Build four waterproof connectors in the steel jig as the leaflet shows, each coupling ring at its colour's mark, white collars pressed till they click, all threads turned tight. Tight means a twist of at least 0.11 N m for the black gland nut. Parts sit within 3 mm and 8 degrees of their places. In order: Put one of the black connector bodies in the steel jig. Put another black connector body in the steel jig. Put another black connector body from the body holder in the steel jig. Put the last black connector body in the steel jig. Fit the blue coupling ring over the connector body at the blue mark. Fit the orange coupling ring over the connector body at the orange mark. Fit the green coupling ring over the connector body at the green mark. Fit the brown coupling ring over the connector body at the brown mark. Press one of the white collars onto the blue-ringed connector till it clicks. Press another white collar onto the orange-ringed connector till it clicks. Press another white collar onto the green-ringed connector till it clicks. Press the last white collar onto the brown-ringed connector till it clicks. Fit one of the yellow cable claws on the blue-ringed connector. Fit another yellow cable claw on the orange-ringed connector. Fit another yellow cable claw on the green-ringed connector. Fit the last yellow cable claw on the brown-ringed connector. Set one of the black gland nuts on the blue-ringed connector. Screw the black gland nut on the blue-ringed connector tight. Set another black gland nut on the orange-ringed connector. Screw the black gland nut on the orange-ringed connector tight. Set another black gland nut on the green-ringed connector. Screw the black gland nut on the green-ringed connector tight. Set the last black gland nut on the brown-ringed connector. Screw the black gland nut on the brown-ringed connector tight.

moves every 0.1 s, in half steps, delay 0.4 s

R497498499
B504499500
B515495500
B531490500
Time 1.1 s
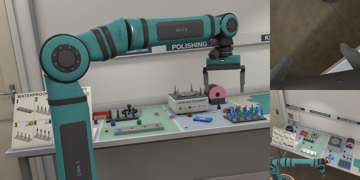C510 R579546449500600500412500547110

B544485500
B552483500
B554482500
B552483501
B545485501
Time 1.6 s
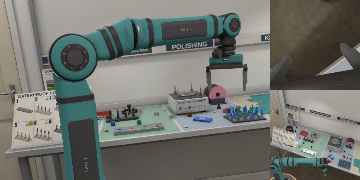C510 R585546455500600500412500547110

B534489500
B519493500
hold
hold
hold
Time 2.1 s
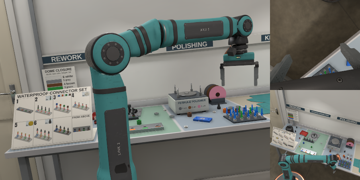C510 R605546474500600500412500547110

hold
hold
hold
hold
R469500514500496500460
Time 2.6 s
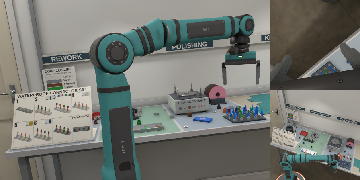C510 R607546476500600500412500547110

R438502528500494500460
R401502548502488499460
R378502556502486499500
R366504563502484499500
R361506567500484500460
R360506569500484500460
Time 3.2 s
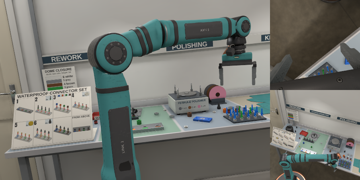C510 R603546479500600500411500545110

R358506570501484502462
R358508571501484502500
R360510571501484502500
R362510573503484501500
R362514574503484501500
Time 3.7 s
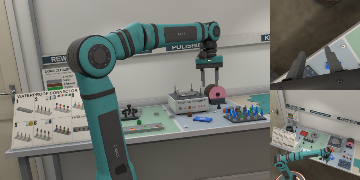C510 R577547492501600499407501535032

R364514576502484501500
R364518578501484502500
R368518582500484502500
R369520583500484502500
R370522586502484502500
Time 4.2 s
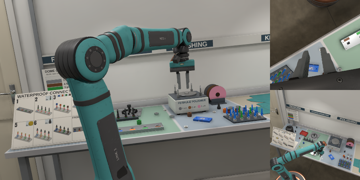C510 R551550506501600500403501525026

R371526586502484502500
R372528589502484502500
R373530590500484502500
R375530590500484502500
R378532593500484502500
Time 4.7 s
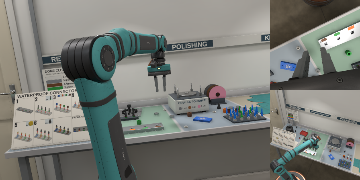C510 R525554522501600500401501514026

R378534595500484502500
R380534596502484502500
R383536597502484502500
R384538598502484502500
R386540600500484502500
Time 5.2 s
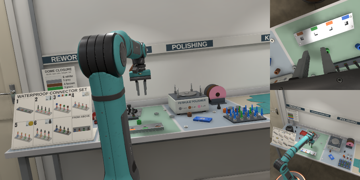C510 R502560540501600499400501503026

R388542603500484502500
R389542603500484502500
R391544603502482500500
R393544603502484500500
R394544603502484500500
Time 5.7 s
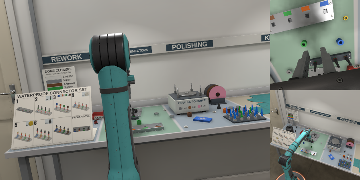C510 R479567559501600500400501493026

R398542597500484502500
R407536587500486502500
R435524560
hold
R487504511
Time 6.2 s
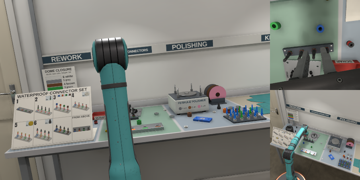C510 R458576579501600500402501481026

hold
hold
hold
hold
hold
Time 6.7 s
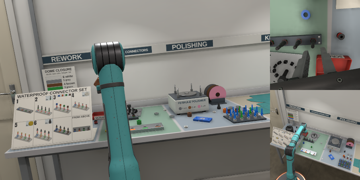C510 R448581589500600500403500476026

R501494496
R501494494
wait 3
R508524502
R513552505
R515576506
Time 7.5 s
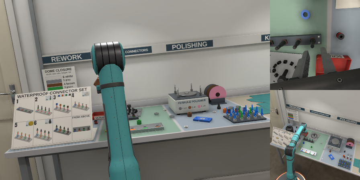C510 R448580589500600500403500476026

R510582502
R504564499
R503544497
hold
hold
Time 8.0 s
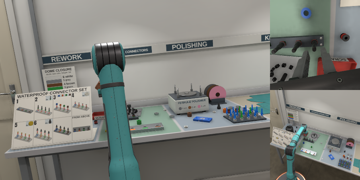C510 R449588590500600500403500476026

hold
R500498498
hold
hold
R500496498502498500474
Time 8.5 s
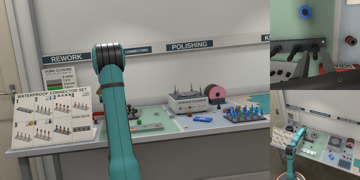C510 R450596590500600500403500476026

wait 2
R500498498500500500500
R501484496
R501458494
R509440473
R519436441
R531446407
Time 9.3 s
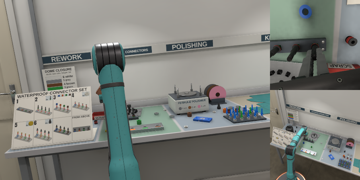C510 R450596590500600500403500476009

R539458386
R543472377
R543480373
R543484371
R544486369
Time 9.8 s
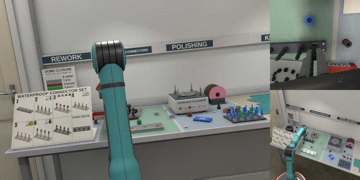C510 R452587583500600500403500476009

R545488369
R546492369
R541508380
R533530401
R524538432
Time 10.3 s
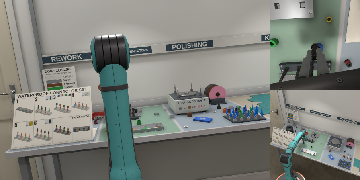C510 R460583559500600500403500476009

R514530460
hold
hold
hold
hold
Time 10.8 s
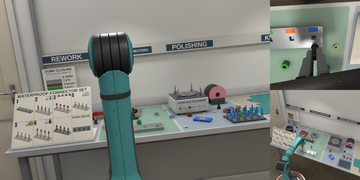C510 R468586537500600500403500476009

R498498500
R498502500
R498512500
R500522500
R500528498
R500530498
R500530498
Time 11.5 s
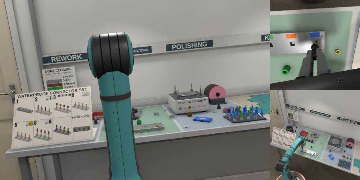C510 R468588535500600500403500476009

R500526498
R500518498
hold
hold
hold
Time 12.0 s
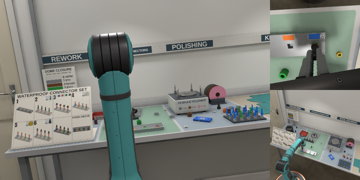C510 R468593536500600500403500476009

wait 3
R498500500
hold
hold
R500500498500500500517
hold
hold
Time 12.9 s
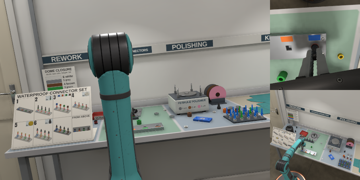C510 R468596536500600500403500476009

hold
hold
hold
R499466498
R499438506
R495422538502506500500
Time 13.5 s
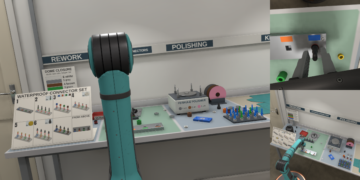C510 R468596536500600500403500476026

R491426576500510500500
R487448612500514500500
R484466634500516500500
R483482643500518500500
R483488647500518500500
R483490647500518500500
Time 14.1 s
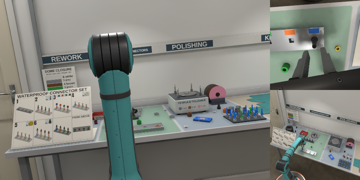C510 R468587540500600500402500478026

R483492647502516500500
R484492639502516500500
R486492625502514500500
R491494586
R496496546502506500500
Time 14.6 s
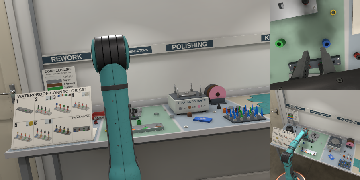C510 R464582568500600499401500489026

R500496516
hold
R500498500500500500500
hold
hold
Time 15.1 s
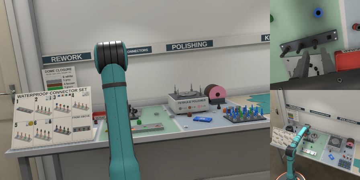C510 R462581590500600500400500498026

R502524498
R502550498
R504574498
R502576498
R502560496
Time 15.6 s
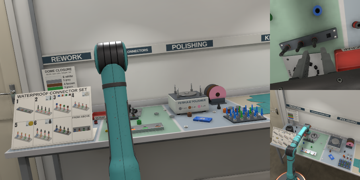C510 R462581590500600500400500498026

R500538498
R500520498
hold
hold
hold
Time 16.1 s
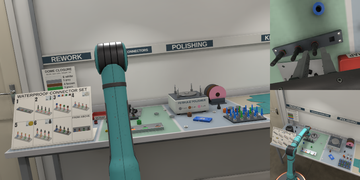C510 R462593591500600500400500498026

hold
R502496498500500500474
hold
hold
hold
R500484496
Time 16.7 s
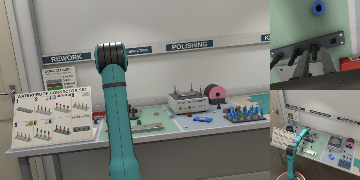C510 R462596591500600500400500498026

R502458492
R510442472
R527438438
R542450407
R550466385
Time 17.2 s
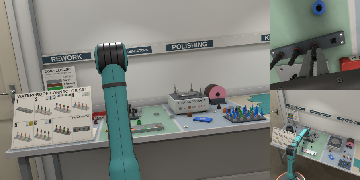C510 R462595591500600500400500498009

R554478377
R554486373
R556490373
R554492371
R556494371
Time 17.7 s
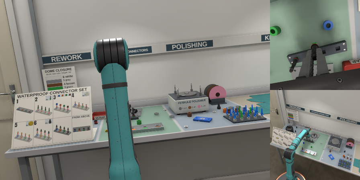C510 R468586577500600500400500498009

R554498371
R550512383
R542534405
R529542435
R517532462
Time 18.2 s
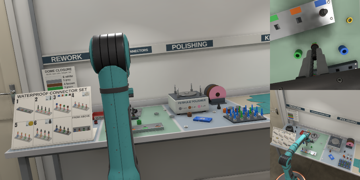C510 R479585552500600500400500498009

hold
R502504492
hold
hold
R500498498
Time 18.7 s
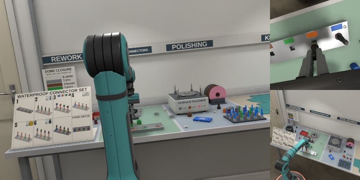C510 R486590537500600500400500498009

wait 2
R500500498
R500504498
R500510498
R500516498
R500522498
R500526498
R500522498
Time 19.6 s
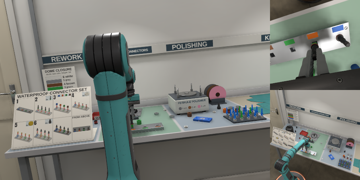C510 R486591537500600500400500498009

hold
hold
R500500498
hold
hold
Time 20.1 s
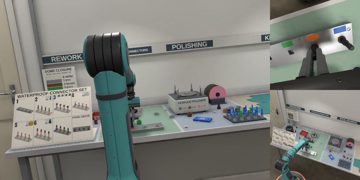C510 R486595537500600500400500498009

R500500498500500500517
hold
hold
hold
hold
hold
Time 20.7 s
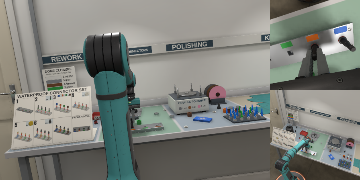C510 R486596537500600500400500498021

R500466498
R498436504
R491420536502498500500
R483424576502496500500
R478446612500494500500
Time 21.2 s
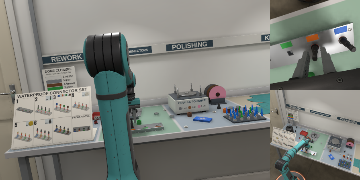C510 R486596537500600500400500498026

R472466633
R469480643500494500500
R468488645
R469490647500496500500
R468492645500496500500
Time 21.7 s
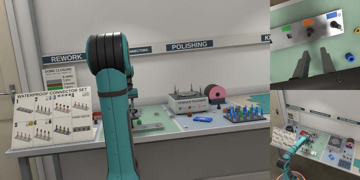C510 R484584548500600500400500496026

R470492639500496500500
R474492625502496500500
R482494585
R491496547
hold
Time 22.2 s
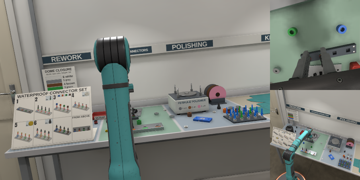C510 R477582577500600499400500493026

hold
hold
hold
R500524498
R500552498
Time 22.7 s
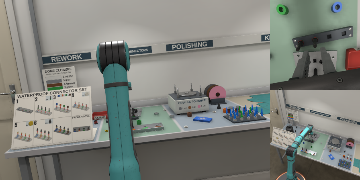C510 R475581591500600500400500492026

R500574498
R502578498
R502560496
R502538496
R500518496
R500506498
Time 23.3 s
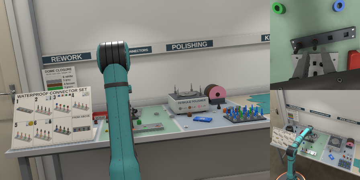C510 R475587591500600500400500492026

hold
hold
hold
R500498498500498500474
hold
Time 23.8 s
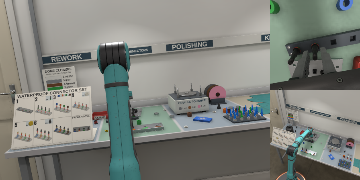C510 R475596591500600500400500492026

hold
hold
R500492496
R503470494
R507446485
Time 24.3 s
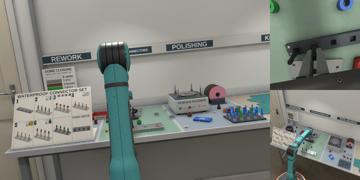C510 R475596591500600500400501491009

R524436456
R541442421
R556460395
R563474381
R566484376
R566488374
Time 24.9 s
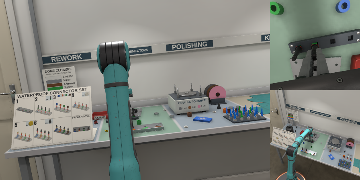C510 R476590590500600500400500491009

R568490374
R568492374
R566496374
R564504378
R556524393
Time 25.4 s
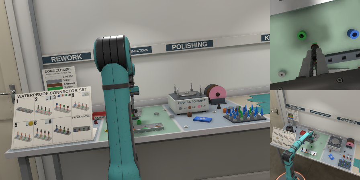C510 R487585568500600501400500491009

R544540416
R527538448
R513524471
hold
hold
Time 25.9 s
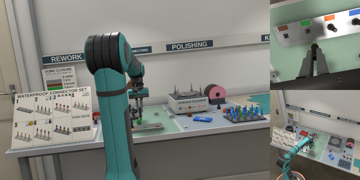C510 R500585544500600501400500491009

R500498498
hold
hold
R500498500
R500500500
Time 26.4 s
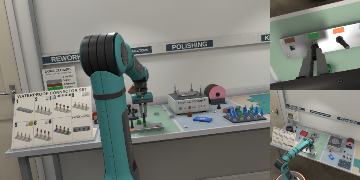C510 R503591538500600500400500491009

R500502500
R498506498
R498512498
R498520498
R500524498
R500526498
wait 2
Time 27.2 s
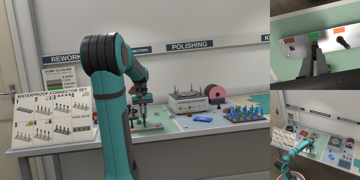C510 R503592538500600500400500491009

R500502498
hold
hold
R500498498500500500517
hold
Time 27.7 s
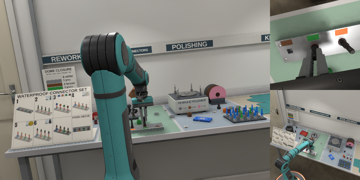C510 R503596538500600500400500491009

hold
hold
hold
hold
hold
hold
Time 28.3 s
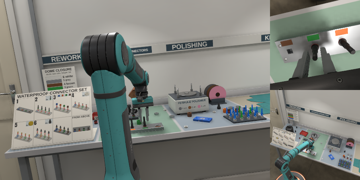C510 R503596538500600500400500491026

hold
R500466500
R497438506
R489420537
R477426574500502500500
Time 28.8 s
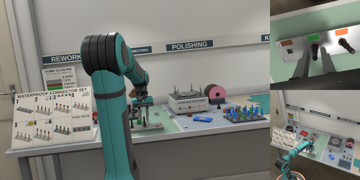C510 R503596538500600500400500491026

R466448611
R460468633500504500500
R456482641
R454488645
R453490645500504502500
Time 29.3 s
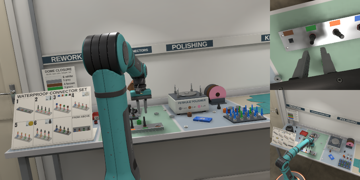C510 R501585545500600500400500491026

R455492645
R457492637
R463494622502502500500
R473494585
hold
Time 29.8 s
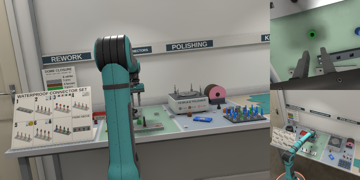C510 R493582572500600500400500494026

hold
hold
R500498500
hold
R500502498
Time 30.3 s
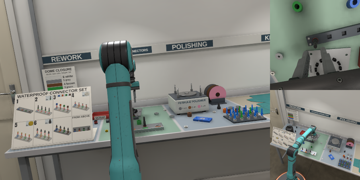C510 R487581592500600500400500495026

R500524498
R500550500
R500572500
R502576500
R502560496
R502540496
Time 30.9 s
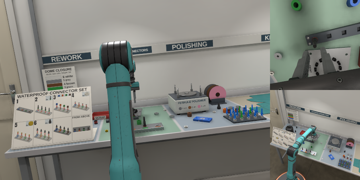C510 R487583592500600500400500495026

R500520496
R500508498
hold
hold
hold
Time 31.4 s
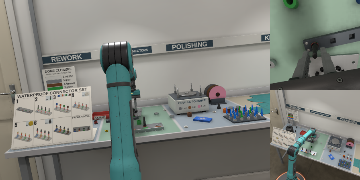C510 R487595592500600500400500495026

R500496498500500500474
hold
hold
hold
R502492496
R504470492
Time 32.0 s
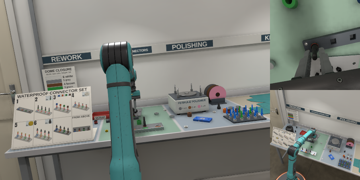C510 R487596592500600500400500495010

R511446483
R529438453
R548444421
R564460395
R573474382
R577484378
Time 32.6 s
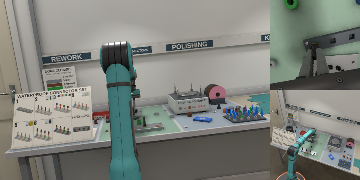C510 R487593592500600500400500495009

R577490376
R577492376
R577492374
R577496374
R575502378
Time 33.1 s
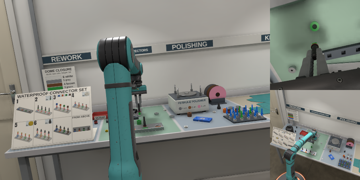C510 R499585574500600500400500495009

R564522396
R551540417
R531538448
R518524471
hold
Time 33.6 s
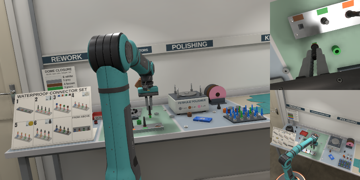C510 R514585550500600501400500495009

hold
R500500498500502500500
hold
hold
hold
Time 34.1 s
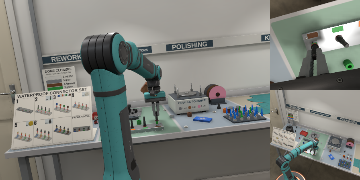C510 R521591539500600500400500495009

R498498498
R498500498
R498510498
R500522498
R500528498
R500528498
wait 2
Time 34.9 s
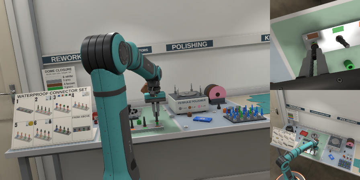C510 R521591539500600500400500496009

hold
hold
R500500498500500500517
hold
hold
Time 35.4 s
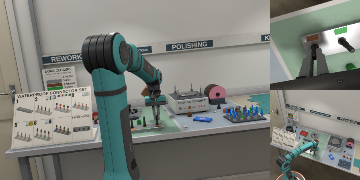C510 R521596539500600500400500495009

hold
hold
hold
hold
hold
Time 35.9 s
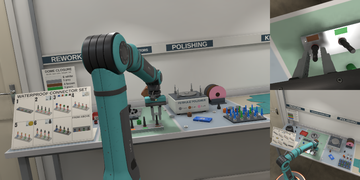C510 R521596539500600500400500495026

hold
hold
hold
hold
hold
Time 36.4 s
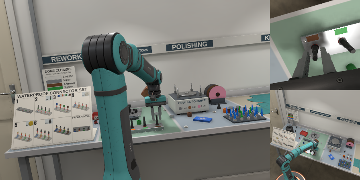C510 R521596539500600500400500495026

hold
hold
R492470502500500500518
R480444507
R453424518
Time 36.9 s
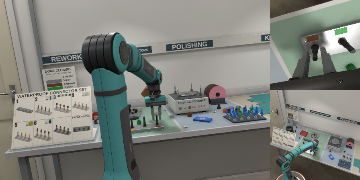C510 R521596539500600500400500495026

R426420531
R404428542
R390440549
R379456552
R373470554
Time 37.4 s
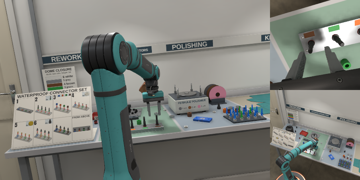C510 R517589541500600500400500496044

R371488556
R371504556
R373522556
R375536554
R378546553
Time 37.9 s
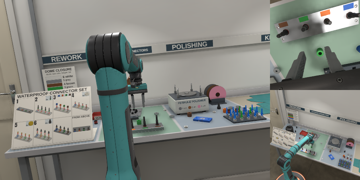C510 R495579551501600500400501495044

R382552553
R388552549
R400548544
R431534529
R461518514
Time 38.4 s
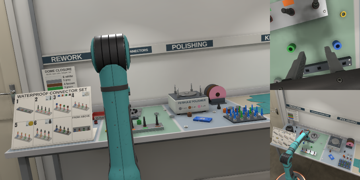C510 R471584562501600500400501495044

hold
hold
hold
hold
R500524498500498500500
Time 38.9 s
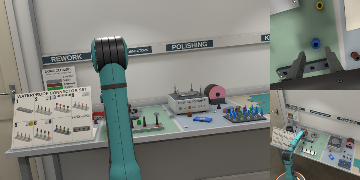C510 R456592569501600500400501495044

R500552496
R500574496
R500578498
R502562498
R502540498
hold
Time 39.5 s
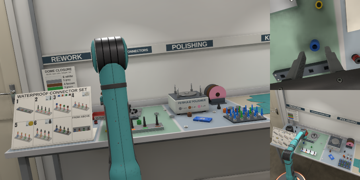C510 R455597569500600500400500495044

R500506496
hold
R500498498
hold
hold
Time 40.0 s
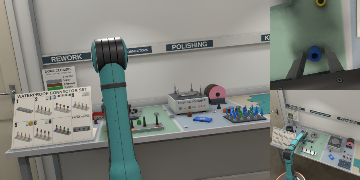C510 R455607569500600500400500495044

hold
R500498498500500500460
R500498498500500500460
R500498498500500500467
hold
R502492496
R505472488500496500500
R509448476502492500500
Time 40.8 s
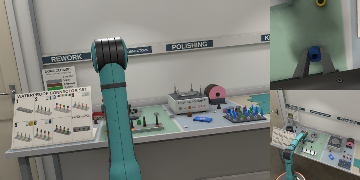C510 R455607569500600500400500495024

R519426449502486500500
R529418424500480500500
R539418401500478500500
R543422390500476500500
R544426385500476500500
R544434386500476500500
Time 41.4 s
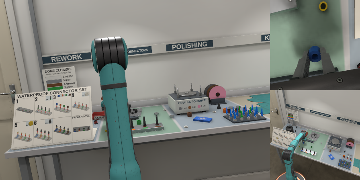C510 R456601566500600500400500491024

R539464400498478500500
R532496417498482499500
R520510445498488499500
R512510470
hold
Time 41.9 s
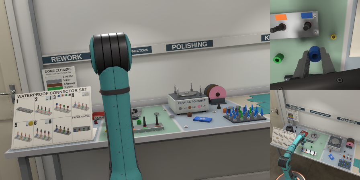C510 R464586546500600501403500475024

hold
hold
hold
R499498497
R498500499
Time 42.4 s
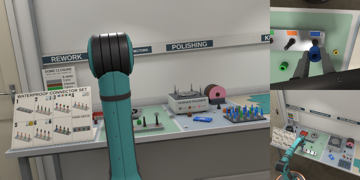C510 R468586536500600500405500468024

R498504499
R499512497500502500500
R501522498500516500500
R501532498500530500500
R501534498500542500500
R501532498500548500500
R500526498502550500500
R500522498502548500500
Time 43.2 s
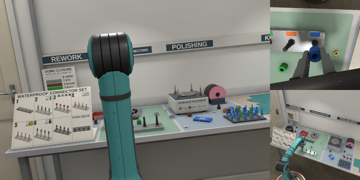C510 R468588536500600500405500469024

R500514498502536500500
hold
hold
hold
hold
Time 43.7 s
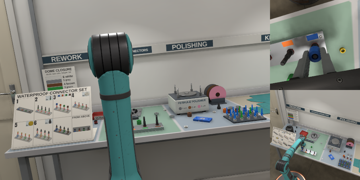C510 R468594536500600500400500500024

hold
R500510498500516500500
R500522498500528500500
R500528498500528500500
R500524498500518500500
R500516498
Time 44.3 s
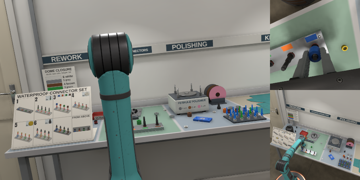C510 R468596536500600500400500509024

hold
hold
hold
R500498498500500500520
hold
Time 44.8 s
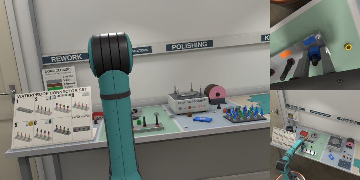C510 R468600536500600500402500522024

hold
hold
hold
hold
R502468498500504500500
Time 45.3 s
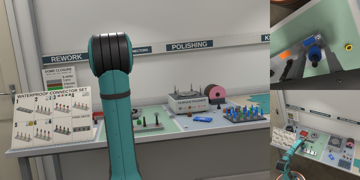C510 R468601536500600500403500522044

R508436498500508500500
R530406505500520500500
R559394514500532500500
R592406525500542500500
R617424530500548500500
R631446535500548500500
R640462536499550498500
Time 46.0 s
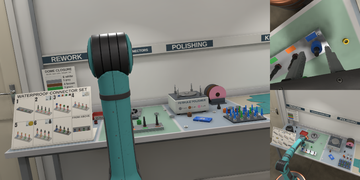C510 R470591536500600500404500528044

R645472539499548498500
R648480538501548497500
R649486539500548497500
R650490538500550497500
R651496538500550497500
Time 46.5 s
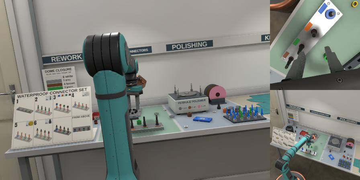C510 R493579543499600500418499557044

R651498539501548499500
R650500539501548498500
R650502539500548500500
R649506539499548497500
R648508539499548497500
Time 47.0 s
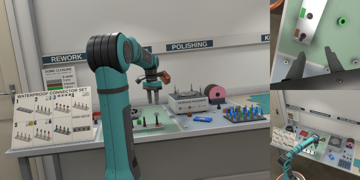C510 R522576550499600500441500581044

R649512539499548497500
R649514540501550498500
R649516540501550498500
R647518539500550498500
R646520538500548498500
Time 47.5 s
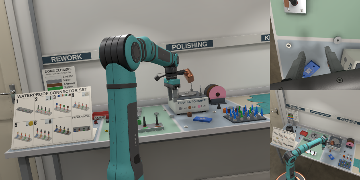C510 R550577558499600500470500595044

R646524538500548500500
R646526538500548500500
R645528539500548500500
R644530539500548498500
R642530539500548498500
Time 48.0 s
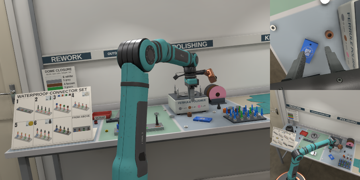C510 R579580566500600500503500600044

R643530538499548498500
R642530538499548498500
R634528536499546498500
R619526533500542500500
R584516521502528499500
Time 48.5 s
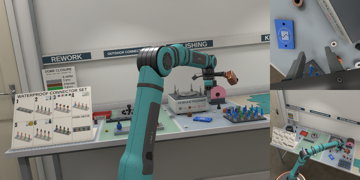C510 R608586574499600500535500594044

R545508511502516499500
hold
hold
hold
hold
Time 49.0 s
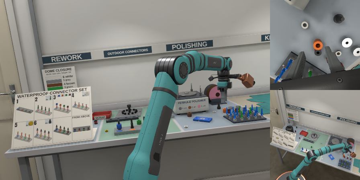C510 R631592580499600500559500581044

hold
hold
R496496501
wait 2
R496522501
R495550504
R495574504
R496578501
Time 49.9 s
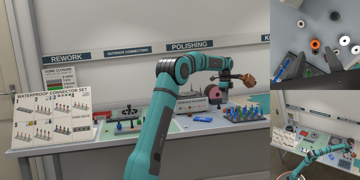C510 R632592581500600500560500580044

R497562500
R496540498
hold
R497506500
hold
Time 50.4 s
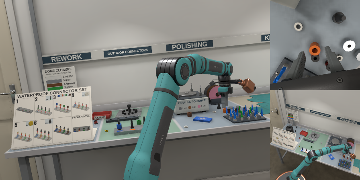C510 R632601581500600500560500580044

hold
hold
R499498498500500500460
R499498498500500500460
R497498500500500500468
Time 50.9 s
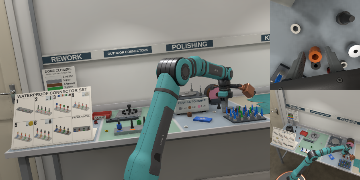C510 R632607581500600500560500580044

hold
R497492500
R496466498
R491438494500496500500
R463418481500484500500
R428416461499470498500
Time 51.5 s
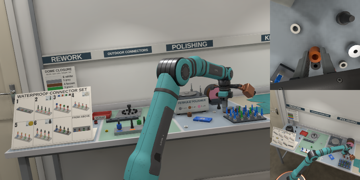C510 R632607581500600500560500580024

R400424447499458498500
R382436437500454500500
R374448434500452500500
R373454431500452500500
R370458430500452500500
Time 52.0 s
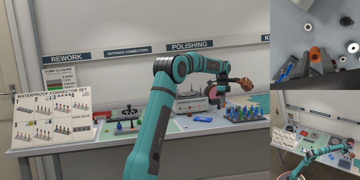C510 R626595578500600500552500585024

R368460432500450500500
R367462433500452500500
R366464436500452502500
R364468440500452502500
R363470441500452502500
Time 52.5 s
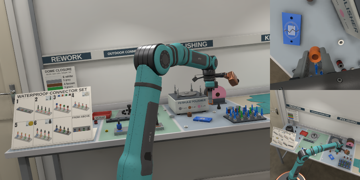C510 R602586565501600500522500597024

R361474445500452500500
R360476447500452500500
R357480451500450500500
R356484455500450502500
R353488460499452502500
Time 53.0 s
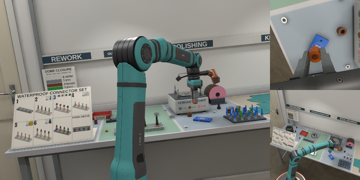C510 R576580554500600500489500599024

R354490464499452502500
R352494468500452500500
R353498471500452500500
R351502475500452500500
R351504479500452503500
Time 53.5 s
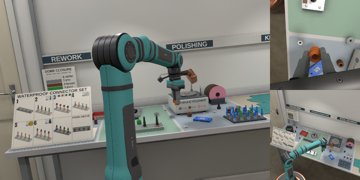C510 R548577545500600500457500590024

R350506482500452503500
R351510482500452503500
R350514482501452501500
R354520484501452502500
R373534486501458502500
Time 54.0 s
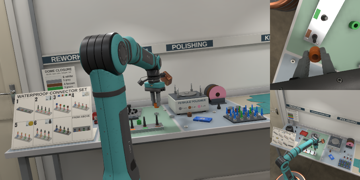C510 R519577540501600500430501572024

R398546488499464503500
R434540493499476503500
R464526495
hold
hold
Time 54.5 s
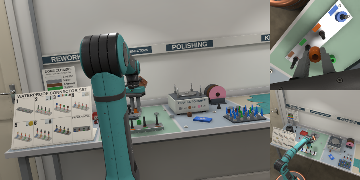C510 R492581537501600500411501546024

hold
hold
hold
hold
R502498499
hold
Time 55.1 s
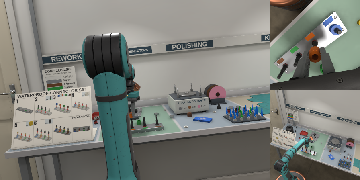C510 R485586536500600500408500539024

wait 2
R501500497
hold
R501506497
R501512497500502500500
R499522498500516500500
R499532498500530500500
R499534498500542500500
R499532498500548500500
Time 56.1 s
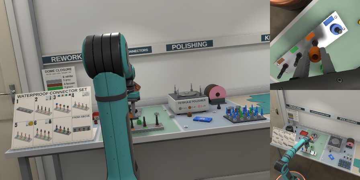C510 R486586536500600500408500539024

R499526498502550499500
R499522498502548499500
R499514498502536499500
R500508500500520500500
hold
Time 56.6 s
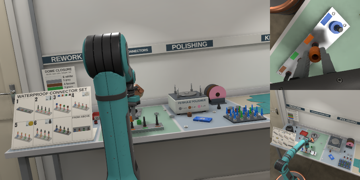C510 R486592536500600500417500556024

hold
R500498497
hold
hold
hold
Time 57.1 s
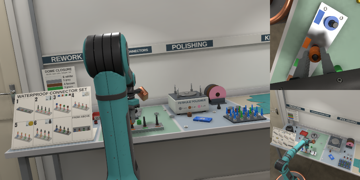C510 R486595536500600500431500573024

R500510497500516500500
R499522499500530500500
R499528499500528500500
R500524500500518500500
R501514498
hold
R500502497
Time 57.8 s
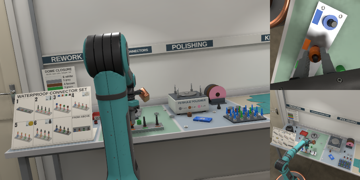C510 R486598536500600500438500579024

hold
hold
hold
R500500497500500500520
hold
hold
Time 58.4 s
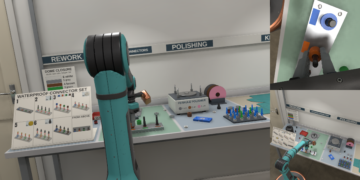C510 R486600536500600500443500582024

hold
hold
hold
hold
R500472500500498500500
R500444503500494500500
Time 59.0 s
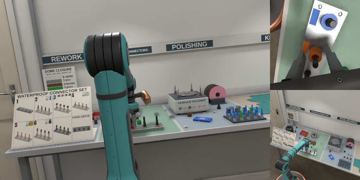C510 R486600536500600500443500582044

R507420517500482500500
R513412537500470500500
R524434565500462500500
R533460589500458500500
R537486605500456500500
R538502611500456500500
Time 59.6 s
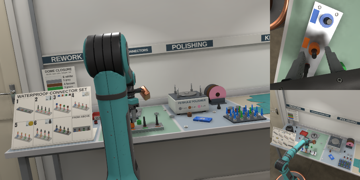C510 R486593538500600500438500579044

R535522599500458500500
R529538581502462499500
R519536550503472501500
hold
hold
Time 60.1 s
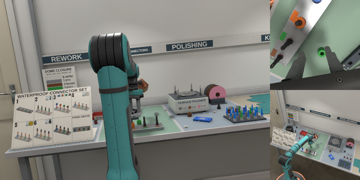C510 R492587556500600499419500558044

hold
R500498500500500500500
hold
R500502500
R502524499
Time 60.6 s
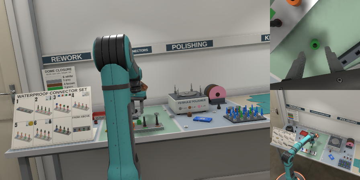C510 R495592564500600500411500545044

R502552499
R502572499
R502578499
R501560497
R501540497
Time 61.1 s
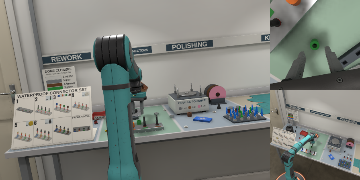C510 R495594564500600500411500545044

R501520497
hold
hold
hold
hold
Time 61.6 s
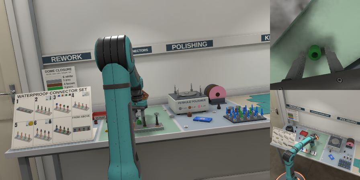C510 R496606565500600500411500545044

R499498498500500500460
R499498498500500500460
R499496498500500500469
hold
R501484497500498500500
R502462495500492500500
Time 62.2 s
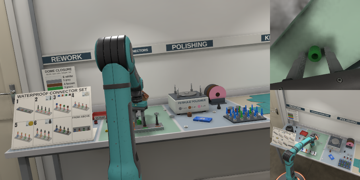C510 R496607565500600500411500545031

R504434482500482500500
R511412463500474500500
R519406441500466500500
R524412418500464500500
R529422404500462500500
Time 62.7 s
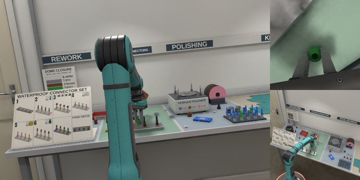C510 R496604564500600500410500543026

R530430394500460500500
R529452400500464500500
R524486416500468500500
R516512441500476500500
R511518467
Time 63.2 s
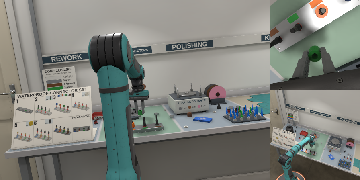C510 R499588552500600500402500522026

hold
hold
R500498496
hold
hold
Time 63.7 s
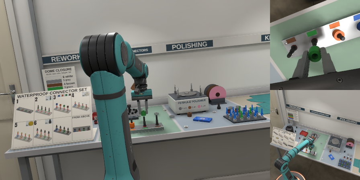C510 R503586539500600500400500504026

R498498498
R498500498
R498504498
R500510498500502500500
R500522498500516500500
R500532498500532500500
R500534498500544500500
R500532498500548500500
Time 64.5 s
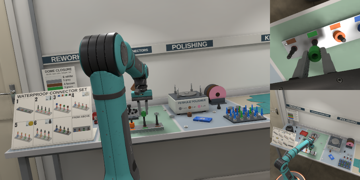C510 R503587538500600500400500504026

R500526498500550500500
R500522498500548500500
R499516498500534500500
hold
R499502498499508498500
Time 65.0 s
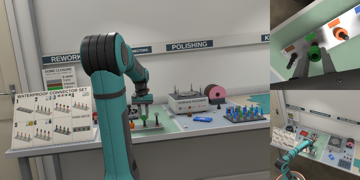C510 R503593538500600500403500526026

hold
hold
hold
R501510497500516500500
R501522497501528502500
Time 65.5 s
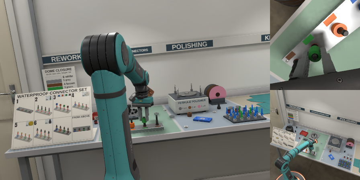C510 R503596538500600500410500544026

R501528497501528502500
R502524499
R500516500502508499500
hold
hold
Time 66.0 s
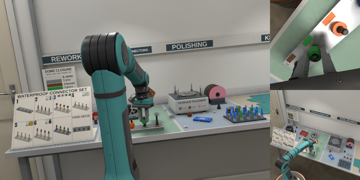C510 R503598538500600500414500551026

R501498497
hold
hold
R499498498500500500518
hold
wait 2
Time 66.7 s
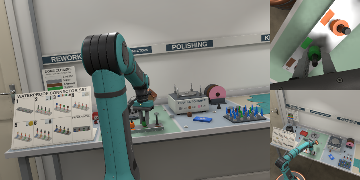C510 R504600538500600500417500556026

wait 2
R501466497
R502434499500502500500
R511402502500512500500
R523392509500522500500
R548408520500534500500
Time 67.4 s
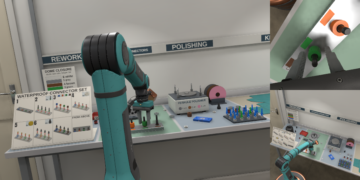C510 R503600538500600500417500556044

R574434532500544500540
R594464542500548500540
R604484545500552500540
R608498546500552500540
R610506546498552499524
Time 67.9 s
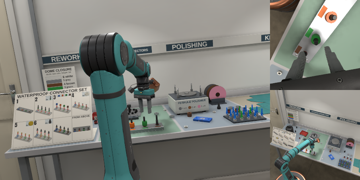C510 R508583540500600500425500566044

R609510547498552499500
R609510548499552497500
R608512547501552498500
R610512548501552498500
R609512547501552498500
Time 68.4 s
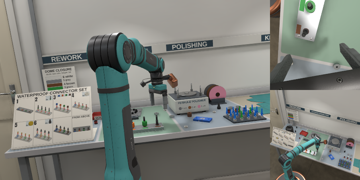C510 R528581549499600500452500588108

R610512547500552498500
R609512546500552498500
R607510548500550500500
R606510546500550500500
R597510543500546500500
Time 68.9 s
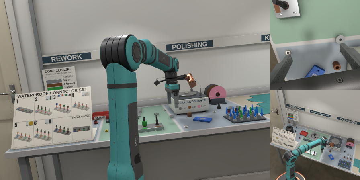C510 R549584559500600500485500599108

R571508529500534498500
R539504516
hold
hold
R500498500
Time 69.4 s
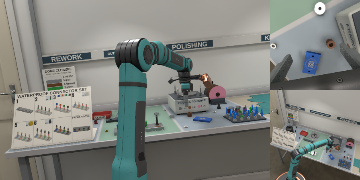C510 R570586568499600500519500598108

hold
R500502500
R498520500
R496544501
R496566501
R496578499
R498578499
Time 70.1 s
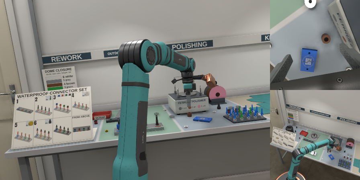C510 R573587570500600500524500597108

R498572499
R500556498
R500536498
R500518498
hold
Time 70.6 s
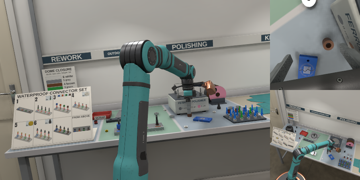C510 R573599570500600500524500597108

hold
hold
hold
R500498498500500500460
R500498498500500500460
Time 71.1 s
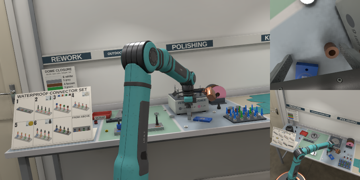C510 R573607570500600500524500597108

R500498498500500500460
R498498500500500500460
R498496500500500500460
R498496500500500500466
hold
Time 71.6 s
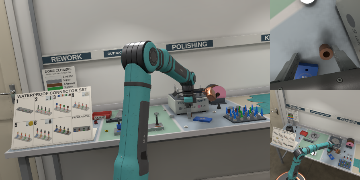C510 R573607570500600500524500597063

R500498498
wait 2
R487474491500492500500
R471452483500482500500
R444434466502470500500
R420432452502462500500
R400438440500458500500
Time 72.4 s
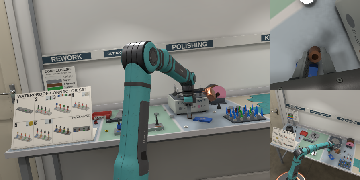C510 R573607570500600500524500597025

R390444434500454500500
R386448432500452502500
R385450431500452502500
R385450431500452502500
R385452429500452500500
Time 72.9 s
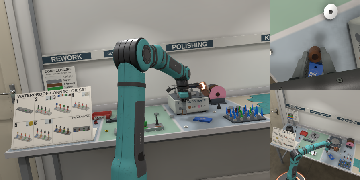C510 R563597564501600500506500600025

R384456429500452500500
R384464430500454500500
R399488439499458502500
R419512450499466502500
R449520468499478502500
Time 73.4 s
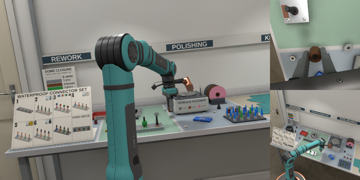C510 R540587551500600500474500596025

R473514483
hold
R495500497500498500500
R499498497
hold
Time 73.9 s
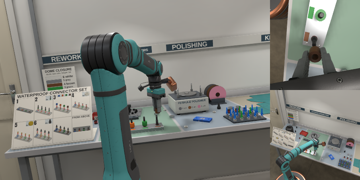C510 R522585540500600500449500586025

hold
hold
R499500497
R499504497
R499512497500502500500
R498522499500516500500
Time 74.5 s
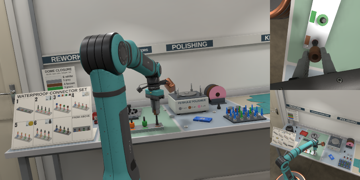C510 R521586539500600500447500585025

R498532499500530500500
R498534499500542500500
R500532500500548500500
R500526500500550500500
R501522498500548500500
R501516498500536500500
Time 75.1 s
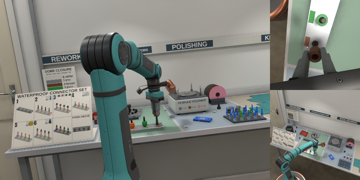C510 R520589539500600500453500588025

hold
hold
hold
hold
hold
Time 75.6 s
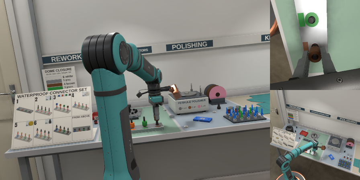C510 R521595539500600500482500598025

R498510498500516500500
R498522498500528500500
R498528498500528500500
R500524500
R500514498
hold
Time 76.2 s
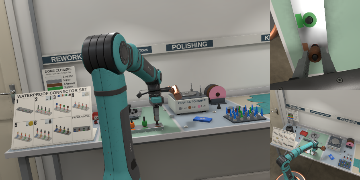C510 R521596539500600500487500599025

hold
hold
hold
R498498500502500500519
hold
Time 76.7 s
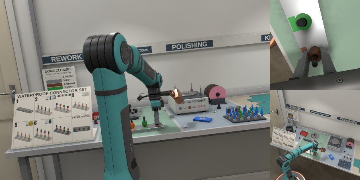C510 R521600539500600500500500600025

hold
R500498498
hold
hold
hold
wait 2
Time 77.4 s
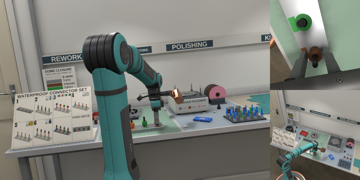C510 R520600539500600500500500600044

R500470498500500500491
R502444498
R518422494500490500500
R538422492500480500500
R566446487500468500500
R587476484500460500500
R602502481500454500500
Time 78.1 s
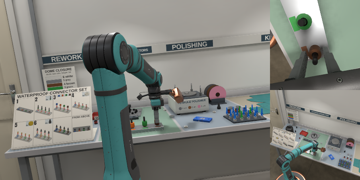C510 R521597539500600500500500600035

R608514479500454498500
R611518478500452498500
R610518478501454498500
R606520480501454498500
R597518480498458499500
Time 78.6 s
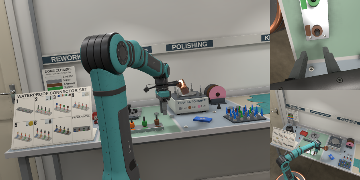C510 R533588537499600500480500598035

R570512485498470499500
R540506491
R515500495501494498500
hold
hold
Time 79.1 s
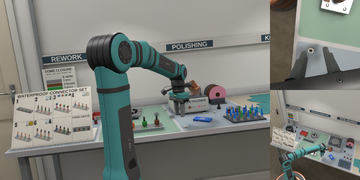C510 R554592533500600500450500587035

hold
R500526500
R500554500
R498576499
R498580499
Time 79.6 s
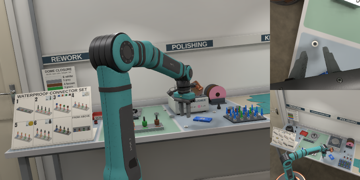C510 R559593532500600500444500583035

R498562499
R499542497
R499520497
hold
hold
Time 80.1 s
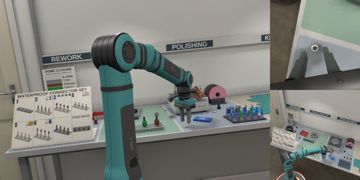C510 R559603532500600500444500583035

hold
hold
R498498499500500500465
hold
hold
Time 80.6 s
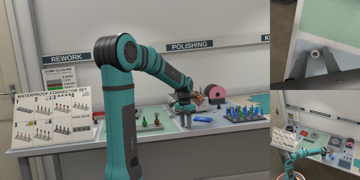C510 R559609532500600500444500583035

hold
R490484501500494500500
R473460501500486500500
R446434502500474500500
R414420500500464500500
R388416502500456500500
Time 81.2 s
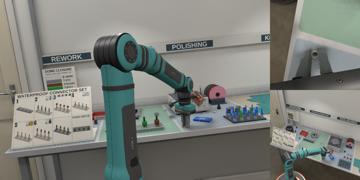C510 R559609532500600500444500583017

R374418503500452500500
R366422504501450501500
R361428504501450501500
R357434503501450502500
R352442504499450503500
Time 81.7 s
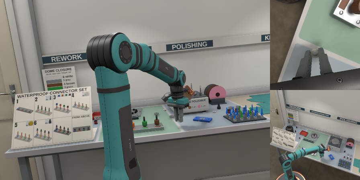C510 R548598533501600500431501572017

R349454503499450503500
R346466505499450503500
R344480504501450502500
R343492505501450502500
R343502502501450502500
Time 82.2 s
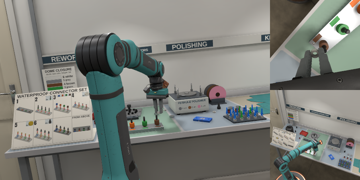C510 R521584534501600500411501545017

R343510502500448502500
R355524502500452502500
R376544503500456502500
R410548503500468502500
R448536500
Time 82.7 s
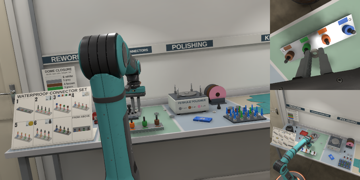C510 R491580535501600500401501513017

R476518499
R490506499500496502500
hold
hold
R500498498
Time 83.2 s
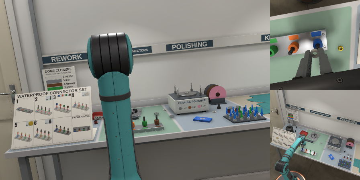C510 R469587536501600500401501486017

hold
R502500498
R502506498500510500500
R500514498500524500500
R500516498500530500500
R500512498
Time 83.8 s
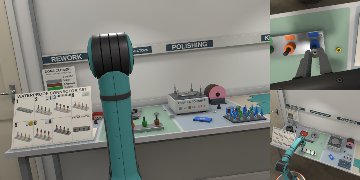C510 R468588536500600500401500484017

R500506498
hold
hold
hold
R500504498500516500500
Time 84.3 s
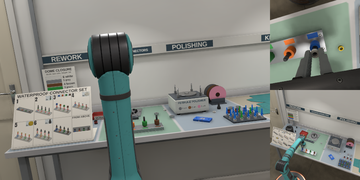C510 R468591536500600500400500497017

R500510498500532500500
R500512498500544500500
R500512498500554500500
R500508498500582500500
R500504498500612500500
R501500498500636500500
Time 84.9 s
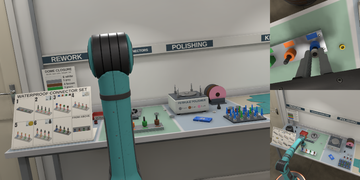C510 R468592536500600500400500507017

R501498497502640499500
R500498497500604497500
R500498497500562497500
hold
hold
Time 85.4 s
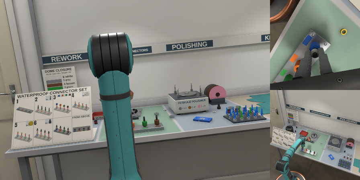C510 R468594536499600500426500567017

hold
hold
R501506498
R501514498
R501522498
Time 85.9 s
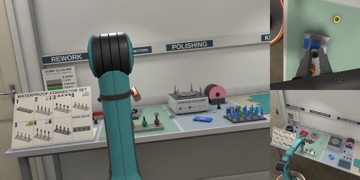C510 R468594536501600500455500589017

R501526498
R499528497
R499532497
hold
hold
R501516498
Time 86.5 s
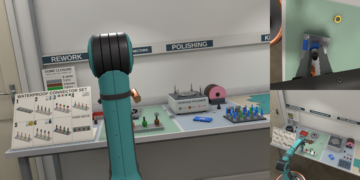C510 R468596536500600500455500589017

R501504498
R501494498
R499486497
R499486497
R499486497
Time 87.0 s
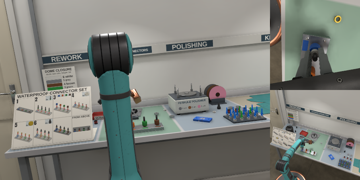C510 R468596536500600500455500589017

hold
hold
hold
R501504498
R501508498
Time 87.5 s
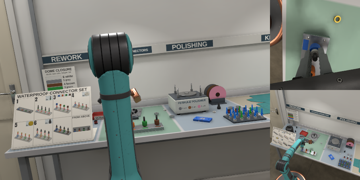C510 R468595536501600500455500589017

R501510498
hold
hold
hold
R499498497502500501518
hold
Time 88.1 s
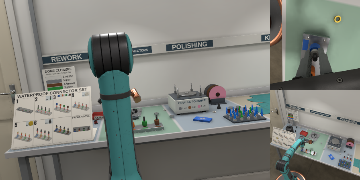C510 R468596536500600500455500589017

hold
hold
hold
hold
R504470500500502500500
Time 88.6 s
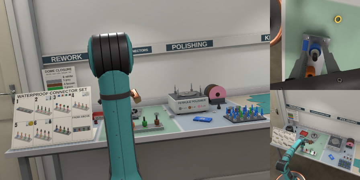C510 R468596536500600500455500589035

R514442503500506500500
R546428515500516500500
R581434525500528500500
R613448536500538500500
R628458542500542500500
R635466543500542500500
R639470545500542500500
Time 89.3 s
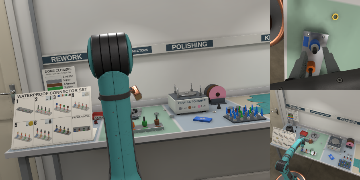C510 R470590536500600500457500590035

R639476545499544498500
R640480545498544498500
R642482544500544498500
R642484545500544498500
R642488545500544498500
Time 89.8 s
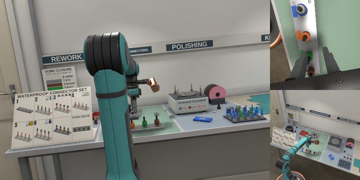C510 R494582544499600500482499598035

R641490545500544498500
R643494544500542498500
R643496544500542498500
R643500545500542498500
R642504546499544498500
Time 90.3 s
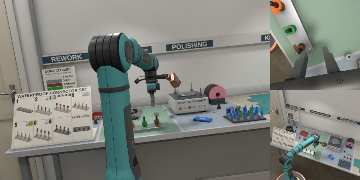C510 R521579553499600500512500599035

R641508546501544497500
R640512546502544499500
R640514545502544499500
R640516545500544500500
R638518544499542498500
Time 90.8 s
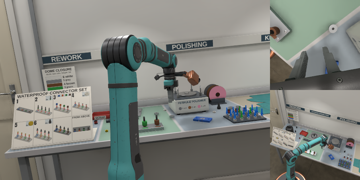C510 R548578563499600500540501592035

R637520543499542498500
R636524544499542498500
R636526544501544499500
R636532544501544499500
R632534544501542498500
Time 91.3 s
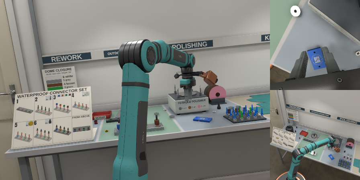C510 R576581572499600500565500576035

R620544539500540500500
R602548534500536500500
R568538522501526498500
R537520512
R512506503501506498500
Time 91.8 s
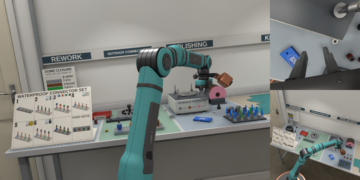C510 R603587581500600500584500554035

hold
R500498500
hold
R498502499
R496524498
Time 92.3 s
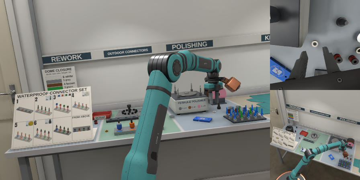C510 R616594585500600500592500539035

R496550500
R496570500
R496576500
R496562498
R496540498
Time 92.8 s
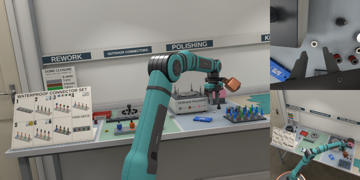C510 R616595585500600500592500539035

hold
R498506499
hold
hold
hold
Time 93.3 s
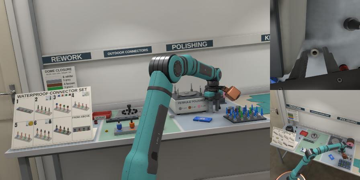C510 R616607585500600500592500539035

hold
hold
hold
R496496498
hold
hold
R496496498500500500465
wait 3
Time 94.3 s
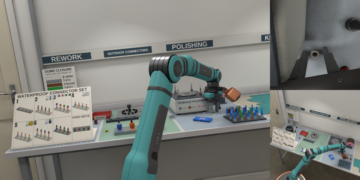C510 R616609585500600500592500539035

R498480499
R498450499
R498410499
R494378498
R479364493
R455366483
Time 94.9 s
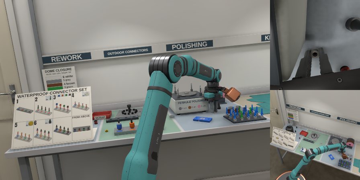C510 R616608585500600500592500539017

R423390472
R392428459
R370464452
R360486446
R358496447500492500500
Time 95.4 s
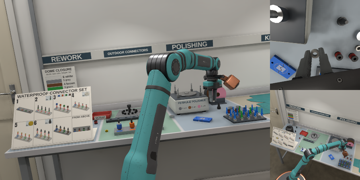C510 R614588585500600500592500539017

R366500448500480500500
R373500452500466500500
R380500454499458502500
R384500455499452502500
R387500455500450500500
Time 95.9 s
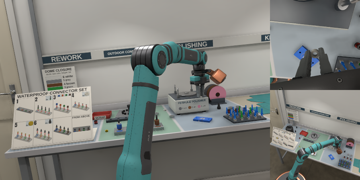C510 R590579576500600500592500539017

R387500456500448500500
R387498456500448500500
R388498456500448500500
R388500457500448500500
R388500457500448500500
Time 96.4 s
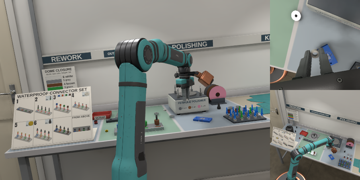C510 R567580567500600500578500562017

R387500457500448500500
R387500455501448502500
R388500455501448502500
R388500455501448502500
R388500455500448500500
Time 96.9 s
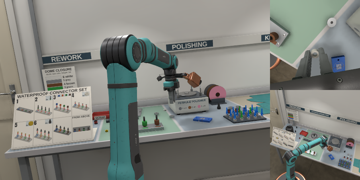C510 R545580559501600500551500586017

R388500457498448500500
R388500455500448500500
R389498458500448502500
R388500456500448502500
R390500456500448502500
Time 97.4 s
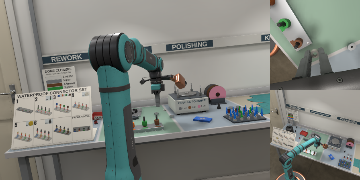C510 R523580551501600500518500598017

R388506456500448502500
R400518459500450502500
R416540466500454502500
R442546477499466502500
R467536487
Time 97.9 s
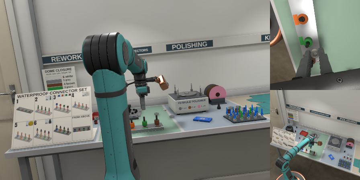C510 R501581543501600500483500598017

R484518492502490501500
hold
hold
R501498498500500500500
hold
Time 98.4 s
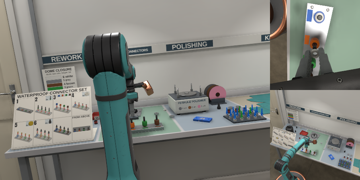C510 R486587537500600500456500590017

hold
R503498499
hold
R503500499
R501504498500508500500
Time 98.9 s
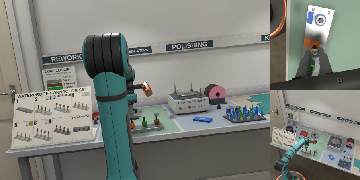C510 R485588537500600500455500589017

R501514498500524500500
R499516497500528500500
R499514497500522500500
R499506497500512500500
hold
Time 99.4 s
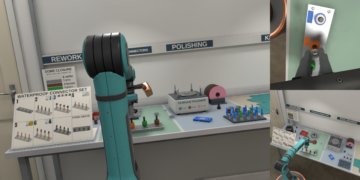C510 R486588537500600500455500589017

hold
R501498498
hold
hold
hold
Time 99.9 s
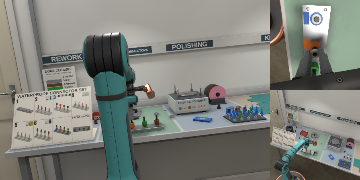C510 R486591537500600500467500595017

R503498499
hold
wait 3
R499504497500516500500
R499510497500530500500
R499514497500544500500
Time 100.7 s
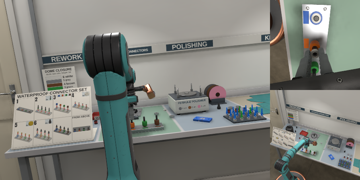C510 R486591537500600500468500595017

R499514498500554500500
R498508498500582500500
R500504498500612500500
R500500498500636500500
R500498498500640500500
R499498498500604500500
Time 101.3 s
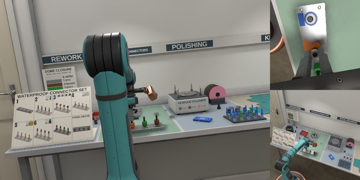C510 R486593537500600500487500599017

R499498498500562500500
hold
hold
hold
hold
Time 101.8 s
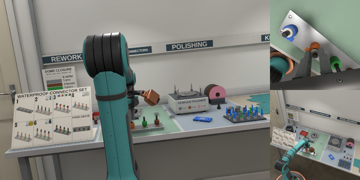C510 R486594537500600500562500578017

R501506499
R501514499
R501522499
R499526499
R500526497
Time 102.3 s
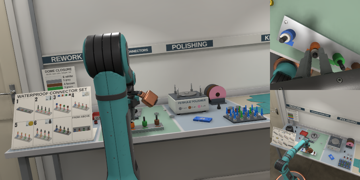C510 R486594537500600500571500571017

R500530497
R501532499
R500530497
R499516499
R500504500499498499500
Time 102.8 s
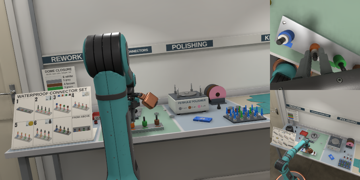C510 R486596537500600501571500571017

R500494500
R500486497
R500486497
hold
hold
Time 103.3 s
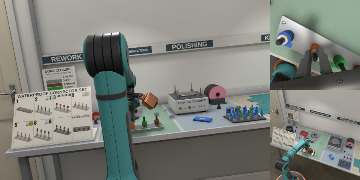C510 R486596537500600500571500571017

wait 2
R501502499
R501506499
hold
R500504497
hold
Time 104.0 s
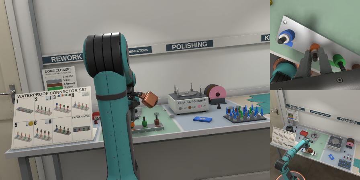C510 R486595537500600500570500571017

hold
hold
R501498499500500500518
hold
hold
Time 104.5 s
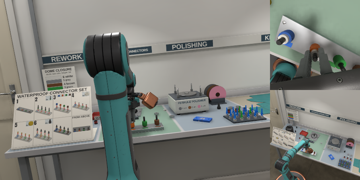C510 R486596537500600500570500571017

hold
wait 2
R504470499500498500500
R517442500500492500500
R552430505500480500500
R592438509500466500500
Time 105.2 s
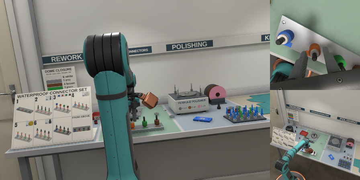C510 R486596537500600500570500571035

R623454512500456500500
R639464514500452500500
R645472515502450499500
R649478514502450499500
R650482516501450497500
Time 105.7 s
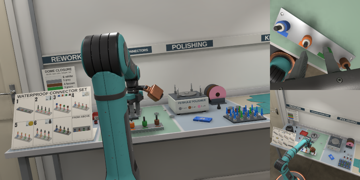C510 R495587538500600500562500579035

R652486518501450497500
R650488521501450497500
R649490523501450497500
R650492524500450498500
R649494528500450498500
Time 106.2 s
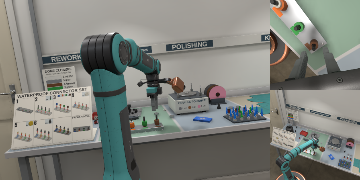C510 R523582541499600500532500595035

R650498532500450498500
R647500534500448498500
R647502536502448498500
R645504538502450498500
R644508543500450498500
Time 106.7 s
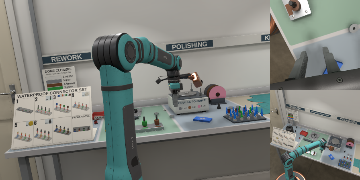C510 R551580546499600500499500600035

R643510546500450500500
R642514549500450500500
R639514551500450500500
R638516554501450498500
R635518557501450498500
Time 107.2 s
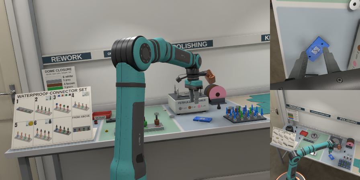C510 R580581554500600500465500594035

R635522557501450498500
R633524561501450498500
R632524562501450499500
R630524563501450499500
R629526564500450500500
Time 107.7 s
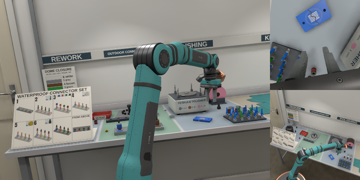C510 R607585565500600500435500576035

R629526562500452500500
R623524560500454500500
R609522555502458499500
R575514538501470497500
hold
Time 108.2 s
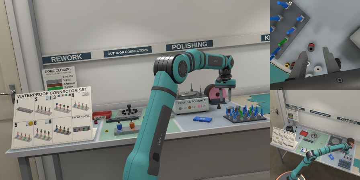C510 R633590577500600500413500550035

hold
R503496501500498500500
hold
hold
hold
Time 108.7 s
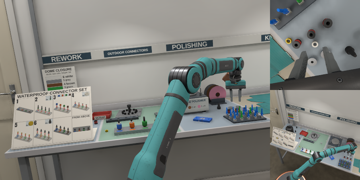C510 R650594586500600500405500530035

hold
hold
R496496499
R494496502
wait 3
R498496499
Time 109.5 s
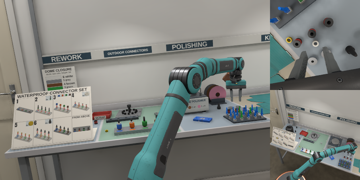C510 R651594586500600500404500529035

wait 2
R497524497
R497552497
R497574497
R498578499
R498560499
R497538499
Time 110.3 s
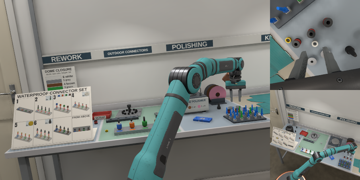C510 R650595586500600500404500529035

R497518499
hold
hold
hold
hold
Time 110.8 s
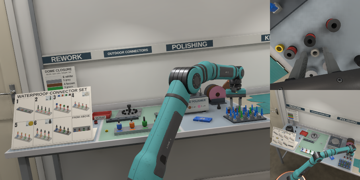C510 R650608586500600500404500529035

R498498501500500500465
hold
hold
R498496499
R493482496
R483456491
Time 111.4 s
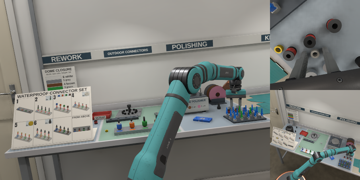C510 R650609586500600500404500529023

R460432479
R432418464
R407418449
R389428440
R381438434
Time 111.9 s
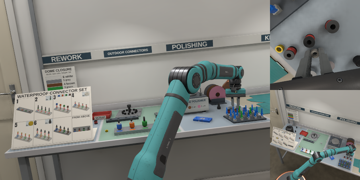C510 R649606585500600500404500529018

R377448431
R372454430
R370458431500500500500
R368462431500496500500
R367464434500490500500
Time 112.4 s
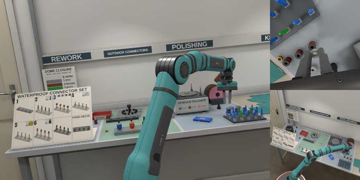C510 R631592575500600500404500529018

R364466436500480500500
R362470439500472500500
R361472442500466500500
R360476446500464502500
R358478450500462502500
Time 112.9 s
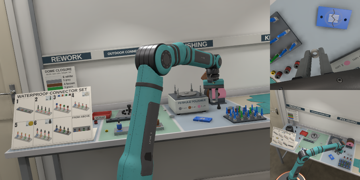C510 R606585562500600500404500526018

R356482453500460502500
R355486456498460502500
R354490460498460500500
R354492464500460502500
R353496467500460502500
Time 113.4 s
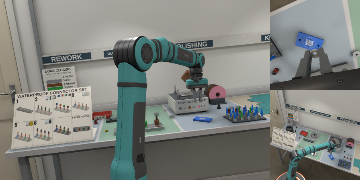C510 R579580551501600500400501503018

R353498471500462502500
R352502474500462502500
R352504479499462502500
R351508479499460502500
R352512479502460501500
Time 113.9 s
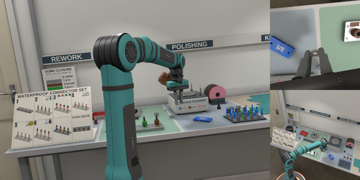C510 R551579544501600500403501476018

R351516480502460501500
R363526481502464501500
R385542486499468502500
R416546490499476502500
hold
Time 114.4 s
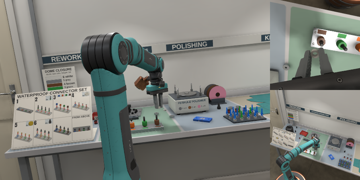C510 R522580540501600500413501451018

R477516497500492503500
hold
hold
hold
hold
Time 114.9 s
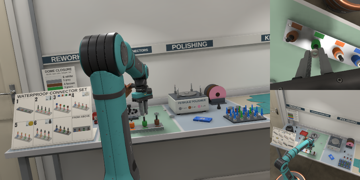C510 R504587538501600500423500437018

hold
hold
R503498497
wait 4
R500500497
R500502497500504500500
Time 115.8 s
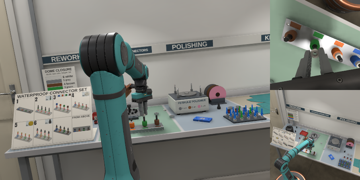C510 R503588538500600500423500436018

R500510497500516500500
R498516499500528500500
R498516499500526500500
R498510499501518498500
hold
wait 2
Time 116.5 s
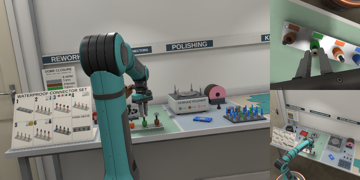C510 R503590538500600500418500443018

hold
R501504498500516500500
R501508498500530500500
R501512498500544500500
R499512497500554500500
R499510497500582500500
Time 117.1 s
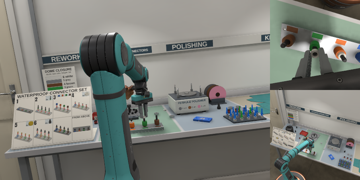C510 R503591538500600500415500447018

R499510497500612500500
R501508498500636500500
R500500498500638500500
R500498498502604500500
R499498498500562500500
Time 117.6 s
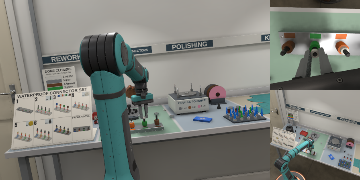C510 R503592538500600500403500475018

hold
hold
hold
hold
R499506498
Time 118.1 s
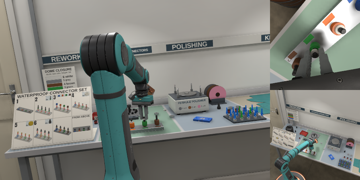C510 R503593538500600500413500550018

R499516498
R499524498
R499526498
R499526498
R499530498
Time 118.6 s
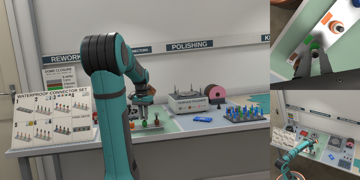C510 R503594538500600500415500553018

R499530498
R499528498
R499514498
R499502498
R499492498
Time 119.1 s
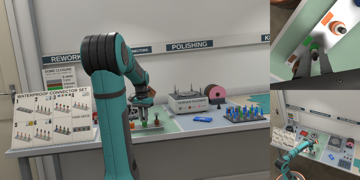C510 R503596538500600500415500553018

R499486498
R501484497
R501484497502500499500
R501490497
hold
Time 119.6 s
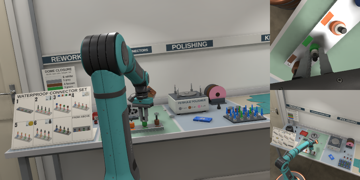C510 R503596538500600500415500553018

hold
R499498498
hold
R499504498
R499510498
R499510498
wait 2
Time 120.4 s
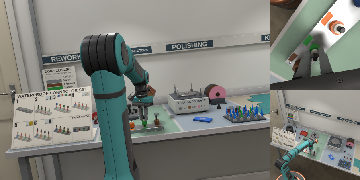C510 R503595538500600500415500553018

hold
R501498497500500500517
hold
hold
hold
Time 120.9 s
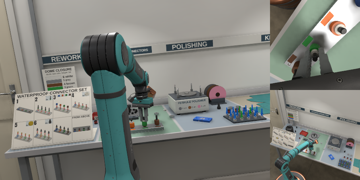C510 R503596538500600500415500553018

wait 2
R499468498
R501440506500498500500
R513430536500488500500
R527440573500478500540
R539466607500468500540
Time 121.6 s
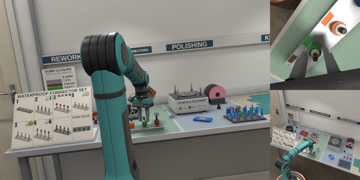C510 R503596538500600500415500553035

R546486628500464500540
R549500634500462500540
R549508636500462500523
R550512637500462500500
R551514637502464499500
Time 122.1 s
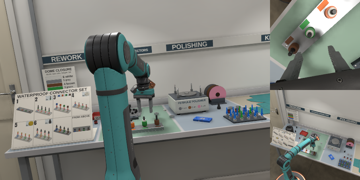C510 R507586549500600500410500543069

R552516637502464499500
R550516637502464500500
R551516638502462500500
R550516637502462500500
R551516637500462500500
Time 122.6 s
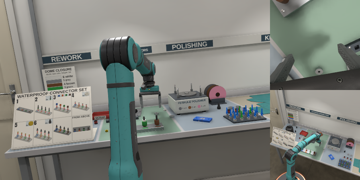C510 R517588576500600499402500518099

R549514636500464500500
R546514628500466500500
R542512614502468500500
R529508579502478500500
hold
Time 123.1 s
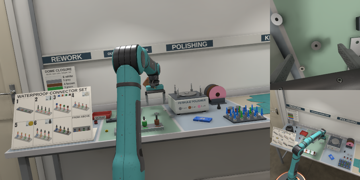C510 R527591603500600500400500493099

hold
R503496503
hold
hold
hold
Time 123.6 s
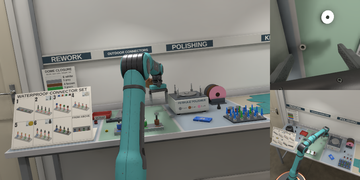C510 R533594621500600500403500476099

hold
hold
R501496496
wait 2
R503524497
R503550497
R502574499
R500578498
R500560498
R501540496
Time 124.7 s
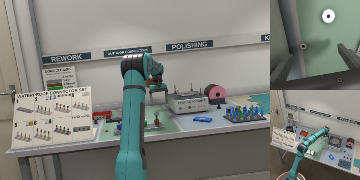C510 R533594621500600500403500476099

hold
hold
hold
hold
R500498498
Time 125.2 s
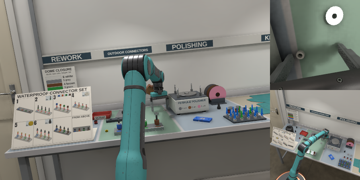C510 R534607621500600500403500476099

hold
R500498498500500500460
R500498498500500500460
R500498498500500500460
R500496498500500500460
R500496498500500500460
R500496498500500500463
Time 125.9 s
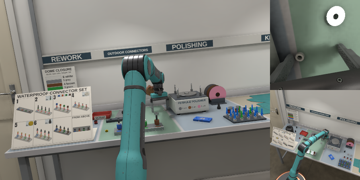C510 R534608621500600500403500476098

hold
hold
hold
hold
R498476483500496500500
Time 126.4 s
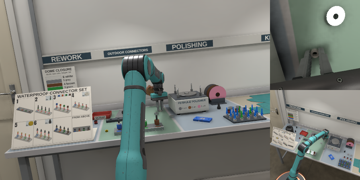C510 R534608621500600500403500476017

R496456466500492500500
R490440432502488500500
R486438403502484501500
R483444381500482500500
R481452371500480500500
R480458366498480499500
R479460365500480500500
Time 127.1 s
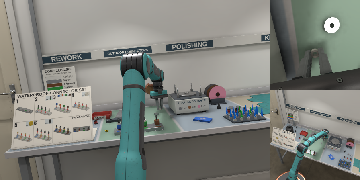C510 R533603616500600500404500472017

R479462364500480500500
R479462362499480502500
R478464362497480501500
R479464364497480501500
R480464364498480499500
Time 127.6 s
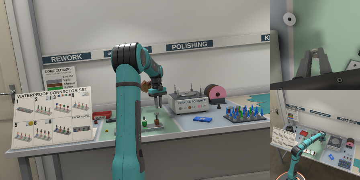C510 R529594591500600501409501460017

R479464364500480500500
R479468361500480500500
R478476364500480500500
R482498381500482500500
R485520405499484502500
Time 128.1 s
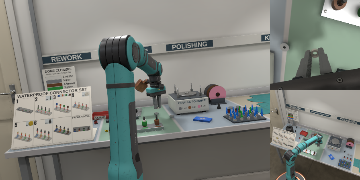C510 R525587565500600500415500447017

R491524440
R495516468
hold
hold
hold
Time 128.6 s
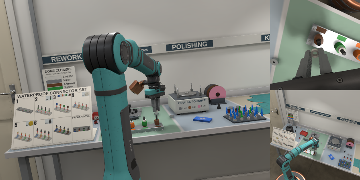C510 R521586542500600501422500437017

hold
hold
hold
R498500499
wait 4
R497498497
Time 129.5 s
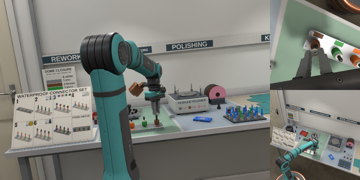C510 R521588539500600500423500436017

R497500497501502498500
R497508497501516498500
R498516499500528500500
R500516497500528500500
hold
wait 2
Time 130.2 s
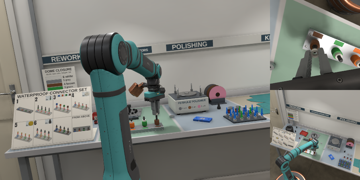C510 R520589539500600500421500439017

hold
R500498500
hold
hold
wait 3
R500504500500516500500
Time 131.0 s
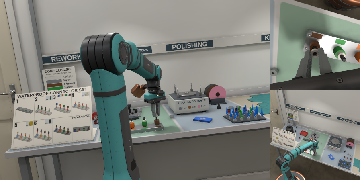C510 R521591539500600500415500447017

R500510500500530500500
R500514500500544500500
R501512498500554500500
R499510497500582500500
R499510497500612500500
R500510500500636500500
R500500498500640498500
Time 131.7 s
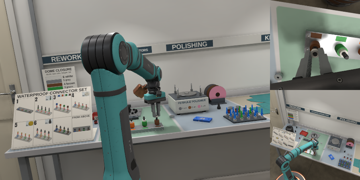C510 R521592539500600500408500461017

R500496498500604498500
R499496498501562498500
R499498498
hold
R499498498500502500500
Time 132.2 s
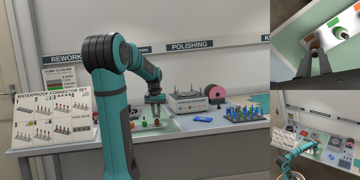C510 R521593539500600500407500537017

hold
R499500498
R499506498
R499516498
R499522498
R501526497
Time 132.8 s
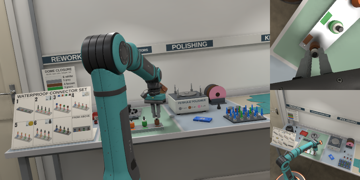C510 R521593539500600500415500553017

R501526497
R501530497
R499532498
R499528498
R499514498
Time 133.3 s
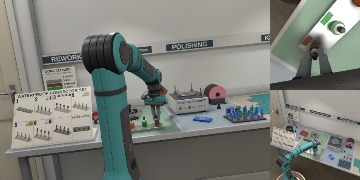C510 R521596539500600500415500553017

R499500498
R499492498
R499484498
R499482498
hold
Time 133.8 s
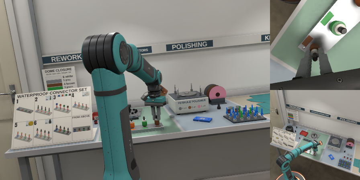C510 R521596539500600500415500553017

hold
hold
hold
R499506498
R499512498
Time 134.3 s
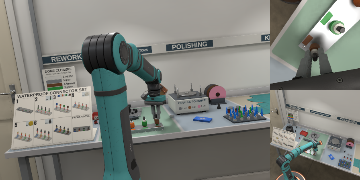C510 R521595539500600500415500553017

R499512498
hold
hold
hold
R499498498501500502518
hold
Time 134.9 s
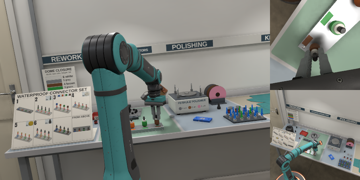C510 R521596539500600500415501553017

hold
R499498498500500500500
hold
hold
hold
hold
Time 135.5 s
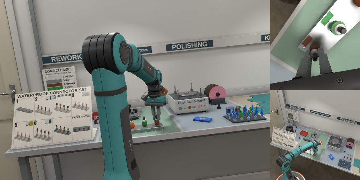C510 R521596539500600500415500553017

R504468500
R515442505
R548428520500500500497
R582436536
R612450551
R627462558
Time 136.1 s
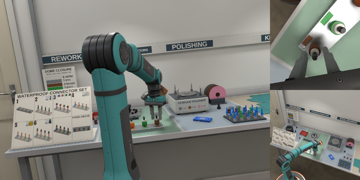C510 R521595539500600500415500553035

R634470560
R637476561
R639480560
R640484558502498499500
R641488555502490499500
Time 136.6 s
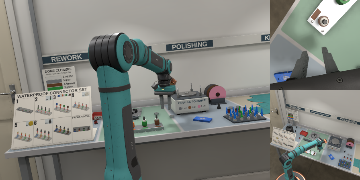C510 R538584548500600500415500553032

R642490550502480499500
R643494547499466498500
R644496543499458498500
R645500538499452498500
R644504535502450499500
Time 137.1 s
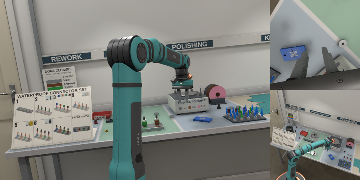C510 R565581559499600500414499551032

R645508531502448499500
R647512527502448499500
R648516523500450498500
R647520517500450498500
R647522513500450498500
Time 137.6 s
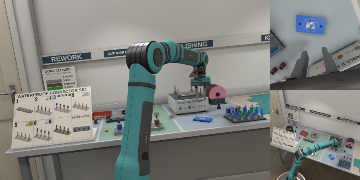C510 R594581568500600500403500524032

R648524509500448498500
R648526507500448498500
R647528506500448500500
R644530505500450500500
R645530504500450500500
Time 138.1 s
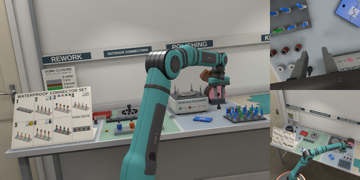C510 R623584572500600500401500489032

R638528503501452498500
R623524501501456498500
R586516501499470497500
hold
hold
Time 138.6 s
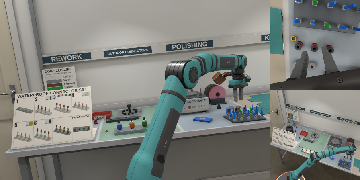C510 R652590573499600500410499456032

hold
hold
R498498499500500500500
R497502500
R497526500
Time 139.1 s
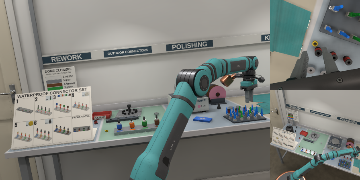C510 R665593574500600500419500442032

R497552500
R497574500
R497576500
R496560499
R497540498
hold
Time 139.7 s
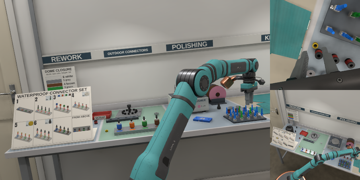C510 R666598574500600500419500442032

R498506499
hold
hold
hold
hold
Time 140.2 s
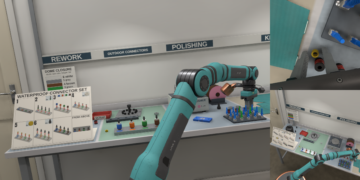C510 R666608574500600500419500442032

hold
R496496499
hold
hold
R497496498500500500468
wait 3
R497480500
R497450500
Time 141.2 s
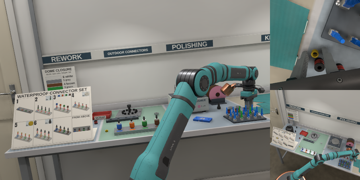C510 R665609574500600500419500442030

R478422496
R448404490500502500500
R414406482
R386418477500504500500
R369436473500504500500
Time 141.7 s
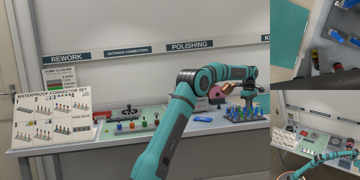C510 R665607574500600500419500442015

R360450473500506500500
R355460470
R352466472500506500500
R351470470
R351470471502504501500
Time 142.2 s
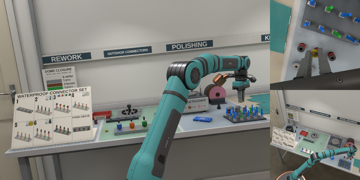C510 R650591571500600500418500443015

R353472469501504503500
R351474469501504503500
R351478469499506502500
R350480471500506500500
R351482471
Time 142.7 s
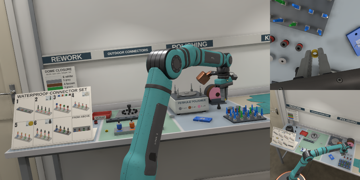C510 R622584566501600500416501446015

R350482470500504500500
R351484469500504500500
R351484470
R351486469501506503500
R351488470
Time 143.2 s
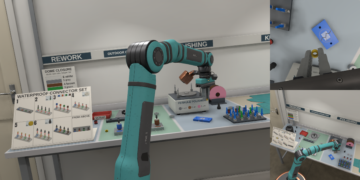C510 R594580560501600500414500449015

R352492469501506503500
R352494470
R351496468500504500500
R351496469500504500500
R351498468500506500500
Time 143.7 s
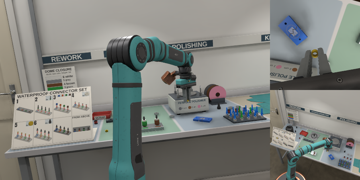C510 R565578554500600500413500451015

R351498469
R352500469501506503500
R352502470
R352504469501504503500
R352506470499504502500
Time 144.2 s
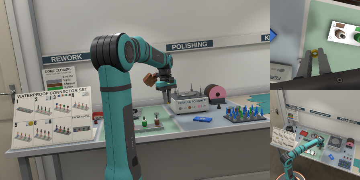C510 R536577549501600500411501454015

R353510468499506502500
R351510469
R353514469501504503500
R353518470501504503500
R366530472501504503500
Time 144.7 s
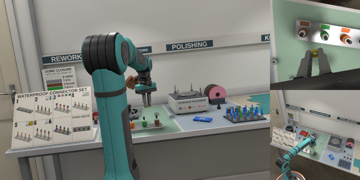C510 R507578543501600500410501457015

R384544476499504502500
R416546483499504502500
R450534489
hold
hold
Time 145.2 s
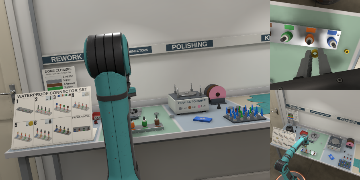C510 R479582537501600500409501460015

hold
hold
hold
hold
hold
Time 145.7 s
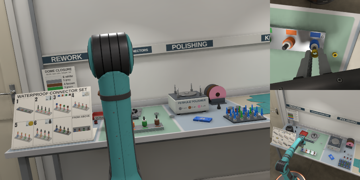C510 R468588535500600500408500461015

R503498497
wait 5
R500502500500502500500
R500510500500516500500
R500516500500528500500
R501514498500526500500
hold
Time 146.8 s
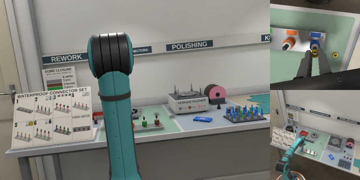C510 R468588535500600500408500461015

R501502498502508499500
R499500498
hold
R501498498500500500500
R501498498500502500500
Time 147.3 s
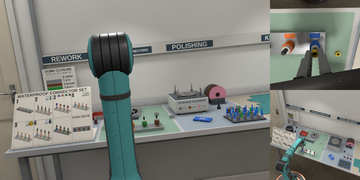C510 R468591536500600499404500473015

R501504498500516500500
R501510498500530500500
R500512498500542500500
R500512498500552500500
R500512498500582500500
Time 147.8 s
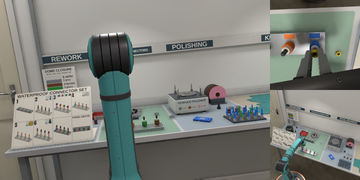C510 R468591536500600500403500474015

R500512498500612500500
R500502498500636500500
R499498496500640500500
R499500498500606500500
R499502498
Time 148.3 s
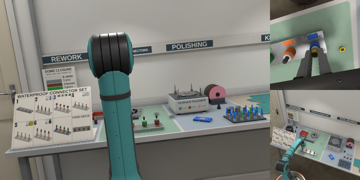C510 R468593535500600500400500504015

hold
hold
hold
hold
hold
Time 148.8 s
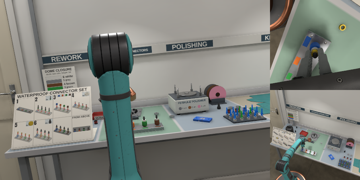C510 R468594536500600500432500573015

R501500498500500500517
hold
hold
R500498497
hold
hold
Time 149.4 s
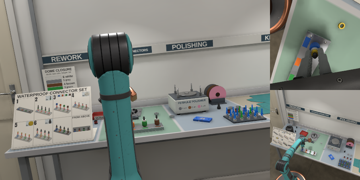C510 R468594536500600500434500575021

R500474497500498500500
R498452499500494500500
R497442500500482500500
R495450503500468500540
R492466509500458500540
R486476514500454500540
R482488519500452500540
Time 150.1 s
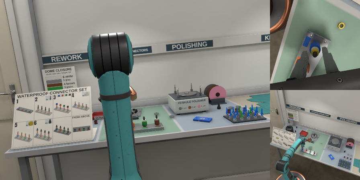C510 R468592536500600500433500575032

R479496521500452500523
R478502522501452502500
R478504522501452502500
R478506519501452502500
R479508522500450500500
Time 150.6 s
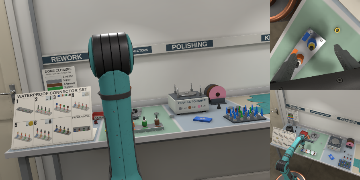C510 R466585538500600500417500555094

R478508522500450500500
R479508522502452499500
R479510520502452500500
R480514518500452500500
R483518517500452500500
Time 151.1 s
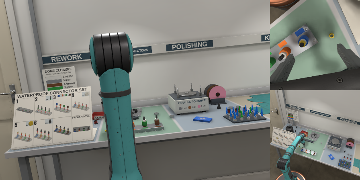C510 R462586542500600500403500525096

R486522514500452502500
R489524509500452502500
R493526505500454502500
R498520502500466500500
hold
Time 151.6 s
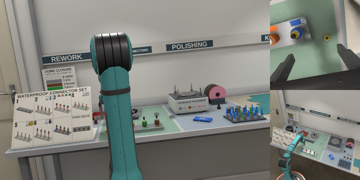C510 R458589547501600500400501492096

R501502498
hold
hold
hold
R501524498
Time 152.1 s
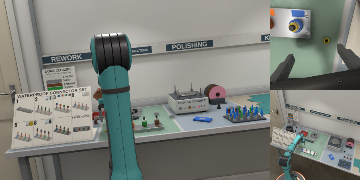C510 R457594548500600500406500465096

R501552496
R501574496
R501578496
R501560496
R501540498
R501520498
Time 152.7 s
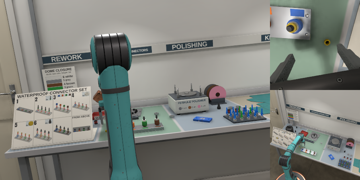C510 R457598548500600500407500464096

hold
hold
hold
hold
R501498498502500501460
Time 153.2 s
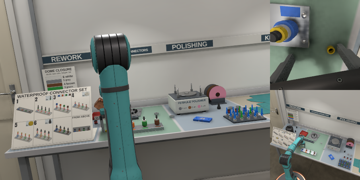C510 R457608548500600500407500464096

R501498498502500501460
R501498498500500500460
R501496498500500500460
R501496498500500500460
R501496498500500500475
hold
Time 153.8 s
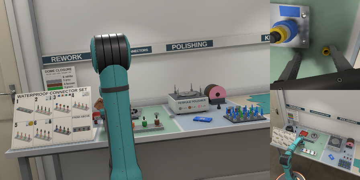C510 R457609548500600500407500464053

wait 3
R501466496500494500500
R504432495500488500500
R514394492502482501500
R528378485500478500500
R559384476500474500500
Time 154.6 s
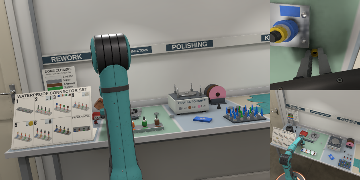C510 R457608548500600500407500464014

R588404464500472500500
R614434454500472500500
R626460450500472500500
R614498454500474500500
R594528462498478499500
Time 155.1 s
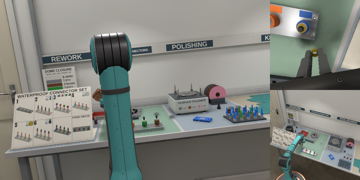C510 R460591547500600500411500454014

R559536474500486497500
R531524486500492497500
hold
hold
hold
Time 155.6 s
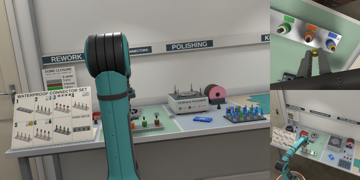C510 R482585538499600500421499438014

hold
R501500498
R501502498500502500500
R501510498500516500500
R500518497500528500500
R500516497500528500500
R500510497
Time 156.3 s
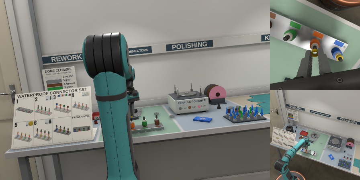C510 R486588537500600500423500436014

hold
hold
hold
hold
R501504498500516500500
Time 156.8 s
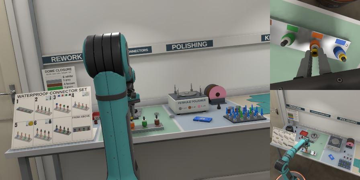C510 R486591537500600500416500446014

R500510500500530500500
R500514500500544500500
R500512500500548500500
R501512498500550500500
R501512498500552500500
R501512496500552500500
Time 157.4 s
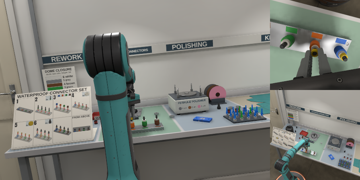C510 R486592537500600500412500452014

R501510496500552500500
R501510496500552500500
R500498498500552498500
R500496498500550498500
R500496498500550500500
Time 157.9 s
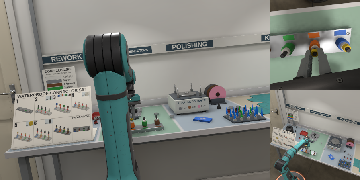C510 R486592537500600500401500484014

R500496498502550500500
R500496498502552500500
R501498498500552500500
R501498497500548500500
R502500499500534500500
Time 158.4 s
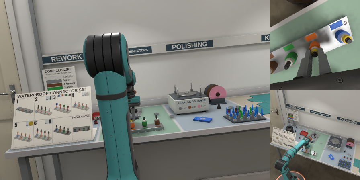C510 R486594537500600500402500519014

R499502498
R499502498500508500500
hold
hold
hold
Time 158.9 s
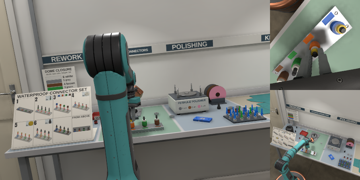C510 R486594537500600500413500550014

R499500498500500500518
hold
hold
hold
hold
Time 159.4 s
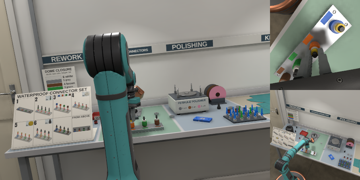C510 R486594537500600500415500553014

hold
R501468497
R501438497
R501400497
R501378497
R502364499
R501358497
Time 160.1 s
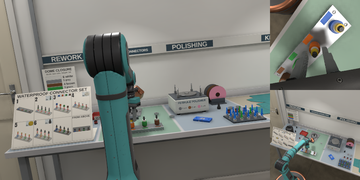C510 R486593537500600500415500553032

R499354498
R499354498
R499362498
R501378497
R501414497
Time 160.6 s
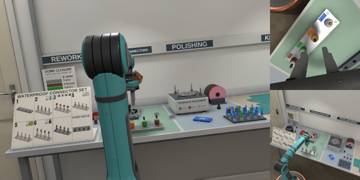C510 R486569537500600500415500553032

hold
hold
hold
hold
hold
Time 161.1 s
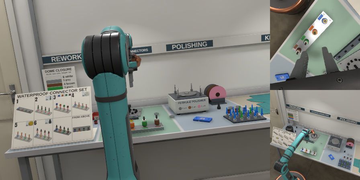C510 R486545537500600500415500553032

B499501500
B496506500
B492513500
B488520500
R496498498 B485526500
B481531500
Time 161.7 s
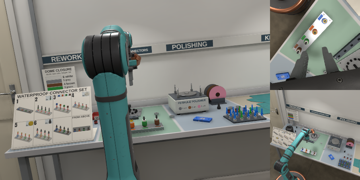C510 R486544537500600500415500553032

B477537500
B474543501
B471548501
B469552500
B467555500
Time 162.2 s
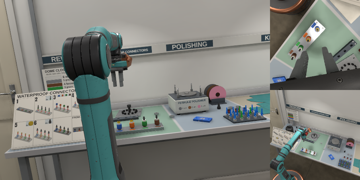C510 R471544536500600500415500553032

B465558500
B463560501
B462562501
B462563500
B462563500
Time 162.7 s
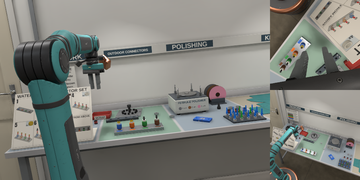C510 R440544534500600500415500553032

B462563500
B462561501
B464559501
B466556501
B468553500
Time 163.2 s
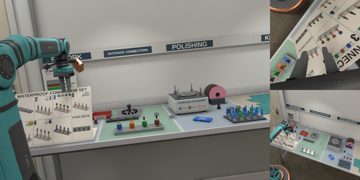C510 R401544532500600500415500553032

B470549500
B473545500
B476540500
B480534500
B483527500
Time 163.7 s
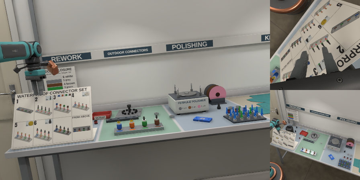C510 R365544530500600500415500552032

B487521500
B491515500
B495509500
hold
hold
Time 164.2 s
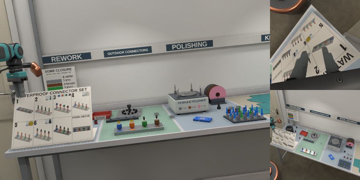C510 R344544529500600500415500552032

hold
hold
R498470508507508496500
R494446525514518492500
R487434555519528486500
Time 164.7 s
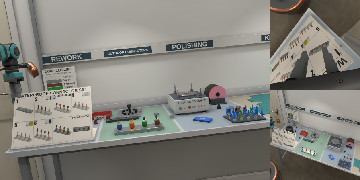C510 R340544528500600500415500552032

R478442585523534483500
R471460609523538480500
R467476623523538480500
R466486626523540477500
R467494627522538476500
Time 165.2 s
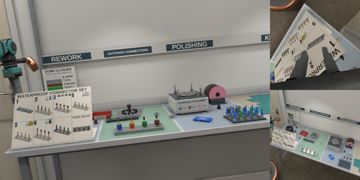C510 R339537533505600506420500560032

R471518616520540474500
R475544603520538474500
R483576579518538472500
R489598557516538473500
R494614538514536474500
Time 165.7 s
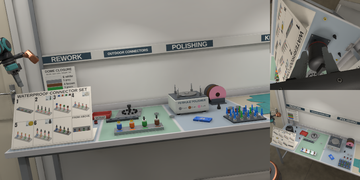C510 R333533557523596517439500579032

R500624525512530478500
R499632516507520484500
R499640510
R499644507
R499644501501502499500
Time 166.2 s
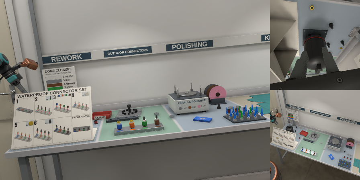C510 R330550571544588518461500592032

R500638500
R500624497
R500586497
hold
hold
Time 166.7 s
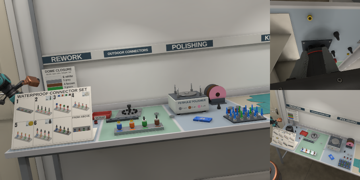C510 R330578574550585517468500595032

hold
hold
hold
R500524497
R498552496
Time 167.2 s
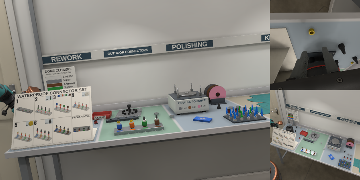C510 R330592574551585517468500595032

R498576496
R500578497
R500562497
R500540497
hold
hold
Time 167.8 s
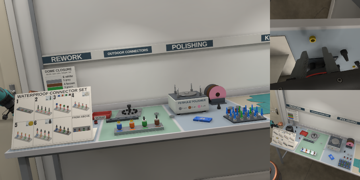C510 R330600574551585517468500595032

hold
hold
R501498499499500501468
hold
hold
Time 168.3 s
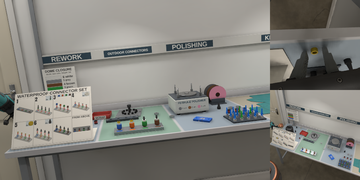C510 R330607574551585517468500595032

hold
R500492497
R501466496
R503432497
R503396497
R504370498
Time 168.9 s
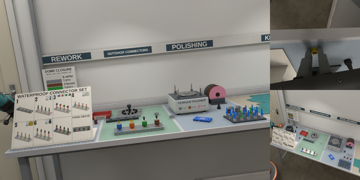C510 R330607574550585517468500595015

R510356498
R517350499
R527350500
R537350501
R551354503
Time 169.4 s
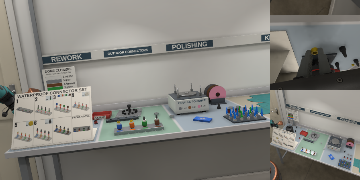C510 R330591574550585517468500595015

R564362503
R580374506501500499500
R597386508
R614404510
R628422512
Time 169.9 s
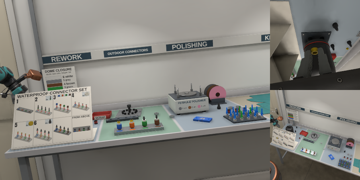C510 R336563574550585517468500595014

R640444512501496499500
R645460511501490499500
R646472510501478499500
R646480509501466499500
R646486508501456499500
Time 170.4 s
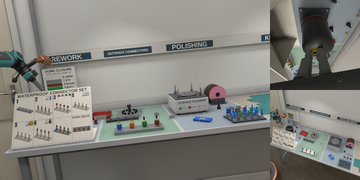C510 R356543577550585517468500595014

R646492503501450499500
R644496498502448499500
R646500493502448499500
R644504489502448499500
R643510484502448499500
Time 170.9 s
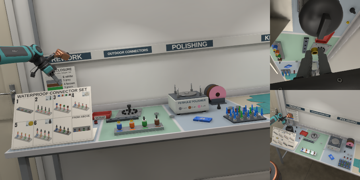C510 R385539579546585525451500587014

R641514478502450499500
R639516474502450499500
R636520468502450499500
R634524464502448500500
R632530460502448500500
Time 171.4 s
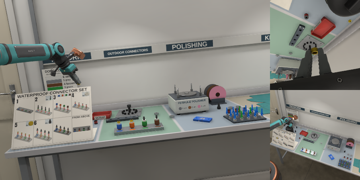C510 R412540578534585540424500565014

R629534456502450498500
R626536453500450498500
R625540448500450498500
R621542445500448500500
R619546442500448500500
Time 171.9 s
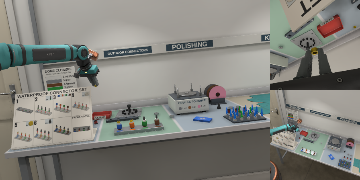C510 R439545572518585550406499535014

R616548438500448500500
R614552436500450500500
R612556432500450500500
R608558431500450500500
R606562430500448500500
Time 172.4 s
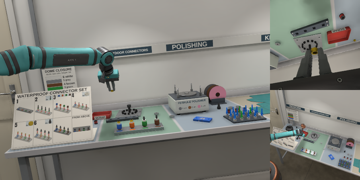C510 R463554562501585553400500501014

R602566431500448500500
R601574433500448500500
R593582437499450501500
R574592448499454501500
R552594460499462498500
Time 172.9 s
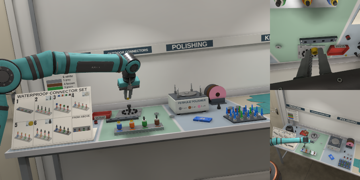C510 R485565549483585550406500467014

R528570477499474498500
R512538488
R502514495500494500500
hold
hold
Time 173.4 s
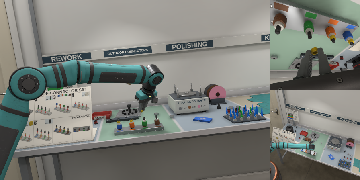C510 R501583539468585543420500440014

hold
hold
hold
hold
R496496502
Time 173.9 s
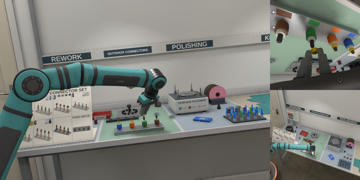C510 R502586538466585541423500436014

hold
hold
hold
R497496499
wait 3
R496500500500502500500
R496508500500514500500
R496516500500528500500
R497516499499528498500
hold
hold
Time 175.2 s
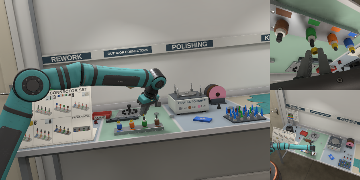C510 R502586538466585541423500436014

hold
hold
hold
R496494501498484501500
R496486501498470501500
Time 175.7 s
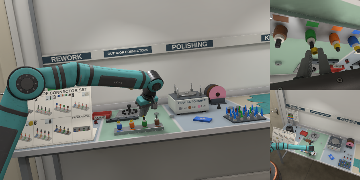C510 R502588538472585545415500447014

R496484501500470500500
hold
R496488497
hold
hold
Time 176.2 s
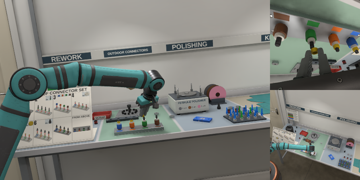C510 R502587538468585542420500441014

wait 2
R497500499500502500500
R498508501500516500500
R498516501500528500500
R499516498500528500500
R499508498
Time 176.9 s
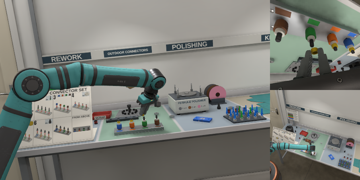C510 R502586538466585541423500436014

hold
hold
hold
hold
R497496500497484500500
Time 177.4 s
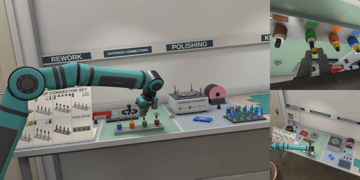C510 R502588538472584545415500447014

R496486498497472500500
R497484499497472499500
R496486498500482500500
hold
hold
R497496499500498500500
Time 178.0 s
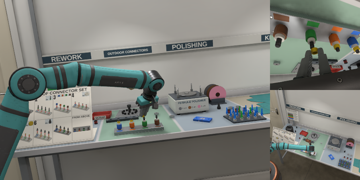C510 R502588538470585543418500443014

hold
hold
hold
R497500499500502500500
R497508499500516500500
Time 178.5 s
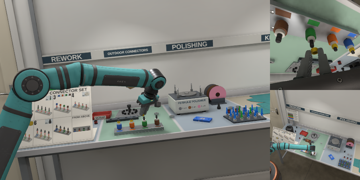C510 R502586538466585541423500436014

R498516501500528500500
R497514499500528500500
hold
hold
hold
hold
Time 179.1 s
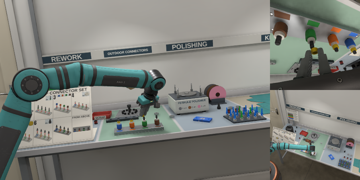C510 R502588538468585542419499441014

R497496502499484498500
R495486503499472498500
R495484503500472500500
hold
R496490498500492500500
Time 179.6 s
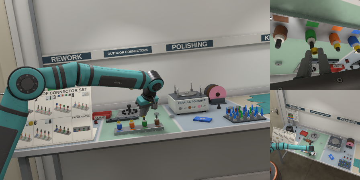C510 R502588538472585545415500447014

hold
R497496499
hold
hold
R497498499
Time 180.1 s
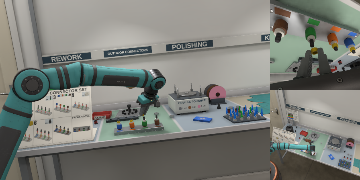C510 R501586538466585541423500437015

R497500499500502500500
R497508499500514500500
R497514499500528500500
R499514498500526500500
hold
R500506500500508500500
hold
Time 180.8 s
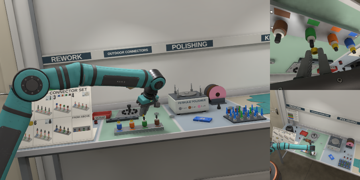C510 R501587539467585542421500439015

hold
hold
R502496499499484498500
R506486498499472498500
R506486498500472500500
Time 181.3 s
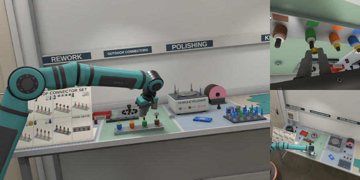C510 R502588538472585545415500447014

hold
hold
R497494499500496500500
hold
hold
hold
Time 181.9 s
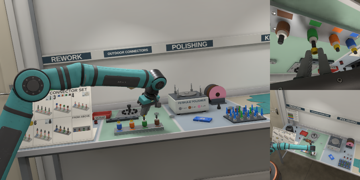C510 R503587538467585541422500437015

R499500498500502500500
R499508498500516500500
R499516498500528500500
R497514499500528500500
hold
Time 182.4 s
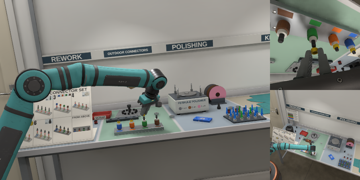C510 R503586538466585541423500436015

hold
hold
hold
hold
R497502500499516498500
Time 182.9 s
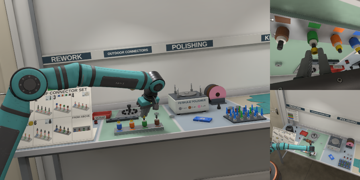C510 R503589538471585545415500447015

R497508500499532498500
R497510500500544500500
R499510498502548499500
R500510500501550499500
R500510500499552499500
R500510500498552499500
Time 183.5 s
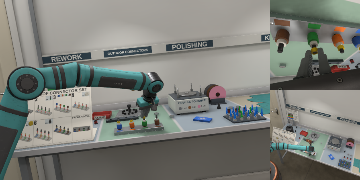C510 R503590538476585547411499455015

R500500500500552497500
R499494497501552498500
R498494499501552498500
R498496499500550500500
R498494499501550498500
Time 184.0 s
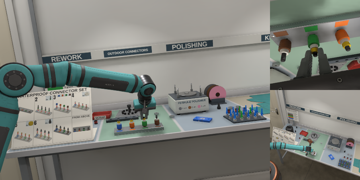C510 R503592539493585552401499488014

R501496498501550498500
R500496498500552498500
R498496498500552498500
R498496500500548498500
R498498500500536498500
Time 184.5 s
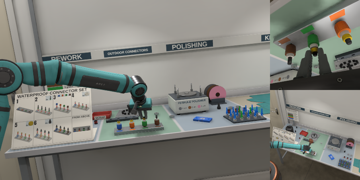C510 R503592539511585551403500522014

R498502498
hold
hold
hold
hold
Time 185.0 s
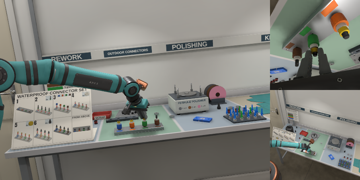C510 R504592538527585545414500551014

R498498500500500500518
hold
hold
hold
R498496498
hold
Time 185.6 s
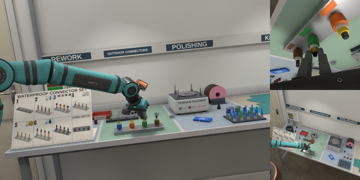C510 R504592538528585545415500553023

hold
R498476498
R498452500
R498428500
R498422500
R498440498
R498462498
hold
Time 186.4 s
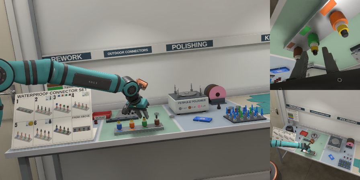C510 R504590538528585545415500553032

hold
R498494500500500500500
R498496500
hold
B504497500
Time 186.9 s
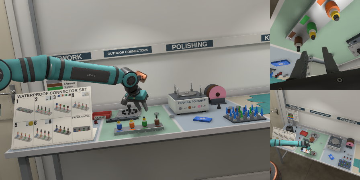C510 R504580538528585545415500553032

B510491500
B517484500
B524478500
B530473500
B536468500
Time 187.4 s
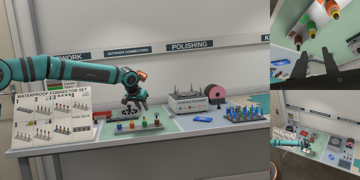C510 R505579539528585545415500553032

B541463500
B546459500
B549456500
B551454500
B552453500
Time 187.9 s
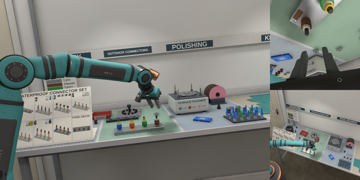C510 R524580546528585545415500553032

B553453500
B553453500
B551454500
B548456499
B544460499
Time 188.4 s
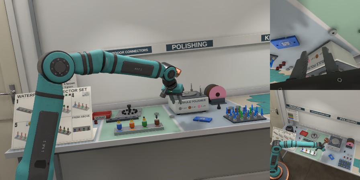C510 R558580558528585545415500553032

B540464500
B536469500
B530474500
B523479500
B516485500
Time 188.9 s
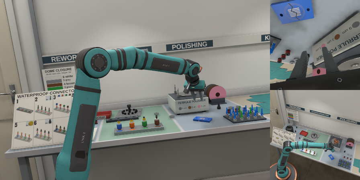C510 R590580570528585545415500553032

B509492500
hold
hold
hold
hold
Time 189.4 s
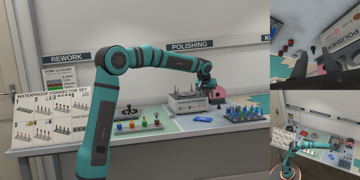C510 R606580576528585545415500553032

R466496505498490500540
R431492509496478503540
R391488515494466503540
R365486519493458505540
R353486522490452505525
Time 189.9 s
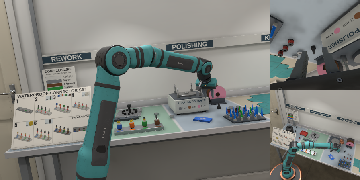C510 R606580576528585545415500553032

R347486523488450504500
R343486522488450504500
R342486521490448503500
R344488521490448503500
R345488522489448502500
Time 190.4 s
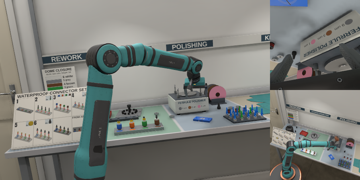C510 R585578580516587546405501531106

R345490523489450501500
R345490525489450501500
R345492527489450500500
R346494528487448499500
R348496530488448498500
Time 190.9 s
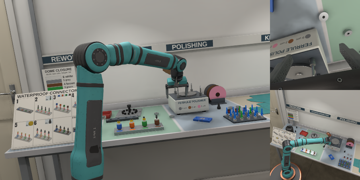C510 R555576584500591542400501497106

R349498532489450498500
R349498532489450498500
R350498533490450497500
R351500534491448495500
R352504537491448494500
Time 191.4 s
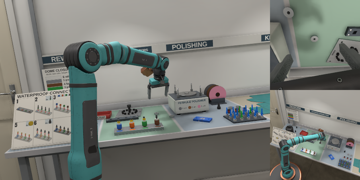C510 R526576590489594532407501464106

R354506539492450494500
R356506541492450493500
R357508544493450493500
R358508545493450493500
R358510545493450492500
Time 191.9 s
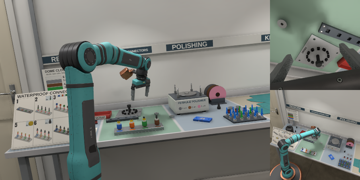C510 R497576597483596521424501435106

R358510547494450492500
R361512550494448492500
R361514552495450491500
R363516553495450491500
R365516554498450492500
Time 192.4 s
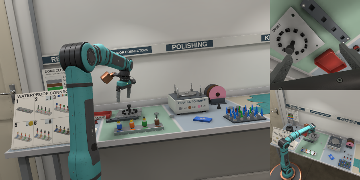C510 R470578606484598510450501413106

R368518556499450492500
R368518558499450492500
R369520559499450490500
R370522560500450490500
R370526559503450490500
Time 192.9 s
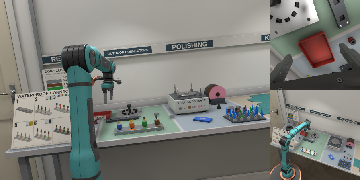C510 R443581616488599502482500402106

R373530558503450490500
R383540553504452490500
R399544545502458492500
R433536531502470494500
R463520515
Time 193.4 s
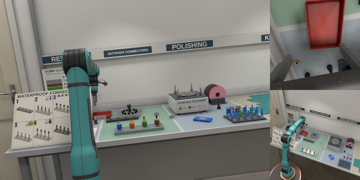C510 R418586628495600499516500401106

hold
hold
hold
hold
hold
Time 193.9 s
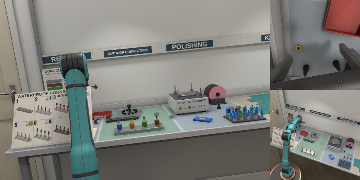C510 R402593636501600500538499407106

hold
R503496497
R504496495
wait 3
R497524507500500500497
R493550517502500501497
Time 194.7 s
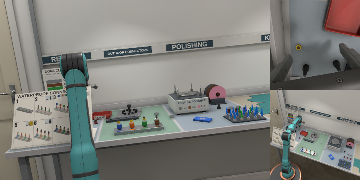C510 R402593635500600500538500408106

R491576518
R493580512
R496562505
R500540500
R501518498
hold
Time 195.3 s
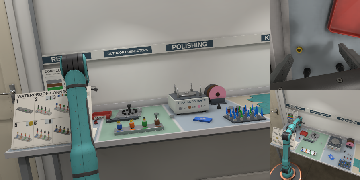C510 R401599637500600500538500408103

hold
hold
R501498498
hold
R501498498500500500460
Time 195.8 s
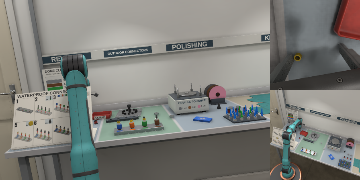C510 R401608638500600500538500408103

R501496498500500500460
R501496498500500500460
R501496498500500500460
R501498498500500500460
R501498498500500500471
hold
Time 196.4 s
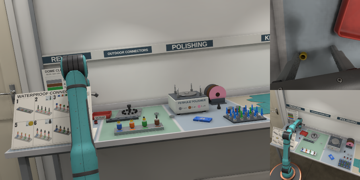C510 R401608638500600500538500408058

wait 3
R509470493500508500500
R524444484500518500500
R551420469500530500500
R580416453500540500500
R603424443500546500500
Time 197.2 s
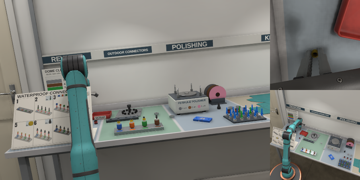C510 R401608638500600500538500408014

R615434436500550500500
R622444431500550500500
R623450428500550500500
R625456428500550500500
R626460426500550500500
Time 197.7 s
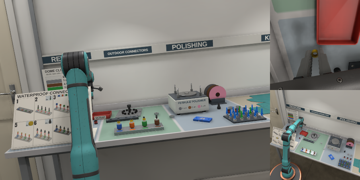C510 R413595632500600500516500401014

R625464423500552498500
R624464418500552498500
R621468415500550498500
R621470413499550498500
R620474409499550498500
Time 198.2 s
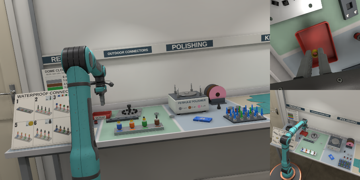C510 R437586618499600500482500402014

R619478408499550498500
R616480402500550500500
R613484401500550500500
R610488396500546500500
R608490395499540498500
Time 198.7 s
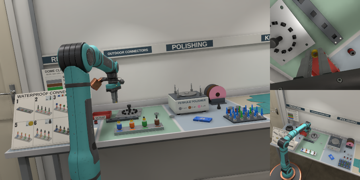C510 R461581602500600500450500413014

R604494392499526499500
R602496390
R601500386
R599502384500502497500
R595506381
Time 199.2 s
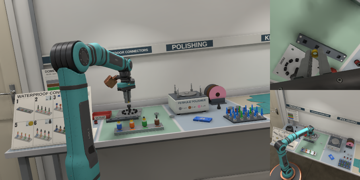C510 R483579583499600500426499433014

R593510383
R593514382
R592520387
R580536400
R565546419
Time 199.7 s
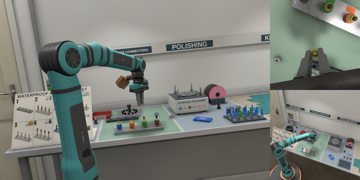C510 R502579561499600501423500437014

R541542448
R521526471
hold
hold
hold
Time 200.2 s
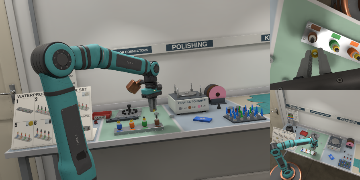C510 R518585541500600501423500437014

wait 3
R497498500
R496498502
hold
hold
R498498499
hold
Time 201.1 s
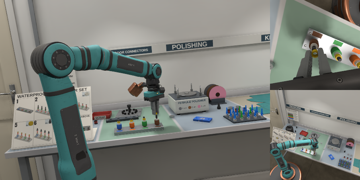C510 R520588539500600500423500436014

hold
R503500497
R507500495
hold
R505500497500502500500
R501508498500516500500
R500516500500528500500
R498516499500528500500
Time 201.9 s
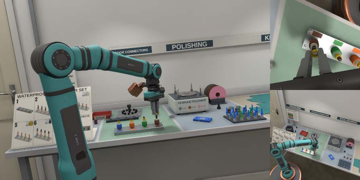C510 R520588539500600500423500436014

hold
hold
hold
hold
hold
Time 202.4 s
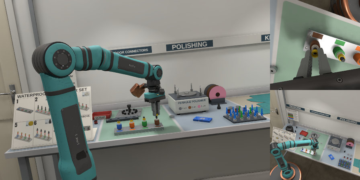C510 R521590539500600500417500445014

R498504499500516500500
R498510499500530500500
R498514499500544500500
R498512499500554500500
R499508497500582500500
R499502497500612500500
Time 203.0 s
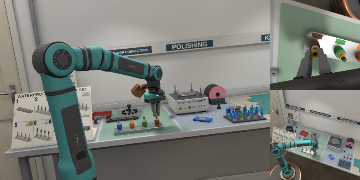C510 R521591539500600500414500449014

R500500498500636498500
R500498500500638498500
R498500500500604498500
R498502499500562500500
hold
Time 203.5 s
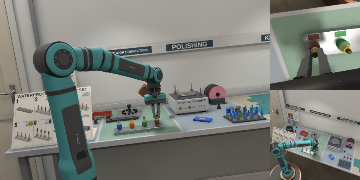C510 R521593539499600500400499491014

R499502498
hold
hold
hold
R499500498500500500518
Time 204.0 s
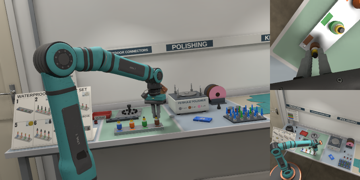C510 R521594539499600500415500553014

hold
hold
hold
hold
hold
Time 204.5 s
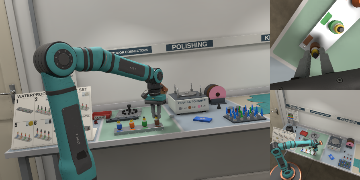C510 R521594539499600500416499554031

R515470505501508497508
R535446511501516497500
R571428521500528500500
R601428528500534500500
R626438537500538500500
R638446540500540500500
R642456541500540500500
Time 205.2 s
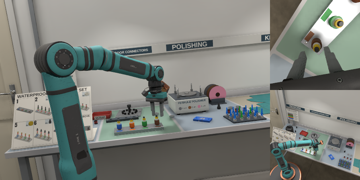C510 R524590540500600500418500558040

R646462543500540500500
R645470548498540499500
R646474551498540499500
R642480558500542497500
R640486563501542498500
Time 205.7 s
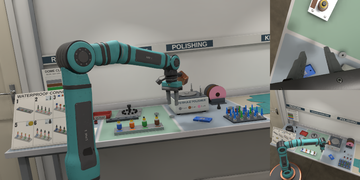C510 R548578547499600500436499577040

R636492572501540498500
R634498577500540500500
R630506585500540500500
R626512590501540498500
R619518596501540498500
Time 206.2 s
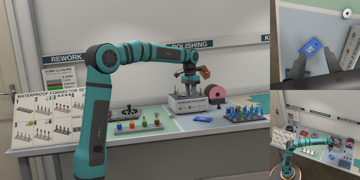C510 R577574558499600500460500591040

R615522599500540498500
R611528602500540498500
R609532603500540500500
R606540602500542500500
R604550598500540500500
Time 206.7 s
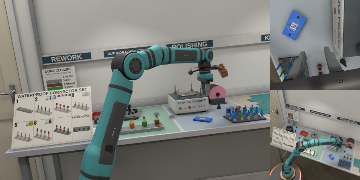C510 R602576575499600500486500599040

R589568585500538498500
R570576568500534498500
R542560544500524498500
hold
hold
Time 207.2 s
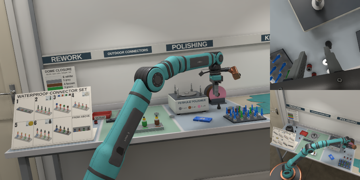C510 R624584595499600500513500599040

hold
hold
hold
R495524503
R491550506
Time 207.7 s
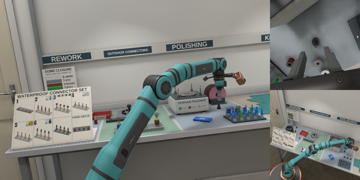C510 R631593602500600500526500596040

R491574506
R493578504
R496562501
R498540501
hold
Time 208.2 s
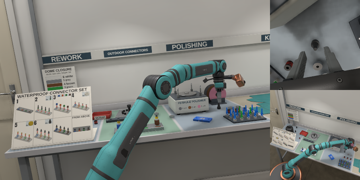C510 R631598603500600500526500597040

R498506499
hold
hold
hold
hold
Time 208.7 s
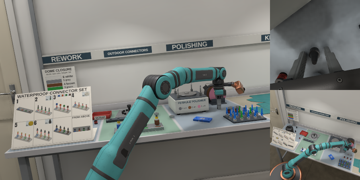C510 R631608603500600500526500597040

hold
R496494499
hold
hold
R498496499500500500460
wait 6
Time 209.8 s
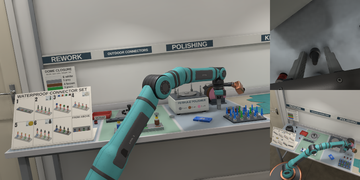C510 R630608603500600500526500597040

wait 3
R496478499
R496448499
R490410494
R483380490
R468364482
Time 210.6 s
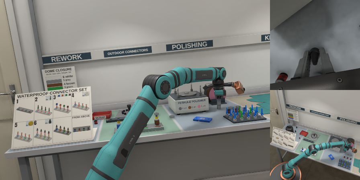C510 R630608603500600500526500597021

R453358471
R435368459
R418382448
R400404436
R386424429
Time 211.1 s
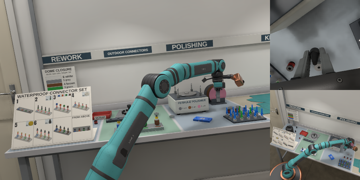C510 R628593602500600500526500597021

R378444423
R372462418
R370476419500496500500
R374484424500486500500
R380490430500472500500
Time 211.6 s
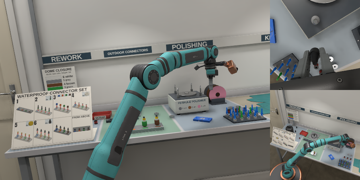C510 R613571592500600500526500596021

R385492436500460500500
R390494439500454500500
R391496443500450502500
R391498445500448502500
R391500447500448500500
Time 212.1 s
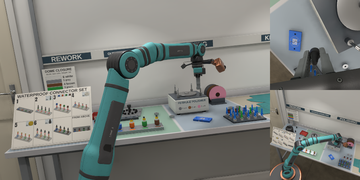C510 R589566577500600500520500598021

R389500448500448500500
R388500449500448500500
R387502453500448500500
R388504454500448500500
R387506455500448500500
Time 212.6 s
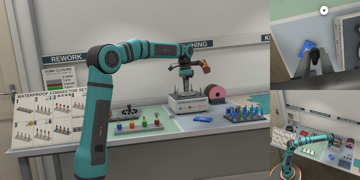C510 R568566566500600500487500599021

R386508456500448500500
R387510458500450500500
R386510459499450502500
R387512462500448503500
R387514463500448503500
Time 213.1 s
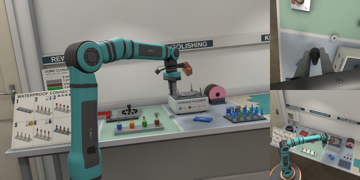C510 R546567557500600500453500588021

R386516465501448501500
R386516465500448500500
R384516468500448500500
R384518469500448500500
R385520471501448502500
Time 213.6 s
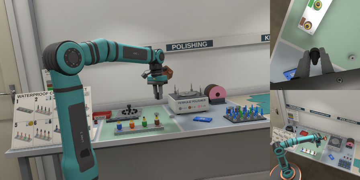C510 R525570550500600500426500567021

R386522470501448502500
R386524472501448502500
R387526472501450502500
R387528473500450502500
R388532473500448502500
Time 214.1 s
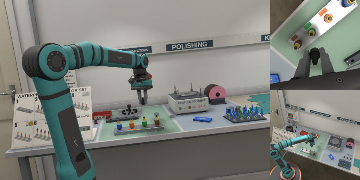C510 R502574544501600500407501537021

R397540475500450502500
R411552478500456502500
R437552485500466502500
R461536490
hold
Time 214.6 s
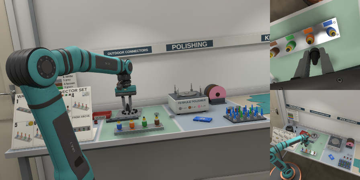C510 R480579539501600500400501502021

R493504497
hold
hold
hold
hold
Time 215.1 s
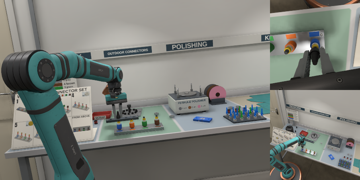C510 R468587536500600500402500480021

hold
R500500498
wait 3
R500500498
R500502498500502500500
R500510498500514500500
R500518498500528500500
R500518498500526500500
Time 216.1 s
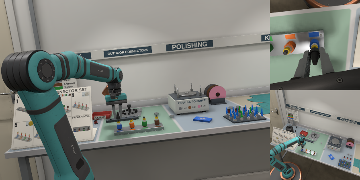C510 R468588536500600500402500480021

hold
hold
hold
hold
R498502498500518498500
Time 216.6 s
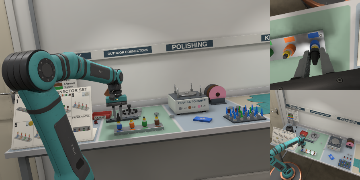C510 R468590536499600500400499490021

R498500498500538498500
R498500498500574500500
R498500498500604500500
R500500498500628500500
R500500498500640500500
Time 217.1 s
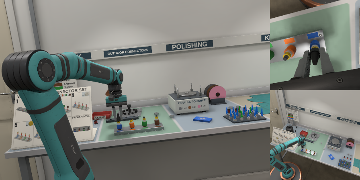C510 R468590536500600500400500495021

R498500496500644500500
R498500497500646500500
R497500497500646500500
R498500499500646500500
R498500499498646499500
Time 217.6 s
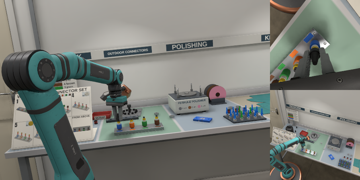C510 R468590536500600500418500558021

R498500500498646500500
R498500500500646500500
R498500498500646500500
R499500498501646502500
R499500498501646502500
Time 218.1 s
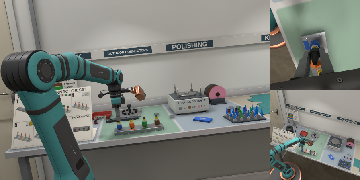C510 R468590535500600500503500600021

R499500499499646501500
R498500499499640502500
R498500499499604502500
hold
R498500500500526500500
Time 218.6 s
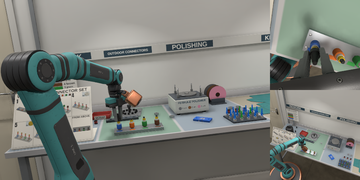C510 R468590535500600500585500553021

hold
hold
hold
hold
R500500498500458500510
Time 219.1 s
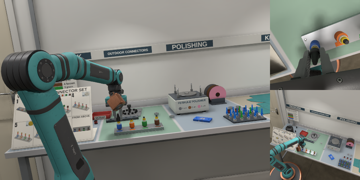C510 R468590535500600500600500492021

R500500498500416500500
R500500498500380502500
R498498500502368500500
R498496500502362500500
R498496499503362499500
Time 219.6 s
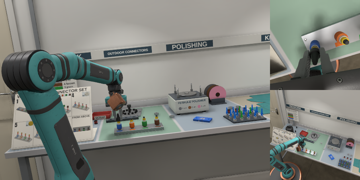C510 R468591535500600500600500500031

R499496497500360500500
R500498497501362499500
R499498498500362500500
R499498498502362499500
R500498498502360500500
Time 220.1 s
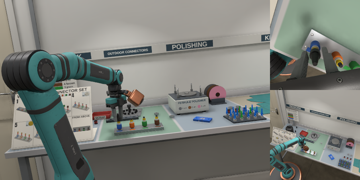C510 R468591536500600500563500578031

R500498498502360500500
R498498498502360500500
R499498497500362500500
R499498497500362500500
R500498497500362500500
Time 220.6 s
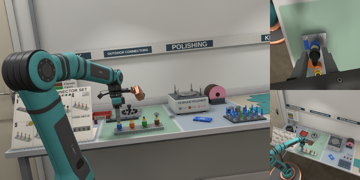C510 R468591536500600500474500597031

R499498498501362502500
R499498498501362502500
R499498498501362502500
R500498498500368500500
R500498498500402500500
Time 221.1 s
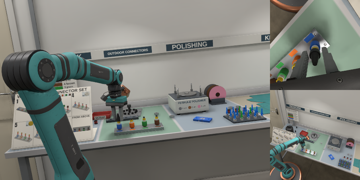C510 R468591535500600499407500536031

R500498500502446501485
R498498499502492501500
R498500499500528500500
R498500499500572500500
R498500499500606500495
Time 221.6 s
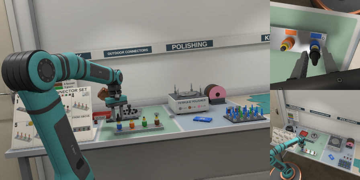C510 R468591535500600500411500454029

R498500499500632500500
R498500498502642500500
R500500498502646500500
R500500498502648500500
R499500498500648500500
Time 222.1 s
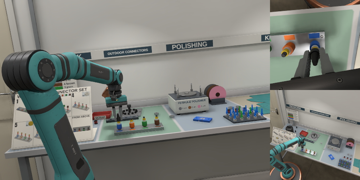C510 R468591535500600500401500487021

R499500498499648498500
R499500499499648499500
R498500499498650499500
R498498499500650500500
R500498500500648500500
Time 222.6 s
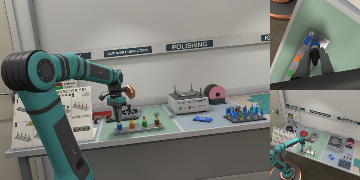C510 R468591535499600500435499576021

R500498498500648500500
R500498498498648500500
R499498498498648501500
R499498498498648501500
R499498499500648500500
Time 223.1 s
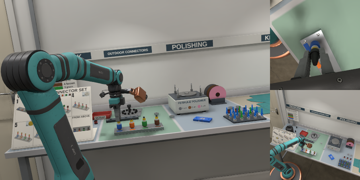C510 R468591535500600501529500596021

R498498499500642500500
R499498497500604500500
R500498498500562502500
hold
hold
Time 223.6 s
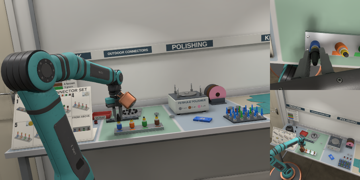C510 R468591536500600500596500527021

hold
R498498498
hold
R498498498500492500510
R498498498500458500500
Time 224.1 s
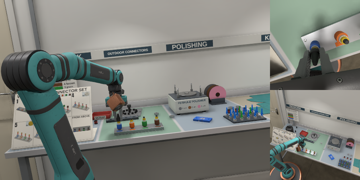C510 R468591536500600500600500490021

R498498498500418500500
R500498498500384500500
R500498498500368500500
R500498498500364498500
R499498497501362498500
R498498499501362498500
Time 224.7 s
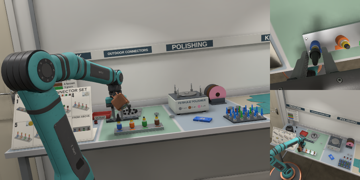C510 R468591536500600500599500515031

R499498499500362500500
R499498498500362500500
R499498498502360499500
R500498498502360500500
R498498498502360500500
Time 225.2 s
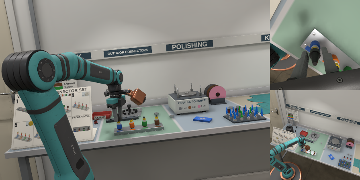C510 R468591536500600500547500588031

R498498498502362500500
R499498497502362501500
R499498497500362500500
R500498497500362500500
R500498500500360500500
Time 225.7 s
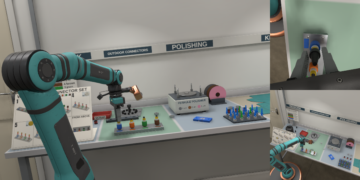C510 R468591536500600500456500590031

R499498498501360502500
R499498498501360502500
R500498498500368502500
R500498498500404500500
R498498499500446500486
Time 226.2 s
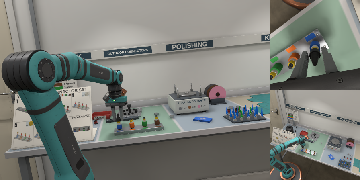C510 R468591536500600500402500518031

R498498499500492500500
R498500499500530500500
R498500499500572500500
R498500499500608500494
R499500497502632501500
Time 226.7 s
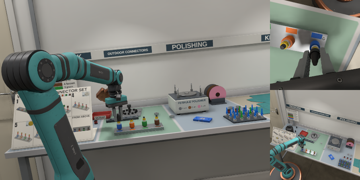C510 R468591536500600500413500451022

R498500498502642500500
R498500498502646500500
R498500498500648500500
R499498498500648500500
R499498498500648500500
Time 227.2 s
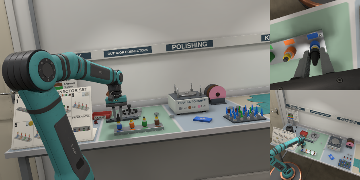C510 R468591536500600500400500506022

R499498499500648500500
R498498499500648500500
R498498499500648500500
R498498500500648500500
R498498500498650500500
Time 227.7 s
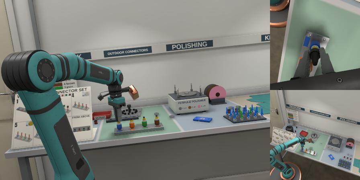C510 R468591535500600500451500587022

R500498498498650500500
R499498498500648500500
R499498498500648500500
R499498499500648500500
R498498499499642502500
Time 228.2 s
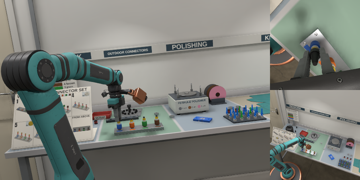C510 R468591535500600500548500588022

R498498499499604502500
R500498498500560502500
hold
hold
R498498498
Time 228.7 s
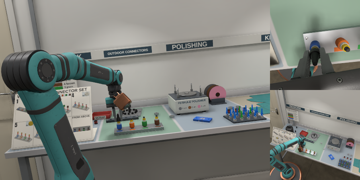C510 R468591536500600500600500508022

hold
hold
R498498498500458500510
R498498498500414500500
R500498498500380500500
R500498498500364500500
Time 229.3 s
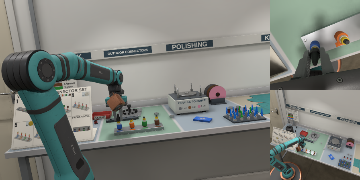C510 R468591536500600500600500491022

R500498498500360500500
R498498499502358501500
R498498499503358500500
R499498499501358499500
R499498498502358499500
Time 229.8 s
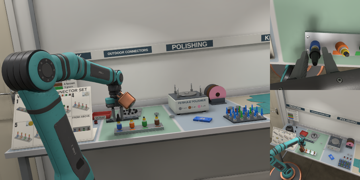C510 R468591536500600500591501542032

R499498498502358499500
R500498498502358500500
R500498498502358500500
R498498498500356500500
R499498497500356500500
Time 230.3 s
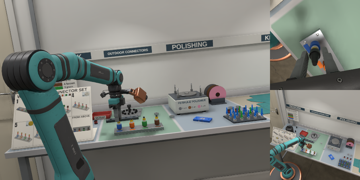C510 R468591536500600500517500598032

R499498497500358500500
R500498497501358501500
R499498498501358502500
R499498498501364502500
R500498498500400500500
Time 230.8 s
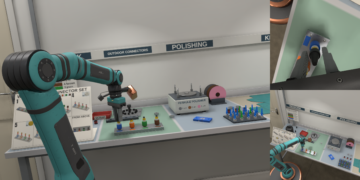C510 R468591536500600499429500570032

R500498498500444500485
R498498498502492500500
R498498500502530500500
R498498500500574500500
R498500498500610500500
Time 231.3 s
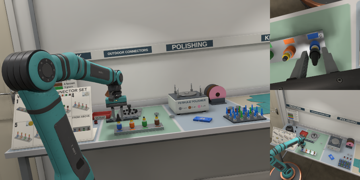C510 R468591535500600500401500486032

R498500498500636500495
R500498498500648500500
R499498498500652500500
R499498498500652500500
R499498498500652500500
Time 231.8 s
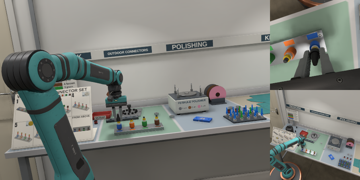C510 R468591536500600500400500508021

R498498499500654500500
R498498499500654500500
R498498499500654500500
R498498498500654500500
R498498498500654500500
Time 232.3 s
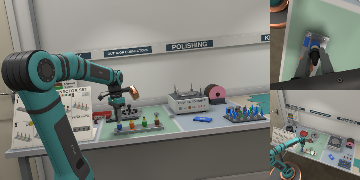C510 R468591536500600500454500589021

R497498499500654500500
R499498498498654501500
R499498499499654501500
R498498499499646502500
R498498499499608502500
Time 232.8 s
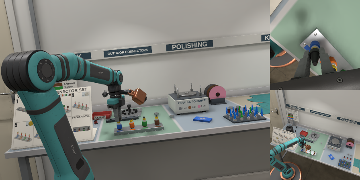C510 R468591535500600501553499584021

hold
hold
hold
hold
hold
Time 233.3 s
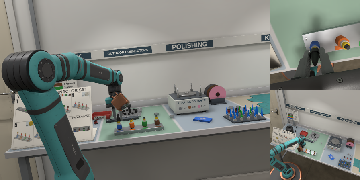C510 R468591535500600500600500502021

R498498498502458500510
R498498498502414500500
R498498498502380500500
R500498498500364500500
R500498498500360500500
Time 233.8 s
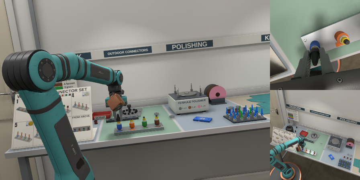C510 R468591536500600499600500491021

R501498498500358500500
R498498499500358500500
R499498499501358499500
R499498498502358499500
R499498498502358499500
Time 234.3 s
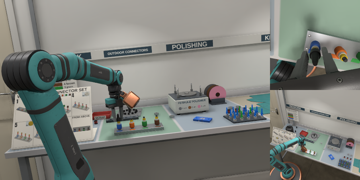C510 R468591536500600500581500559031

R500498498502358500500
R498498498502358500500
R498498498502356500500
R499498497500356500500
R499498497500358500500
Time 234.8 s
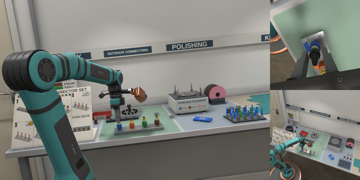C510 R468591536500600500498500600031

R499498499500358500500
R499498498501358502500
R499498498501364502500
R500498498500400502500
R500498498500444500486
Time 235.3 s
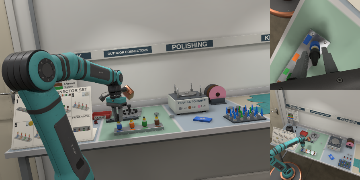C510 R468591536500600500416500555031

R500498498500492500500
R500498498500530500500
R500498498500574500500
R500498498500610500500
R498498498500636500493
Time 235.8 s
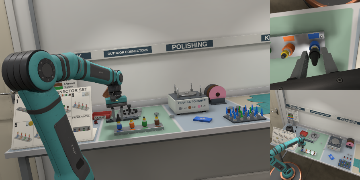C510 R468591535500600500402500479029

R498498498500648500504
R499498498499652498500
R499498498499652498500
R499498498499652498500
R498498499498654499500
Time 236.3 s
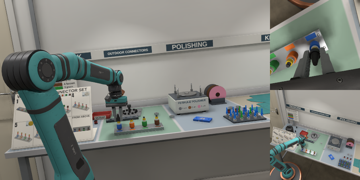C510 R468591536499600500404499527022

R498498499500654500500
R499498498500654500500
R498498498500654500500
R500498498498654500500
R499498498498654501500
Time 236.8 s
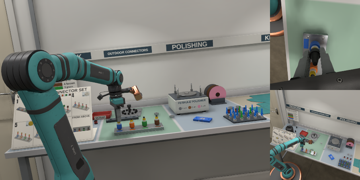C510 R468591536500600500473500596022

R499498498498654501500
R499498499499654501500
R498498499499646502500
R498498499499608502500
hold
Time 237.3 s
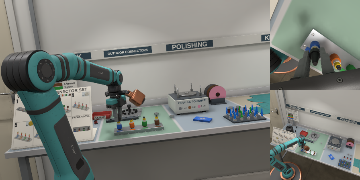C510 R468591536500600501570499572022

hold
hold
hold
hold
R498498498502456500510
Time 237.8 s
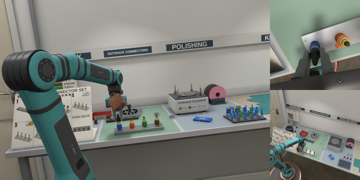C510 R468592536500600500600500494022

R498498498502410500509
R498498498500372500500
R500498498500358500500
R501498498500352500500
R499498497500350500500
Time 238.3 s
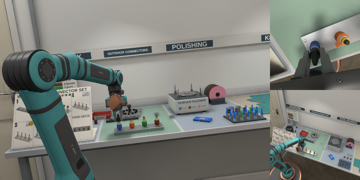C510 R468592536500600500600500495023

R498498499500350500500
R499498498500350500500
R499498498502350499500
R499498498502350499500
R500498498502350500500
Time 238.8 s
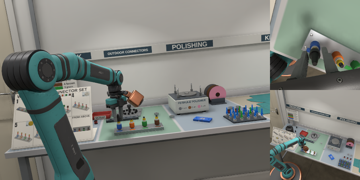C510 R468592536500600500565500576031

R498498498502350500500
R499498497502350501500
R499498497502358501500
R500498497500396500500
R499498498500446500486
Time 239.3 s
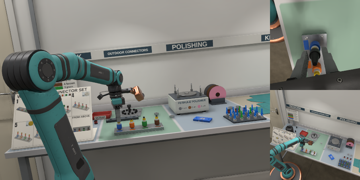C510 R468592536500600500469500595031

R499498498500516500500
R499496498500574500500
R499498498500614500500
R499498498500632500500
R499498498500638500495
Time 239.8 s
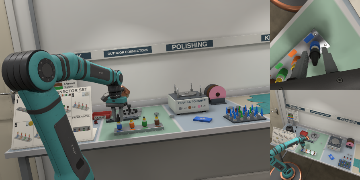C510 R468592535500600500409500542023

R498498499500640500500
R498496499500640500500
R499496498500640500500
R498496498500640500500
R500498498500640500500
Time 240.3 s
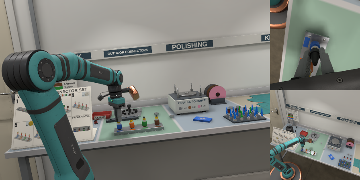C510 R468592536500600500454500589021

R499498498498640501500
R499498498498634501500
R499498498498600501500
hold
hold
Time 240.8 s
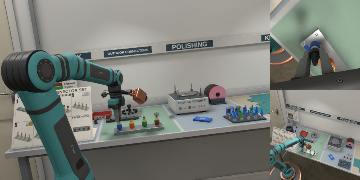C510 R468592535500600501545499590022

hold
hold
hold
R498498499500518500500
R498498499500534500500
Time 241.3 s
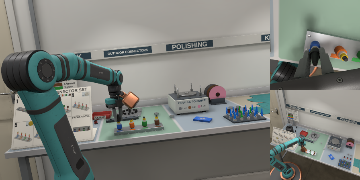C510 R468591535500600500588500547021

R499498497500556500500
R499498497500568500500
R499498497500558500500
hold
hold
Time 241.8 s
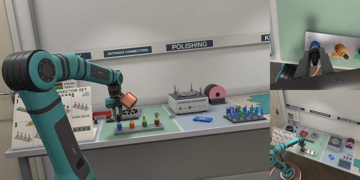C510 R468592536500600500593500538021

hold
hold
hold
R498498498500502500518
hold
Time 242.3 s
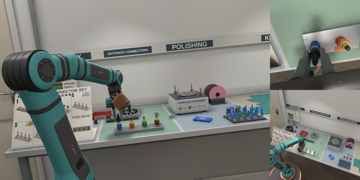C510 R468592536500600500599500511022

hold
hold
hold
hold
R500466498
R498432502500498500500
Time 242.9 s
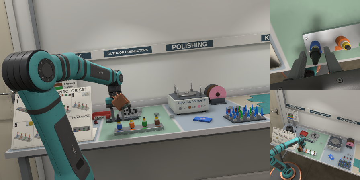C510 R468592535500600500600500510040

R491396513502488500500
R481382532500478500500
R463400564500466500500
R446432595500458500540
R432468619500454500540
R425496632500452500540
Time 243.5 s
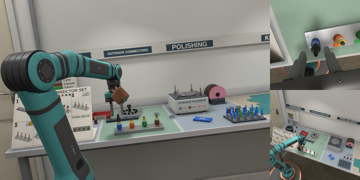C510 R468581536500600500599500513040

R423514635499450502536
R421526634501450503500
R419530632502450501500
R413534628502452501500
R407536623502452501500
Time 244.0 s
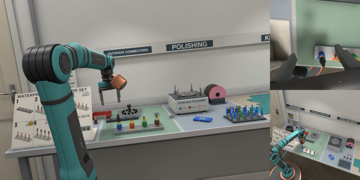C510 R457571556501600499592500540097

R402536619502452501500
R395536612502452501500
R389536607501452501500
R382536599501450501500
R379536595501450502500
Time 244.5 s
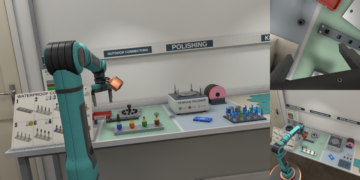C510 R441577581500600499574500567104

R375536590501450502500
R372534586501452502500
R371534582501452502500
R371534580501452502500
R378532576503454501500
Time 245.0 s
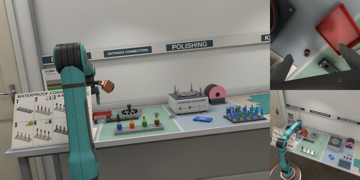C510 R419584602501600499548500588104

R390530569502458501500
R422520548502470502500
hold
hold
hold
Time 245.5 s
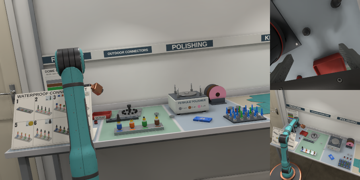C510 R394591618501600499518500598104

hold
hold
R502524500
R502552500
R502574500
R502580500
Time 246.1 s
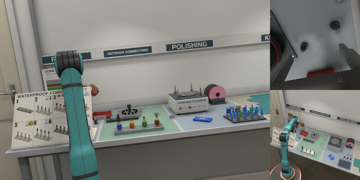C510 R387593623500600500507500600104

R502562498
R502540498
R500518498
hold
hold
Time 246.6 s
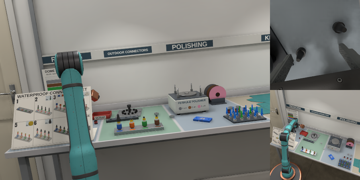C510 R387604624500600500507500600104

hold
hold
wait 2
R504496496
hold
hold
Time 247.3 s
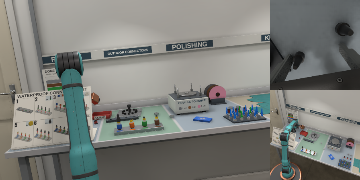C510 R387608624500600500507500600104

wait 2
R500496498500500500460
R500496498500500500460
R500496498500500500460
R500496498500500500460
R502496498500500500460
R502498498500500500460
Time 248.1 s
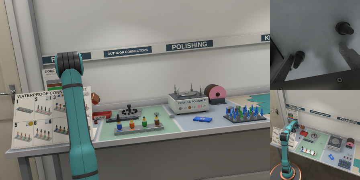C510 R387608623500600500507500600093

R502498498500500500473
hold
hold
hold
R518474493500492500500
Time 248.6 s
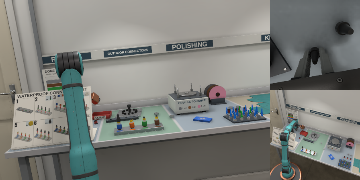C510 R387608623500600500507500600020

R539452487500482500500
R575434475500470500500
R603432466500460500500
R624436460500454500500
R635440457500452500500
R638444456502450500500
R639448455500450498500
R639452451500450498500
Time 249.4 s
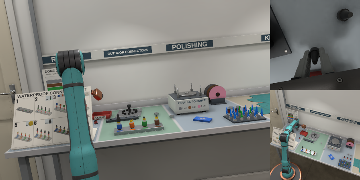C510 R396601621500600500494500600020

R637454444501450498500
R634456436501450498500
R632458427501450498500
R626464418501450498500
R621468411500450500500
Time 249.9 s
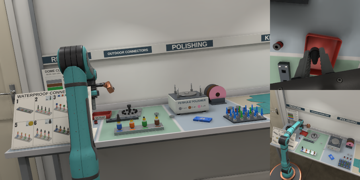C510 R423590613500600500462500592020

R615474400500450500500
R608476390500450500500
R600482381500450500500
R590486374500450497500
R580492369499448498500
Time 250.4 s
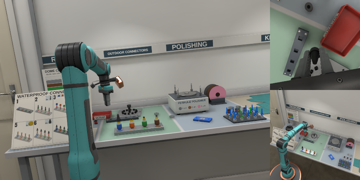C510 R448583599500600500433500574020

R573496364499448498500
R568502359500450500500
R564504360500450500500
R563510358499450498500
R560516362499450498500
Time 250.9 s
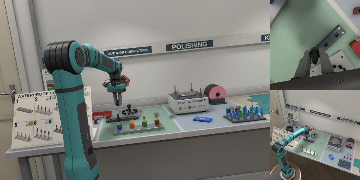C510 R467580577500600500412500547020

R552532378500456498500
R540544401500462500500
R527540438498474500500
hold
R504510486
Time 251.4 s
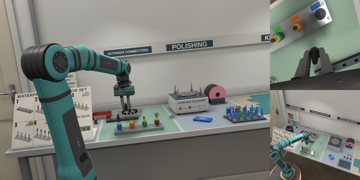C510 R480581550500600501401500515020

hold
hold
hold
hold
hold
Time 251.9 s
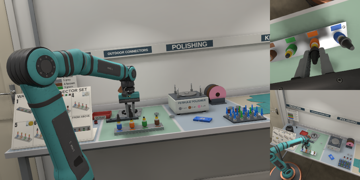C510 R486588537499600500400499497020

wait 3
R498500500
R498502500500502498500
R498510500500516498500
R500518498500528500500
R500516498502528500500
hold
R498504498
hold
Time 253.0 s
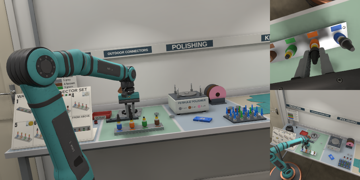C510 R486588537500600500400500499020

hold
hold
R500502498500516500500
R500502496500536500500
R500500496500572500500
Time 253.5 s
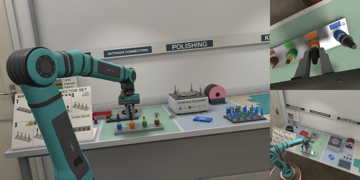C510 R486590537500600500401500511020

R499500496500604500500
R499500496500628500500
R497500499500640500500
R497500499500644500500
R499500499500646500500
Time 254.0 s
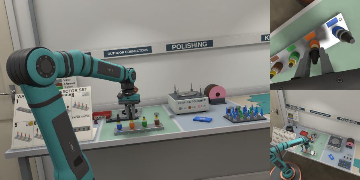C510 R486590537500600500406500533020

R498500499500646500500
R496500498499646502500
R496500499500644502500
R498500500500644502500
R498500498500644502500
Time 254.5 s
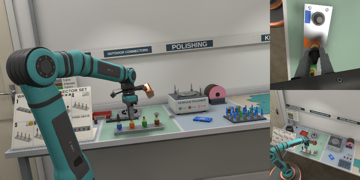C510 R486590537500600500471500596020

R497500499501646502500
R497500499500646500500
R497500500500646500500
R497500501502646501500
R498500499502638501500
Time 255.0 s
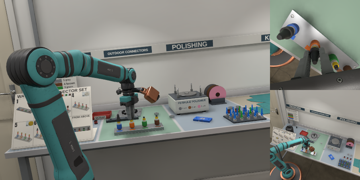C510 R486590537500600500563500578020

R498500500502602500500
hold
hold
hold
hold
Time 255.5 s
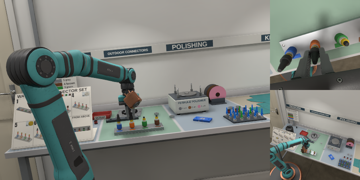C510 R486590536500600500600500492020

hold
R500500500502458501511
R500500500502412501500
R500500500502376500500
R498498498500362500500
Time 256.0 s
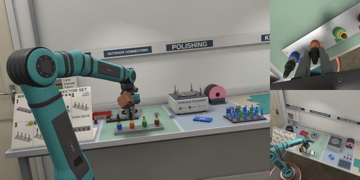C510 R486590537500600499597500475020

R498498498500356498500
R498498499500356500500
R498498499501354498500
R498498499501354498500
R499498498502354499500
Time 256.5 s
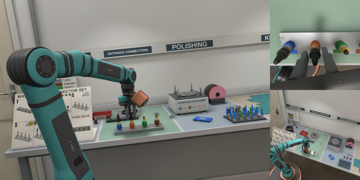C510 R486590537500600500593500537031

R499498498500354500500
R499498498500356500500
R500498498500356500500
R500498498502356500500
R501498498502354501500
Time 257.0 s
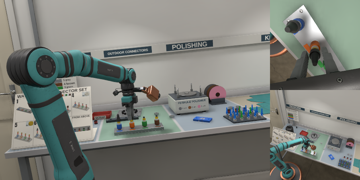C510 R486590537500600500520500598031

R499498497502354501500
R498498499500354500500
R499498498500354500500
R499498498500356500500
R499498498501356502500
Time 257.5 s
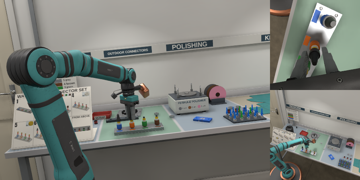C510 R486590537500600500429500571031

R500498498500356502500
R500498498500354502500
R501498498500354500500
R498498499500354500500
R498498499500362500500
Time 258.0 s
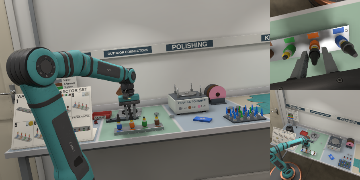C510 R486590537500600500402500481031

R499498498500398500500
R500498500500444500485
R499498498498492501500
R499500498498530501500
R499500498500572500500
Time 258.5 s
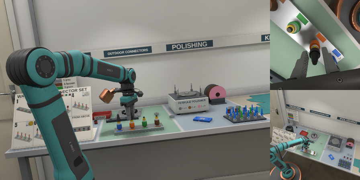C510 R486590537500600500461500408031

R499500498500610500495
R499500498500636500500
R499500498500648500500
R499500499500652500500
R500500497500652500500
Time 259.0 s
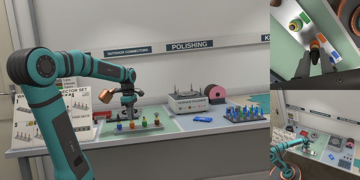C510 R486590537500600500455500411021

R499500497500652500500
R498500498500654500500
R498500498500654500500
R498500498500654500500
R497498499500654500500
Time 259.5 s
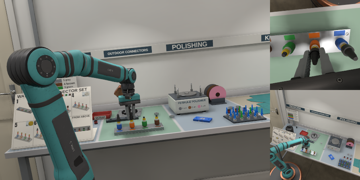C510 R486591537500600500401500489021

R497498500500654500500
R499498499500654500500
R498498499500654500500
R498498499500654500500
R498498500500654500500
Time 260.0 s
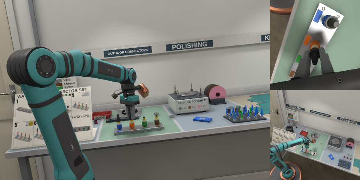C510 R486591537500600500441500581021

R498498500500654500500
R498498501500654500500
R497498499500654500500
R497498500500654500500
R498498499500654500500
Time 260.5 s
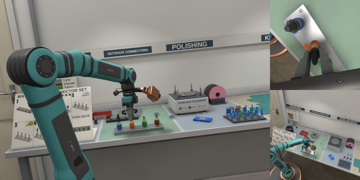C510 R486591537500600500540500592021

R500498500502646501500
R500498500502606500500
R500498500502562500500
hold
hold
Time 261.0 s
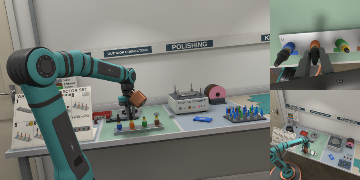C510 R486591537500600499599500512021

hold
hold
R500498500502456500510
R500498500502412500500
R498498498500376500500
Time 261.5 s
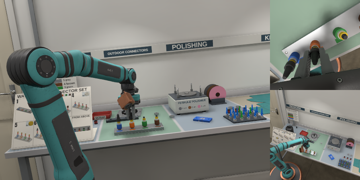C510 R486591537500600500597500475021

R498498498500362500500
R498498498500356500500
R499498498501356498500
R499498497501354498500
R498498499501354498500
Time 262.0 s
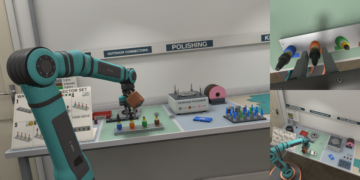C510 R486591537500600500598500519031

R499498498502354499500
R499498498500356500500
R499498498500356500500
R500498498500356500500
R500498498502354500500
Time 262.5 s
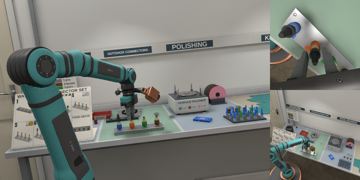C510 R486591537500600500539500592031

R501498498502354501500
R499498497502354501500
R498498499502354501500
R499498498500356500500
R499498498500356500500
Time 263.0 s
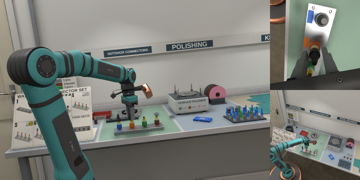C510 R486591537500600500445501583031

R499498498500356500500
R500498498500354502500
R500498500500354502500
R500498500499354502500
R500498500500354500500
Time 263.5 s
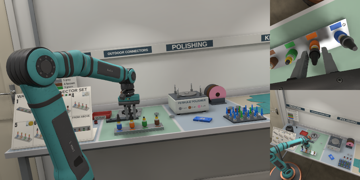C510 R486591537501600500400501500031

R498498499500362500500
R499498498500398500500
R499498498500444500486
R499500498500492500500
R499500498500530500500
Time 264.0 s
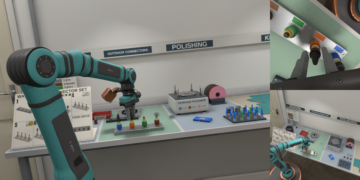C510 R486591537500600500445500417031

R499500498500572500500
R499500498500610500500
R499500498500636500495
R499500498500648500500
R499500499500652500500
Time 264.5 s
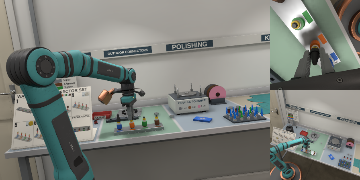C510 R486591537500600500466500406021

R498500499500652500500
R499500497500654500500
R498500498502654500500
R498500498502654500500
R498500498502654500500
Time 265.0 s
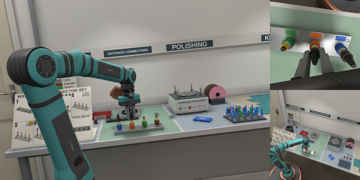C510 R486591537500600500405500469021

R497500499500654500500
R497500500500654500500
R497500500500654500500
R498498499500654500500
R498498499500654500500
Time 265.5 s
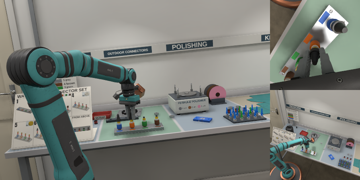C510 R486591537500600500425500567021

R498498500502654500500
R498498500502654500500
R498498501500654500500
R500498500500654500500
R500498500500654500500
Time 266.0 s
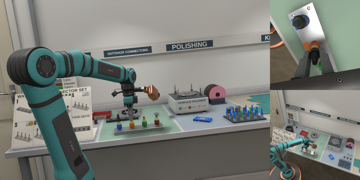C510 R486591537500600500520500598021

R498498499500654500500
R498498499500646500500
R498498500502606500500
R500498500502562500500
hold
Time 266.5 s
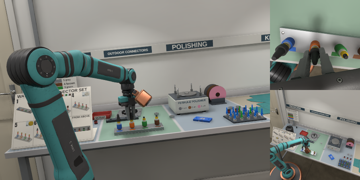C510 R486591537500600500595500532021

hold
hold
hold
R500498498500456500510
R500498498500412500500
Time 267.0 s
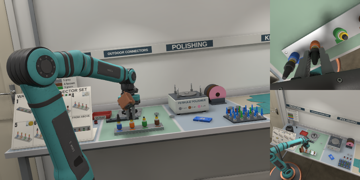C510 R486591537500600500597500476021

R500498498500376500500
R498498498502364500500
R498498498502358500500
R498498499502356501500
R498498499501356498500
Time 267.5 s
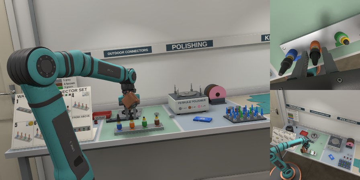C510 R486591537500600500600500501031

R498498499501356498500
R499498498502356499500
R499498498502356499500
R499498498502356499500
R500498498500356500500
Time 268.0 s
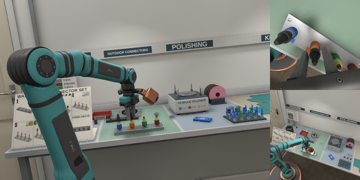C510 R486591537499600500557500582031

R500498498500354500500
R501498498500354500500
R499498497502356501500
R498498499502356501500
R499498498501356502500
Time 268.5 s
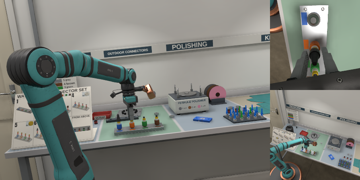C510 R486591537500600500464500593031

R499498498500356500500
R499498498500356500500
R500498498500356500500
R500498498500356500500
R500498500499362502500
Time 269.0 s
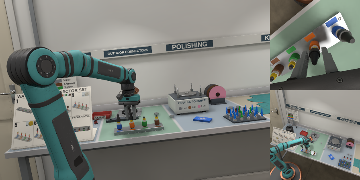C510 R486591537500600500402500521031

R498498499499398502500
R498498499500444503486
R499500499501492501500
R500500497500528500500
R500500497500572500500
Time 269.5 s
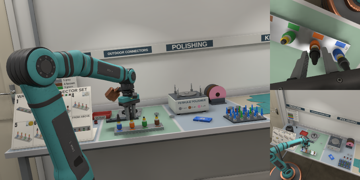C510 R486591537500600500427500432031

R499500498500610500500
R499500499500636500493
R499500497500648500504
R499500497500652500500
R498500498500654500500
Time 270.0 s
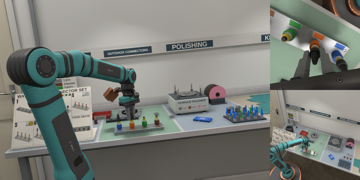C510 R486591537500600500423500437022

R498500498500654500500
R498500498500654500500
R497500499500654500500
R499500498500654500500
R499500499500654500500
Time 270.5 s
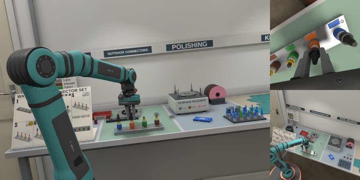C510 R486591537500600500405500531022

R498500499500654500500
R498500499500654500500
R498500500500654502500
R498500500500654502500
R497500499501654502500
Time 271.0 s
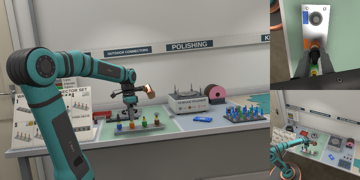C510 R486591537500600500479500598022

R497498499500654500500
R497498500500654500500
R498498499500652500500
R498498499499646502500
R500498500500608502500
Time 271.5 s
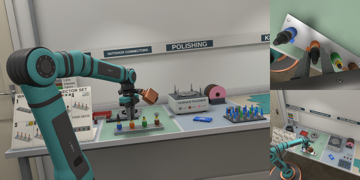C510 R486591537500600500574500568022

hold
hold
hold
hold
hold
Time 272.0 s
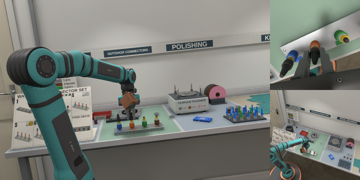C510 R486591537500600500598500482022

R498498499502456500510
R498498499502412500509
R498498498502376500500
R500498498502360500500
R500498498500356500500
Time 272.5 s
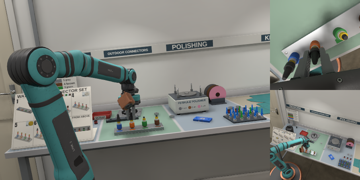C510 R486591537500600499597500476022

R501498498501354498500
R498498499501354498500
R498498499501352498500
R499498498500352500500
R499498498500352500500
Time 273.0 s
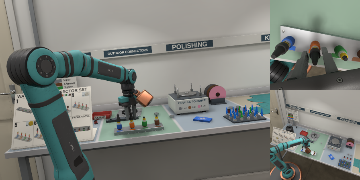C510 R486591537499600500583501555031

R499498498502354499500
R500498498502354500500
R498498498502354500500
R499498497500352500500
R498498499500352500500
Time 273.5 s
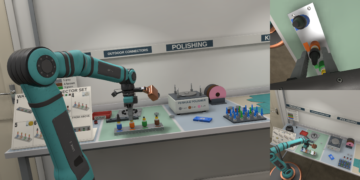C510 R486591537500600499498501600031

R498498499500352500500
R500498500501354502500
R499498498501360502500
R499498498501398502500
R500498498500444500486
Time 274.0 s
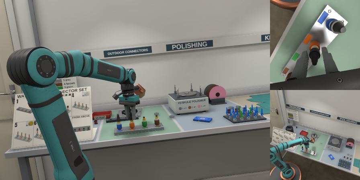C510 R486591537500600500415501553031

R500500498500492500500
R500500498500528500500
R500500498500572500500
R500500498500608500494
R500500498500634500500
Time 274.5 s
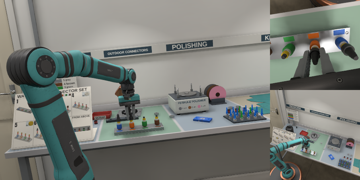C510 R486591537500600500401500483021

R500500498500644500500
R499500498499648498500
R499500498499650498500
R499500498499652498500
R498498499500652500500
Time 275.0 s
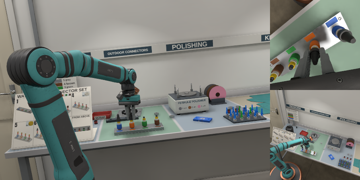C510 R486591537499600500408499540021

R498498499500652500500
R499498498500650500500
R498498498498650500500
R498498498498652500500
R497498499498652501500
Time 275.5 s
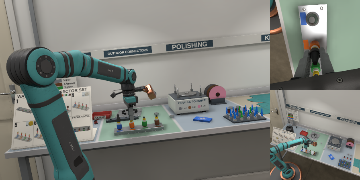C510 R486591537500600500486500599021

R499498498500646500500
R499498499500608500500
hold
R498498499499528502500
hold
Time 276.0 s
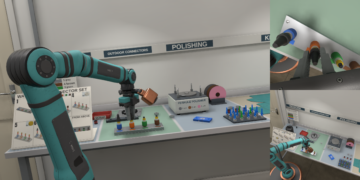C510 R486591537500600500577500564022

R499498497
hold
R499498497500502500519
hold
hold
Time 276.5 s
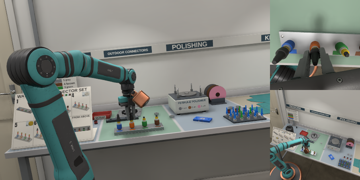C510 R486591537500600500595500533021

hold
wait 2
R501466498
R497434501500498500500
R486402516500490500500
R471390537500482500500
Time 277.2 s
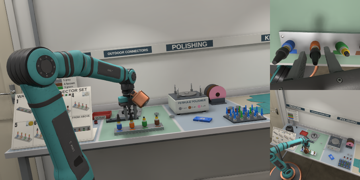C510 R486591537500600500595500532040

R449404567500472500500
R429426591500466500540
R416452610502462501540
R408468618502460501540
R405480623502460501527
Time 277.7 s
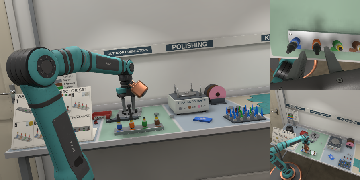C510 R483577540500600500593500537040

R403488623502460501500
R400494623502460501500
R396498620502460501500
R393502617502458501500
R390508613501458501500
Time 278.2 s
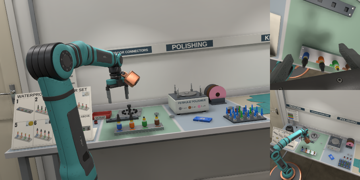C510 R468569561501600500581500559104

R387512610501460501500
R383516606501460502500
R380520600501460502500
R379524596501460502500
R377528590501460502500
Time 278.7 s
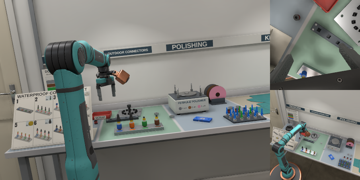C510 R448569584501600500562500579104

R374532587501460502500
R370538582501460502500
R370540580501460502500
R371542575501460502500
R370546573501460502500
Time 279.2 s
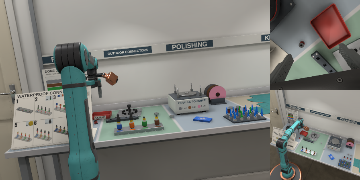C510 R425573604501600500539500592104

R370550572502460502500
R373554570502460502500
R385560563502462502500
R402562552500466502500
R434548535500476502500
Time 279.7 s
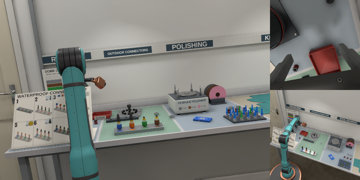C510 R400581619500600499513501599104

hold
hold
hold
hold
R500526498
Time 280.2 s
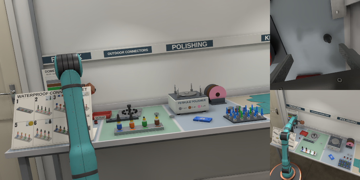C510 R380593631500600499490501599104

R500552498
R500576498
R500580498
R500562496
R502540496
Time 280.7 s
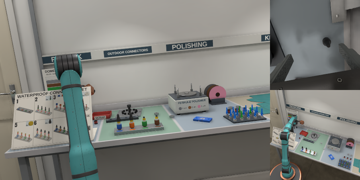C510 R379595631500600500489500599104

hold
hold
hold
R500498498
hold
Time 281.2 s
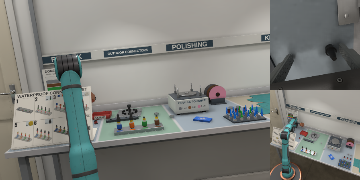C510 R379608631500600500489500599104

hold
R500496498500500500460
R500496498500500500460
R500496498502500500460
R500496498502500500460
R500496496500500500460
R500496498500500500467
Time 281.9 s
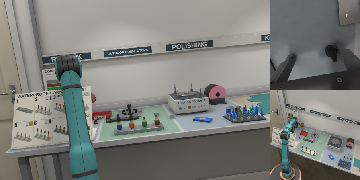C510 R379608631500600500489500599083

R500498498
hold
hold
hold
hold
R519476492500492500500
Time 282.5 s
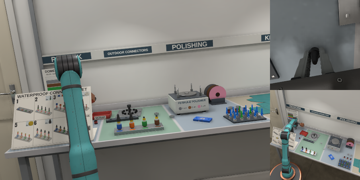C510 R379608631500600500489500599020

R542454487500482500500
R577438477500470500500
R606436469500462500500
R623442462500456498500
R633446460500454498500
R638450459501454498500
R639454457500454500500
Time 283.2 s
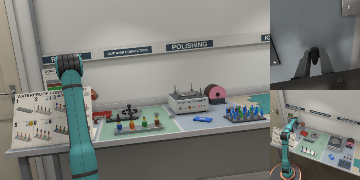C510 R386602629500600500479500598020

R640456454500454500500
R638460449500452500500
R638460444501452498500
R636462440501452498500
R634466434501454498500
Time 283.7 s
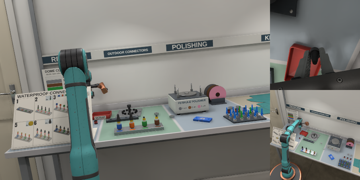C510 R412593622500600500450500587020

R632468429501454499500
R628472421500454500500
R624472415500452500500
R621476408499452498500
R616478403499452498500
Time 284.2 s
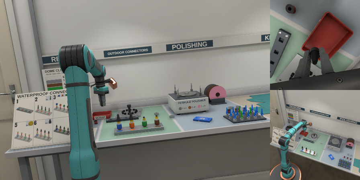C510 R438586611500600500425500566020

R612482396499452498500
R606486391500454500500
R599490385500454500500
R595492380499452498500
R589496377500452498500
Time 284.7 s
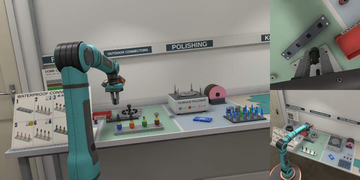C510 R462582594500600500408500539020

R585498373500452498500
R583502372500454500500
R581504371500454500500
R579510372500454498500
R577516374498454498500
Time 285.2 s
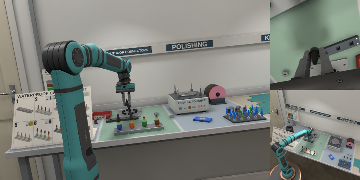C510 R482580572500600500400500508020

R568530389498458498500
R555544410498464500500
R535540441498476499500
hold
hold
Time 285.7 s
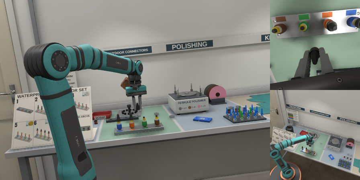C510 R497582547500600501403500476020

hold
R499498497
hold
hold
hold
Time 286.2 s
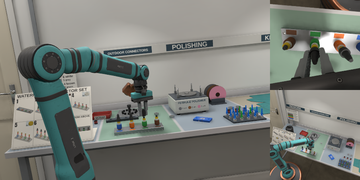C510 R503588538500600500407500463020

R499502497500502500500
R499510497500514500500
R498518499500528500500
R500516500500526500500
hold
R499504498502508499500
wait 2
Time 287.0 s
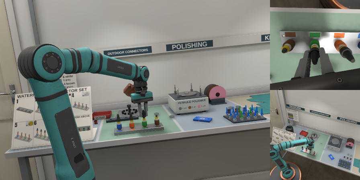C510 R503590538500600500404500471020

R500502498500500500500
R500502500500492500511
R500502500500456500500
R498502500500412500500
R499502498500378500500
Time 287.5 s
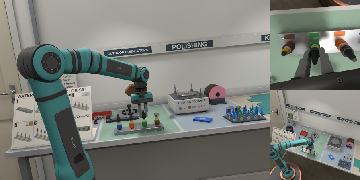C510 R503590538500600501403500477020

R499502497500360500500
R499500497500354500500
R500498500500354500500
R500498500500354500500
R500498500500354500500
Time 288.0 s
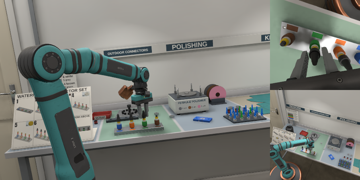C510 R503591538500600500422500437031

R500498498500352498500
R498496498500360498500
R498496498498396500500
R499494497498444499485
R501496498498492499500
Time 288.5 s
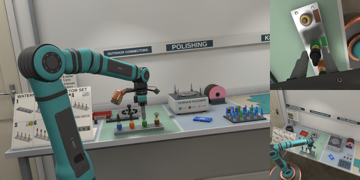C510 R503591538500600501510501401031

R500498497500528500500
R500500497500570500500
R499500497500606500500
R499498497500632500493
R499498497500642500504
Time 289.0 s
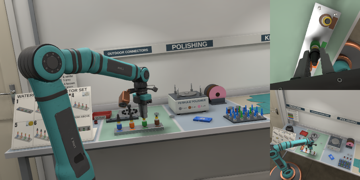C510 R503591538500600500558500418022

R500498498500646500500
R500498498500648500500
R500498498500648500500
R499498498500648500500
R499498498500648500500
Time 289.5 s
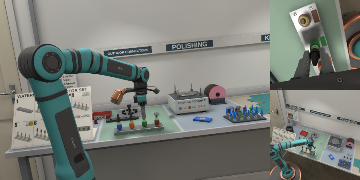C510 R503591538500600500487500401022

R499498499500648500500
R499498497501648498500
R499498497501648498500
R498498498500648498500
R498498498500648500500
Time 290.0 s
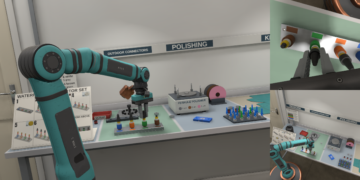C510 R503591538500600500409500458022

R498498499500648500500
R499498498500648500500
R499498498500648500500
R498498499500648500500
R498498499500648500500
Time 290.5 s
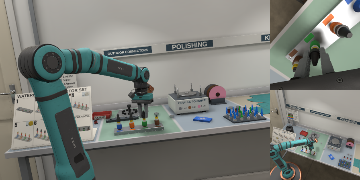C510 R503591538500600500416500554022

R498498499500648500500
R498496500500648500500
R498496500500648500500
R497496499500648500500
R499498498500648500500
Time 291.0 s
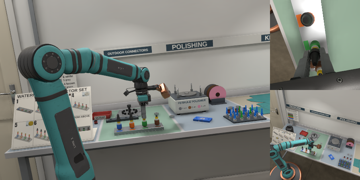C510 R503591538500600500500500600022

R499498498500648500500
R500498500499648502500
R500498500499648502500
R500498500499640502500
R500498498500602500500
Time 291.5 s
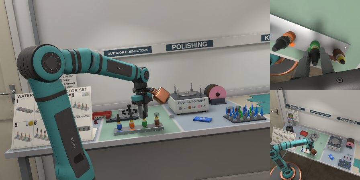C510 R503591538500600501584499554022

R500496498500560500500
hold
hold
hold
R499498498
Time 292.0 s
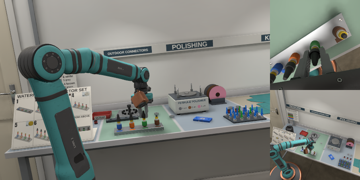C510 R503591538500600500595500468022

R499498498500492500510
R499498498500456500500
R499498498500414500500
R499498498499380498500
R498498498500362498500
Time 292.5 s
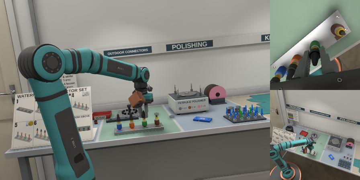C510 R503591538500600500592500462024

R498498500500356498500
R498498500500354500500
R498498499502354501500
R499498497502354501500
R500498497501354499500
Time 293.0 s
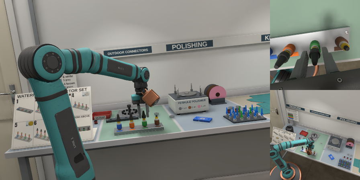C510 R503591538500600500597500524032

R499498498502354499500
R499498498502354499500
R500498498502354500500
R500498498502354500500
R498498498500354500500
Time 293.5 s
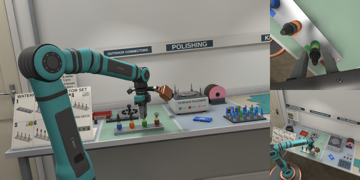C510 R503591538500600500533500595032

R498498499500354500500
R498498499500354500500
R500498500501354501500
R499498498501354502500
R499498498500354500500
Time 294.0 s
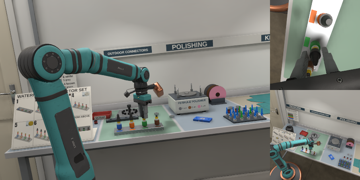C510 R503591538500600500439500579032

R500498498500354500500
R500498498500354500500
R500498498500356500500
R500498500500356500500
R498498499500354500500
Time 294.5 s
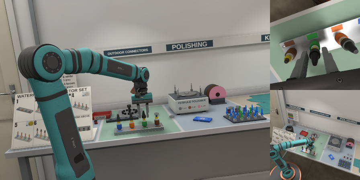C510 R503591538500600500400500492032

R499498499499354501500
R499498498498360501500
R499498498498398501500
R500498498500444500485
R500498498500492500500
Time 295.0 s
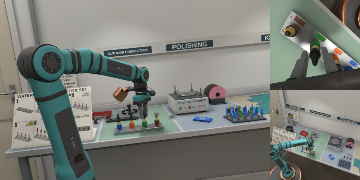C510 R503591538501600500452501413032

R498500498500528500500
R498500500500572500500
R498500500500610500494
R500500500500636500500
R499500498500648500500
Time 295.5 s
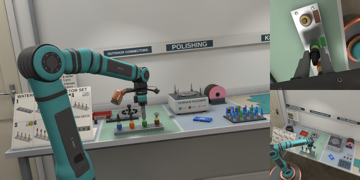C510 R503591538500600500500500400022

R499500498503652501500
R499500498502654499500
R498500499501654498500
R498500499501654498500
R499498498501654498500
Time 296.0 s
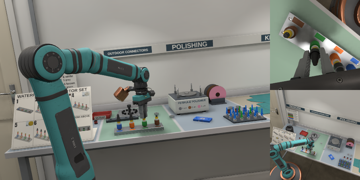C510 R503591538500600499430499428021

R500498498500654498500
R500498498502654500500
R499498498500652500500
R499498498500652500500
R499498499499654499500
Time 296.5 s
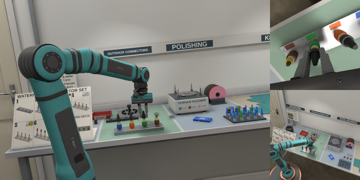C510 R503591538500600500403500524021

R498498499498654499500
R498498499498654499500
R498498498498654500500
R500498498500654500500
R500498498500654500500
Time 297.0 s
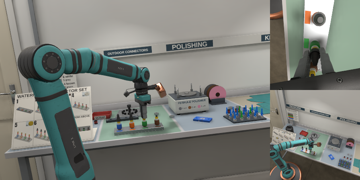C510 R503591538499600500472499596021

R499498498500654500500
R499498498498654501500
R498498499499654502500
R498498499499654502500
R498498499499646502500
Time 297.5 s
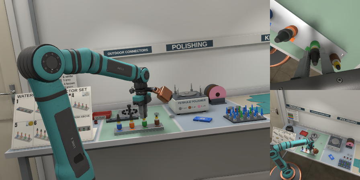C510 R503591538500600501569499573021

R498498498500608502500
hold
R499498498
hold
hold
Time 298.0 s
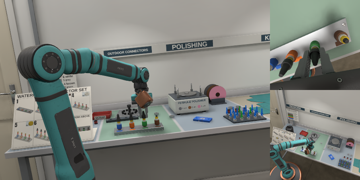C510 R503591538501600500598500479021

hold
R497498499500458500510
R497498499500412500500
R499498498500376500500
R500498498500360498500
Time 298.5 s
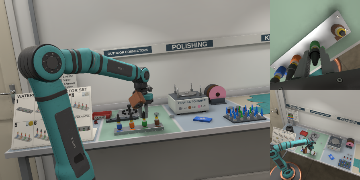C510 R503591538500600500593500462021

R500498498500356498500
R498498500500354498500
R498498499500354500500
R498498499500354500500
R499498499500354500500
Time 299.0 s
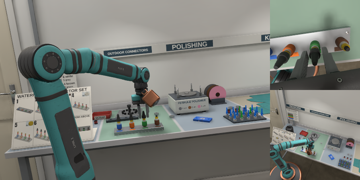C510 R503591538500600500597500525031

R499498498502354499500
R499498498502354499500
R500498498502354500500
R500496498502354500500
R500496498502354500500
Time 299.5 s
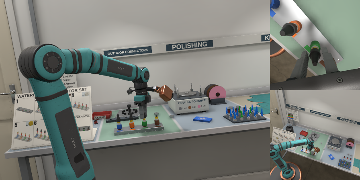C510 R503591538500600499533501595031

R499498497500354500500
R498498499500354500500
R499498499500354500500
R499498498501356502500
R499498498501356502500
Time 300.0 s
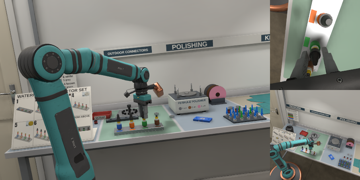C510 R503591538500600500439500579031

R500498498500354500500
R500498500500354500500
R500498500500354500500
R500498500500354500500
R499498497500354500500
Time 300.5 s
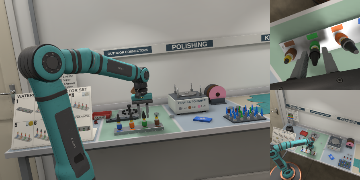C510 R503591538500600500400500493031

R499498499500354500500
R499498498498362501500
R499498498498398501500
R500498498498444500485
R498498498500490500500
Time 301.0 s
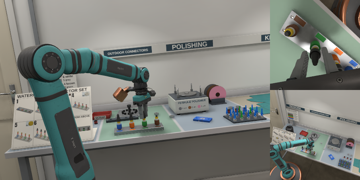C510 R503591538501600501452501412031

R498500498500528500500
R498500500500572500500
R498500500500610500500
R500500500500636500500
R499498498500648500500
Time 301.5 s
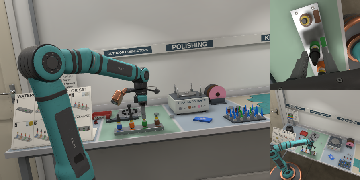C510 R503591538500600500500500400031

R499498498502652499495
R499498498502654499500
R498498499501654498500
R499498497501654498500
R499498498500654500500
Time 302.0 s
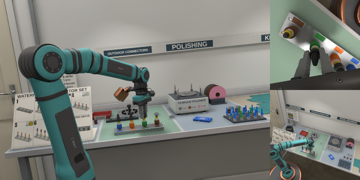C510 R503591538500600499430499428021

R498498498500654500500
R498498498500654500500
R499498498500652500500
R499498498500652500500
R499498499500654500500
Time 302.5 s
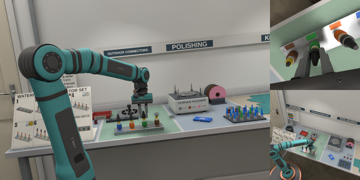C510 R503591538500600500403500524021

R498498499498654499500
R498498499498654499500
R498498500498654500500
R498498498500654500500
R498498499500654500500
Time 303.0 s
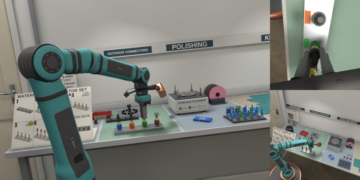C510 R503591538500600501472499596021

R499498498500654500500
R499498498498654501500
R498498499499654502500
R498498499499654502500
R498498499499646502500
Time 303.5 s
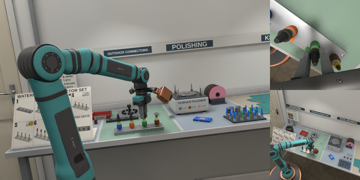C510 R503591538501600501569499573021

R498498498500608502500
hold
hold
hold
hold
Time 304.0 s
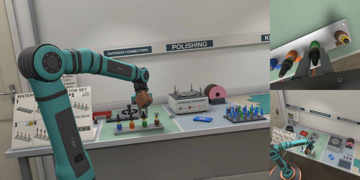C510 R503591538500600500598499479021

R499496498500502500500
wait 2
R497498499500458500510
R497498499500414500500
R497498499500380500500
R500498500500366500500
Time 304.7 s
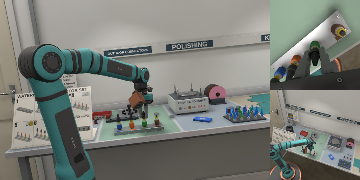C510 R503591538500600500592500462021

R500498500500362500500
R500498498500360500500
R499498497501358498500
R499498497501358498500
R498498499501358498500
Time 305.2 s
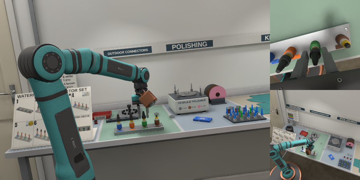C510 R503591538500600500599500513031

R499498498502360499500
R499498498502360499500
R499498498500360500500
R500498498500358500500
R498498500500358500500
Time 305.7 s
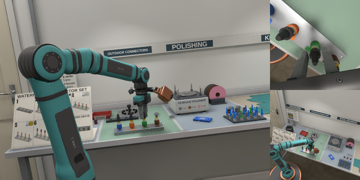C510 R503591538500600500547500588031

R498498499502358501500
R498498499502360501500
R500498497502360501500
R500498497500360500500
R499498498500360500500
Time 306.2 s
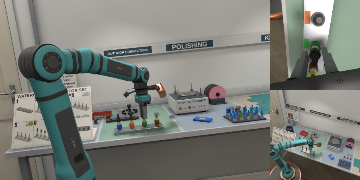C510 R503591538500600499455501589031

R499498498500360500500
R500498500500358500500
R500498498500358500500
R498498500500358502500
R498498499499366502500
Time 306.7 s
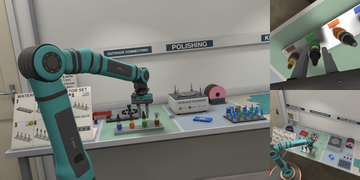C510 R503591538500600500401500514031

R498498499499402502500
R499498499500446500486
R499498498500492500500
R499498498500528500500
R499498498500570500500
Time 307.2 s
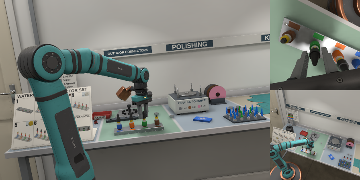C510 R503591538500600500431500428031

R499498498500604500494
R499498498500628500500
R499498499500636500500
R498498499500640500500
R499498497500642500500
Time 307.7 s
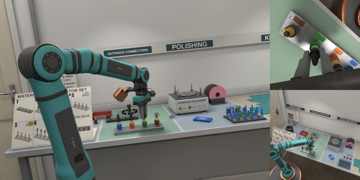C510 R503591538500600500438500422021

R498498498500642500500
R498498498500642500500
R498498498500642500500
R499498498500644500500
R499498498500644500500
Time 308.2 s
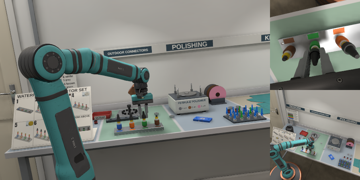C510 R503592538500600500400500500021

R499498499500642500500
R498498499498642499500
R498498499498642499500
R498498500498642500500
R498498498500642500500
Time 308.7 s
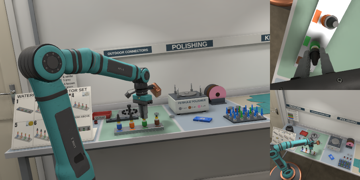C510 R503592538499600500443499582021

R498498498500642500500
R497498499500644500500
R499498498500644500500
R499498499499636501500
R498496499499602502500
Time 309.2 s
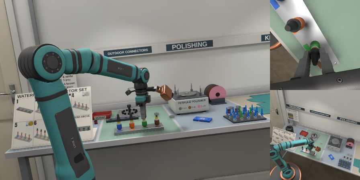C510 R503592538500600500535500594021

hold
R498498499500526500500
R500498500500508500496
hold
R500498498500500500495
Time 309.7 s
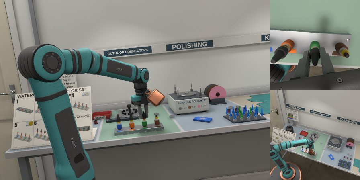C510 R503592538500600500596500530022

R498498498
hold
hold
R498498498500516500500
R498498498500534500500
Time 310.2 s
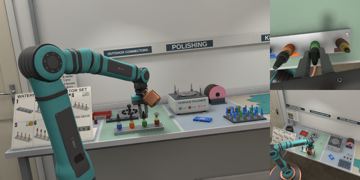C510 R503592538500600500598500519021

R498498498500556500500
R498498498500568500500
R498498498500556500500
hold
hold
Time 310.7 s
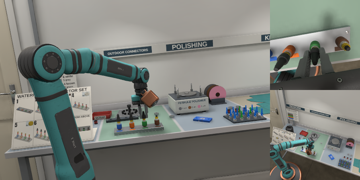C510 R503592538500600500600500509021

hold
hold
hold
R500498500500502502518
hold
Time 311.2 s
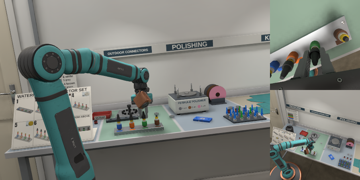C510 R503592538501600500598499482022

hold
hold
hold
R498498498
hold
hold
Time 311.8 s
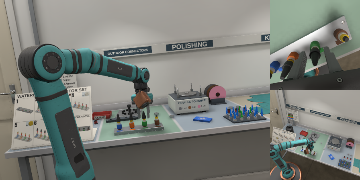C510 R503592538500600500598500481040

hold
R500466498
R498432498
R491394504500490498500
R478376513500480500500
R453376529500470500500
R428388546500464500540
R407406561500460500540
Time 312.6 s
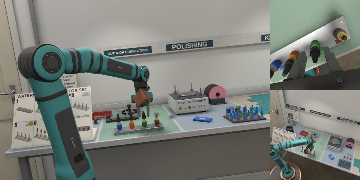C510 R503588538500600500598500480040

R392422569500458500540
R385438575500456500534
R378448579502456502500
R375456581502456502500
R373460582502456502500
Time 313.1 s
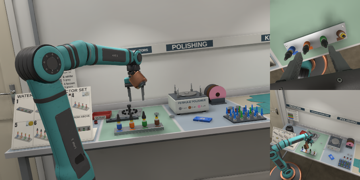C510 R494566544500600500600500499070

R371464580502456502500
R369468579499456502500
R367470576499456502500
R365472573502456501500
R364474571502456501500
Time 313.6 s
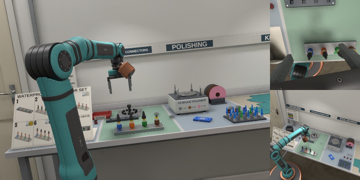C510 R471555559501600500596499527104

R362476568502456501500
R361478567501456503500
R360480565500456503500
R359484562500456503500
R358486561501456501500
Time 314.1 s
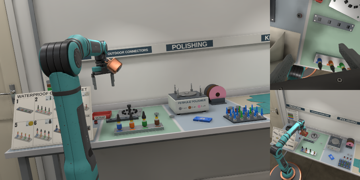C510 R446549574501600500584499554104

R357488558501456501500
R355490554501456502500
R354492552501456502500
R353494549501456502500
R351498546499456503500
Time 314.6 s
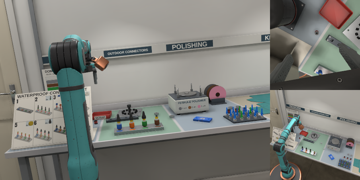C510 R419546587501600500565500576104

R351500543499456503500
R352506539501456502500
R354514537501456502500
R358530535500456500500
R364550533500458500500
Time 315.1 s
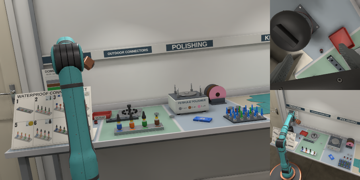C510 R391544598501600500540500592104

R377574530500458502500
R392594527500458502500
R413614520500456502500
R430628515500456502500
R449638510502456502500
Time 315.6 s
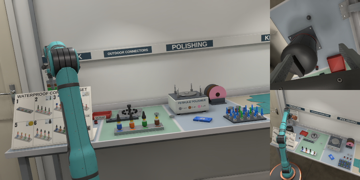C510 R363548606501600500511500599104

R465642507502458500500
R479638504502460500500
R487624501500464500500
R494586498
R499548497500486500500
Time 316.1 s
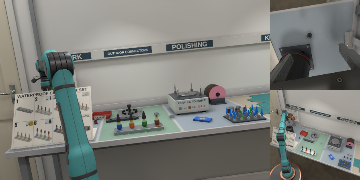C510 R346571611500600500481501598104

hold
R502502496502498501500
hold
hold
R505524502
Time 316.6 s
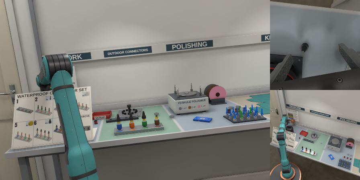C510 R343593611500600499461501592104

R509550504
R509574504
R506578501
R503560499
R502540496
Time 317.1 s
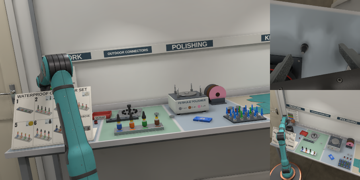C510 R343594611500600500460500592104

R501518498
hold
hold
hold
hold
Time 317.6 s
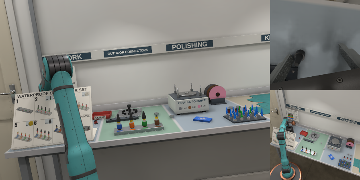C510 R344607612500600500460500592104

hold
hold
R503496497
hold
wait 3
R501498498500500500460
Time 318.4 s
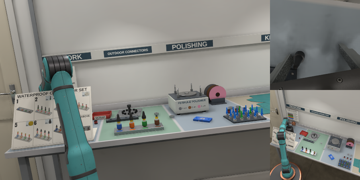C510 R344608612500600500460500592104

R501496498500500500460
R501496498500500500460
R499496497500500500460
R499498497500500500460
R499498497500500500461
hold
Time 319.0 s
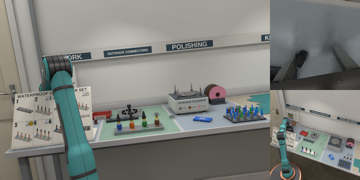C510 R344608612500600500460500592067

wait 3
R503464497
R503430497
R510388498
R515362496
R527350494
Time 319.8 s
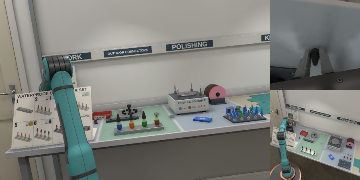C510 R344608612500600500460500592020

R538348493
R553352493
R569358491
R590372489
R606388487
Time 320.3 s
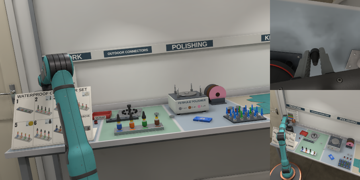C510 R346589612500600500460500592020

R622408485
R635426485
R647444483
R650460480500498500500
R648472479501488498500
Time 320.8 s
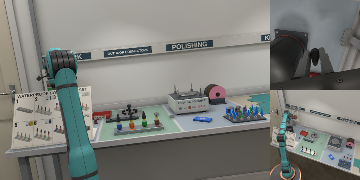C510 R360563611500600500460500592020

R643480477501476498500
R637484474501464498500
R630488471501454498500
R628490468501450498500
R626494467500448500500
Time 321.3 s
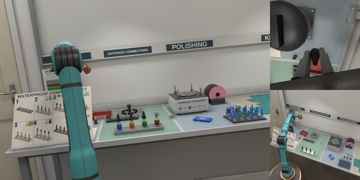C510 R387552608499600500459500591020

R625496464500448500500
R625500460500446500500
R623502456501446499500
R621504453502446499500
R620508451502448499500
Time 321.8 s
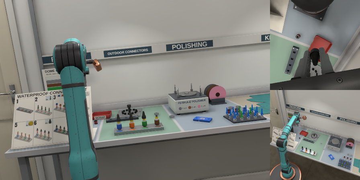C510 R413550603500600500434500575020

R619510449500448500500
R618514446500448500500
R617516443499446498500
R615520441501446497500
R613522437501446498500
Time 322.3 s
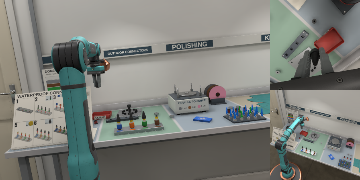C510 R437551595500600500412500547020

R609524435500448500500
R609528434500448500500
R604530430500448500500
R603532430500446498500
R601534427500446498500
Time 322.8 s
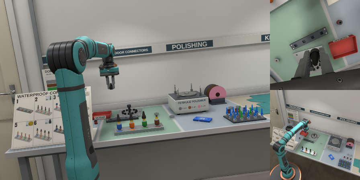C510 R459555585500600500401500513020

R601536425500446498500
R598540425499448498500
R596540424498448499500
R593542423498448499500
R592544420500446500500
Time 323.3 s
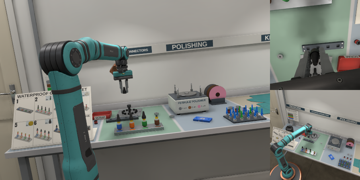C510 R480561572499600501403500477020

R592546421501446498500
R590548421501446498500
R588550422498448499500
R586554425499448499500
R576564435499452499500
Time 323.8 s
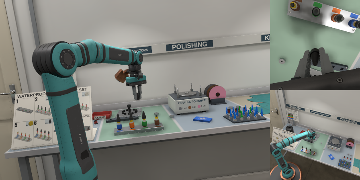C510 R499570557499600500417500444020

R561570448499458498500
R537556466499472498500
R519532481
hold
hold
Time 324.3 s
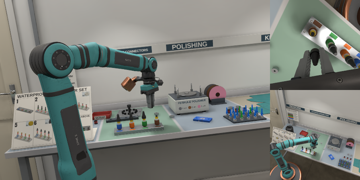C510 R516580543499600501442500419020

hold
hold
hold
hold
R497500499
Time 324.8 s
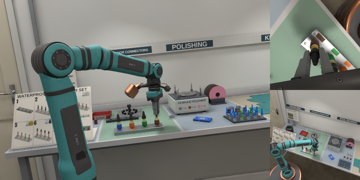C510 R521587538500600500452500412020

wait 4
R498498501
R498500501500502500500
R498508501500516500500
R498518501500528500500
R499516498500526500500
R499510498
hold
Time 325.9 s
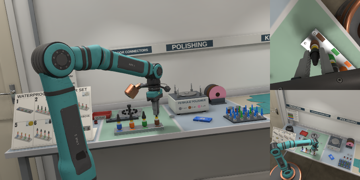C510 R521588539500600500452500412020

hold
R499502498500502500500
hold
hold
R499502498500456500511
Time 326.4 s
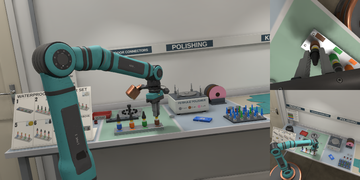C510 R521590539500600500441500419020

R499502498500412500500
R499502498500374500500
R497498499500360500500
R498496499500356500500
R498496500500362500500
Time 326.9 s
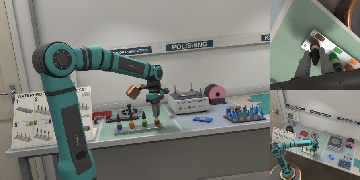C510 R521590539500600500443500418022

R498496500500398500500
R498496501500444500485
R497496501500490500500
R498498499500528500500
R498498499500570500500
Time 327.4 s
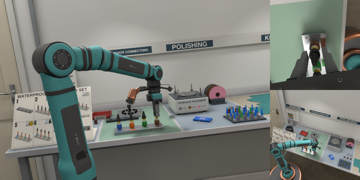C510 R521590539500600500529500404031

R498498499500606500500
R498498499500632500493
R498498500500642500504
R498498500500646500500
R498498498502648500500
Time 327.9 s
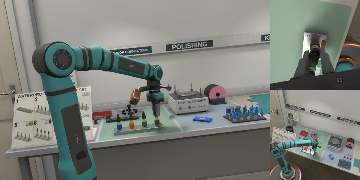C510 R521590539500600500538500408022

R497498499502648499500
R499498498502648499500
R499498499501648499500
R498498499501648498500
R498498499501648498500
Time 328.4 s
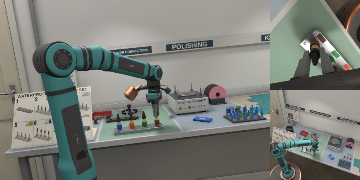C510 R521590539500600499449499414022

R498498500500648500500
R498498500500648500500
R498498498500648500500
R497498499500648500500
R499498498502648499500
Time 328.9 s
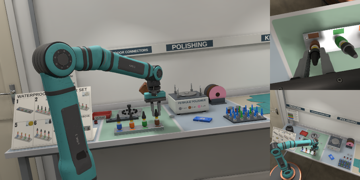C510 R521590539500600500400500497022

R499498499500648500500
R498498499500648500500
R498496499498648499500
R498496500498648500500
R498496500498648500500
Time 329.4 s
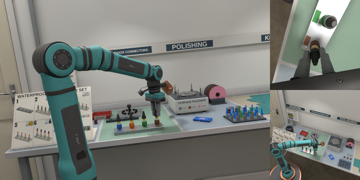C510 R521590539500600500444500583022

R498496498500648500500
R497498499500648500500
R499498498500648500500
R499498499499648501500
R498498499499648502500
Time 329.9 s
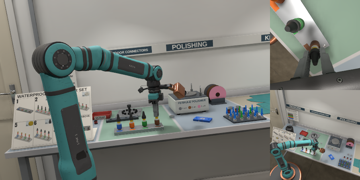C510 R521590539500600500540500592022

R498498499499648502500
R498498500500640500500
R498498500500604500500
hold
hold
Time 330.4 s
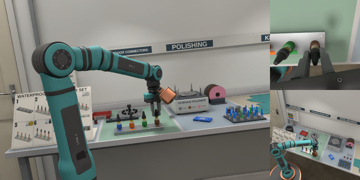C510 R521590539500600500599500516022

R499498498501508502500
hold
hold
R497498499500456500510
R497496499500412500509
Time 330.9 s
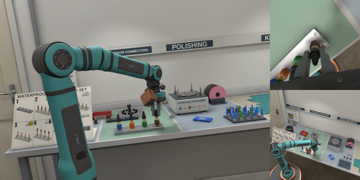C510 R521590539501600499589499453022

R497496499500376500500
R497496499500362500500
R498498498500356500500
R498498498502354500500
R498498500502352500500
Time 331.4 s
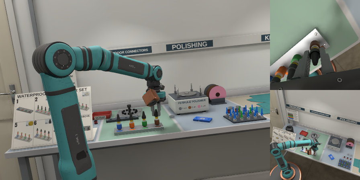C510 R521590539500600500595500468022

R498498499500354500500
R498498499500354500500
R499498499501354499500
R499498498502354499500
R499496498502354499500
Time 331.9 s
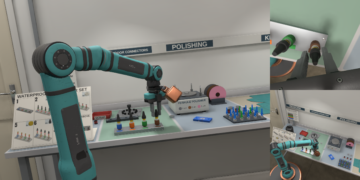C510 R521590539500600500581500559031

R500496498502354500500
R500498498500354500500
R499498498500354500500
R498498499500354500500
R498498499502354501500
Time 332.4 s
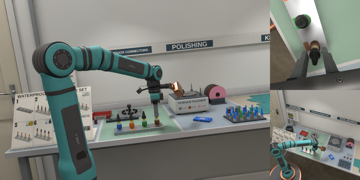C510 R521590539500600500494500600031

R499498499501354501500
R499498498501354502500
R499498498500354500500
R500498500500354500500
R498498500500354500500
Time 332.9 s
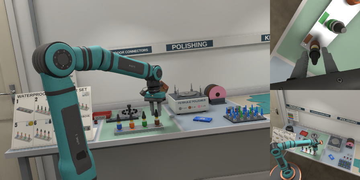C510 R521590539500600499413500550031

R498498499500354500500
R498498499500354500500
R498498499500354500500
R499498498498362501500
R499498498498398501500
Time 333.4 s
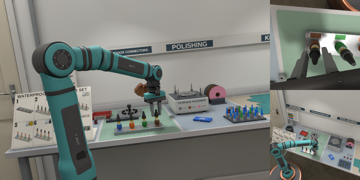C510 R521590539500600500411500455031

R499498498498444501486
R500498498500492500500
R500500498500530500500
R498500498500572500500
R498500498500610500500
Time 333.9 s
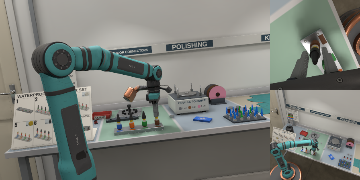C510 R521590539500600500483500401031

R498500499500636500494
R499500498500648500500
R499500498500652500500
R499500499500652500500
R498500499501654498500
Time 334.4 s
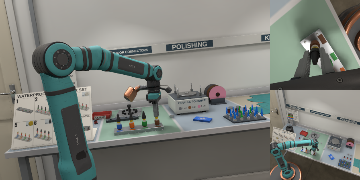C510 R521590539500600500463500407021

R498500499501654498500
R498500498500654498500
R498498498500654500500
R500498498500654500500
R499498498500654500500
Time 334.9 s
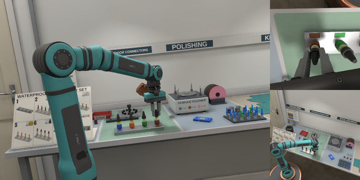C510 R521590539500600499402499483021

R499498498500654500500
R498498499498654499500
R498498499498654499500
R498498499498654499500
R498498498500654500500
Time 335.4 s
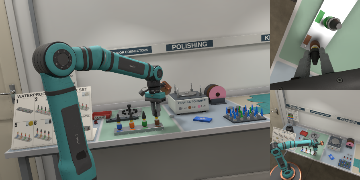C510 R521591539499600500436499576021

R498498498500654500500
R497498499500654500500
R497498499498652501500
R499498499499652501500
R498498499499654502500
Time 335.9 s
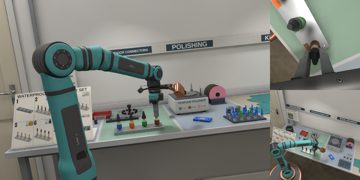C510 R521591539500600500534500594021

R498498499499654502500
R498498500500646502500
R498498500500608500500
hold
hold
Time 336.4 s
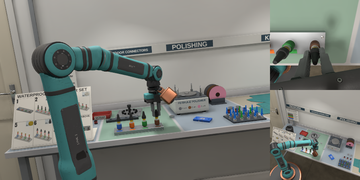C510 R521591539500600500598500519021

hold
hold
R499498498501502502500
hold
hold
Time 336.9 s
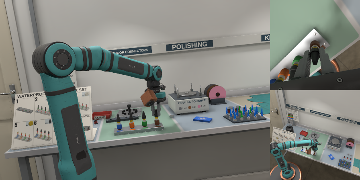C510 R521591539501600500589499454021

R497498499500456500510
R497498499500412500500
R497498499500376500500
R499498498500362500500
R500498498502356500500
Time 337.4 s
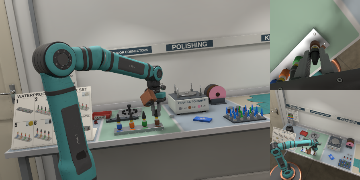C510 R521591539500600500588500452021

R500498498502354500500
R498496500500354498500
R498496499501354498500
R498498499501354498500
R499498499501354499500
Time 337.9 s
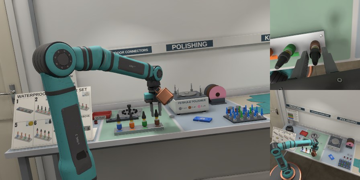C510 R521591539500600500597501524031

R499498498502354499500
R499498498500354500500
R498498498500354500500
R498498498500354500500
R498498500502354500500
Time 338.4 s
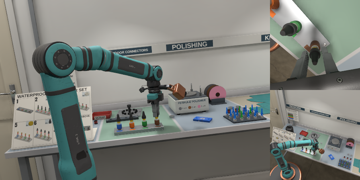C510 R521591539500600500533500594031

R498498499502354501500
R498498499502354501500
R499498499500354500500
R499498498500354500500
R499498498500354500500
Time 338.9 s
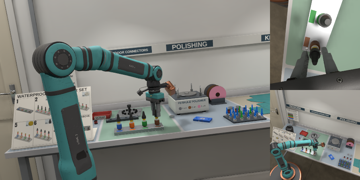C510 R521591539500600499440500580031

R500498498500354500500
R500498498500354502500
R498498499499354502500
R498498499499354502500
R498498499500354500500
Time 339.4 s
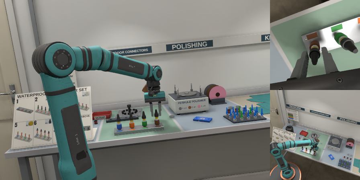C510 R521591539500600500400500493031

R499498498500362500500
R499498498500398500500
R499498498500444500486
R500498498500492500500
R498500498500528500500
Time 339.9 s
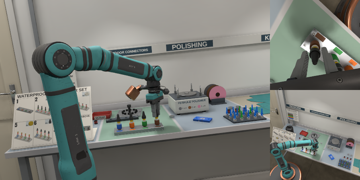C510 R521591539500600500451500413031

R498500498500572500500
R498500498500610500493
R500500498500636500504
R499500498500648500500
R499500498500652500500
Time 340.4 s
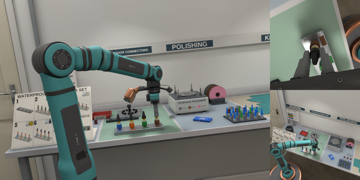C510 R521591539500600500487500401022

R499500499500654500500
R498498499500654500500
R498498499500654500500
R498498498500654500500
R498498498500654500500
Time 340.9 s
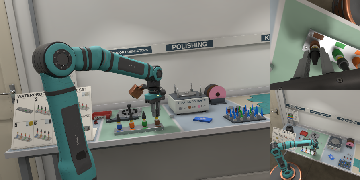C510 R521591539500600500417500444022

R498498499500654500500
R497498499500654500500
R499498498500654500500
R498498499500652500500
R498498499500652500500
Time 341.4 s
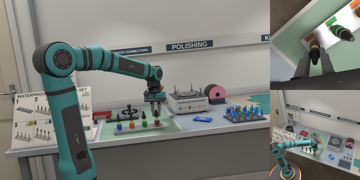C510 R521591539500600500410500544022

R498498499500654500500
R498498500498654500500
R498498498500654500500
R497498499500654500500
R497498499500654500500
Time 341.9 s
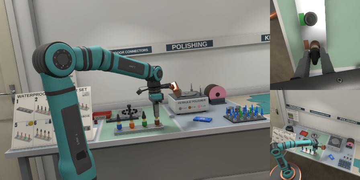C510 R521591539500600500492500600022

R499498499499654501500
R498498499499654502500
R498498499499654502500
R498498500500646500500
R498498500500608500500
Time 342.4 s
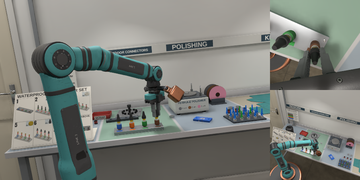C510 R521591539500600501582499557022

hold
hold
hold
hold
hold
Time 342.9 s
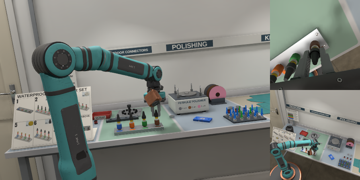C510 R521591539501600500593499463022

R499498498500458500510
R499498498500416500509
R499498498500380500500
R499498498500366500500
R498498498500362500500
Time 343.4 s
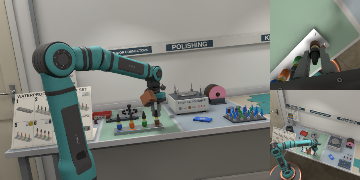C510 R521591539500600500588500453022

R498496498500360500500
R498496500500360500500
R498498499500358500500
R498498499501358498500
R499498499501358499500
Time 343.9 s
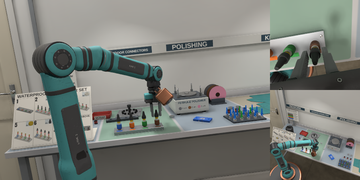C510 R521591539500600500598500521031

R499498498502360499500
R499498498502360499500
R500498498500360500500
R498498498500360500500
R498498500500360500500
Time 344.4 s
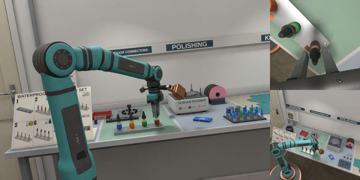C510 R521591539500600500539500592031

R498498499502358501500
R498498499502358501500
R500498497501358501500
R499498498500360500500
R499498498500360500500
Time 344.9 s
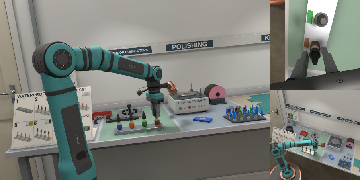C510 R521591539500600499447501585031

R500498498500360500500
R500498498500360500500
R500498500500360500500
R498498499499366502500
R498498499499400502500
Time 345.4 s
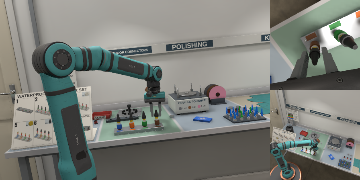C510 R521591539500600500400500506031

R498498499499444502486
R499498499500492500500
R499498498500530500500
R499498498500570500500
R499498498500604500500
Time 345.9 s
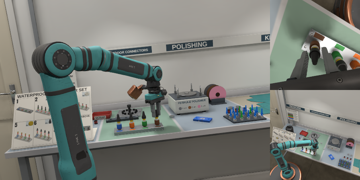C510 R521591539500600500434500425031

R499498499500626500493
R498498499500638500504
R498498499500640500500
R499498498500642500500
R498498498500642500500
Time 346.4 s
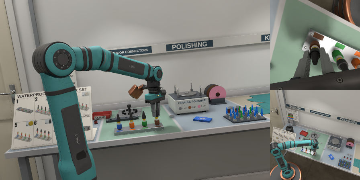C510 R521591539500600500420500440022

R498498498500642498500
R498498499499642498500
R499498498499642498500
R499498498500642500500
R498498499500644500500
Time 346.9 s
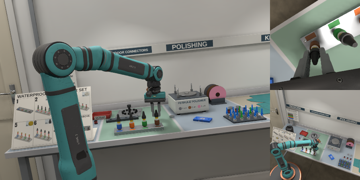C510 R521591539499600500404499530022

R498498499500644500500
R498498499500642500500
R498498498500642500500
R498498498500642500500
R498498499499642502500
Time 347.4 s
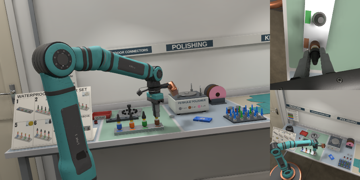C510 R521591539500600501470499595022

R497498499499642503500
R499496498498642501500
R498496499499636502500
R498496499500602500500
hold
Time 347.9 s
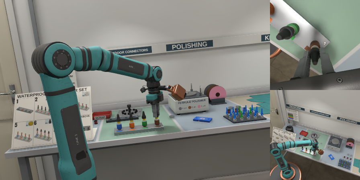C510 R521591539501600501561499579022

hold
hold
hold
hold
R498498500500502500519
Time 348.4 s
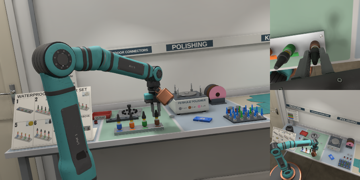C510 R521591539500600500599500512021

hold
hold
hold
hold
hold
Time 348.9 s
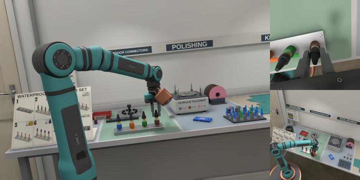C510 R521591539500600500600500509033

R500470498500500500530
R500438498
R500400498
R498378498
R498372498
R498382498
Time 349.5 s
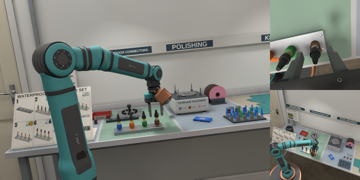C510 R521589539500600500600500508063

R498414498
hold
hold
hold
hold
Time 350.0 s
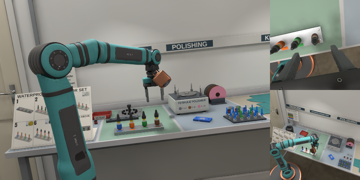C510 R521568539500600500600500508070

hold
hold
hold
hold
hold
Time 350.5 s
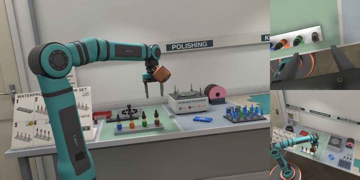C510 R521564539500600500600500508070

hold
hold
hold
hold
hold
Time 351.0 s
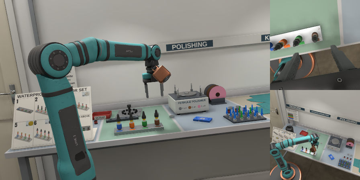C510 R521564539500600500600500508070

done
